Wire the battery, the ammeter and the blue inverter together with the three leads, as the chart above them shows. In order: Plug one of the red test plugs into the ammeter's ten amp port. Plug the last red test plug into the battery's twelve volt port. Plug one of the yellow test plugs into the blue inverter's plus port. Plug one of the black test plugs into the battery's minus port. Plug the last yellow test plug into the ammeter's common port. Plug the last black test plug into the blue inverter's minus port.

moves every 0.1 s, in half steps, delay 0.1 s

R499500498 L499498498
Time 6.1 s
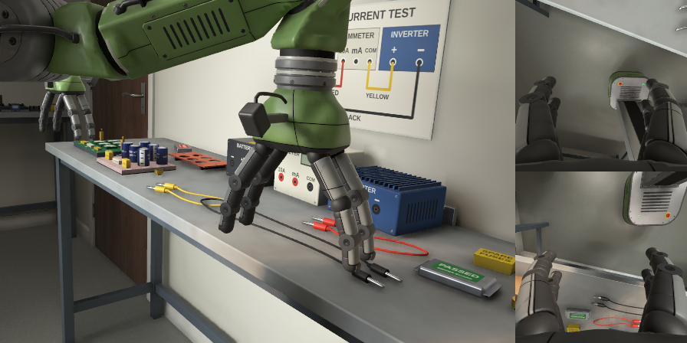C512 R512539362500600500418500558126t518426647i518574647m482574647r482426647e438493376 L385539529500600500582500442126t518574647i518426647m482426647r482574647e366493456

B503502500
B511506500
R498498501 B523511500
B533517501
B542521501
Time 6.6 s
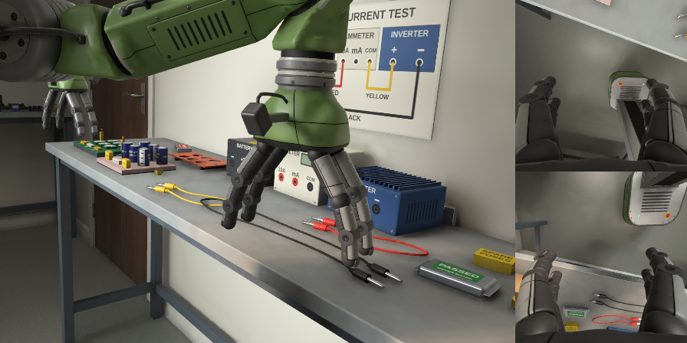C512 R513539370500600501418500558126t518426647i518574647m482574647r482426647e440493386 L386538537500600501582500442126t518574647i518426647m482426647r482574647e367492465

B548525501
B552527501
B553527501
B552526501
B548524501
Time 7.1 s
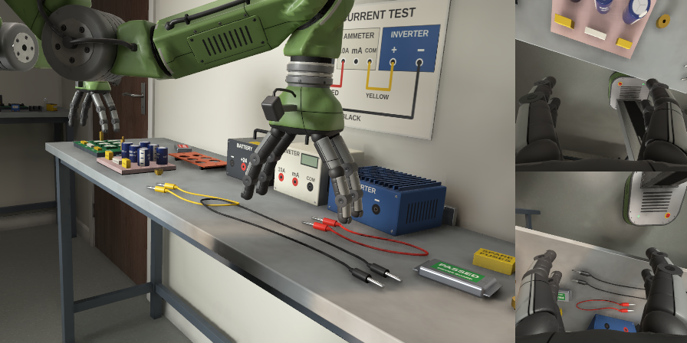C512 R518539404500600500418500557126t518426647i518574647m482574647r482426647e444493416 L390540570500600500582500443126t518574647i518426647m482426647r482574647e372492496

B541521501
B532517501
B522511500
B511506500
L499494490
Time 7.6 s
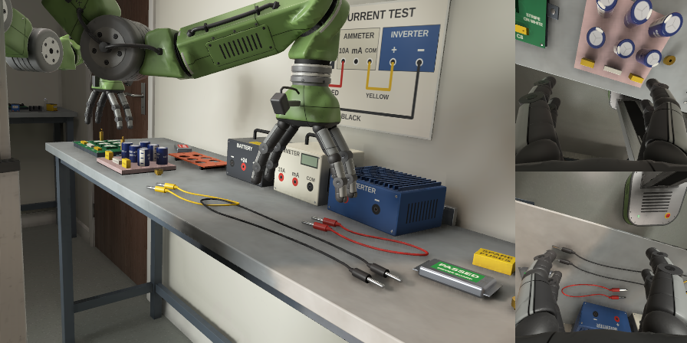C512 R521539422500600499418500557126t518426647i518574647m482574647r482426647e446493434 L392540588500600499582500443126t518574647i518426647m482426647r482574647e374492513

hold
hold
hold
hold
hold
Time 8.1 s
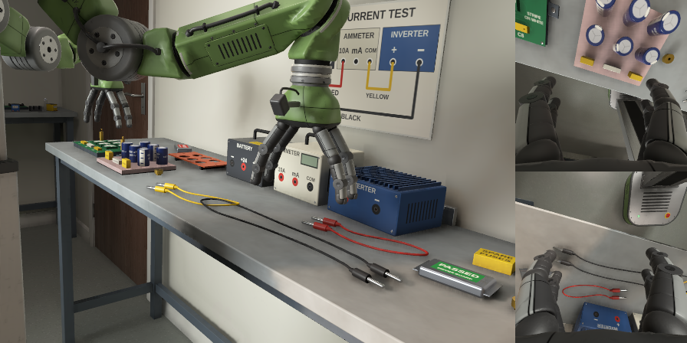C512 R521539420500600500418500557126t518426647i518574647m482574647r482426647e447493434 L392539586500600500582500443126t518574647i518426647m482426647r482574647e374492513

hold
hold
hold
R499500496
R504502505500494500500t500506500i500494500m500494500r500506500
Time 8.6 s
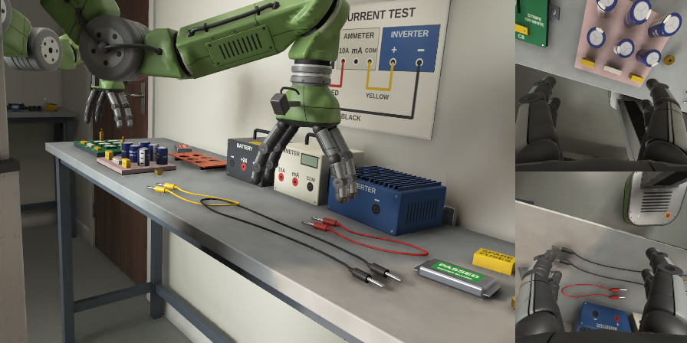C512 R520539421500600500418500557126t518426647i518574647m482574647r482426647e447493434 L392539586500600500582500443126t518574647i518426647m482426647r482574647e374492513

R508502512500486500500t500512500i500489500m500489500r500511500
R510502520500480500500t500511500i500489500m500489500r500511500
R514504525500476500500t500509499i500489499m500489499r500511499
R516504526500470500500t500506500i500489500m500489500r500511500
R517506528502468499500t500505500i500489500m500489500r500511500
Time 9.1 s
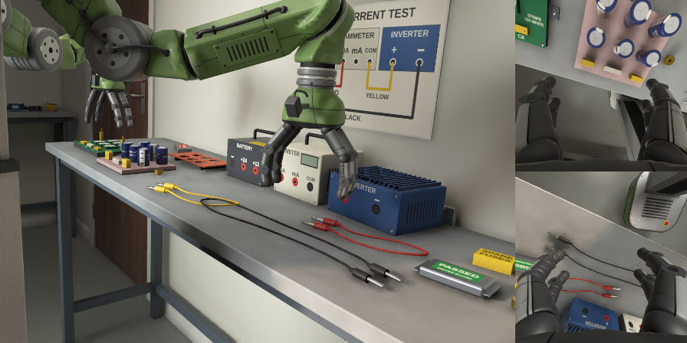C512 R524541427499600499408500540100t518441647i518557647m482557647r482443647e449493433 L392540587500600500582500443126t518574647i518426647m482426647r482574647e374492513

R517504528502468499500t500506500i500488500m500488500r500512500
R518506530500468500500t500507500i500489500m500489500r500511500
R518506530499468498500t500508500i500489500m500489500r500511500
R518506530501468498500t500508500i500488500m500488500r500512500
R518504530502468499500t500508500i500488500m500488500r500512500
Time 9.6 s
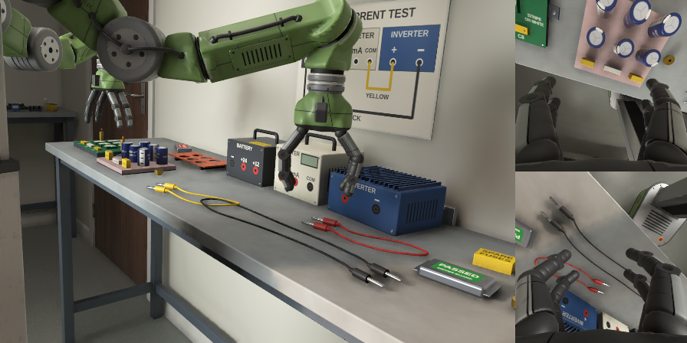C512 R529542435500600500401500510073t518451647i518541647m482541647r482459647e453493434 L392539586500600500582500443126t518574647i518426647m482426647r482574647e374492513

R517504528502468499500t500509500i500488500m500488500r500512500
R517504528502468499500t500509500i500488500m500488500r500512500
R518506530500468500500t500510500i500493500m500493500r500507500
R518506530500468500500t500512500i500494500m500494500r500506500
R518506530502468499500t500512500i500496500m500496500r500504500
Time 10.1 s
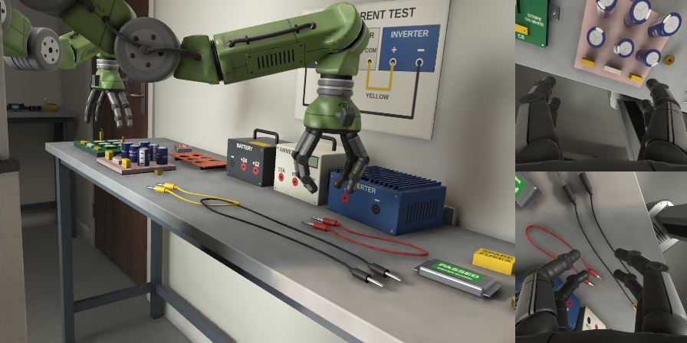C512 R534544444499600500402499480044t518466647i518527647m482527647r482473647e459493435 L392539586500600500582500443126t518574647i518426647m482426647r482574647e374492513

R518506530501468498500t500503500i500494499m500494499r500506499
R518506530499468498500t500514496i500476492m500476492r500524492
R515506529500468500500t500504500i500499500m500499500r500501500
R515508529502468499500t500511497i500489496m500489496r500511496
R515510529502468499500t500498501i500512503m500512503r500488503
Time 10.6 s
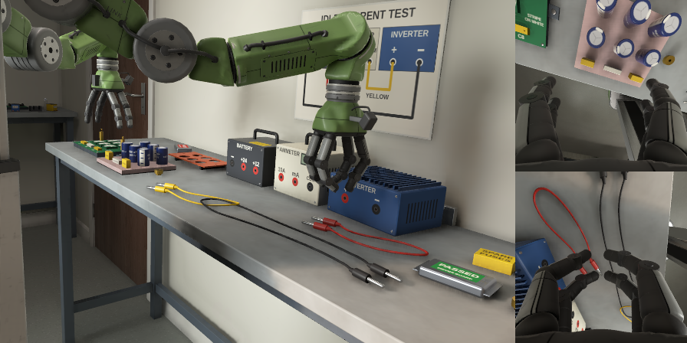C512 R539546452500600500413499451020t518479645i518515645m482515645r482485645e465493437 L392539586500600500582500443126t518574647i518426647m482426647r482574647e374492513

R515512529502468499500t500498501
R515514529502468499500i500510503m500510503r500490503
R513518528500468500500t500498501
R513518528499468498500
R511518528501468498500
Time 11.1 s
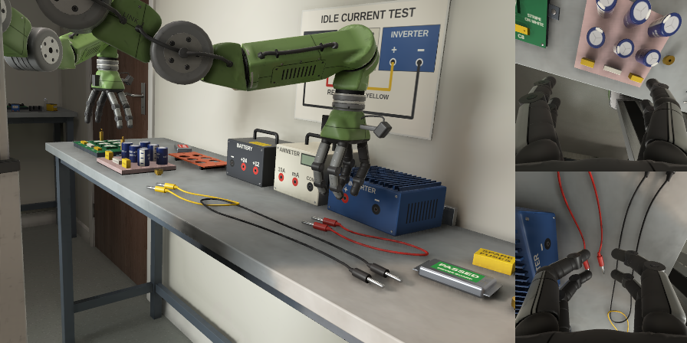C512 R543551460499600500432499427030t518477646i518523647m482523647r482477647e470493439 L392539586500600500582500443126t518574647i518426647m482426647r482574647e374492513

R509520524502474499500
R508522520502482499500
R508518520502490499500
R505514515
R502508508
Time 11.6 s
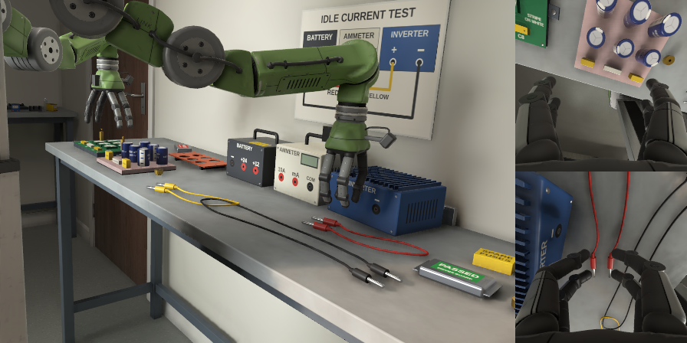C512 R546557467499600500443500418030t518477646i518523647m482523647r482477647e473494442 L392539586500600500582500443126t518574647i518426647m482426647r482574647e374492513

R501502502
hold
hold
hold
hold
hold
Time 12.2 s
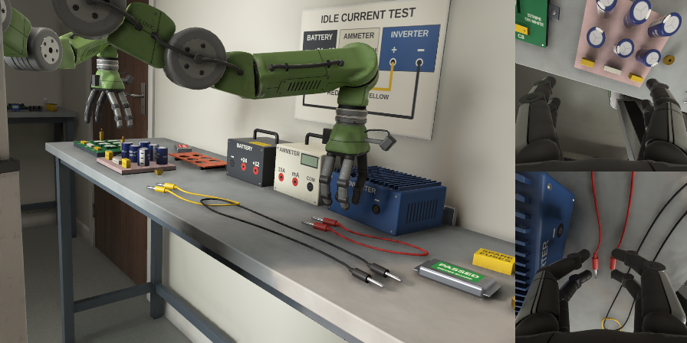C512 R546557467499600501443500418030t518477646i518523647m482523647r482477647e474495442 L392539586500600500582500443126t518574647i518426647m482426647r482574647e374492513

hold
R498498499
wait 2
R497504503497512497500t500503500i500497500m500497500r500503500
R494510508494524494500t500502499i500497499m500497499r500503499
R493518511493534492500t500508498i500488497m500488497r500512497
R495524510493538492500t500503500i500497500m500497500r500503500
R496534507494526495500t500505499i500492498m500492498r500508498
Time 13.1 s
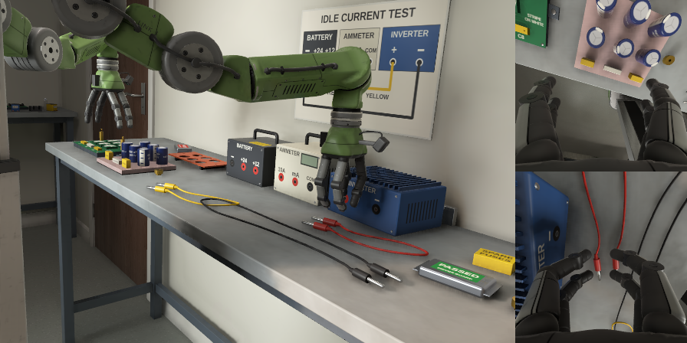C512 R545560469503600496428500430019t518482645i518517645m482517645r482483645e471498443 L392539586500600500582500443126t518574647i518426647m482426647r482574647e374492513

R497540505t500499501i500503501m500503501r500497501
R496536501t500499501i500502501m500502501r500498501
R499526498t500500502i500501502m500501502r500499502
R499516498t500504501i500497501m500497501r500503501
R497510497t500505500i500496500m500496500r500504500
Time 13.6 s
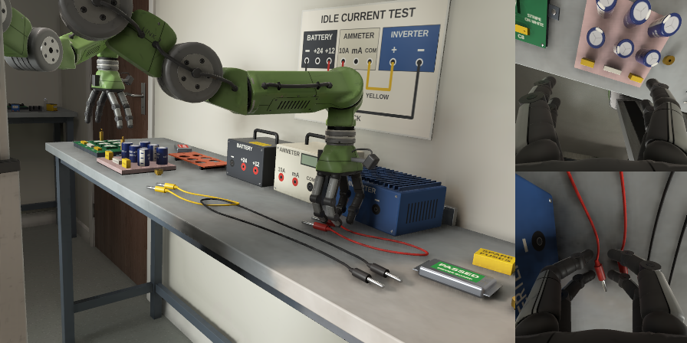C512 R545569470504600494423499436018t518482647i518517647m482517647r482483647e472500443 L392539586500600500582500443126t518574647i518426647m482426647r482574647e374492513

R498504499t500506500i500495500m500495500r500505500
Rt500506500i500495500m500495500r500505500
Rt500505500i500495500m500499500r500501500
Rt500506500i500495500m500500499r500499500
Rt500505500i500495500
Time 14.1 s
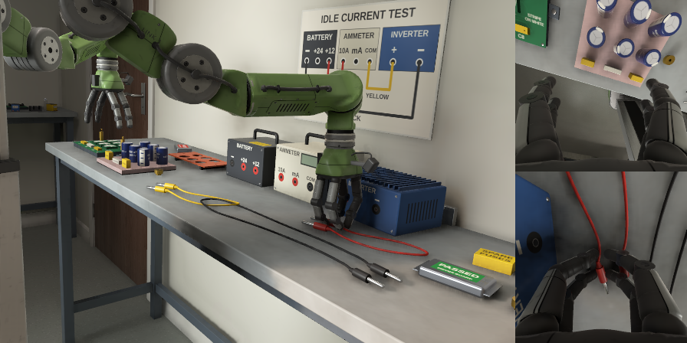C512 R545569470505600494423500436003t518491647i518510647m482514647r482486647e472501443 L392539586500600500582500443126t518574647i518426647m482426647r482574647e374492513

Rt500505500i500495500
Rt500506500i500494500
Rt500506499i500493499m500501500
Ri500492499
Rt500508496i500489495m500492498r500508498
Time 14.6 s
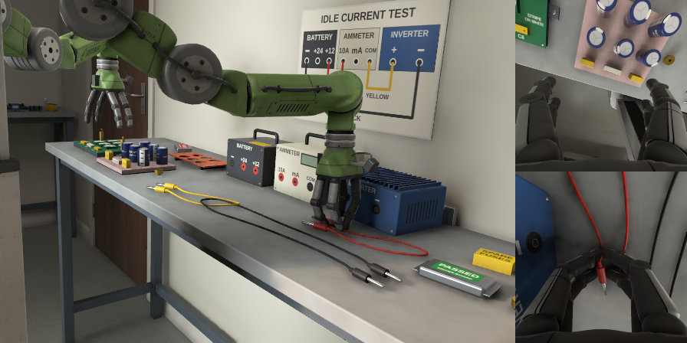C512 R545570470505600494423500436000t518496648i518507648m482515646r482486646e472501443 L392539586500600500582500443126t518574647i518426647m482426647r482574647e374492513

Rt500515492i500479489m500482493r500518493
Rt500521487i500470481m500473487r500527486
Rr500526487
Rt500520488
hold
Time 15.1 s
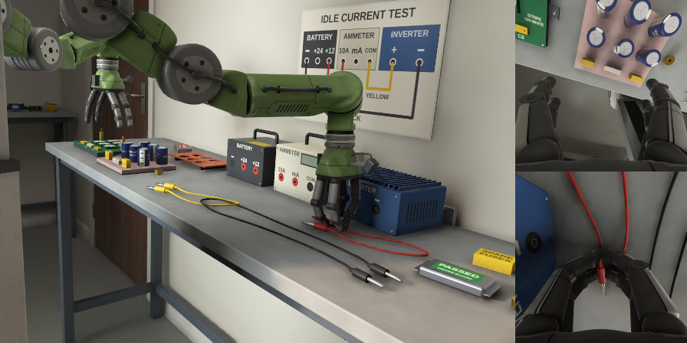C512 R545570470505600494423500436000t518498647i518507648m482512646r482489646e472501443 L392539586500600500582500443126t518574647i518426647m482426647r482574647e374492513

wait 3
R498480499
R498460499500502500500
R496446501498514501500e506474505 Le501502502
R491444505497528503500
R479446515495538506500
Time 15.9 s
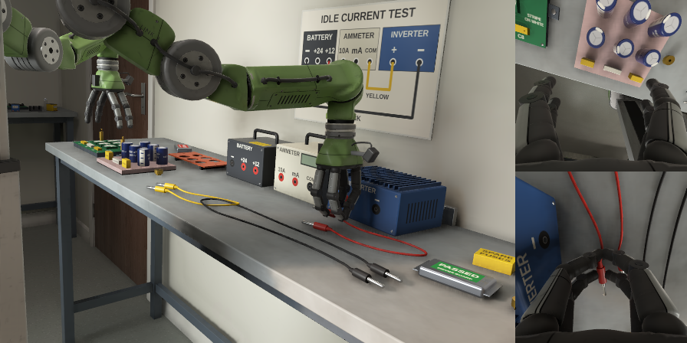C512 R544561470504600493419499442000t518498647i518507648m482512646r482489646e472496444 L392539586500600500582500443126t518574647i518426647m482426647r482574647e374493513

R465456523494544508500
R455472530495546510500
R450488536495544510500
R450498540497544509500
R450500542497546509500
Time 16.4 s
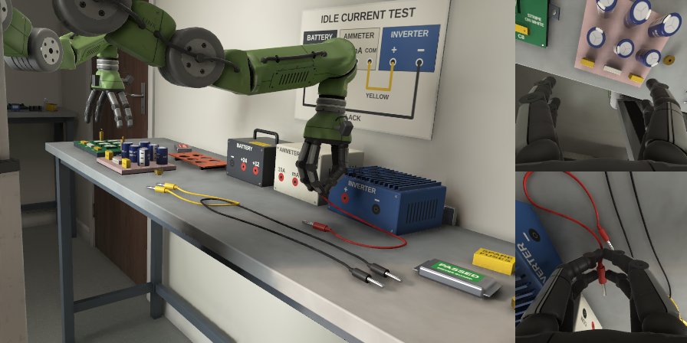C512 R534553478493599489403490479000t518498647i518507648m482512646r482489646e471494447 L392539586500600500582500443126t518574647i518426647m482426647r482574647e374493513

R453500546499544509500
R456502549499544511500
R456502549501544510500
R458500548501544510500
R458500548501544510500
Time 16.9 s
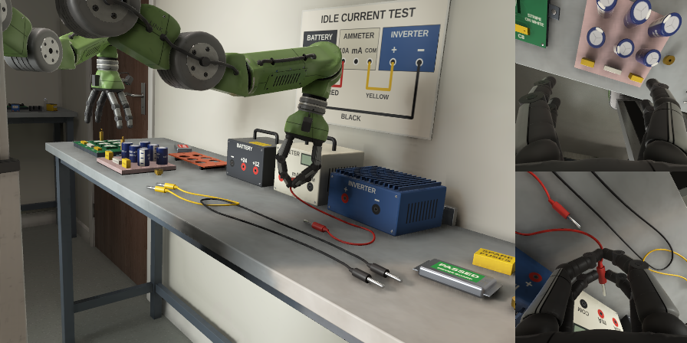C512 R521554491480598493404482521000t518498647i518507648m482512646r482489646e471496450 L392539587500600500582500443126t518574647i518426647m482426647r482574647e374493513

R458502548503544510500
R459502550505546509500
R458500548505546509500
R460500548504544507500
R461502550504544507500
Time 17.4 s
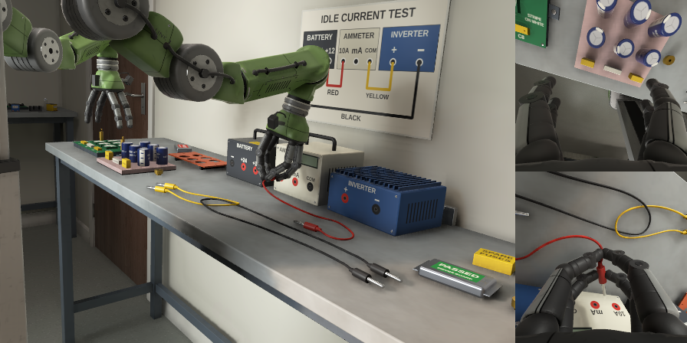C512 R510555505472596505423474558000t518498647i518507648m482512646r482489646e469502451 L392539586500600500582500443126t518574647i518426647m482426647r482574647e374493513

R463506551507546508500
R470512551507544508500
R482516550506538506500
R494520542506528505500
R505520530504516501500
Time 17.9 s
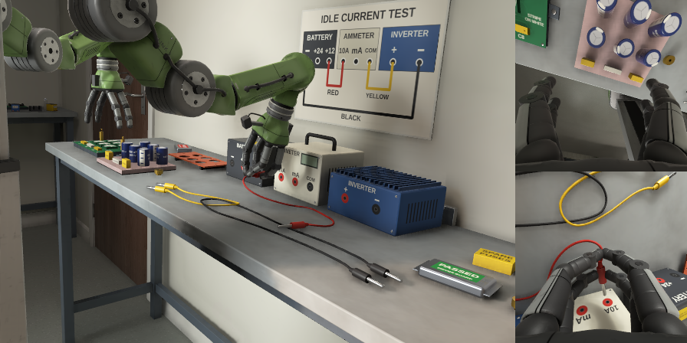C512 R502558520471593520451467581000t518498647i518507648m482512646r482489646e467508452 L392539586500600500582500443126t518574647i518426647m482426647r482574647e374493513

R510516520
R507510510
hold
hold
hold
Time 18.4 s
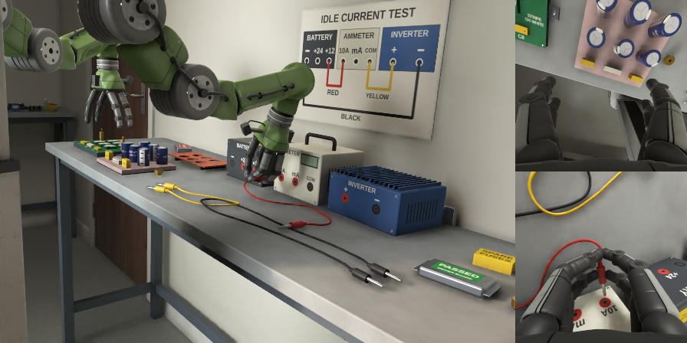C512 R504561524472593523455466582000t518498647i518507648m482512646r482489646e468508454 L392539587500600500582500443126t518574647i518426647m482426647r482574647e374493513

hold
R506498500
R511498503499498502500
R512498505
R512498505
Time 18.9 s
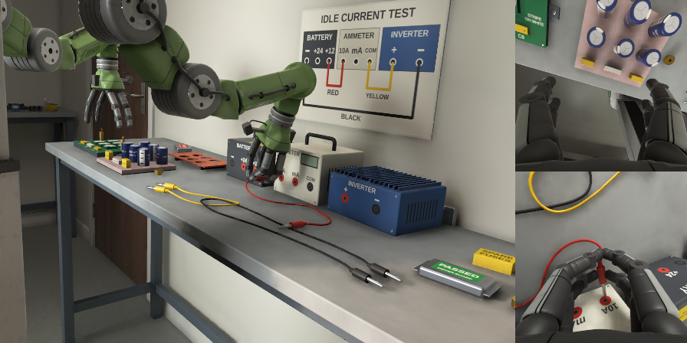C512 R505561525470593522454466582000t518498647i518507648m482512646r482489646e471507456 L392539586500600500582500443126t518574647i518426647m482426647r482574647e374493513

R512498507
R512498507
R513498509503498497500
R513498509504496493500
R515500508507496489500
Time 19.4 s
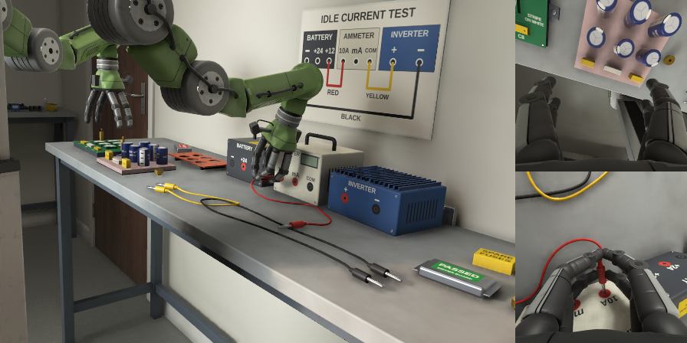C512 R509561527471593523453466581000t518498647i518507648m482512646r482489646e473506458 L392539587500600500582500443126t518574647i518426647m482426647r482574647e374493513

R515500508507496489500
R512496507506496492500
R506496505503498495500
hold
hold
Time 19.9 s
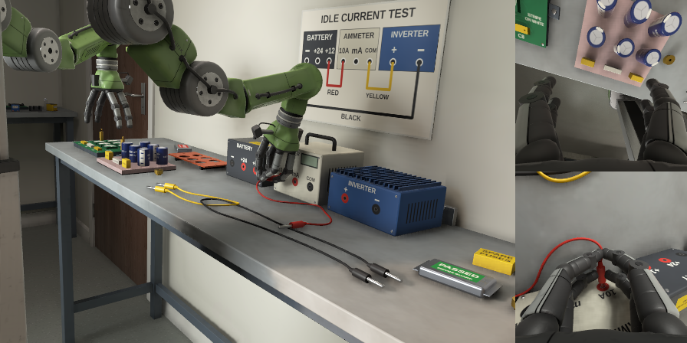C512 R511561528476594525449466579000t518498647i518507648m482512646r482488646e472507458 L392539586500600500582500443126t518574647i518426647m482426647r482574647e374493513

R508498506t500523486i500465477m500471484r500530483
R514498510503498497500t500533476i500453461m500458470r500543469
R518498511t500535473i500451456m500455466r500546465
R523498514t500535472i500450455m500455465r500546464
R526498517t500535473
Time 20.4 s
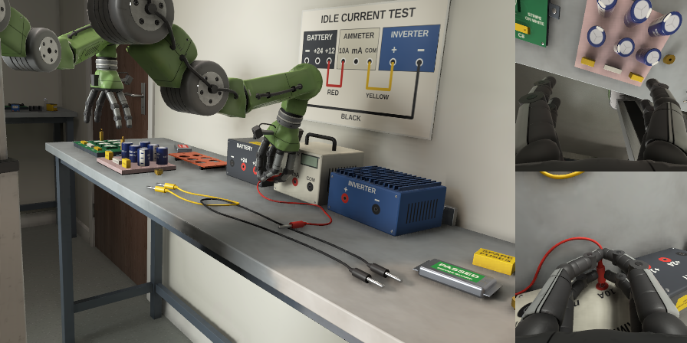C512 R512561529476594526448465578000t518499646i518507648m482511645r482489646e474506459 L391539586500600500582500443126t518574647i518426647m482426647r482574647e374493513

R528498517
R518498511
R513498509
hold
hold
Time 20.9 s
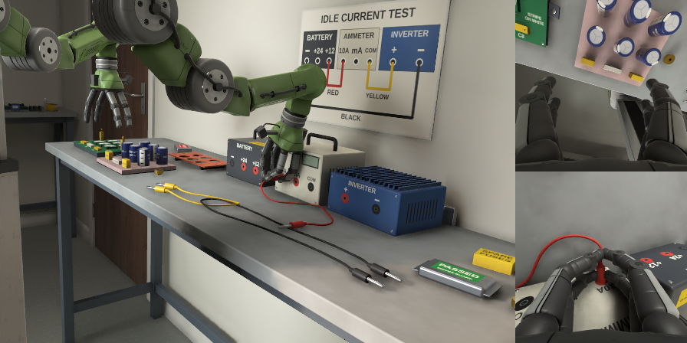C512 R514561530477594526449466579000t519499646i518507648m482510645r482488646e475506460 L392539586500600500582500443126t518574647i518426647m482426647r482574647e374493513

hold
hold
R503498503
R497498497
R497498497
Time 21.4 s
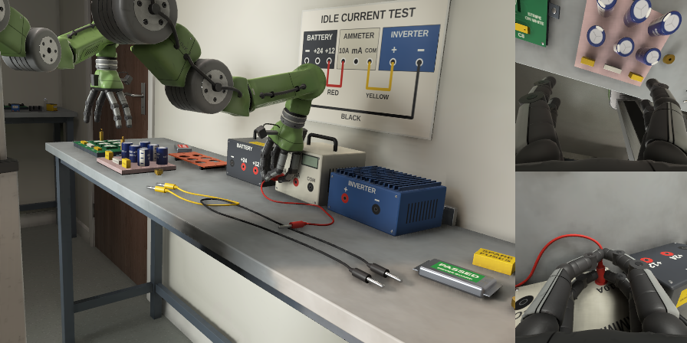C512 R514561530478594526448466578000t519499646i518507648m482510645r482488646e474506459 L392539586500600500582500443126t518574647i518426647m482426647r482574647e374493513

R497498497
hold
hold
hold
hold
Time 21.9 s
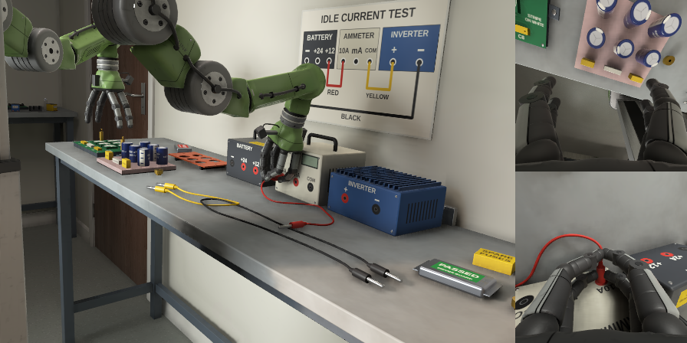C512 R514561530477594526448466578000t519499646i518507648m482510645r482488646e474506459 L392539587500600500582500443126t518574647i518426647m482426647r482574647e374493513

R498498499t500530477i500454461m500459470r500543469
R499498498t500513490i500473481m500476486r500526485
Rt500490499i500501496m500500499r500502498
Rt500482501i500512499m500509502r500492501
Ri500514500m500510501r500492500
R499500498500500500500i500512501m500509501r500492501
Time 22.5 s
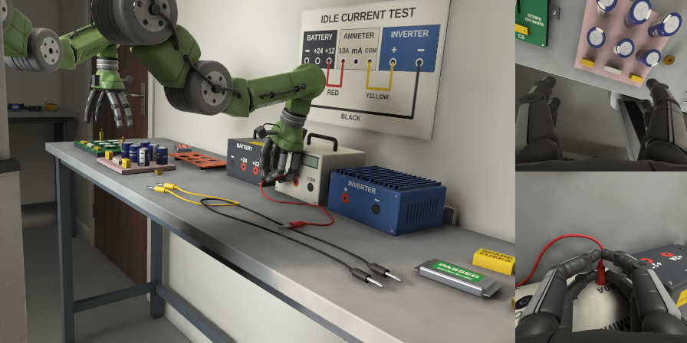C512 R514561530477594526448466578009t519486646i518511646m482515646r482485646e474506459 L392539586500600500582500443126t518574647i518426647m482426647r482574647e374493513

Rt500497500m500504500r500497500
Ri500501500m500501500
R499498498m500499500r500501500
hold
R499496496t500496500i500503500m500502500r500497500
R498480488i500504500m500503500
R499464477500496500500
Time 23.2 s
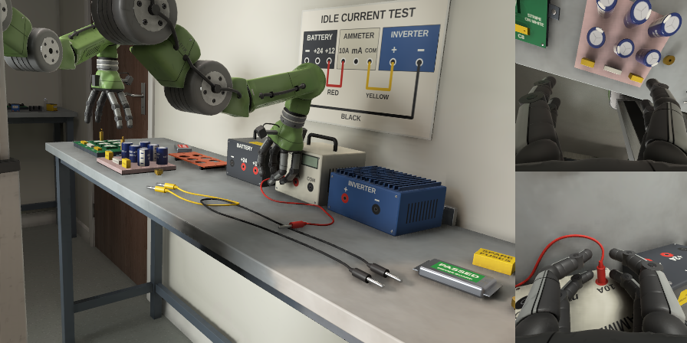C512 R514560529477594526448466578027t518478647i518521646m482522647r482478646e474506458 L392540587500600500582500443126t518574647i518426647m482426647r482574647e374493513

R498462471498480499500
R498472471497462497500
R497480470496450495500
R498482465496442495500
R497486463496442495500
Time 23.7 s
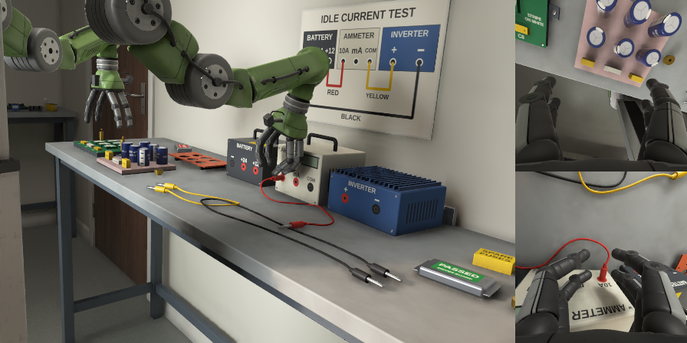C512 R514553521474595515423470556030t518477647i518523646m482523647r482477646e475502458 L392539587500600500582500443126t518574647i518426647m482426647r482574647e374493513

R497490461496442493500
R496494459496442493500
R497494461498442494500
R498496461500440494500
R500498460500442492500
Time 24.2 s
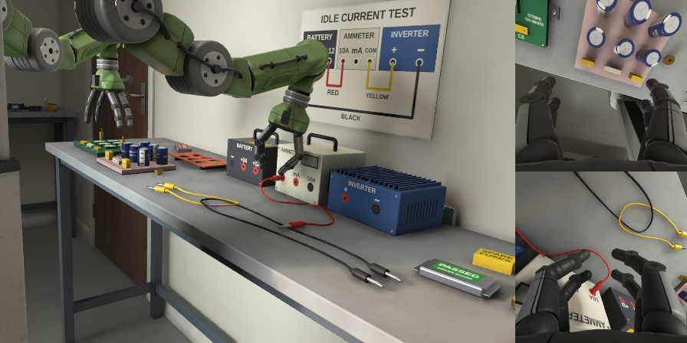C512 R514551510476597500403476508030t518477647i518523646m482523647r482477646e473497457 L392539586500600500582500443126t518574647i518426647m482426647r482574647e374493513

R502500460500442494500
R504502459500442494500
R507502460502442493500
R507502460502442493500
R509504460505442494500
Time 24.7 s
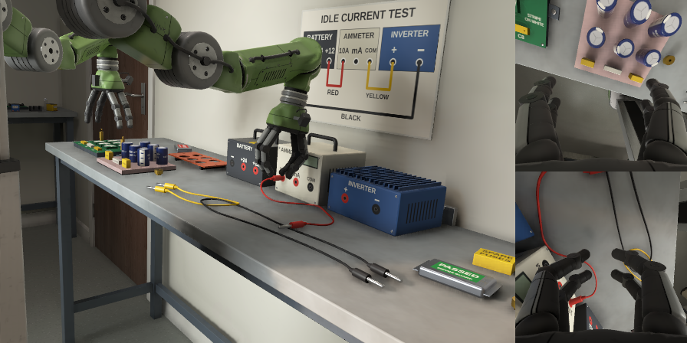C512 R515551499485598490412482455030t518477647i518523646m482523647r482477646e469495452 L392539587500600500582500443126t518574647i518426647m482426647r482574647e374493513

R511504461505442494500
R513504460505442494500
R514506462505442496500
R514506462505442496500
R516506462505442496500
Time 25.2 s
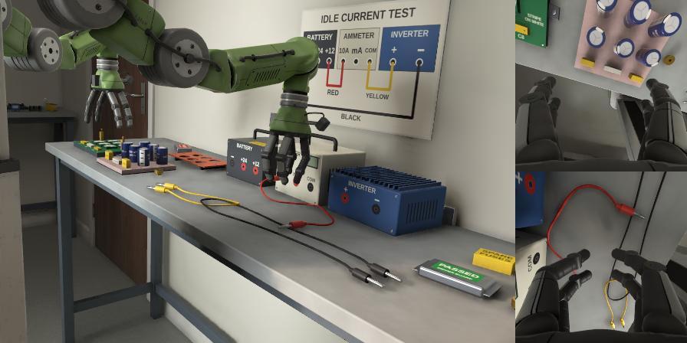C512 R519553489495599490448489415030t518477647i518523646m482523647r482477646e463495446 L392539586500600500582500443126t518574647i518426647m482426647r482574647e374493513

R516506462506442498500
R516506462506444498500
R516506462508444500500
R516506462508442500500
R516506462506442500500
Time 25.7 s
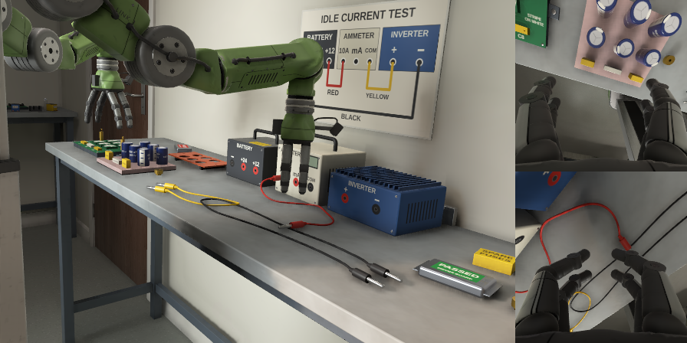C512 R524555479500600496499496400030t518477647i518523646m482523647r482477646e459494440 L392539586500600500582500443126t518574647i518426647m482426647r482574647e374493513

R516508462506442500500
R515506466504450501500
R512504471504460501500
R511504474502476501500
R511504474500490500500
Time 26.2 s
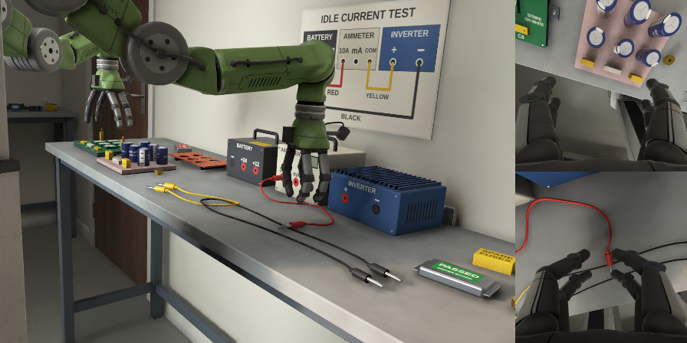C512 R528557471500600500539500408030t518477647i518523646m482523647r482477646e458494438 L392539586500600500582500443126t518574647i518426647m482426647r482574647e374493513

R507502481
R501500491
hold
hold
hold
R499512498501502498500t500505500i500496500m500495500r500505500
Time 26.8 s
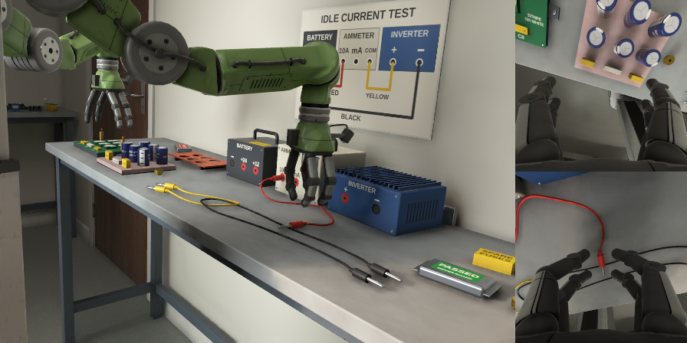C512 R529557469500600500540500408030t518477647i518523646m482523647r482477646e458494438 L392539586500600500582500443126t518574647i518426647m482426647r482574647e374493513

R499526498503502495500
R498538499504504493500i500496500
R497544497505504490500t500503499i500496499m500496499r500504499
R497540497504502493500t500508497i500488496m500488496r500511496
R498530499t500503500i500496500m500497500r500503500
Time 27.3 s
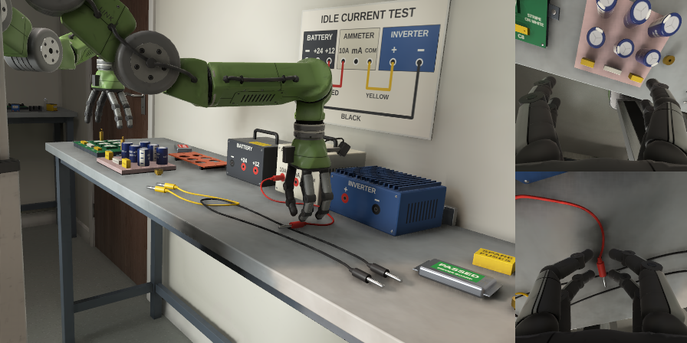C512 R529567468506600503538500407016t518484645i518516645m482516646r482484645e455498436 L392539586500600500582500443126t518574647i518426647m482426647r482574647e374493513

R500518500t500502501m500497501r500502501
R499510498t500501502i500500502m500499502r500500502
Rt500503501i500498501m500502501r500497501
R498502499t500504500i500497500
Rt500505500i500496500r500498500
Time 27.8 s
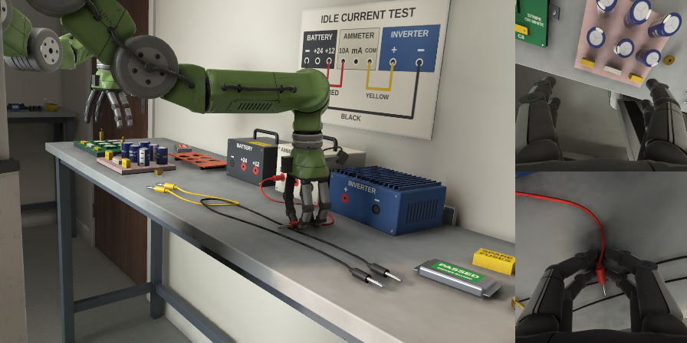C512 R529570469506600503538500407008t519488647i518513646m482514646r482485646e455499436 L392539586500600500582500443126t518574647i518426647m482426647r482574647e374493513

Rt500505500i500496500
Rt500505500i500496500
Rt500505500i500496500
Rt500505500i500496500
Rt500506500i500495500
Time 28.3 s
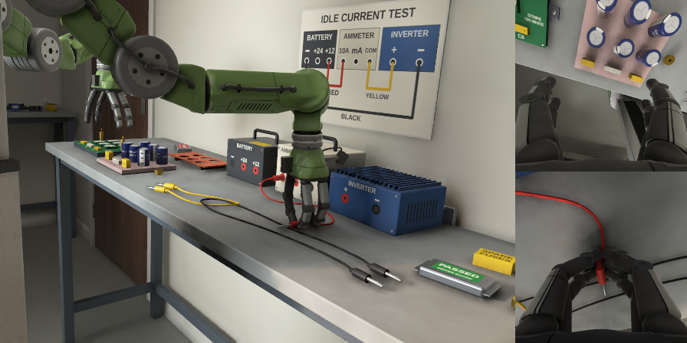C512 R529570469506600503538500407000t518495647i518509647m482514646r482484646e455499436 L392539586500600500582500443126t518574647i518426647m482426647r482574647e374493513

Ri500494499
Ri500492499
Rt500504498i500495498m500500501r500500501
Rt500511494i500485493m500490496r500510496
Rt500518490i500476486m500480491r500520491
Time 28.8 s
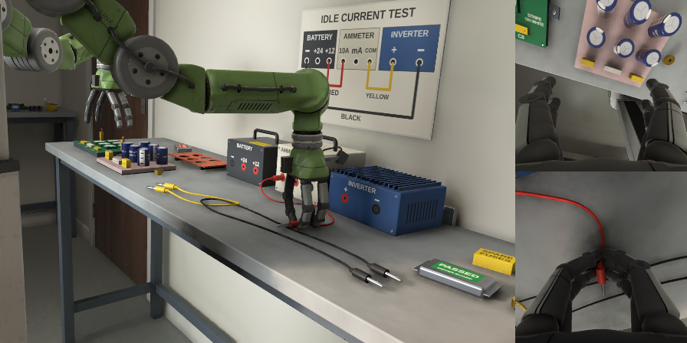C512 R529570469506600503538500407000t518496648i518509648m482513646r482486646e455499436 L392539586500600500582500443126t518574647i518426647m482426647r482574647e374493513

Rt500522487i500470482m500475487r500525487
R499500498r500524489
Rr500523489
R499498498
hold
hold
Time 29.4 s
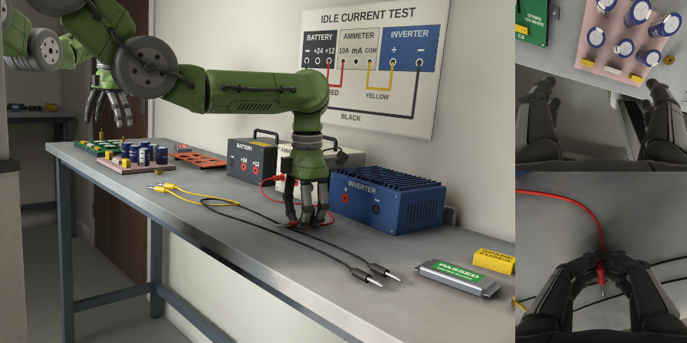C512 R529570469506600503538500407000t518497648i518508648m482511645r482488645e455499436 L392539586500600500582500443126t518574647i518426647m482426647r482574647e374493513

hold
R499478498
R499458498500504500500
R498448501500518500500
R495448504500534500500
R493446511500546500500
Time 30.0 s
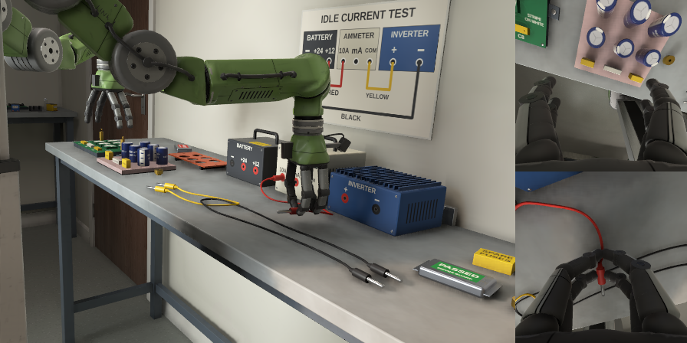C512 R529560469507600502525500403000t518497648i518508648m482511645r482488645e454497436 L392539586500600500582500443126t518574647i518426647m482426647r482574647e374493513

R489448518500552500500
R482458531500554500500
R477468542500554500500
R475482547501554502500
R471492551501554502500
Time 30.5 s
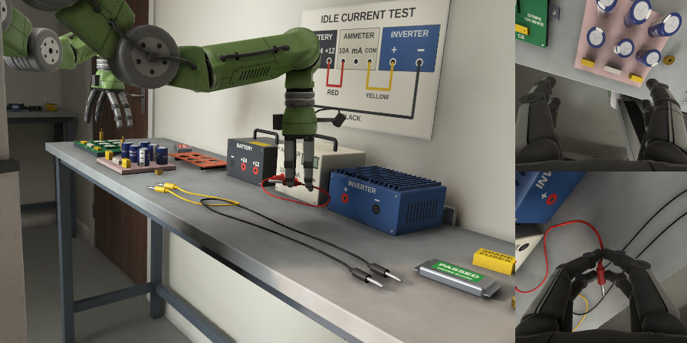C512 R524550478507600499475500403000t518497648i518508648m482511645r482488645e455495437 L392539586500600500582500443126t518574647i518426647m482426647r482574647e374493513

R470498553500554500500
R472498552500552500500
R472500552501552502500
R470500553501554502500
R470500551500554500500
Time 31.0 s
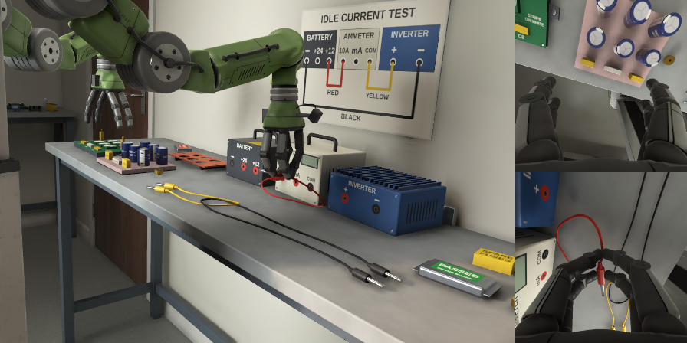C512 R516550493505600495432500427000t518497648i518508648m482511645r482488645e458497443 L392539586500600500582500443126t518574647i518426647m482426647r482574647e374493513

R469500549502554499500
R466500548502554499500
R465500548500554500500
R464500547501554502500e508498527 Le501502502
R463500545502554501500
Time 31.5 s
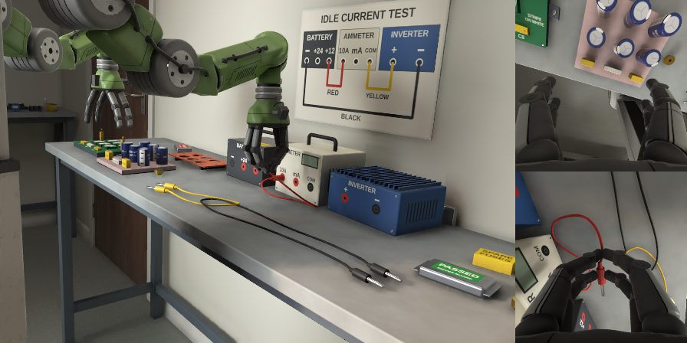C512 R507550507502600492405500470000t518497648i518508648m482511645r482488645e461498450 L392539586500600500582500443126t518574647i518426647m482426647r482574647e374493513

R462502545502554499500
R459502544500554500500
R461502543500554500500
R461502543501554502500
R461502543502554501500
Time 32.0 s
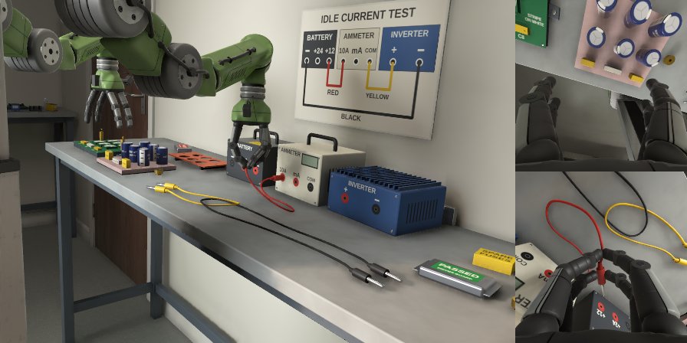C512 R497551519499600492402500520000t518497648i518508648m482511645r482488645e461500457 L392540587500600500582500443126t518574647i518426647m482426647r482574647e374493513

R461502543502554499500
R461504543500554500500
R463504545501554502500
R470512545502554501500
R476518545502552499500
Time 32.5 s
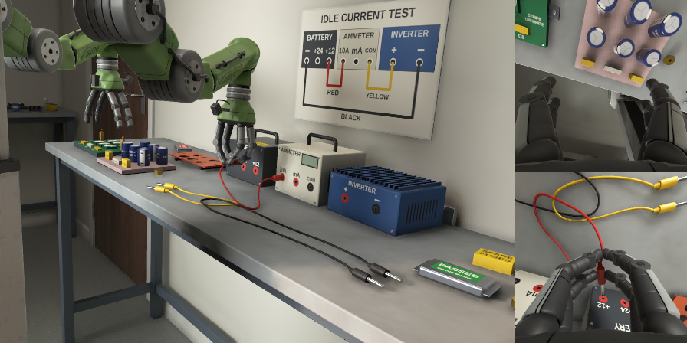C512 R487553532495600494424500565000t518497648i518508648m482511645r482488645e461503465 L392539587500600500582500443126t518574647i518426647m482426647r482574647e374493513

R491526538500544500500
R502530529502534499500
R510528518502520499500
R512522511
R507512504
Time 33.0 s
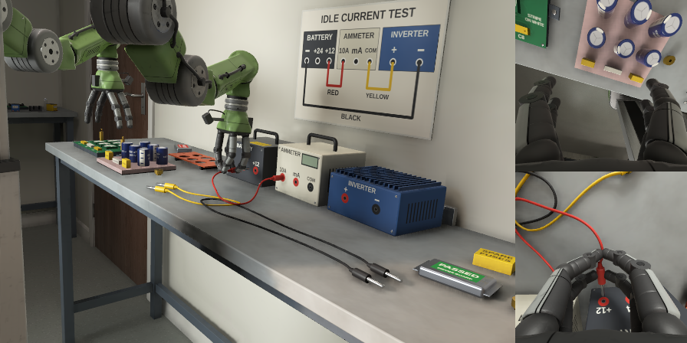C512 R487561540494600495444501583000t518497648i518508648m482511645r482488645e463504471 L392540587500600500582500443126t518574647i518426647m482426647r482574647e374493513

R502504501
hold
hold
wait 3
R503498495
hold
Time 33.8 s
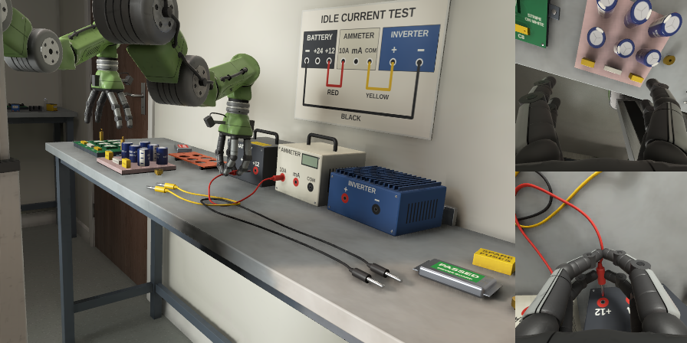C512 R487561540494600495443501582000t518497648i518508648m482511645r482488645e463504471 L392540587500600500582500443126t518574647i518426647m482426647r482574647e374493513

hold
hold
R504498501501500502500
R509498503
R512498505
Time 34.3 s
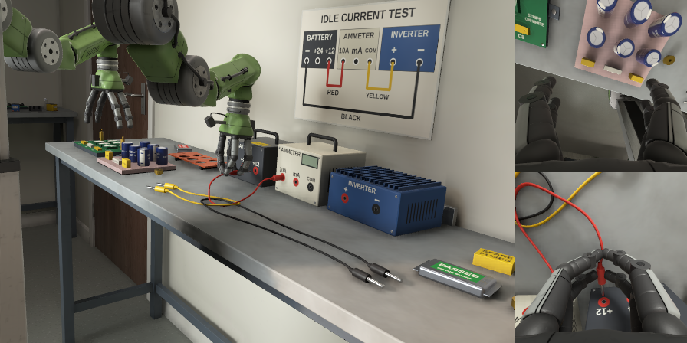C512 R488561540493600495443500582000t518497648i518508648m482511645r482488645e464504472 L392540587500600500582500443126t518574647i518426647m482426647r482574647e374493513

R512498505
R512498505
R512498505
R513496509502498499500
R516498510503498497500
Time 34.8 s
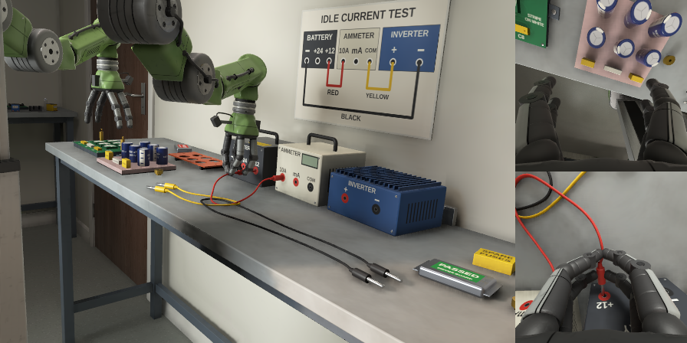C512 R491561542493600495443500582000t518497648i518508648m482511645r482488645e466502474 L392540587500600500582500443126t518574647i518426647m482426647r482574647e374493513

R516500510505498494500
R515500508504498493500
R512496507505498494500
R510496505
hold
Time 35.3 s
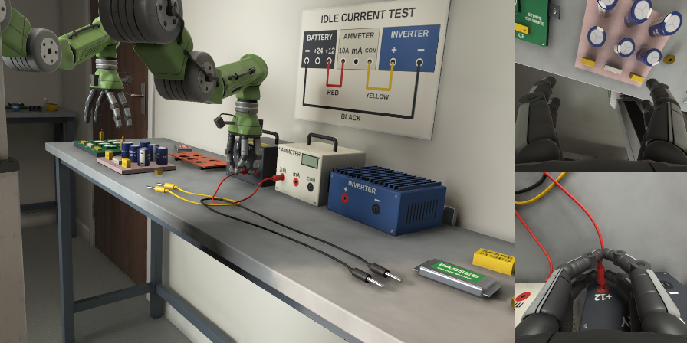C512 R494561545497600498441500581000t518498647i518508648m482511645r482488645e466502475 L392539586500600500582500443126t518574647i518426647m482426647r482574647e374493513

hold
R508498506501500498500t501524485i500466478m500472484r500528485
R511498509t501534476i500454463m500459471r500541472
R516498512t501536472i500451457m500457466r500544467
R521498514
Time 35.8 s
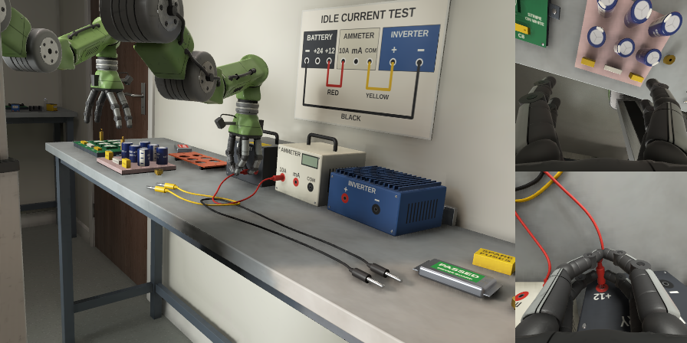C512 R494562545497600498442500581000t518498647i518508648m482510645r482487645e467501476 L392539586500600500582500443126t518574647i518426647m482426647r482574647e374493513

R524498516503498497500
R526498517m500458467
hold
R521498513
hold
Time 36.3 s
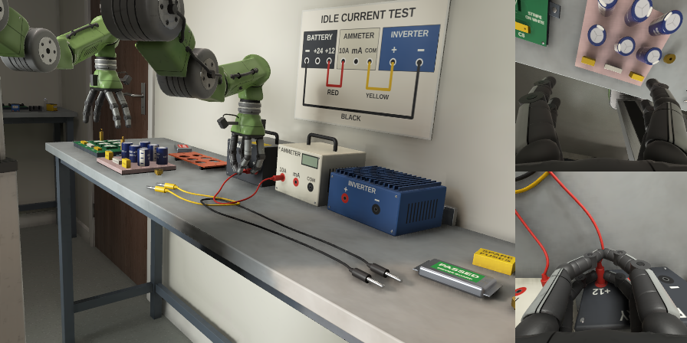C512 R496562547497600498441500581000t518499647i518508648m482509644r482487645e468501478 L392539586500600500582500443126t518574647i518426647m482426647r482574647e374493513

hold
R502498499
R496498495
hold
R497498497
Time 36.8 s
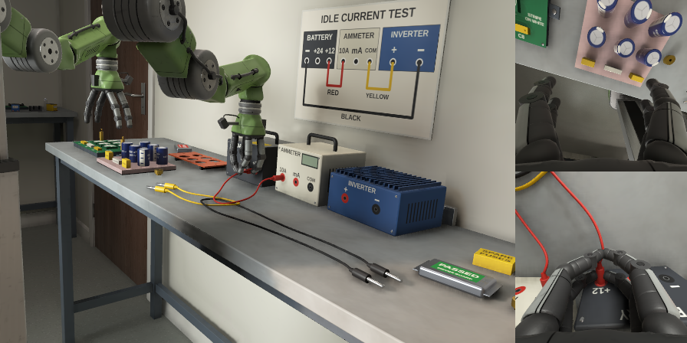C512 R496562547498600499441500581000t518499647i518508647m482509644r482487645e467501477 L392540587500600500582500443126t518574647i518426647m482426647r482574647e374493513

hold
hold
Ri500451458m500458468
R499498498t500524482i500462472m500468479r500535478
Rt500501495i500487491m500490495r500513494
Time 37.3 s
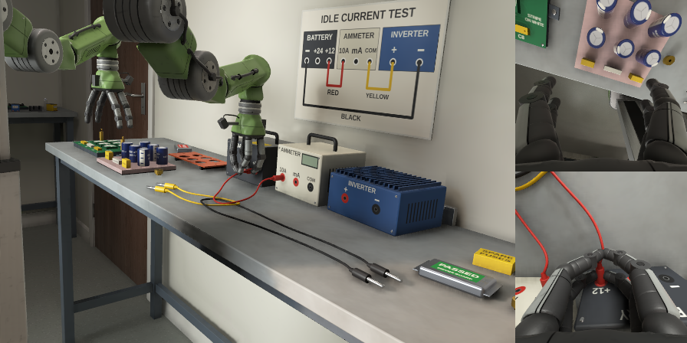C512 R496562547498600499441500581000t518498647i518508648m482510644r482487645e467501476 L392539587500600500582500443126t518574647i518426647m482426647r482574647e374493513

R499498498500500500500t500484500i500509499m500508502r500496501
Rt501482500i500513499m500510502r500493501
Rt501481502i500515501m500511502r500493501
Rt500493501i500509501m500507501
R499500498i500502501m500502501r500498501
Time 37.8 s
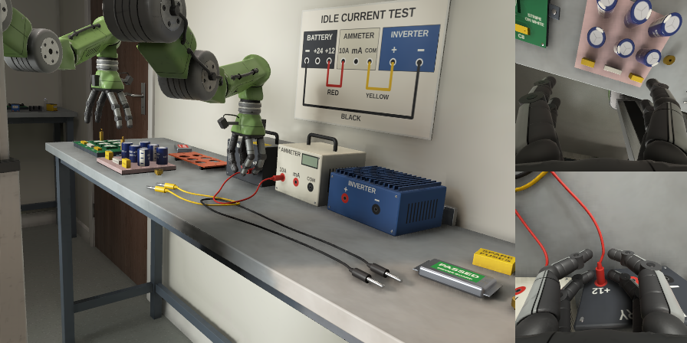C512 R496561547498600499441500581026t519478646i518520646m482520646r482480646e467501477 L392540587500600500582500443126t518574647i518426647m482426647r482574647e374493513

Rt500502500r500501500
Rm500499500r500501500
R499494496t500497500i500503500m500503500r500497500
R494478494
R486464490500498500500
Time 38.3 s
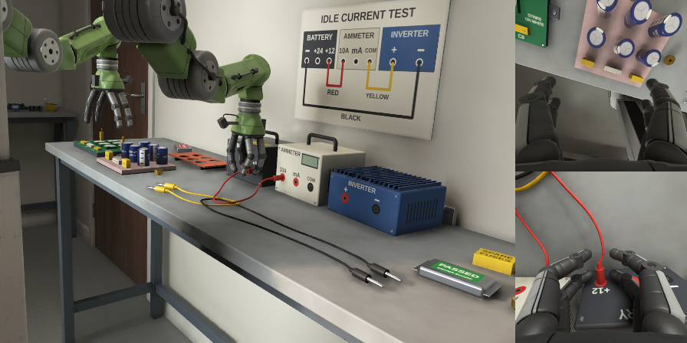C512 R496560547498600499441500581028t518478647i518522647m482522647r482478647e467501476 L392540587500600500582500443126t518574647i518426647m482426647r482574647e374493513

R479466486500482500500
R474472485500462500500
R469480482500450500500
R467486481500448500500
R463494480500446500500
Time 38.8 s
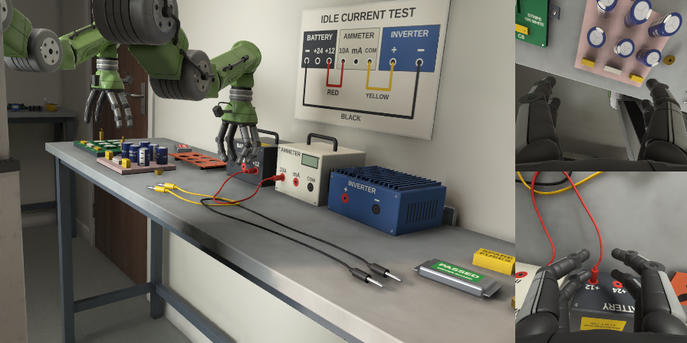C512 R488553543498600499418499557031t518476647i518523647m482523647r482477647e463502472 L392540587500600500582500443126t518574647i518426647m482426647r482574647e374493513

R463498480500446500500
R463502480500446500500
R461504481500446500500
R461504481500446500500
R463504480500446500500
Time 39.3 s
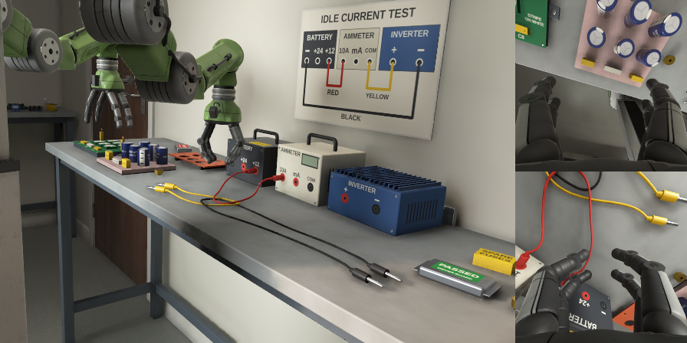C512 R478554538500600498400500509031t518476647i518523647m482523647r482477647e458503465 L392540587500600500582500443126t518574647i518426647m482426647r482574647e374493513

R463504482500446500500
R463506482500446500500
R463506480502446501500
R463504480502446501500
R463504480500446500500
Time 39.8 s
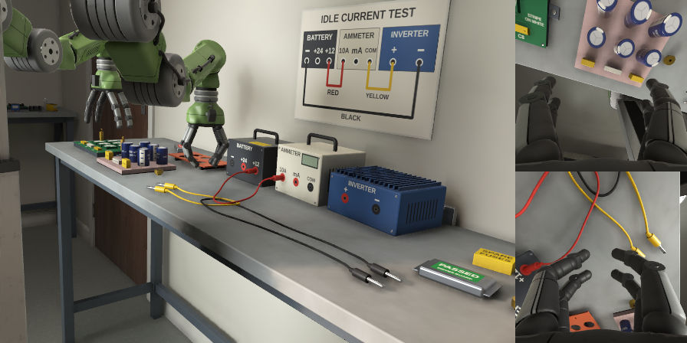C512 R468555533500600500409500459031t518476647i518523647m482523647r482477647e453504459 L392540587500600500582500443126t518574647i518426647m482426647r482574647e374493513

R463504480500446500500
R463504480501446502500
R463504480501448502500
R468504483501454502500
R473504485500462500500
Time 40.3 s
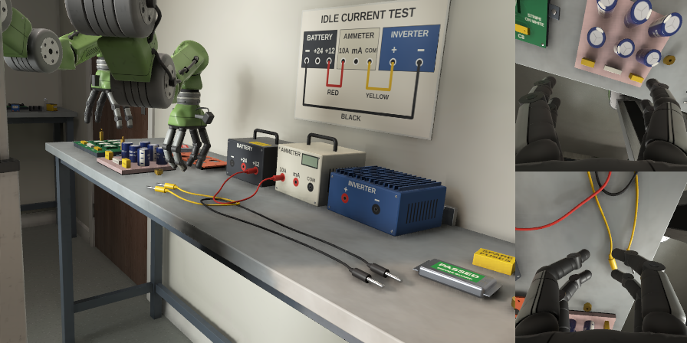C512 R458557529500600500439500421031t518476647i518523647m482523647r482477647e451505453 L392540587500600500582500443126t518574647i518426647m482426647r482574647e374493513

R475502487500476500500
R478502488501490502500
R487500491
R494500494500500500500
hold
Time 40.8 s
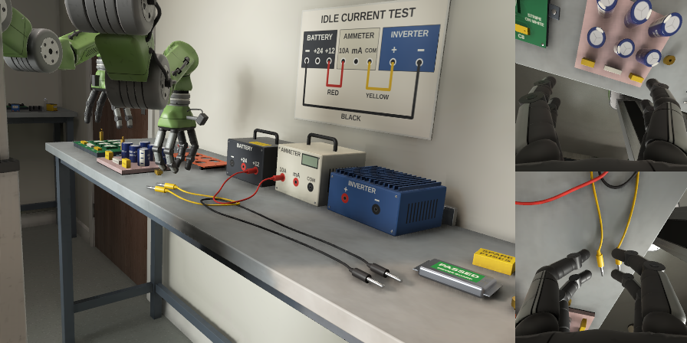C512 R453557527500600500449500414031t518476647i518523647m482523647r482477647e450505450 L392540587500600500582500443126t518574647i518426647m482426647r482574647e374493513

hold
hold
R500512500499502498500t500505500i500495500m500495500r500505500
R501526502496502495500
R501540502495502491500t500503499i500496499m500495499r500504499
R501544502495504491500t500508497i500487496m500487496r500513496
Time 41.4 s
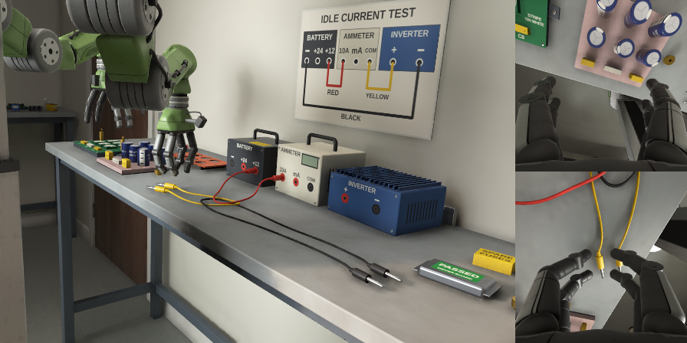C512 R453561527502600498448500415023t518481647i518520647m482520647r482480647e449506452 L392539587500600500582500443126t518574647i518426647m482426647r482574647e374493513

R499540498t500501500i500499500m500499500r500501500
R499528498t500501501i500499501m500499501r500500501
R501518498t500501502i500499502m500499502r500501502
R501510498t500504501m500496501
R501506496t500505500i500495500m500494500r500505500
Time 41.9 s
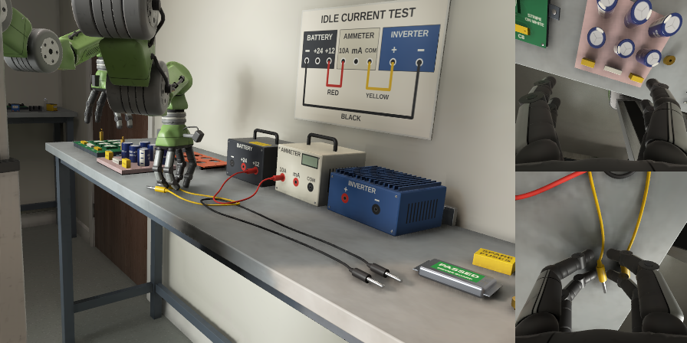C512 R453569528506600496447500415014t518484647i518515647m482514647r482485647e449508453 L392540587500600500582500443126t518574647i518426647m482426647r482574647e374493513

Rt500506500i500494500m500499500r500502500
Rt500506500i500494500r500501500
Rt500505500i500494500
Rt500506500i500494500
Rt500506500i500494500
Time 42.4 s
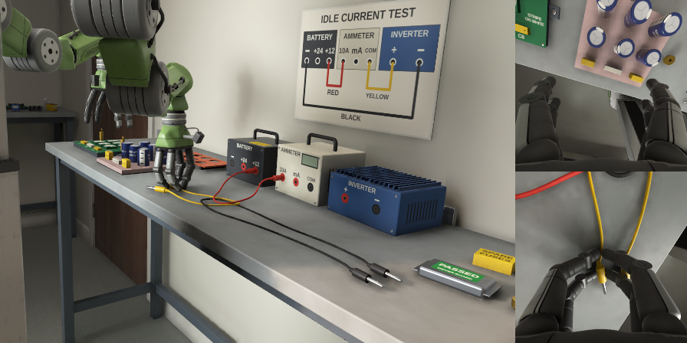C512 R453570528505600497447500415000t518493647i518508647m482514647r482486647e449508453 L392540587500600500582500443126t518574647i518426647m482426647r482574647e374493513

Rt500506500i500493499
Rt500505498i500492497m500494498r500506498
Rt500512494i500481491m500483494r500517494
Rt500519489i500472484m500474488r500526488
Rt500521488i500469481m500472486r500528486
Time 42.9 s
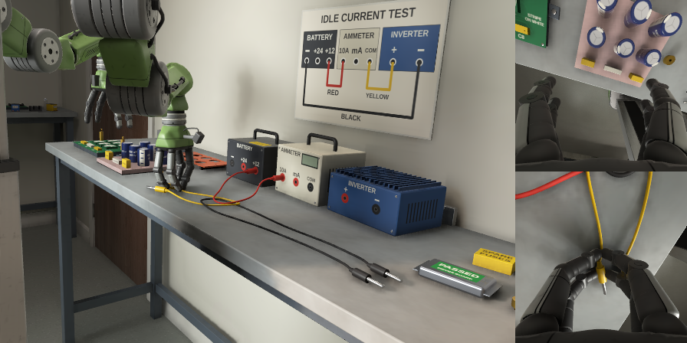C512 R453570528505600497447500415000t518496647i518506648m482512647r482488647e449508453 L392540587500600500582500443126t518574647i518426647m482426647r482574647e374493513

hold
hold
R501482496
R501460496499502498500
R501438498500516500500
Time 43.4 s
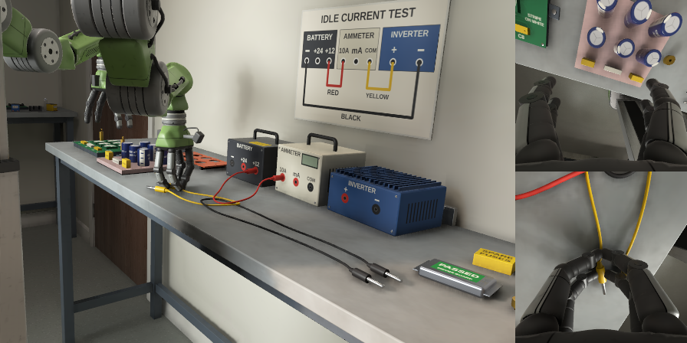C512 R454567527506600496447500416000t518496647i518506648m482511646r482488647e449507452 L392540587500600500582500443126t518574647i518426647m482426647r482574647e374493513

R505428494500532500500
R518428484500544500500
R534434473500550500500
R552454459498550501500
R564478449498550501500 L501498498
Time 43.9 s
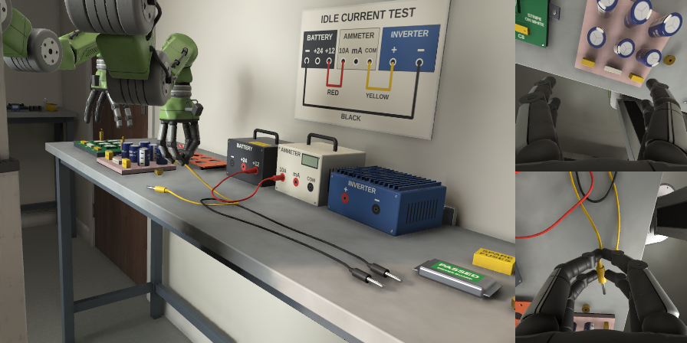C512 R459550524504600496421500439000t518496647i518506648m482511646r482488647e450502450 L392540587500600500582500443126t518574647i518426647m482426647r482574647e374493513

R572492447500550500500
R572498449500550500500
R573500453498550499500
R576500454498550499500
R577500458500550500500
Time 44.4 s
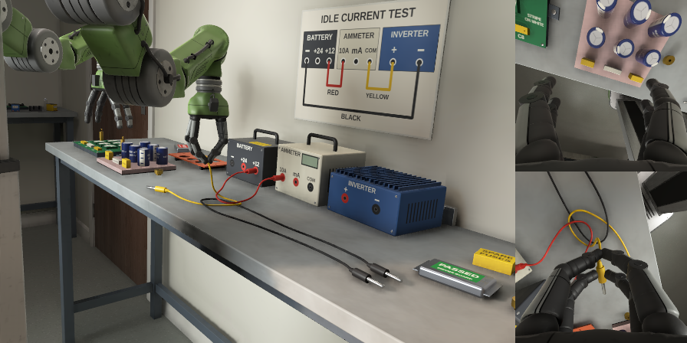C512 R478548510501600494402500481000t518496647i518506648m482511646r482488647e453503443 L392539587500600500582500443126t518574647i518426647m482426647r482574647e374493513

R578500460499550498500
R578500460499548498500
R578500460499548498500
R578500460499550498500
R575502456499550498500
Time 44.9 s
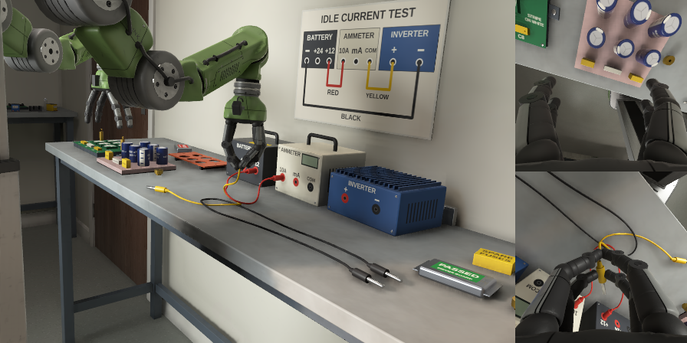C512 R499548500498600495404499528000t518496647i518506648m482511646r482488647e456504443 L392539587500600500582500443126t518574647i518426647m482426647r482574647e374493513

R571504453499548498500
R571506451499548498500
R570508447499550498500
R568512448499550498500
R569518452499548498500
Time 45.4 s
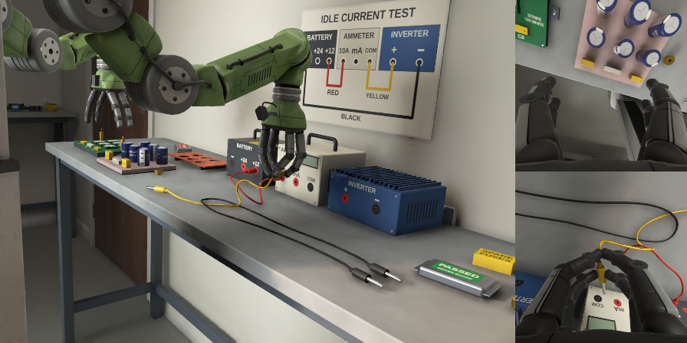C512 R519550487496600496427500569000t518496647i518506648m482511646r482488647e463506444 L392539587500600500582500443126t518574647i518426647m482426647r482574647e374493513

R567524461499548498500
R559532476499540498500
R546536492499530498500
R530532503499518498500
R519522507
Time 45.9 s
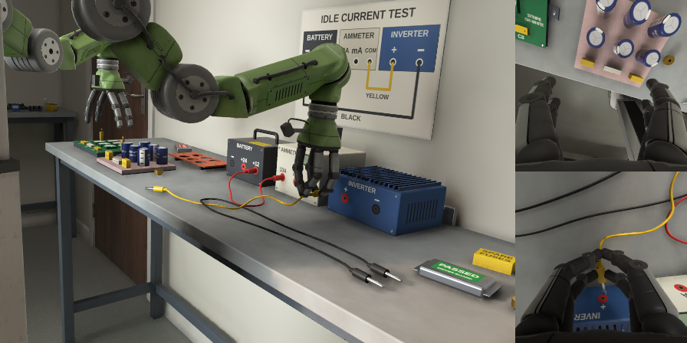C512 R535559480494600497457500590000t518496647i518506648m482511646r482488647e472509446 L392539587500600500582500443126t518574647i518426647m482426647r482574647e374493513

R508512506
R501504502
hold
hold
hold
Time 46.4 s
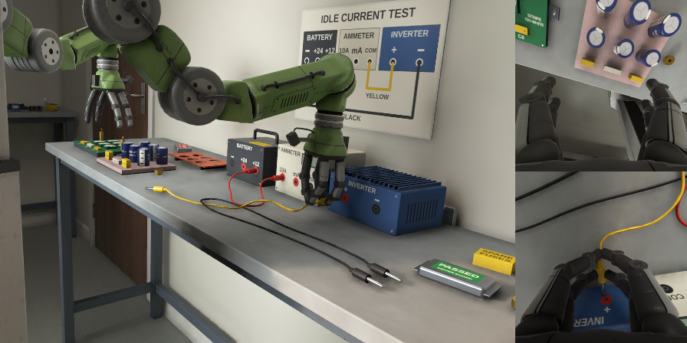C512 R537561481495600497458500591000t518496647i518506648m482511646r482488647e472509446 L392539586500600500582500443126t518574647i518426647m482426647r482574647e374493513

hold
R498500501
hold
hold
hold
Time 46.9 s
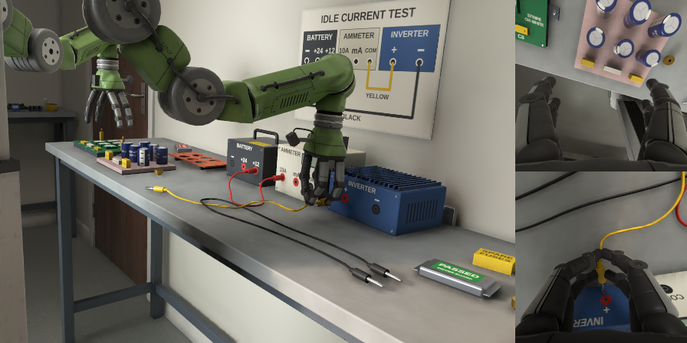C512 R536561482495600497458500591000t518496647i518506648m482511646r482488647e472510446 L392539587500600500582500443126t518574647i518426647m482426647r482574647e374493513

hold
hold
hold
hold
hold
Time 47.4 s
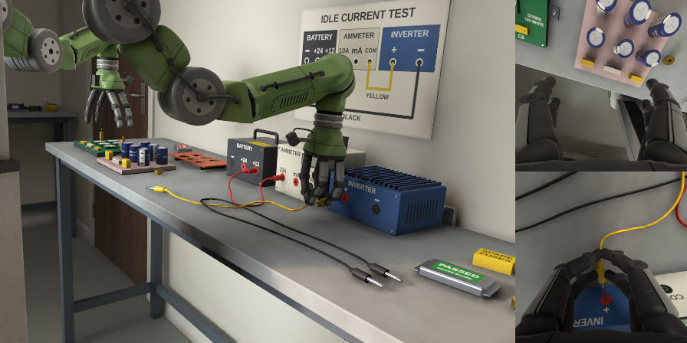C512 R536561482495600497458500591000t518496647i518506648m482511646r482488647e472510446 L392539587500600500582500443126t518574647i518426647m482426647r482574647e374493513

hold
R502496499501498502500
R507496502501496502500
R509496503500496500500
R509498503500496500500
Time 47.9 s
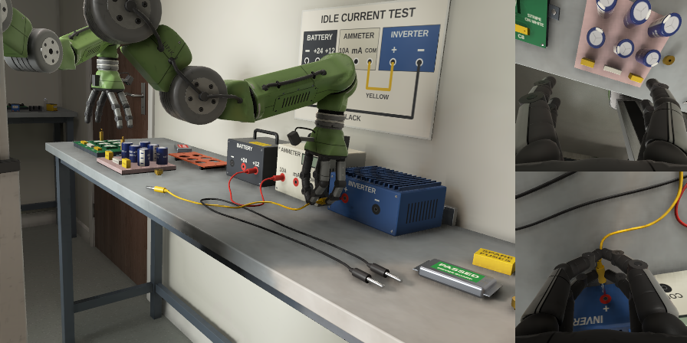C512 R538561482494600497456500590000t518496647i518506648m482511646r482488647e474509447 L392539586500600500582500443126t518574647i518426647m482426647r482574647e374493513

R510498505
R512496507
R512498507501496498500
R515498508503494497500
R516498510503492497500
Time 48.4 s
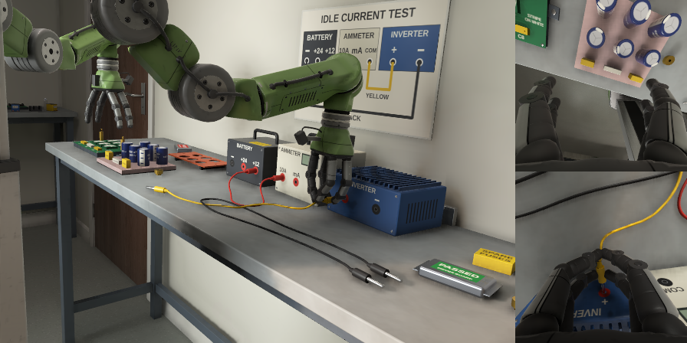C512 R541561484495600498453500588000t518496647i518506648m482511646r482488647e477508449 L392539587500600500582500443126t518574647i518426647m482426647r482574647e374493513

R515498508503490495500
R511496507
hold
hold
hold
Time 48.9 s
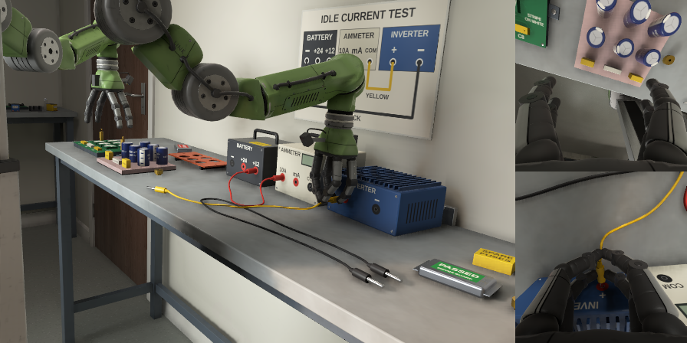C512 R543561485497600499449499586000t518496647i518506648m482511646r482487647e478508449 L392539586500600500582500443126t518574647i518426647m482426647r482574647e374493513

R508498506t500528482i500459469m500463475r500540474
R513498509501498498500t500534474i500451456m500454464r500548463
R516496510t500535473i500450454m500454462r500549461
R521496513
R523496514m500454463
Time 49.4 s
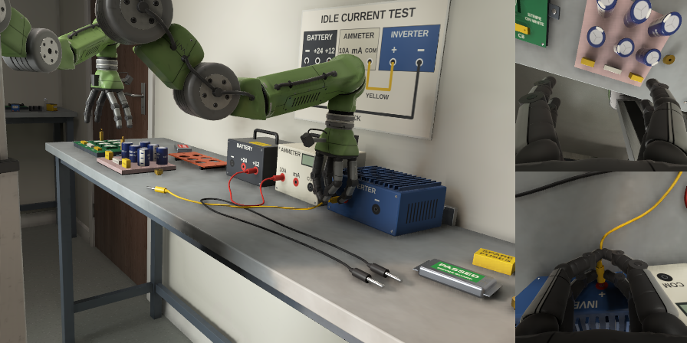C512 R544561486497600499449500586000t519498646i518506648m482510646r482488647e480507451 L392539586500600500582500443126t518574647i518426647m482426647r482574647e374493513

R521498513
R521496513
R522496512
R520496511
hold
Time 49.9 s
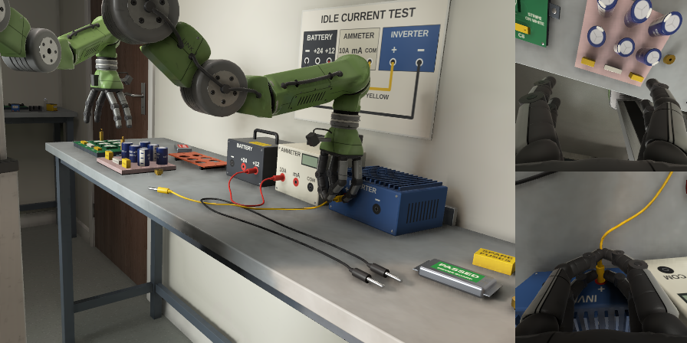C512 R547561488497600499449499586000t519498646i518506648m482509646r482487647e483506452 L391539586500600500582500443126t518574647i518426647m482426647r482574647e374493513

hold
hold
R502496501
R494498495
R494498495500498500500
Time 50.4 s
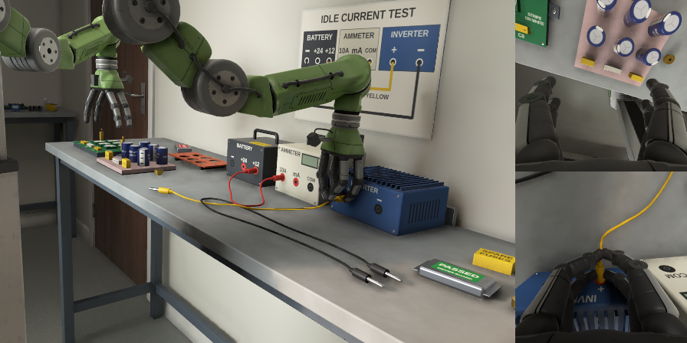C512 R547561488498600499449500586000t519498646i518506648m482509646r482487647e481506451 L392539586500600500582500443126t518574647i518426647m482426647r482574647e374493513

hold
hold
hold
R498498499t500533475i500450455m500455464r500548462
R498498501t500523484i500461470m500465476r500539474
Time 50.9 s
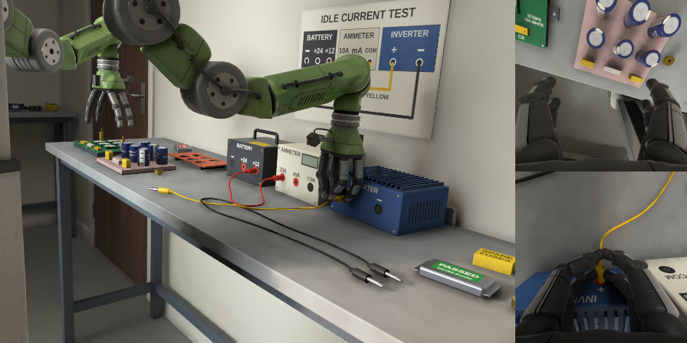C512 R547561488497600499448500586000t519498646i518506648m482509646r482487647e481506451 L392539587500600500582500443126t518574647i518426647m482426647r482574647e374493513

Rt500501496i500488490m500488493r500515492
Rt500485500i500510497m500508500r500496499
R498498499t500483501i500514499m500510501r500493500
Rt500485502i500516501m500511501r500493500
Rt500494501i500510501m500507501
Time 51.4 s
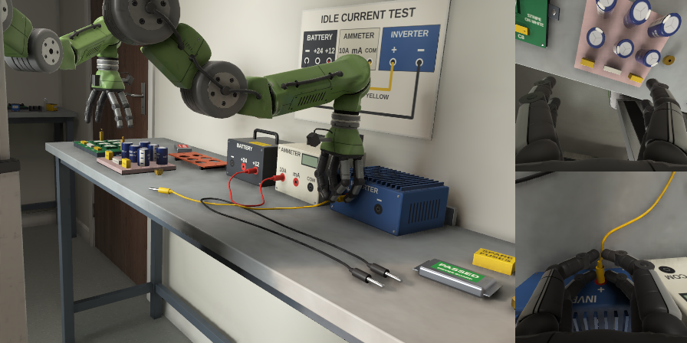C512 R547561488497600499448499586015t519483646i518515646m482516646r482483646e481506451 L392539586500600500582500443126t518574647i518426647m482426647r482574647e374493513

Ri500503500m500502500r500498500
Ri500499500r500501500
Rm500499500r500501500
R497494497t500496500i500503500m500503500r500497500
R493478492
R488460483500504500500t500497500
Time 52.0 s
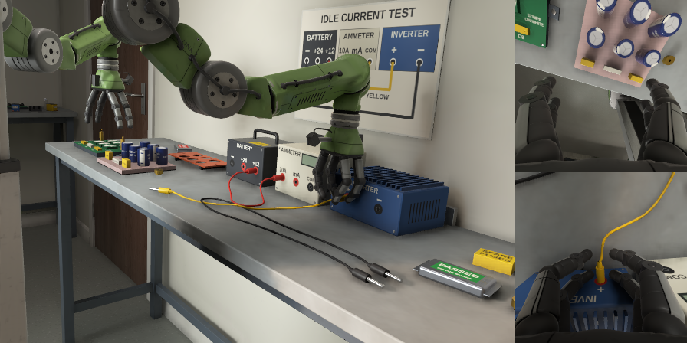C512 R547560487497600499448500586026t519478646i518521646m482521646r482479647e481506451 L392539587500600500582500443126t518574647i518426647m482426647r482574647e374493513

R487458464500520500500
R487466445500538500500
R491482430500550500500
R494496420500554500500
R495504416500556500500
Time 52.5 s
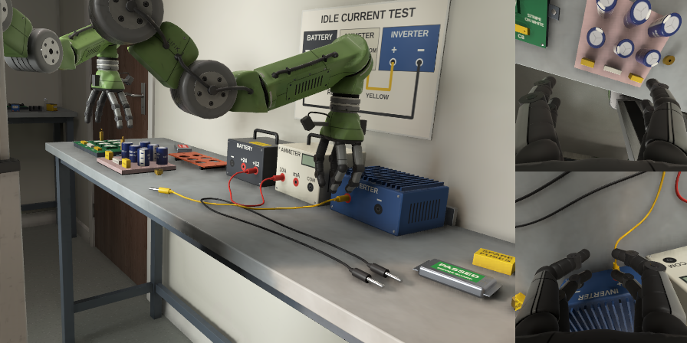C512 R544552474498600500476499597031t519477646i518523646m482523647r482477647e476508444 L392539586500600500582500443126t518574647i518426647m482426647r482574647e374493513

R495506416498556499500
R496508418498556499500
R496506418500556500500
R495506416500556500500
R495508416498556501500
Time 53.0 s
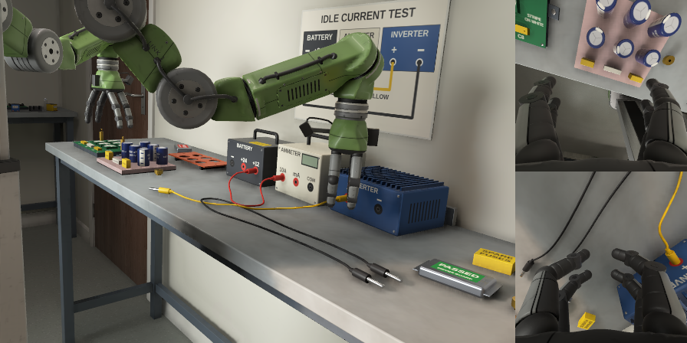C512 R543554452499600501528499596031t519477646i518523646m482523647r482477647e470511437 L392539587500600500582500443126t518574647i518426647m482426647r482574647e374493513

R496508418498556499500
R498506417498556499500
R496506418498556501500
R496506420498554501500
R495506428498548499500
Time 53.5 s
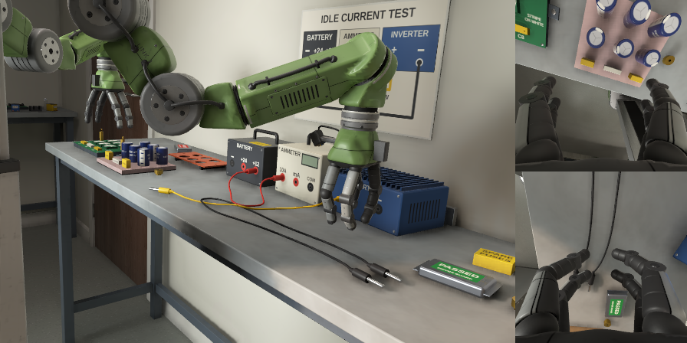C512 R543556429499600501573500568031t519477646i518523646m482523647r482477647e468513432 L392539586500600500582500443126t518574647i518426647m482426647r482574647e374493513

R496504439498538499500
R498502452498522501500
R498502465
R498500480
R497500490499500498500
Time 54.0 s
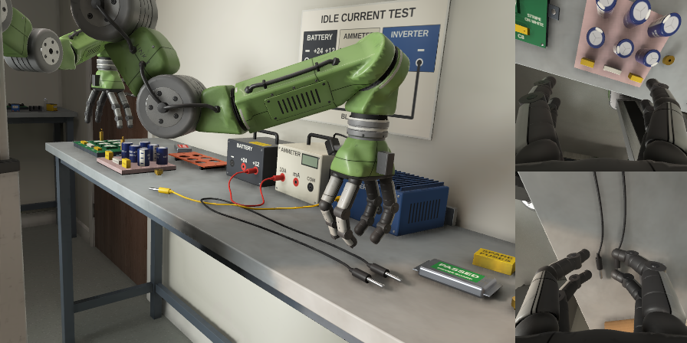C512 R542557416500600500587500549031t519477646i518523646m482523647r482477647e469513430 L392539586500600500582500443126t518574647i518426647m482426647r482574647e374493513

hold
hold
hold
R499510498502502501500t500505500i500496500m500495500r500505500
R499526496506506505500
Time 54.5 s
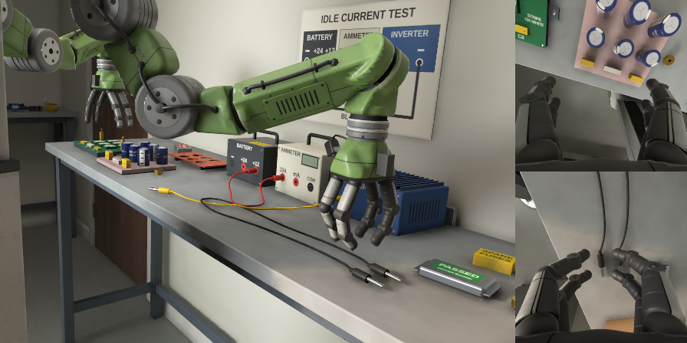C512 R542558415500600500587500549031t519477646i518523646m482523647r482477647e469513429 L392539586500600500582500443126t518574647i518426647m482426647r482574647e374493513

R499538496507510504500
R499544496507510504500m500497499r500503499
R499538496505506503500t500507498i500489497m500489497r500511497
R499528498t500503500i500496500m500497500r500503500
R498518499t500504501i500497501m500497501r500503501
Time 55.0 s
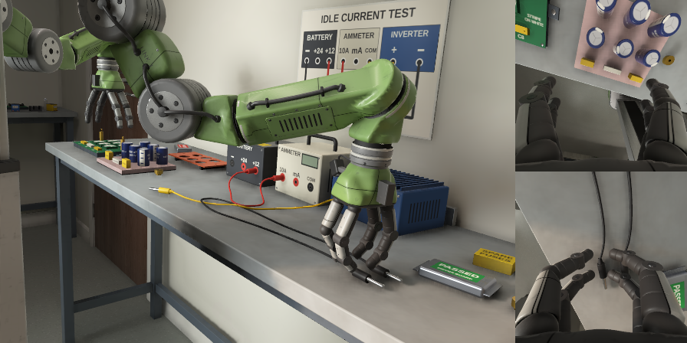C512 R542568415496600506590501543015t519485646i518515645m482514645r482486645e470515428 L392539586500600500582500443126t518574647i518426647m482426647r482574647e374493513

R498510499t500502501i500499502m500499502r500502502
Rt500504501i500497501m500502501
Rt500505500i500495500r500499500
Rt500505500i500494500r500499500
Rt500506500i500494500
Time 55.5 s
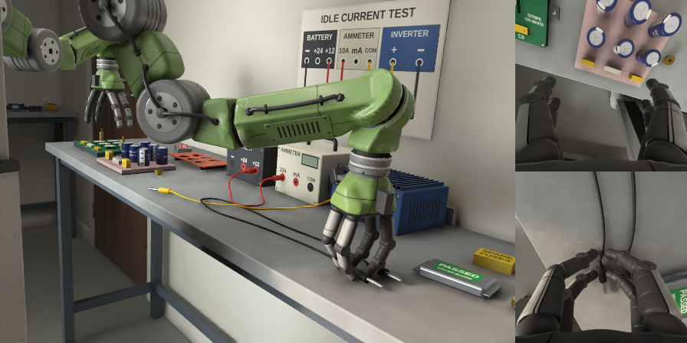C512 R542570415497600505590500543006t519490647i518512647m482515647r482487647e470515429 L392539586500600500582500443126t518574647i518426647m482426647r482574647e374493513

Rt500505500i500495500r500499500
Rt500506500i500494500
Rt500506499i500494499
Rt500506499i500493499
Rt500507497i500491496m500494498r500506498
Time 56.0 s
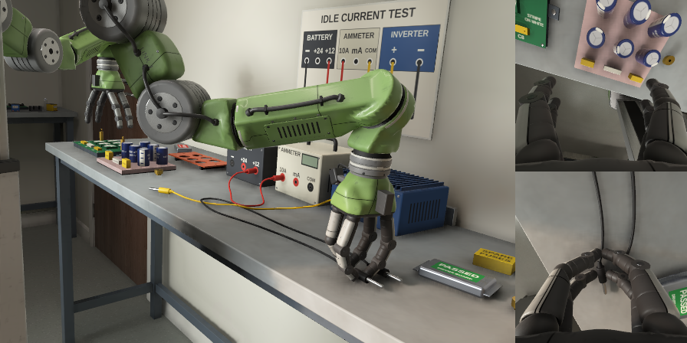C512 R542570415497600505590500543000t519495648i518508648m482515646r482486646e470515429 L392539586500600500582500443126t518574647i518426647m482426647r482574647e374493513

Rt500513493i500480490m500484494r500516494
Rt500519489i500471483m500475488r500525488
Rt500520488i500470482m500474487r500525487
hold
hold
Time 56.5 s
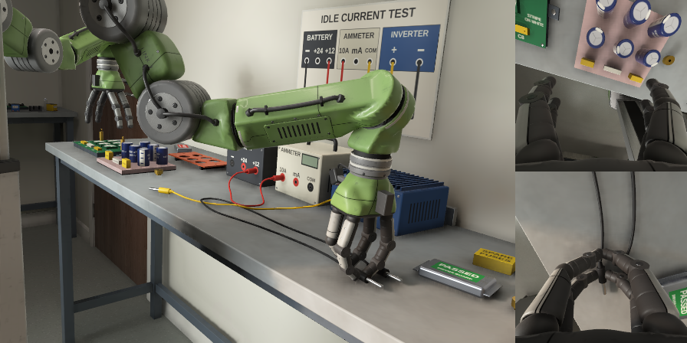C512 R542570415497600506590500543000t519497647i518507648m482512646r482489646e470515429 L392539586500600500582500443126t518574647i518426647m482426647r482574647e374493513

R498476501
R497448503500498500500
R498424515500488500500
R497414532500478500500
R498420563500470500500
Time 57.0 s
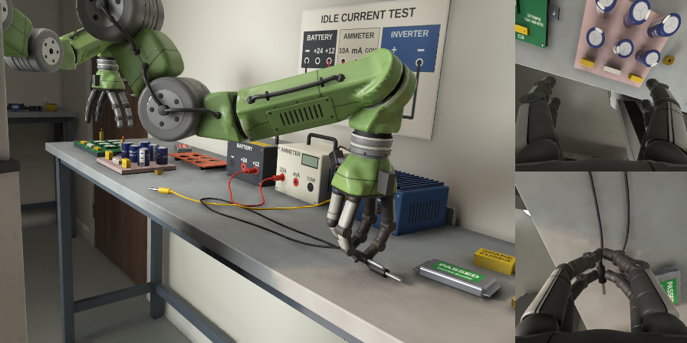C512 R542558417497600505588500548000t519498647i518507648m482512646r482489646e471512429 L392539586500600500582500443126t518574647i518426647m482426647r482574647e374493513

R499440592501466502500
R497464614501466502500
R495486621502468499500
R489496621502468499500
R480496621502466501500
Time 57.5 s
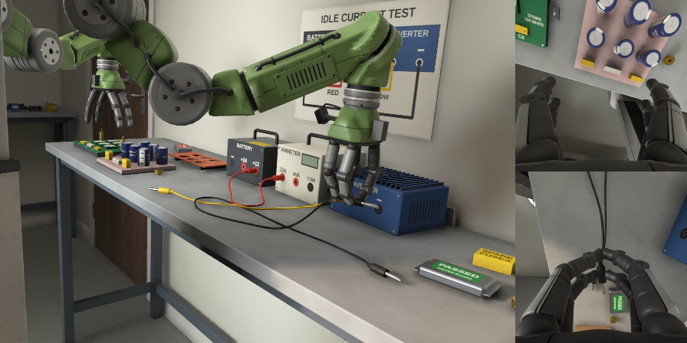C512 R541547444496600504570500572000t519498647i518507648m482512646r482489646e471508436 L392540587500600500582500443126t518574647i518426647m482426647r482574647e374493513

R467498617502466501500
R457496613502466499500
R445494609502466499500
R436494605502466499500
R433494602502468501500
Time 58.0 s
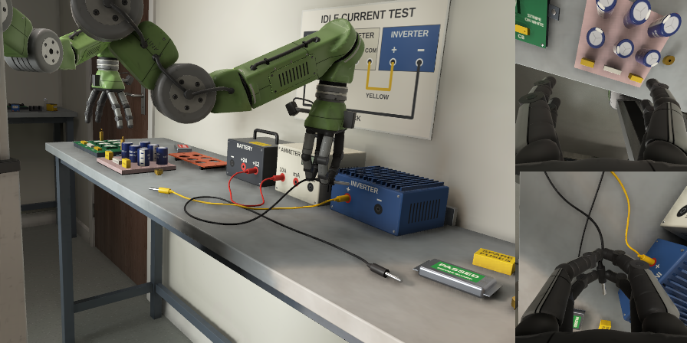C512 R531546475494600502544501590000t519498647i518507648m482512646r482489646e468508443 L392539587500600500582500443126t518574647i518426647m482426647r482574647e374493513

R433494602502468501500
R431496603502466501500
R432496600502466501500
R429498597501468502500
R427498597502468499500
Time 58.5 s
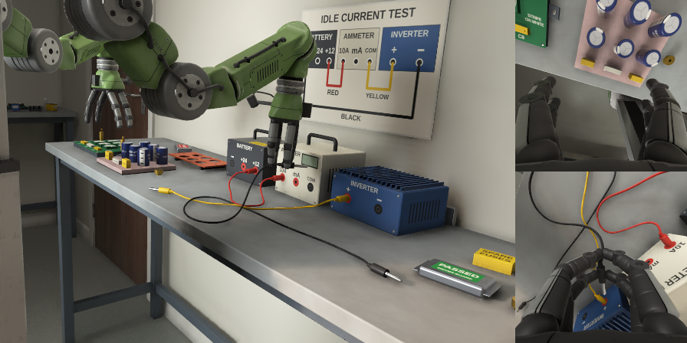C512 R513545503494600500514501599000t519498647i518507648m482512646r482489646e466508452 L392539587500600500582500443126t518574647i518426647m482426647r482574647e374493513

R425502596502466499500
R422504593502466501500
R419508592502468501500
R419510590502468501500
R419510590502466501500
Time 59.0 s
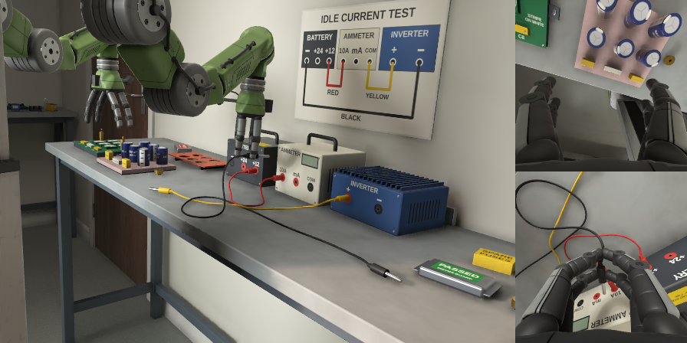C512 R491547529494600498483501599000t519498647i518507648m482512646r482489646e463508466 L392539587500600500582500443126t518574647i518426647m482426647r482574647e374493513

R418510588502466501500
R421516589502468501500
R429524589502468499500
R453534579502472499500
R478542565502478501500
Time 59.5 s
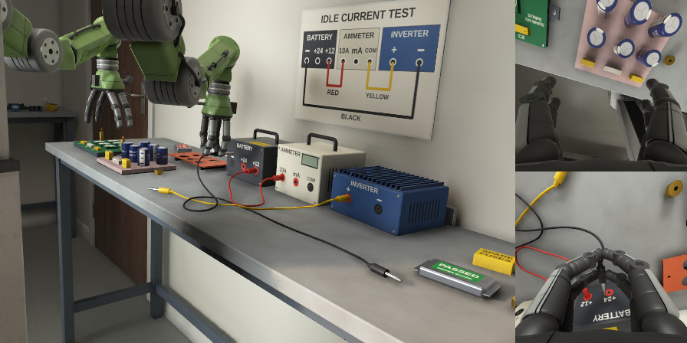C512 R471552554495600496454502589000t519498647i518507648m482512646r482489646e458502483 L392540587500600500582500443126t518574647i518426647m482426647r482574647e374493513

R498540542504488501500
R510530520504496501500
R510516505
R506506500
R504500499
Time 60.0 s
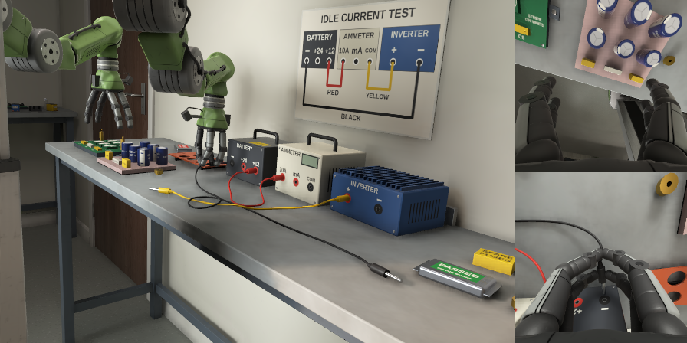C512 R470561562495600496447501585000t519498647i518507648m482512646r482489646e459499488 L392540587500600500582500443126t518574647i518426647m482426647r482574647e374493513

hold
hold
hold
hold
hold
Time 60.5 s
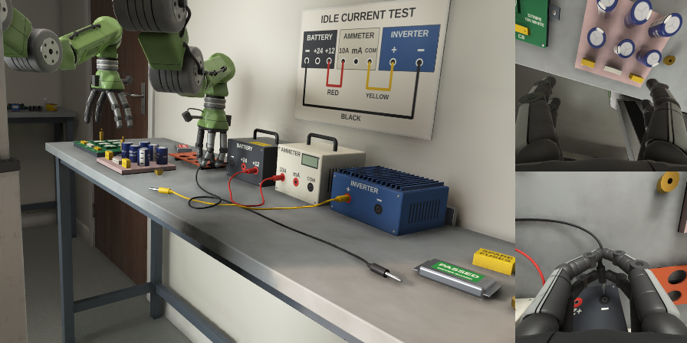C512 R471561562495600496447500585000t519498647i518507648m482512646r482489646e459499488 L392540587500600500582500443126t518574647i518426647m482426647r482574647e374493513

R503498495
hold
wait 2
R506498498
R508498500501498502500
R511498501
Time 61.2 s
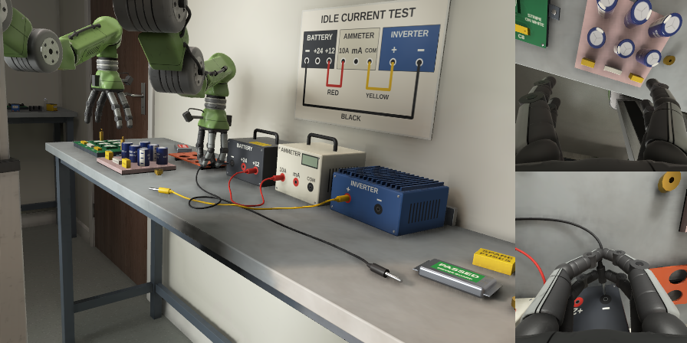C512 R472561562495600497447500585000t519498647i518507648m482512646r482489646e460499488 L392540587500600500582500443126t518574647i518426647m482426647r482574647e374493513

R511498503499498502500
R512498505
R512496507
R512498507501498498500
R515498508505496494500
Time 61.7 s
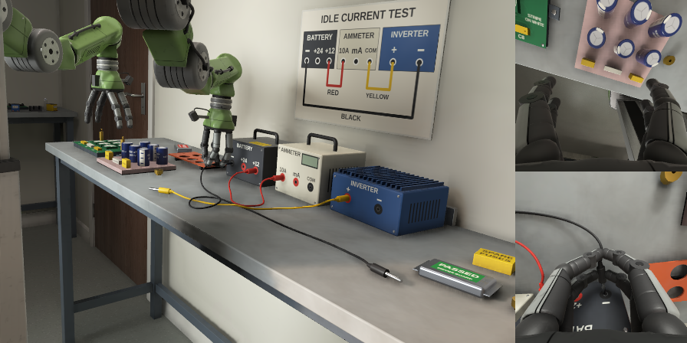C512 R475561564493600496445500584000t519498647i518507648m482512646r482489646e462496491 L392540587500600500582500443126t518574647i518426647m482426647r482574647e374493513

R517498507505494494500
R517498507503494495500
R512496507503496497500
hold
R506496500
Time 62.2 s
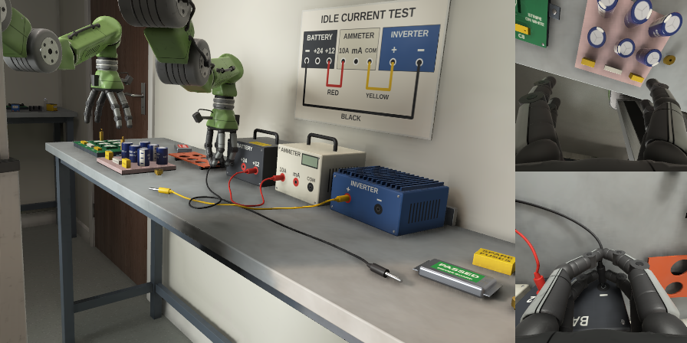C512 R477561566497600498442500581000t519498647i518507648m482512646r482489646e462495492 L392539587500600500582500443126t518574647i518426647m482426647r482574647e374493513

hold
R506496500t499522486i500465477m500471483r500529483
R509496503t499532477i500453461m500458470r500542470
R512496507501498498500t499534473i500451456m500455465r500545465
R516496510i500450456
R518498511
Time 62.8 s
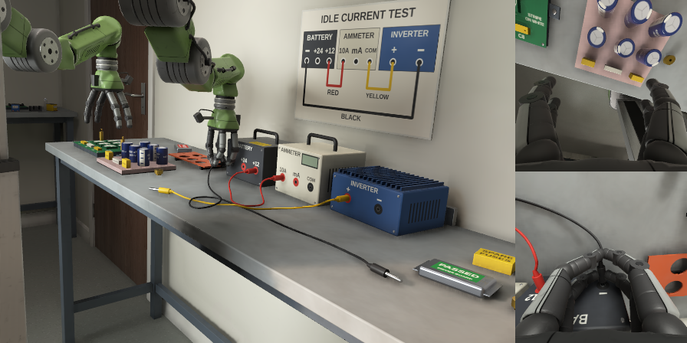C512 R478561567497600498441500581000t518499646i518508648m482511645r482489645e463494494 L392539586500600500582500443126t518574647i518426647m482426647r482574647e374493513

R518496511
R517496509t500533475i500450455
R515496508
hold
hold
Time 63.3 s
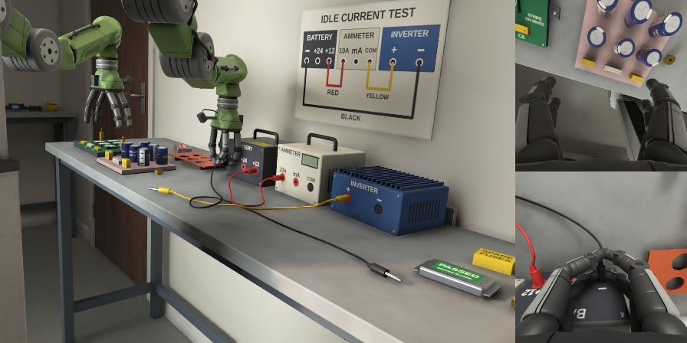C512 R480561568497600498441500581000t519499645i518508648m482511645r482489645e464491495 L392539586500600500582500443126t518574647i518426647m482426647r482574647e374493513

hold
R504496499
R496496493
R496498493
hold
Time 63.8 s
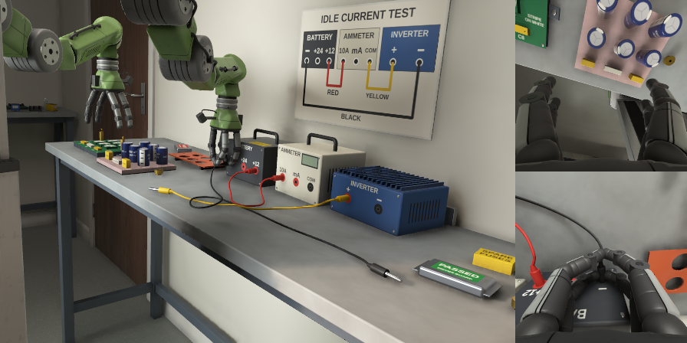C512 R480561568498600498441500581000t519499645i518508648m482511645r482490645e463493494 L392540587500600500582500443126t518574647i518426647m482426647r482574647e374493513

hold
hold
R499498496t500532475i500450456m500456466r500544466
R501498496t500522484i500461470m500465477r500534477
Rt500500496i500487490m500487494r500512494
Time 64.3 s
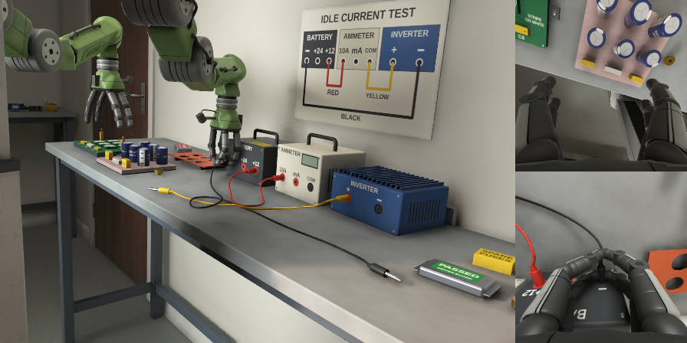C512 R480561568498600498441500581000t519499645i518508648m482512645r482490645e463493494 L392540587500600500582500443126t518574647i518426647m482426647r482574647e374493513

Rt500483501i500509498m500506501r500493501
Rt500481501i500513499m500508501r500491501
Rt500486502i500515501m500509501r500490501
Ri500508501m500506501r500494501
Rm500502500r500498500
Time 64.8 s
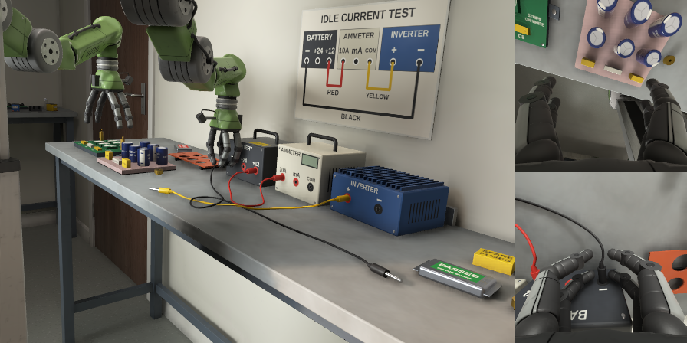C512 R480561568498600498441500581023t519481646i518520646m482520647r482480647e463493494 L392540587500600500582500443126t518574647i518426647m482426647r482574647e374493513

Rm500499500
Rr500501500
R499494496t500496500i500503500m500503500r500497500
R495478491
R489462485500496500500i500503500
R484462476500480500500r500498500
R482468468500462500500
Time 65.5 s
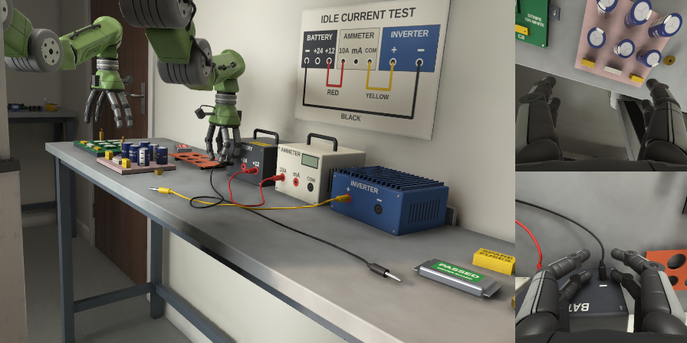C512 R478556566498600499439500579030t519476646i518523646m482523647r482477646e462496491 L392540587500600500582500443126t518574647i518426647m482426647r482574647e374493513

R479480458500450500500
R476490455500446500500
R475498451500444500500
R477500451500444500500
R477504451500444500500
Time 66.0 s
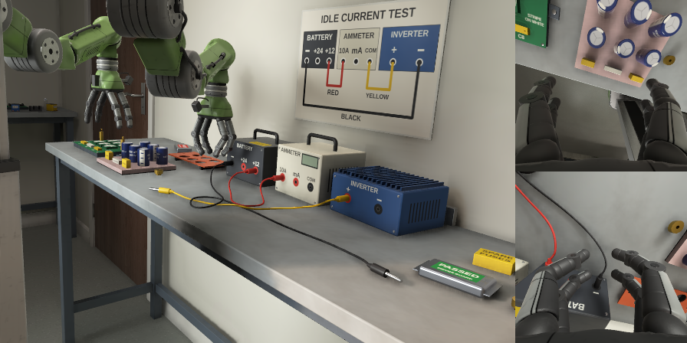C512 R472552555499600499409499542031t519476646i518523646m482523647r482476647e458503480 L392540587500600500582500443126t518574647i518426647m482426647r482574647e374493513

R477506451500444500500
R477506451500442500500
R476506449500442500500
R479506450500444500500
R477506451500444500500
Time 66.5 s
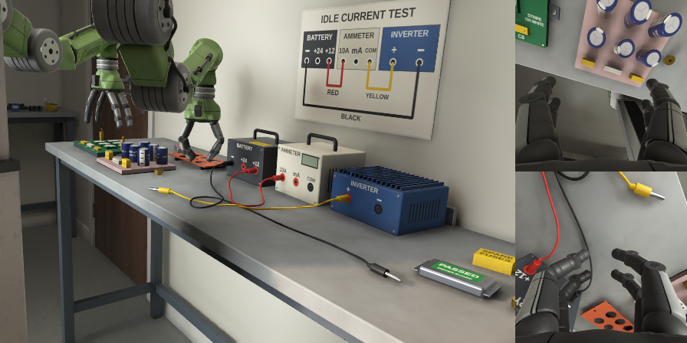C512 R465554542500600499401500490031t519476646i518523646m482523647r482476647e454509467 L392540587500600500582500443126t518574647i518426647m482426647r482574647e374493513

R477504451500444500500
R477504451500444500500
R477506451498444501500
R477506451498444501500
R477506453500444500500
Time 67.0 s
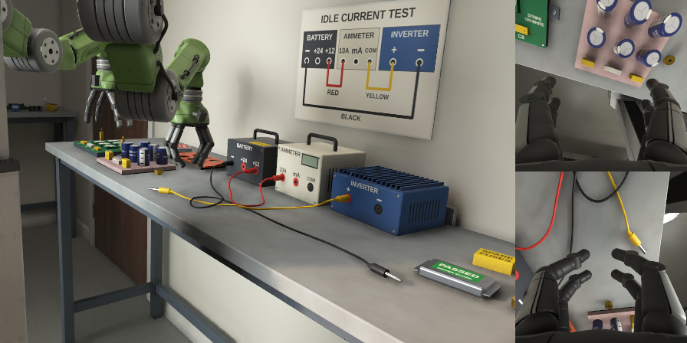C512 R459555529500600499419500441031t519476646i518523646m482523647r482476647e451511454 L392540587500600500582500443126t518574647i518426647m482426647r482574647e374493513

R477506453500444500500
R480504456501450502500
R482502462501460502500
R486504467500476500500
R488504474
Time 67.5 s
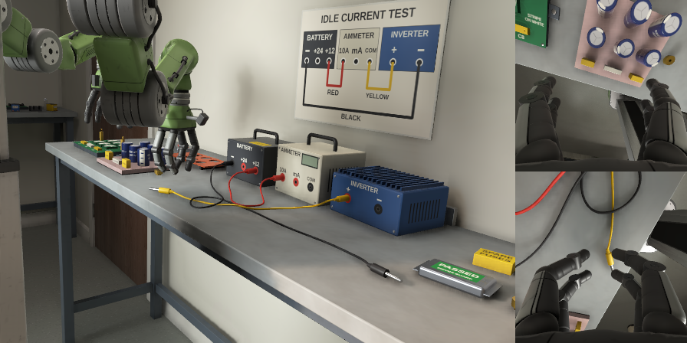C512 R454557518500600500453500412031t519476646i518523646m482523647r482476647e449512443 L392539587500600500582500443126t518574647i518426647m482426647r482574647e374493513

R493502483
R497500490
hold
R499500498
hold
hold
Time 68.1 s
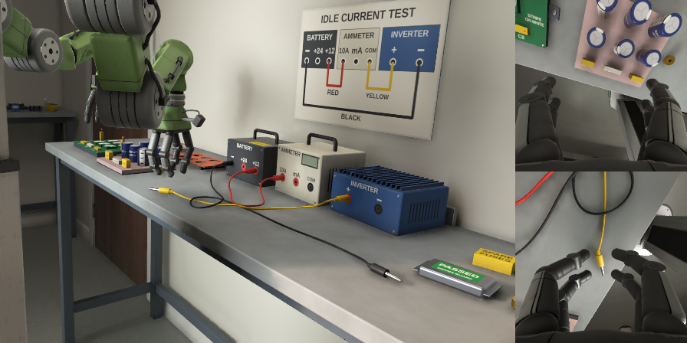C512 R452557516500600500454500411031t519476646i518523646m482523647r482476647e449512440 L392540587500600500582500443126t518574647i518426647m482426647r482574647e374493513

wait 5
R498512501499498498500t500504500i500495500m500495500r500505500
R499528502496498495500
R501540502495500491500t500504500m500495500r500505500
R501546502497500490500i500497499m500496499r500503499
R500538500t500508498i500489496m500488496r500511496
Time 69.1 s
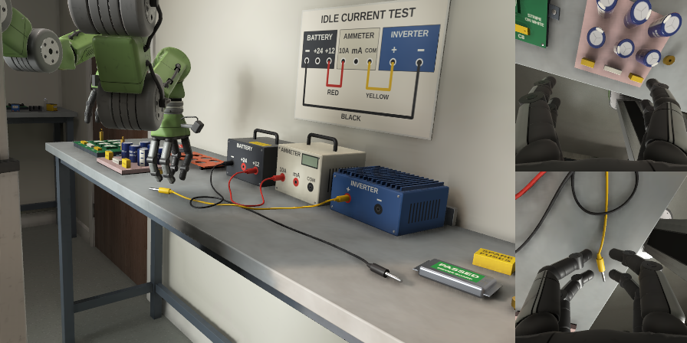C512 R452564516505600497455500411022t519480646i518519646m482519647r482481646e449514442 L392540587500600500582500443126t518574647i518426647m482426647r482574647e374493513

R499528498t500504500i500497500m500497500r500503500
R501518498500500500500t500503501i500498501m500497501r500502501
R501512498t500502501i500500502m500499502r500500502
Rt500504501i500497501m500502501r500497501
Rt500505500i500496500
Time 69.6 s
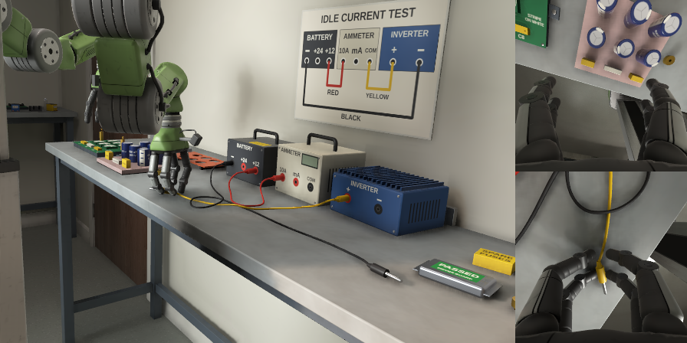C512 R452570517506600497455500411012t519486647i518514646m482513646r482485646e449515442 L392539586500600500582500443126t518574647i518426647m482426647r482574647e374493513

Rt500505500i500496500
Rt500505500i500495500
Rt500505500
Rt500505500i500495500
Rt500506500i500494500
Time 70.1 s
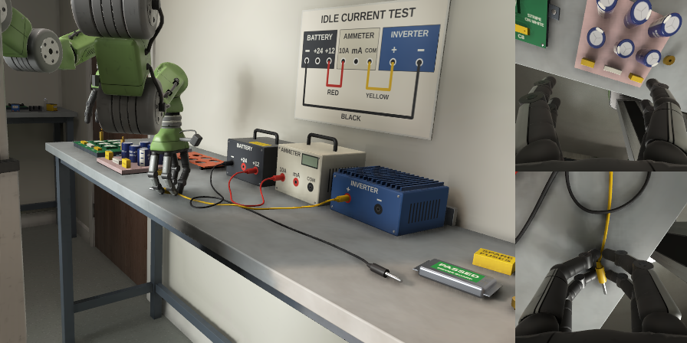C512 R452570517506600497455500411000t519493647i518509647m482514646r482485646e449515442 L392540587500600500582500443126t518574647i518426647m482426647r482574647e374493513

Rt500507500
Rt500506499i500492499
Rt500507497i500491496m500496499r500504499
Rt500514492i500480490m500485494r500516494
Rt500521488i500471483m500476488r500525489
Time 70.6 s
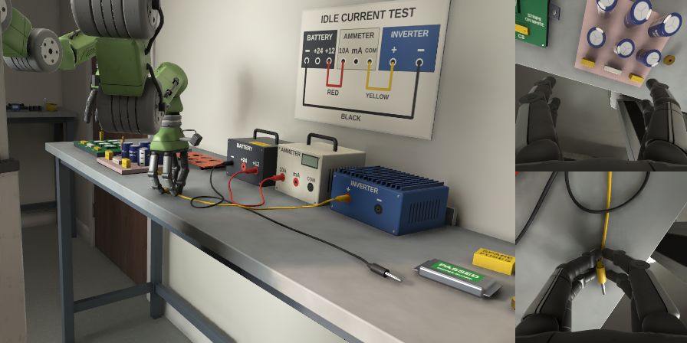C512 R452570517506600497455500411000t519495648i518509648m482513646r482485646e449515442 L392540587500600500582500443126t518574647i518426647m482426647r482574647e374493513

Rt500521488i500469482m500475488r500525488
hold
R499498498
R499482498
R501460498500502500500
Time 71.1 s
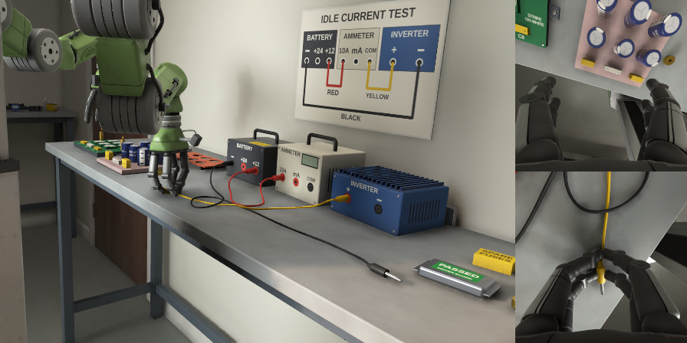C512 R452570516506600496455500411000t519497647i518508648m482511646r482488645e449515442 L392540587500600500582500443126t518574647i518426647m482426647r482574647e374493513

R501444498500518500500
R501436498500536500500
R509432495500548500500
R520434492500552500500
R538448486500554500500
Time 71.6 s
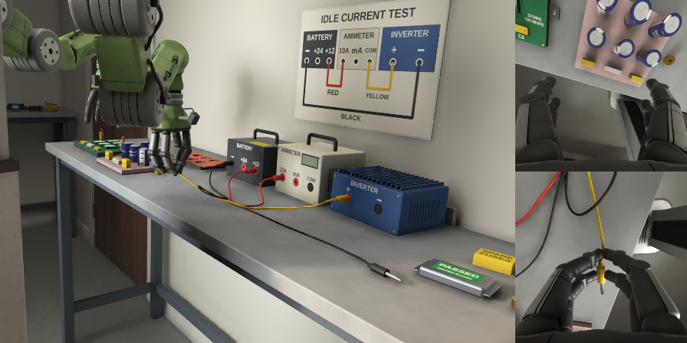C512 R454554516505600496432500427000t519497647i518508648m482511646r482488645e449510444 L392539587500600500582500443126t518574647i518426647m482426647r482574647e374493513

R555466481498554501500
R566482478498554501500
R570496477499554498500
R570502475499554498500
R570502475499554498500
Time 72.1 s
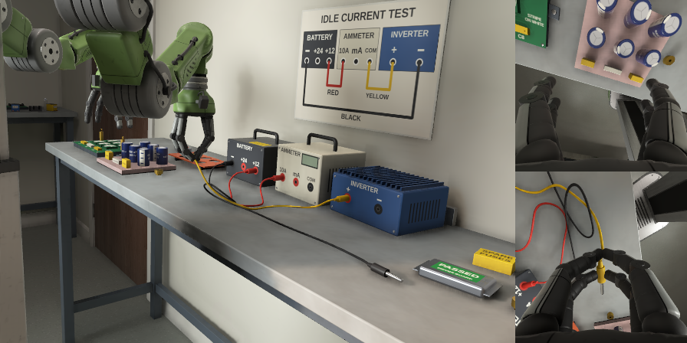C512 R470547511502600494405500469000t518497647i518508648m482511646r482488645e452508443 L392539587500600500582500443126t518574647i518426647m482426647r482574647e374493513

R570500477500554500500
R571500478500554500500
R570502477499554498500
R570504477499554498500
R571504478499554498500
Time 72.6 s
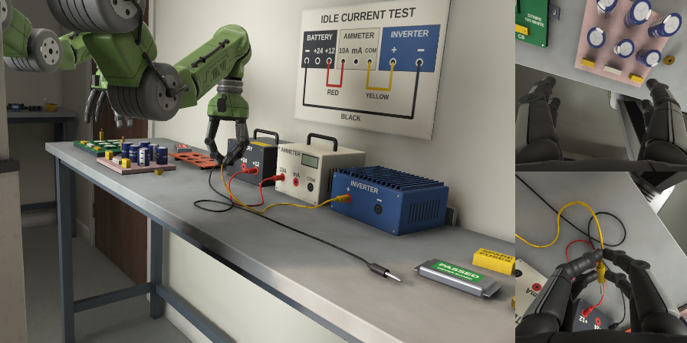C512 R489548505498600494402500520000t518497647i518508648m482511646r482488645e455509445 L392539587500600500582500443126t518574647i518426647m482426647r482574647e374493513

R569506479499554498500
R569508479500554500500
R569514481500554500500
R567522488499554498500
R563528493499552498500
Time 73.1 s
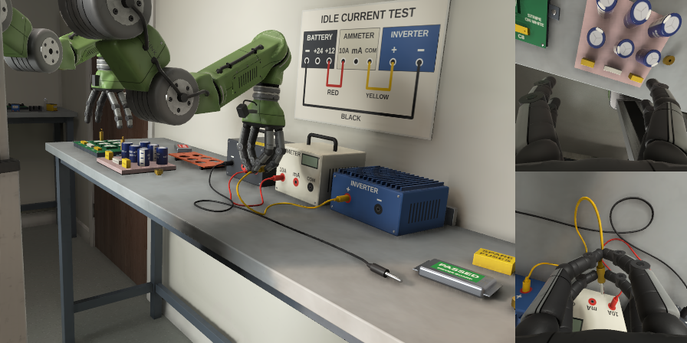C512 R508551500495600495425499566000t518497647i518508648m482511646r482488645e463512449 L392539587500600500582500443126t518574647i518426647m482426647r482574647e374493513

R553532503499544498500
R540534509499534498500
R526528511501518498500
R517520507501506498500
R507512504
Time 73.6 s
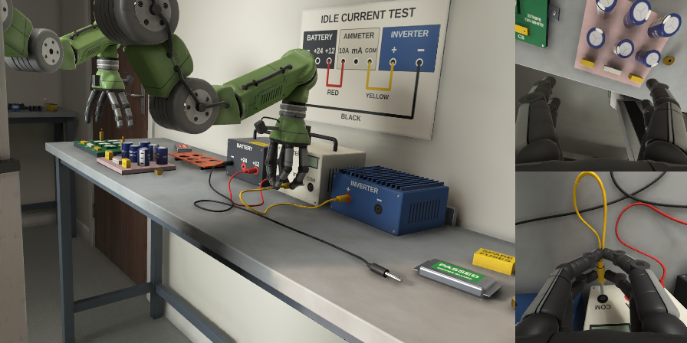C512 R520560502494600496449500586000t518497647i518508648m482511646r482488645e469514453 L392540587500600500582500443126t518574647i518426647m482426647r482574647e374493513

hold
R499500498
hold
hold
hold
R504498501502498499500
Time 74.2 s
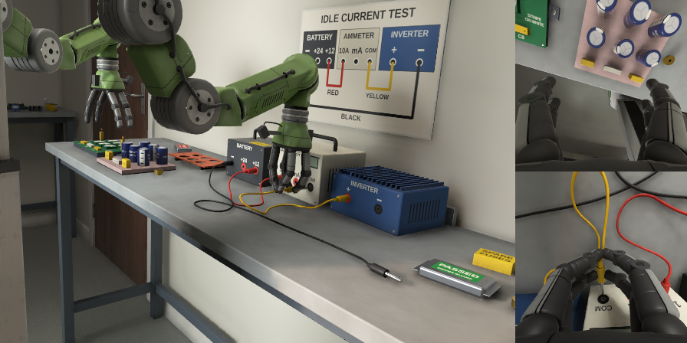C512 R521561503494600496449500586000t518497647i518508648m482511646r482488645e469514453 L392539587500600500582500443126t518574647i518426647m482426647r482574647e374493513

R512498505502496499500
R514498506
R512498507
R513498509501500498500
R516498510
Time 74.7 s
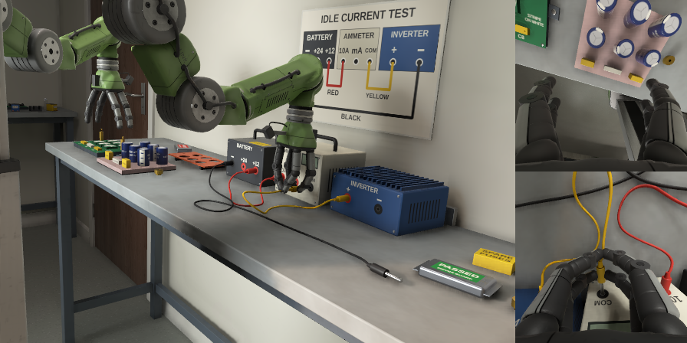C512 R524561505495600497447500585000t518497647i518508648m482511646r482488645e472513455 L392539587500600500582500443126t518574647i518426647m482426647r482574647e374493513

R516500510503500497500
R515498508503500497500
R510496505
hold
R502498501
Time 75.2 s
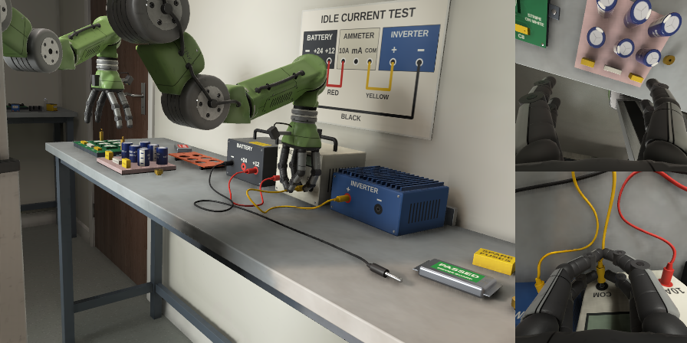C512 R527561507496600498447499585000t518497647i518508648m482511646r482488645e474513456 L392539586500600500582500443126t518574647i518426647m482426647r482574647e374493513

hold
R504498501t500524486i500465478m500471484r500528485
R509498503501500498500t500533475i500453462m500459470r500541471
R513498509t500536473i500450457m500456466r500544467
R518496511t500536472i500450456m500456465r500544466
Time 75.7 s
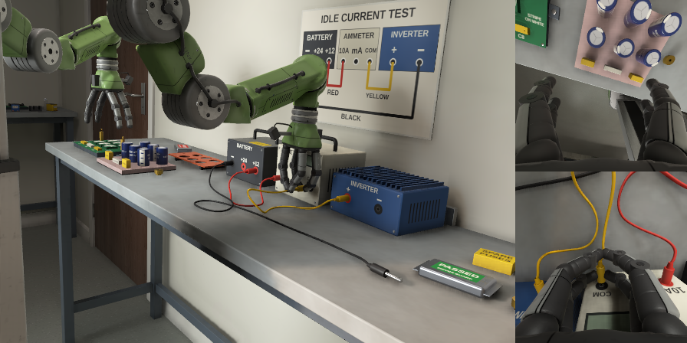C512 R528561507497600499447499585000t519498647i518508648m482510645r482488645e474512457 L392539586500600500582500443126t518574647i518426647m482426647r482574647e374493513

R521498513
R521498513
R521496513
R523496514m500457466
R524496516
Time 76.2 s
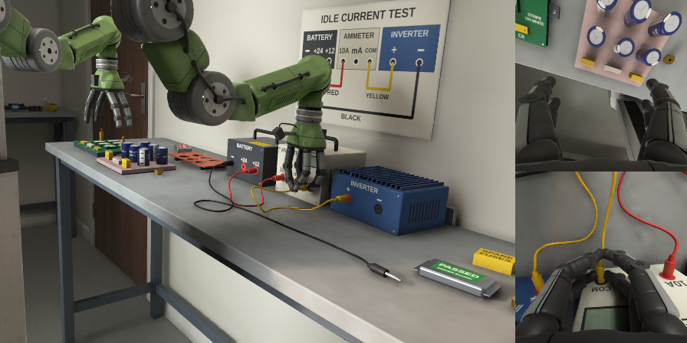C512 R531561509497600499447500585000t519498647i518507648m482510645r482488645e477511459 L392539586500600500582500443126t518574647i518426647m482426647r482574647e374493513

R522496516
hold
hold
hold
hold
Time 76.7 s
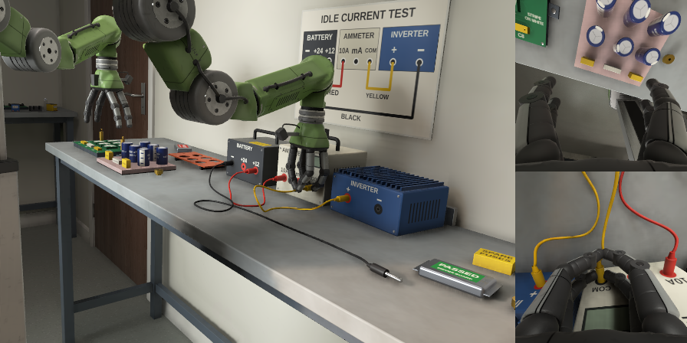C512 R532561509498600499446500584000t518498647i518507648m482510645r482488645e477511459 L392539586500600500582500443126t518574647i518426647m482426647r482574647e374493513

hold
R504498501
R500498492
R499500490
Rr500544467
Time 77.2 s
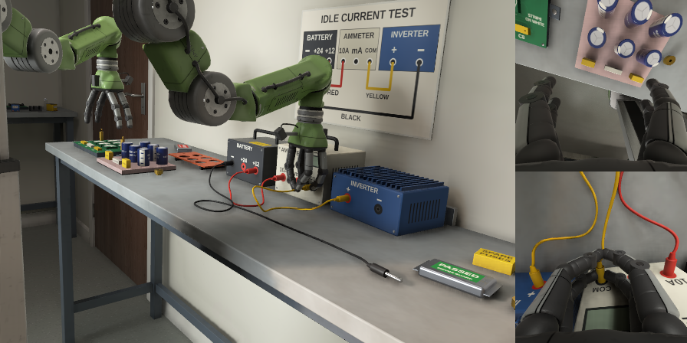C512 R532561510498600499446500584000t518498647i518507648m482510645r482488645e476511458 L392540587500600500582500443126t518574647i518426647m482426647r482574647e374493514

hold
hold
R499500496t500535473i500451458r500543468
R498500501t500524482i500461471m500465478r500534479
Rt500502495i500488491m500488494r500512495
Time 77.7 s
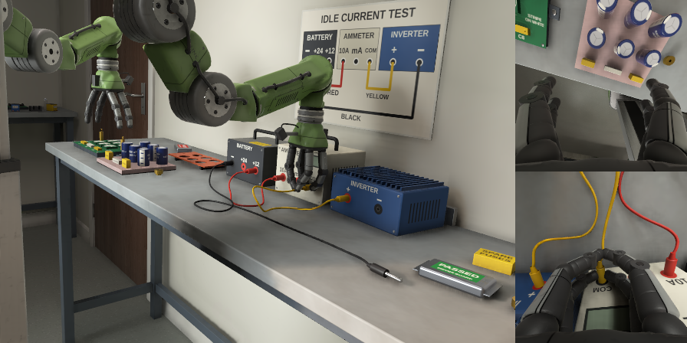C512 R532561509498600499446500584000t518498647i518507648m482511645r482489645e476511458 L392539587500600500582500443126t518574647i518426647m482426647r482574647e374493513

Rt500485499i500509498m500506501r500494501
Rt500483500i500514499m500509501r500492501
Rt500483501i500516501m500510501r500491501
Rt500493501m500509501r500494501
Rt500499501i500503501m500506501r500498501
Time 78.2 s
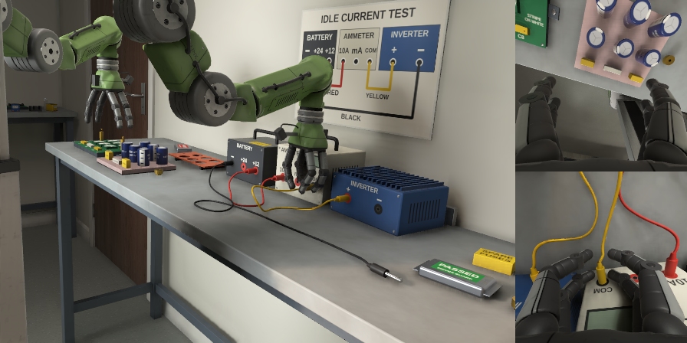C512 R531562509498600499447500585026t518479646i518521646m482520646r482480646e476511458 L392539586500600500582500443126t518574647i518426647m482426647r482574647e374493513

Ri500499501
Rt500501500r500501500
R498494501t500497500i500502500m500506500r500497500
R494476495
R491458484500502500500
R488454462500516500500m500501500
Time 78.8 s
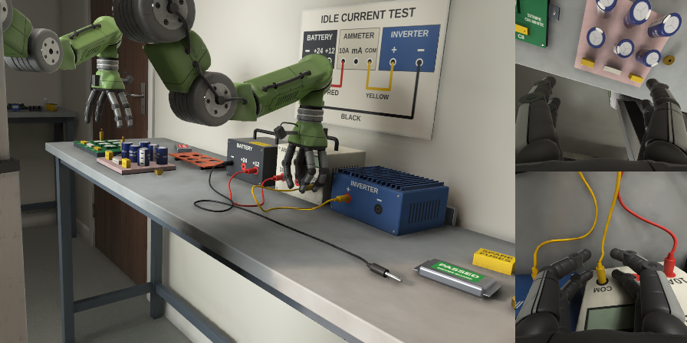C512 R531558509498600499447499585029t518477647i518522647m482526647r482477647e476511458 L392540587500600500582500443126t518574647i518426647m482426647r482574647e374493513

R490458440500532500500m500497500
R496474420498544501500
R501488408498550501500m500497500
R506496404500552500500
R513500404500552500500
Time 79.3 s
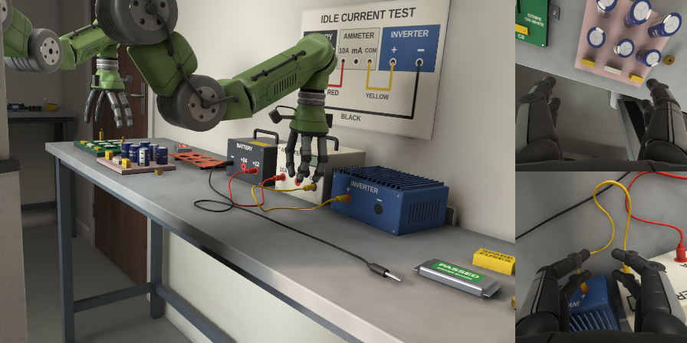C512 R530551490498600500480499598030t518477647i518523647m482524647r482476647e470514447 L392539586500600500582500443126t518574647i518426647m482426647r482574647e374493513

R518504407498552501500
R522506408498550501500
R525508409498550501500
R529510410498552499500
R529508412498550499500
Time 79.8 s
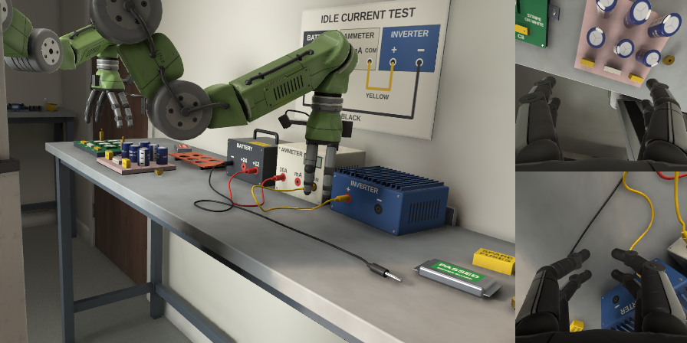C512 R536552465498600501527499596030t518477647i518523647m482524647r482476647e468516440 L392539587500600500582500443126t518574647i518426647m482426647r482574647e374493513

R529508410498550499500
R529508410498552499500
R528508412498550499500
R527508410498550499500
R528508414499548498500
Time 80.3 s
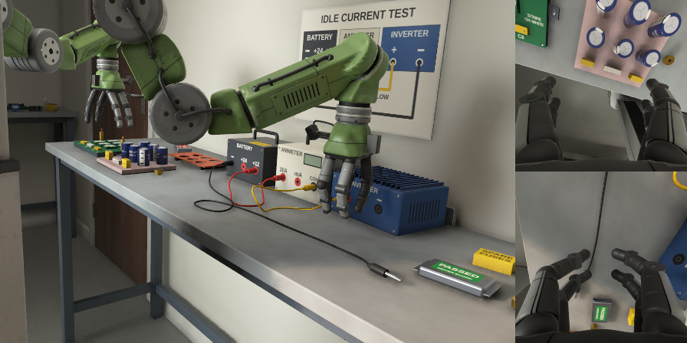C512 R544555441499600501569500572030t518477647i518523647m482524647r482476647e472516434 L392539586500600500582500443126t518574647i518426647m482426647r482574647e374493513

R524506422500542500500
R519506433498534501500
R516504449498518499500
R508502466
R505498482
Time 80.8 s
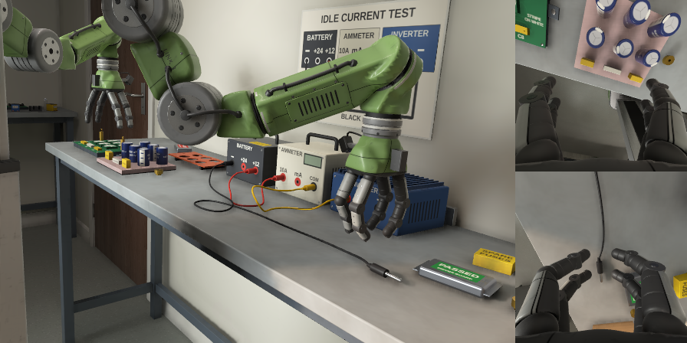C512 R550557423499600501587500549030t518477647i518523647m482524647r482476647e477515430 L392539586500600500582500443126t518574647i518426647m482426647r482574647e374493513

R500498494
hold
R498498499
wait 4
R496498499
hold
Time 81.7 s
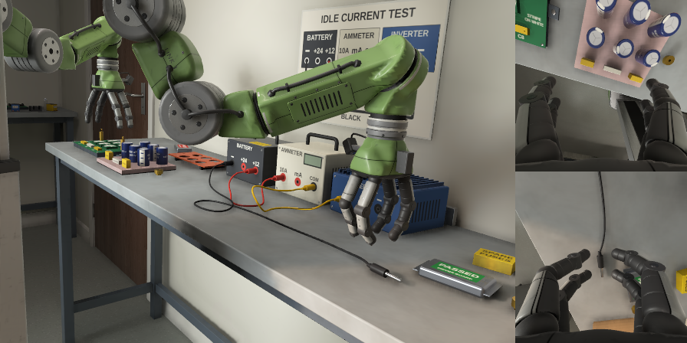C512 R551557421500600500587500550030t518477647i518523647m482524647r482476647e477515430 L392539586500600500582500443126t518574647i518426647m482426647r482574647e374493513

hold
hold
R498512499502504501500t500505500i500495500m500495500r500506500
R499528496505508503500
R499540496507512504500t500502499i500497499m500497499r500503499
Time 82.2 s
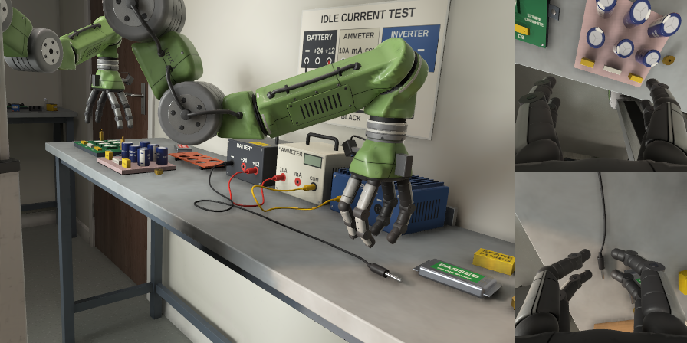C512 R550560421498600502588500547024t518480647i518520647m482521647r482480647e477515430 L392539586500600500582500443126t518574647i518426647m482426647r482574647e374493513

R499544496507512504500t500508497i500489496m500488496r500511496
R499540496507508502500t500501500i500499500m500498500r500501500
R497530497t500501501i500500501m500499501r500501501
R498518499499500498500t500501502i500500502m500499502r500501502
R498510501t500504501i500497501m500497501r500504501
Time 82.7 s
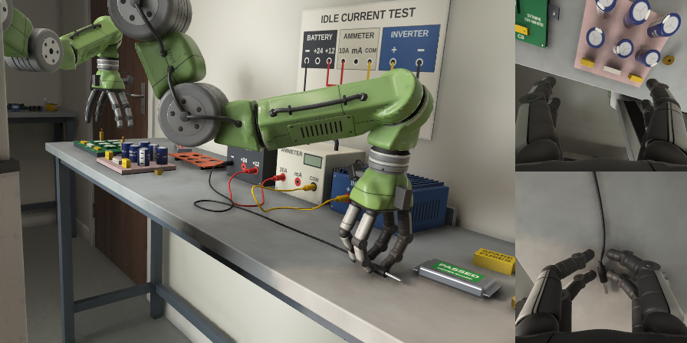C512 R550570421497600506591500542017t518483647i518517646m482516646r482484646e477516429 L392539586500600500582500443126t518574647i518426647m482426647r482574647e374493513

Rt500505500i500496500m500496500r500505500
R496504499t500506500i500495500m500495500r500505500
Rt500506500i500495500m500499500r500501500
Rt500505500i500495500
R498506499t500506500i500495500
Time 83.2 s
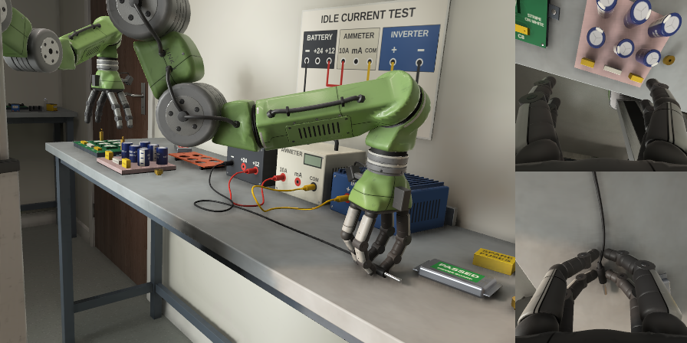C512 R550570421498600506591500542002t518492647i518510647m482514647r482487647e477516429 L392539587500600500582500443126t518574647i518426647m482426647r482574647e374493513

Rt500506500i500495500
Rt500506500i500494500
Rt500506499i500493499
Rt500504499i500491499
Rt500507497i500490496m500494498r500506498
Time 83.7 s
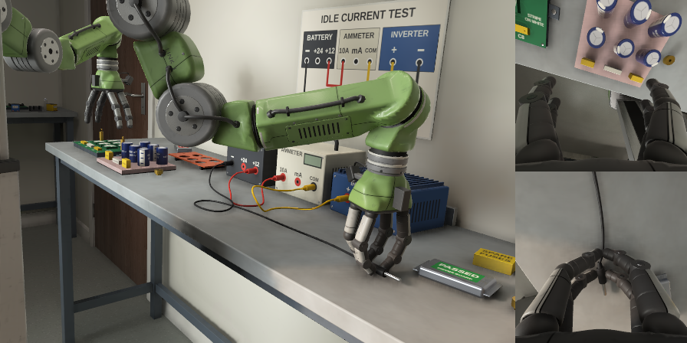C512 R550570421498600506591500542000t518495649i518509649m482514647r482486647e477516429 L392539587500600500582500443126t518574647i518426647m482426647r482574647e374493513

Rt500515493i500480490m500484494r500516494
Rt500521488i500472483m500475488r500525488
Rt500522487i500470481m500473486r500527486
Ri500470482r500526487
Rm500474487
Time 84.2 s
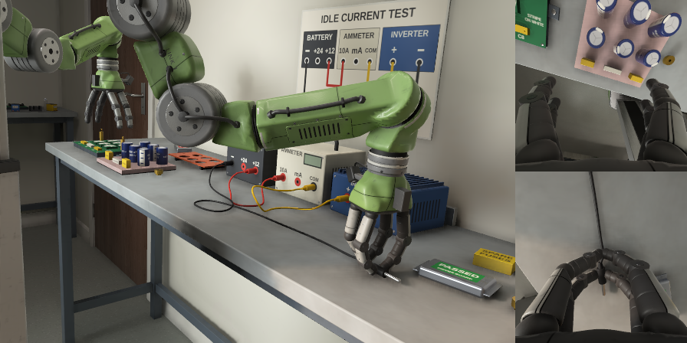C512 R551570421498600506591500542000t518497647i518508648m482512646r482489646e477516429 L392539587500600500582500443126t518574647i518426647m482426647r482574647e374493513

R496500499r500525487
R496482499
R498462501501496502500
R498452507500480500500
R496452516500462500500
R492458528501450502500
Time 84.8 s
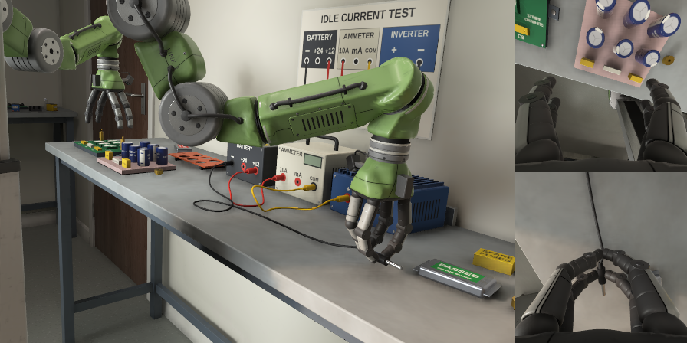C512 R550562422497600506586500551000t518497647i518508648m482512646r482489646e478515429 L392539586500600500582500443126t518574647i518426647m482426647r482574647e374493513

R491464540501444502500
R491476547500442500500
R490488551500442500500
R489494553501444502500
R490496555502444501500
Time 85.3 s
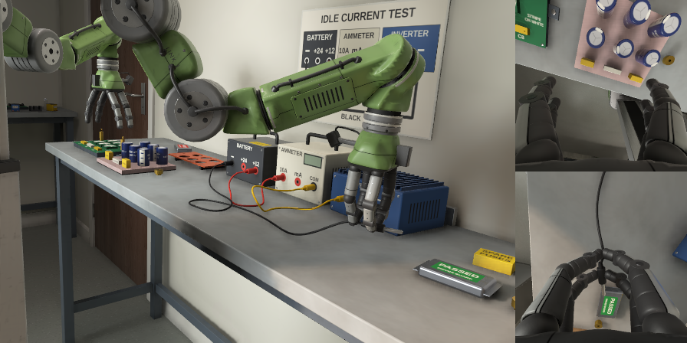C512 R548556434494600503549501587000t518497647i518508648m482512646r482489646e478514433 L392539586500600500582500443126t518574647i518426647m482426647r482574647e374493513

R490498555502444499500
R487500554500444500500
R489500553500444500500
R491500553502444501500
R495504554502444501500
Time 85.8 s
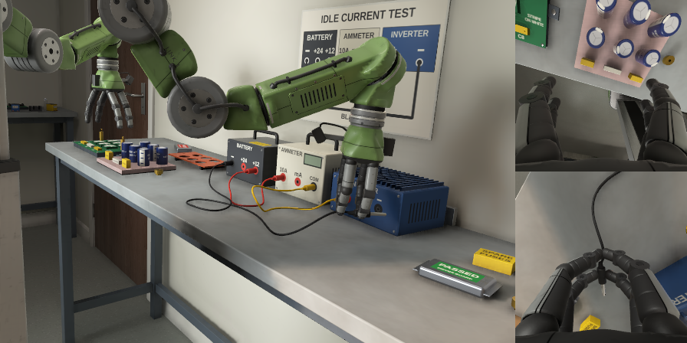C512 R546556449493600499498501600000t518497647i518508648m482512646r482489646e477513438 L392539586500600500582500443126t518574647i518426647m482426647r482574647e374493513

R501508552500444500500
R508512546500452500500
R514514538502464499500
R516514526502480499500
R515514516
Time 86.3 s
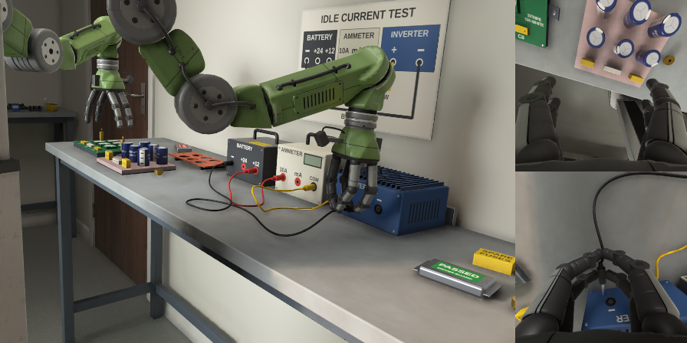C512 R548559461493600496456500590000t518497647i518508648m482512646r482489646e480512443 L392539587500600500582500443126t518574647i518426647m482426647r482574647e374493513

R509510508
R502502501
hold
hold
hold
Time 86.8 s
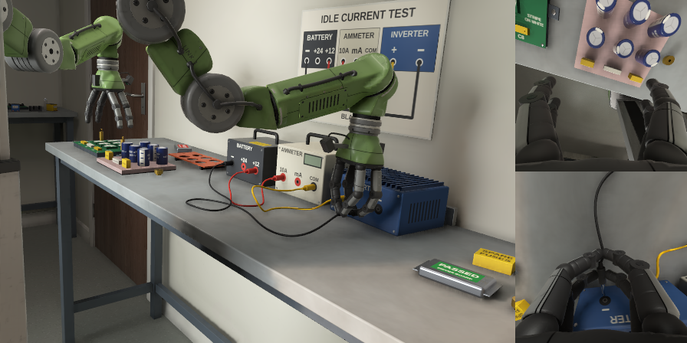C512 R550561463493600497455500589000t518497647i518508648m482512646r482489646e481512443 L392539586500600500582500443126t518574647i518426647m482426647r482574647e374493513

R502498501498496501500
R507498502499494502500
R509496503499496502500
R509496503499498502500
R510496505499498502500
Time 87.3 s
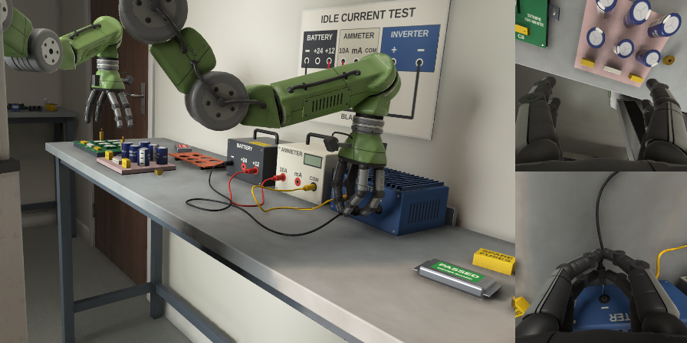C512 R552561464491599495453500588000t518497647i518508648m482512646r482489646e485510444 L392539587500600500582500443126t518574647i518426647m482426647r482574647e374493513

R511498507
R511498509501498496500
R513498509504498493500
R513500509505498490500
R512500507505496490500
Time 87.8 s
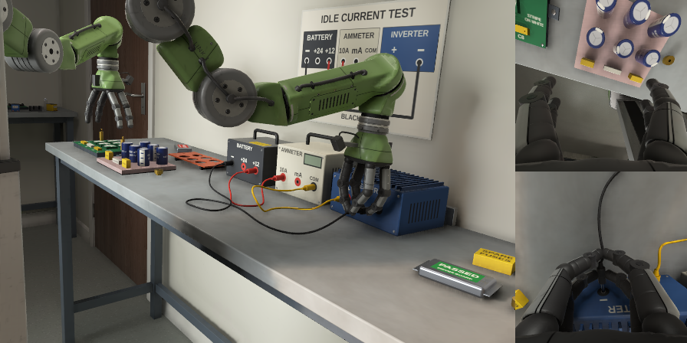C512 R555561466493600496451500587000t518497647i518508648m482512646r482489646e486510445 L392539586500600500582500443126t518574647i518426647m482426647r482574647e374493513

R510498505504496493500
hold
hold
R507496504t500524485i500465478m500469483r500530483
R513496509501500498500t500534475i500454462m500457469r500543469
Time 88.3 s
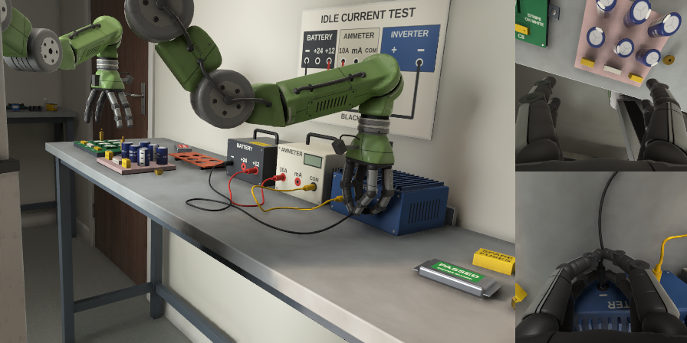C512 R557561467497600498450501586000t518497647i518508648m482512646r482489646e486510445 L392539586500600500582500443126t518574647i518426647m482426647r482574647e374493513

R516496512t500536472i500451457m500454464r500546464
R518496511i500451456
R517498509t500536472
R518496511
R518496511
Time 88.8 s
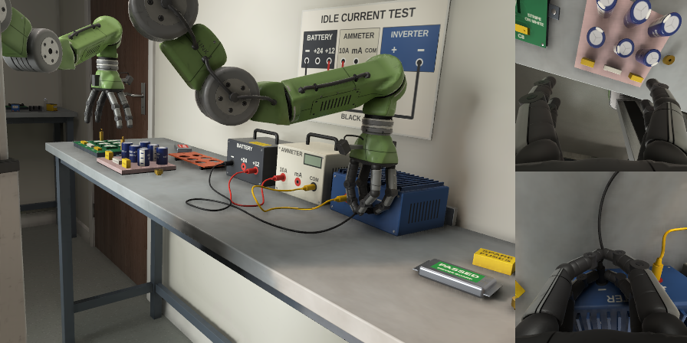C512 R560561469498600498450501587000t518498647i518507648m482511646r482489646e489508446 L392539586500600500582500443126t518574647i518426647m482426647r482574647e374493513

R523496514
R524496516
R524496518
hold
R515496516
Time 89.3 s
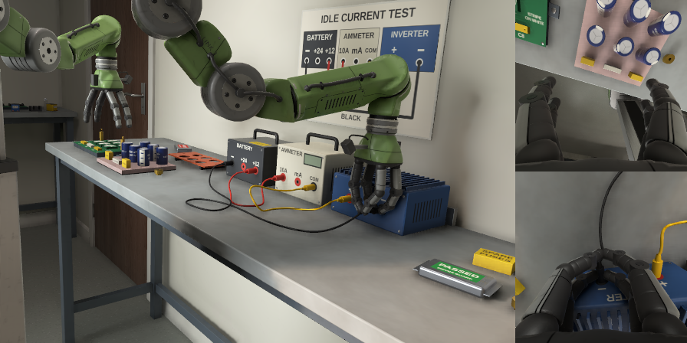C512 R562561469498600498450501587000t518498647i518507648m482510645r482488646e491507447 L392539586500600500582500443126t518574647i518426647m482426647r482574647e374493513

hold
hold
hold
hold
R501498504
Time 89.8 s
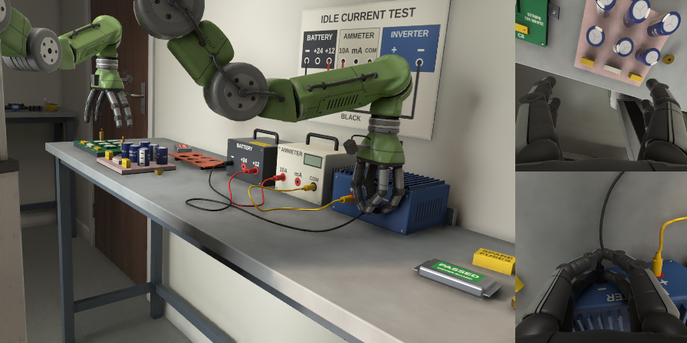C512 R563561470499600498449501586000t518498647i518507648m482510645r482488646e491507448 L392539586500600500582500443126t518574647i518426647m482426647r482574647e374493513

R496498493
R496498493
hold
hold
R496498495
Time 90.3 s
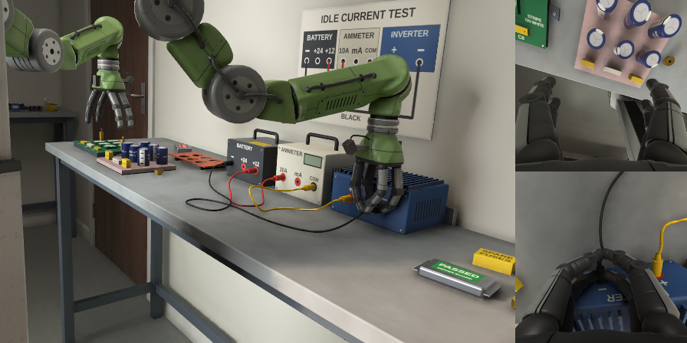C512 R563561470499600498449501586000t518498647i518507648m482510646r482489646e490508447 L392540587500600500582500443126t518574647i518426647m482426647r482574647e374493513

Rt500535472i500451457
R498498499t500525482i500462471m500465477r500536476
R498498501t500502494i500488490m500488493r500513493
Rt500485499i500509498m500506500r500494500
Rt500483501i500514500m500509501r500491501
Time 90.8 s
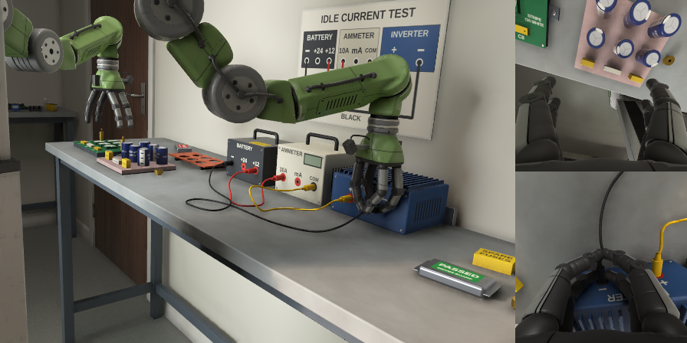C512 R563561470498600498449501586000t518495645i518507646m482512646r482488646e490507447 L392539586500600500582500443126t518574647i518426647m482426647r482574647e374493513

Rt500483502i500517502m500509501r500491501
Rt500493501i500510501m500508501
Rt500499500i500502500m500506501r500498500
hold
Rm500502500r500501500
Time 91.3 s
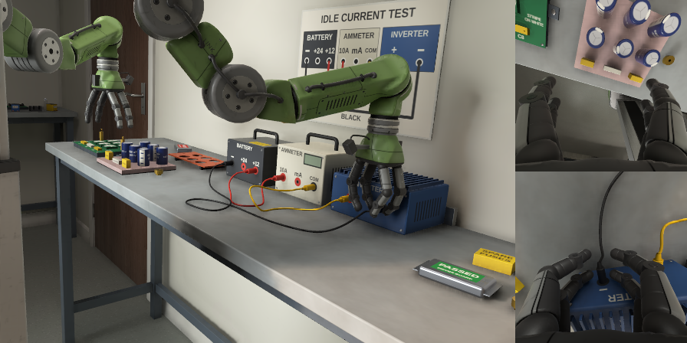C512 R563561469498600498450501586025t518480647i518521646m482522647r482480647e490507447 L392539586500600500582500443126t518574647i518426647m482426647r482574647e374493513

hold
R498494499t500497500i500503500m500503500r500497500
R493478498t500491500i500509501m500510500r500491500
R489458491t500486500i500514500m500516499r500486500
R485440471t500483500i500517500m500516499r500483500
R484432446t500483500i500519500m500515500r500482500
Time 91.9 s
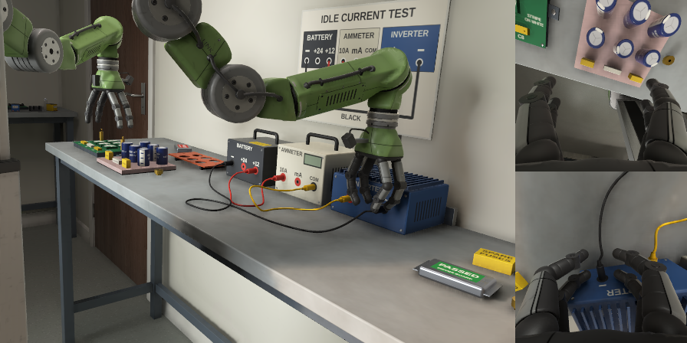C512 R561555468499600498450501586044t518469647i518529647m482533647r482470647e489507446 L392539587500600500582500443126t518574647i518426647m482426647r482574647e374493513

R482444422t500488500
R482462399500500500500i500508500r500492500
R485474388
R486480385500500500500
R486482385
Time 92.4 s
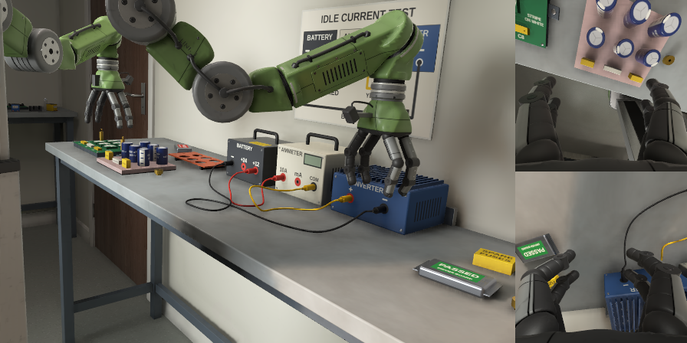C512 R557543444500600499450500586074t518455647i518545647m482545647r482455647e485506436 L392539586500600500582500443126t518574647i518426647m482426647r482574647e374493513

R485482388500500500500
R485484402
R487486416
R491488438
R493492458
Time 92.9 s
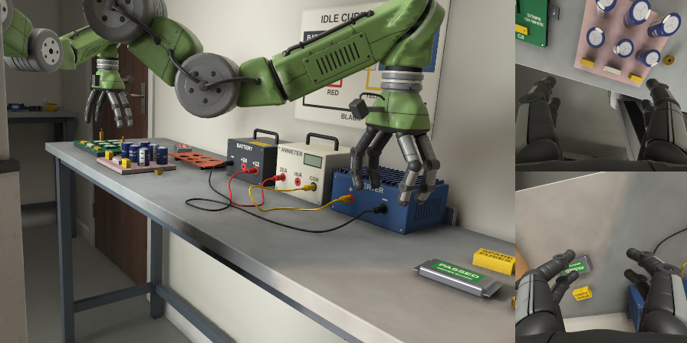C512 R554539418500600500450500586074t518455647i518545647m482545647r482455647e483503428 L392539586500600500582500443126t518574647i518426647m482426647r482574647e374493513

R494496481500500500500
hold
hold
hold
hold
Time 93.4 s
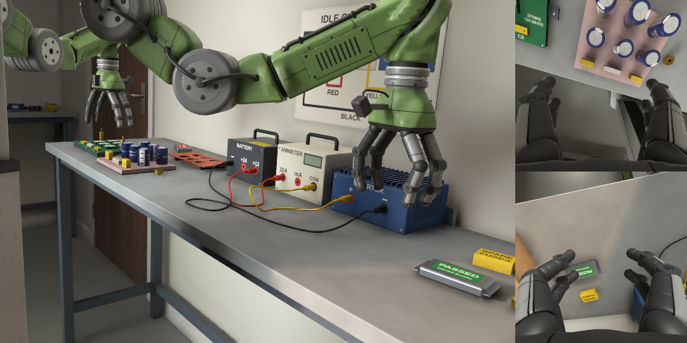C512 R554538414500600500450500586074t518455647i518545647m482545647r482455647e483503427 L392539586500600500582500443126t518574647i518426647m482426647r482574647e374493513

hold
hold
hold
hold
hold
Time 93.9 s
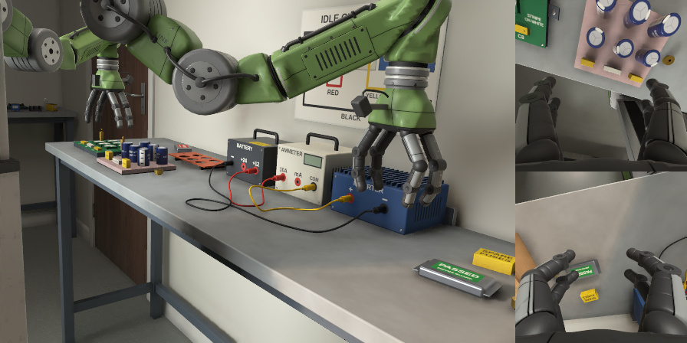C512 R554538414500600500450500586074t518455647i518545647m482545647r482455647e483503427 L392539586500600500582500443126t518574647i518426647m482426647r482574647e374493513

done
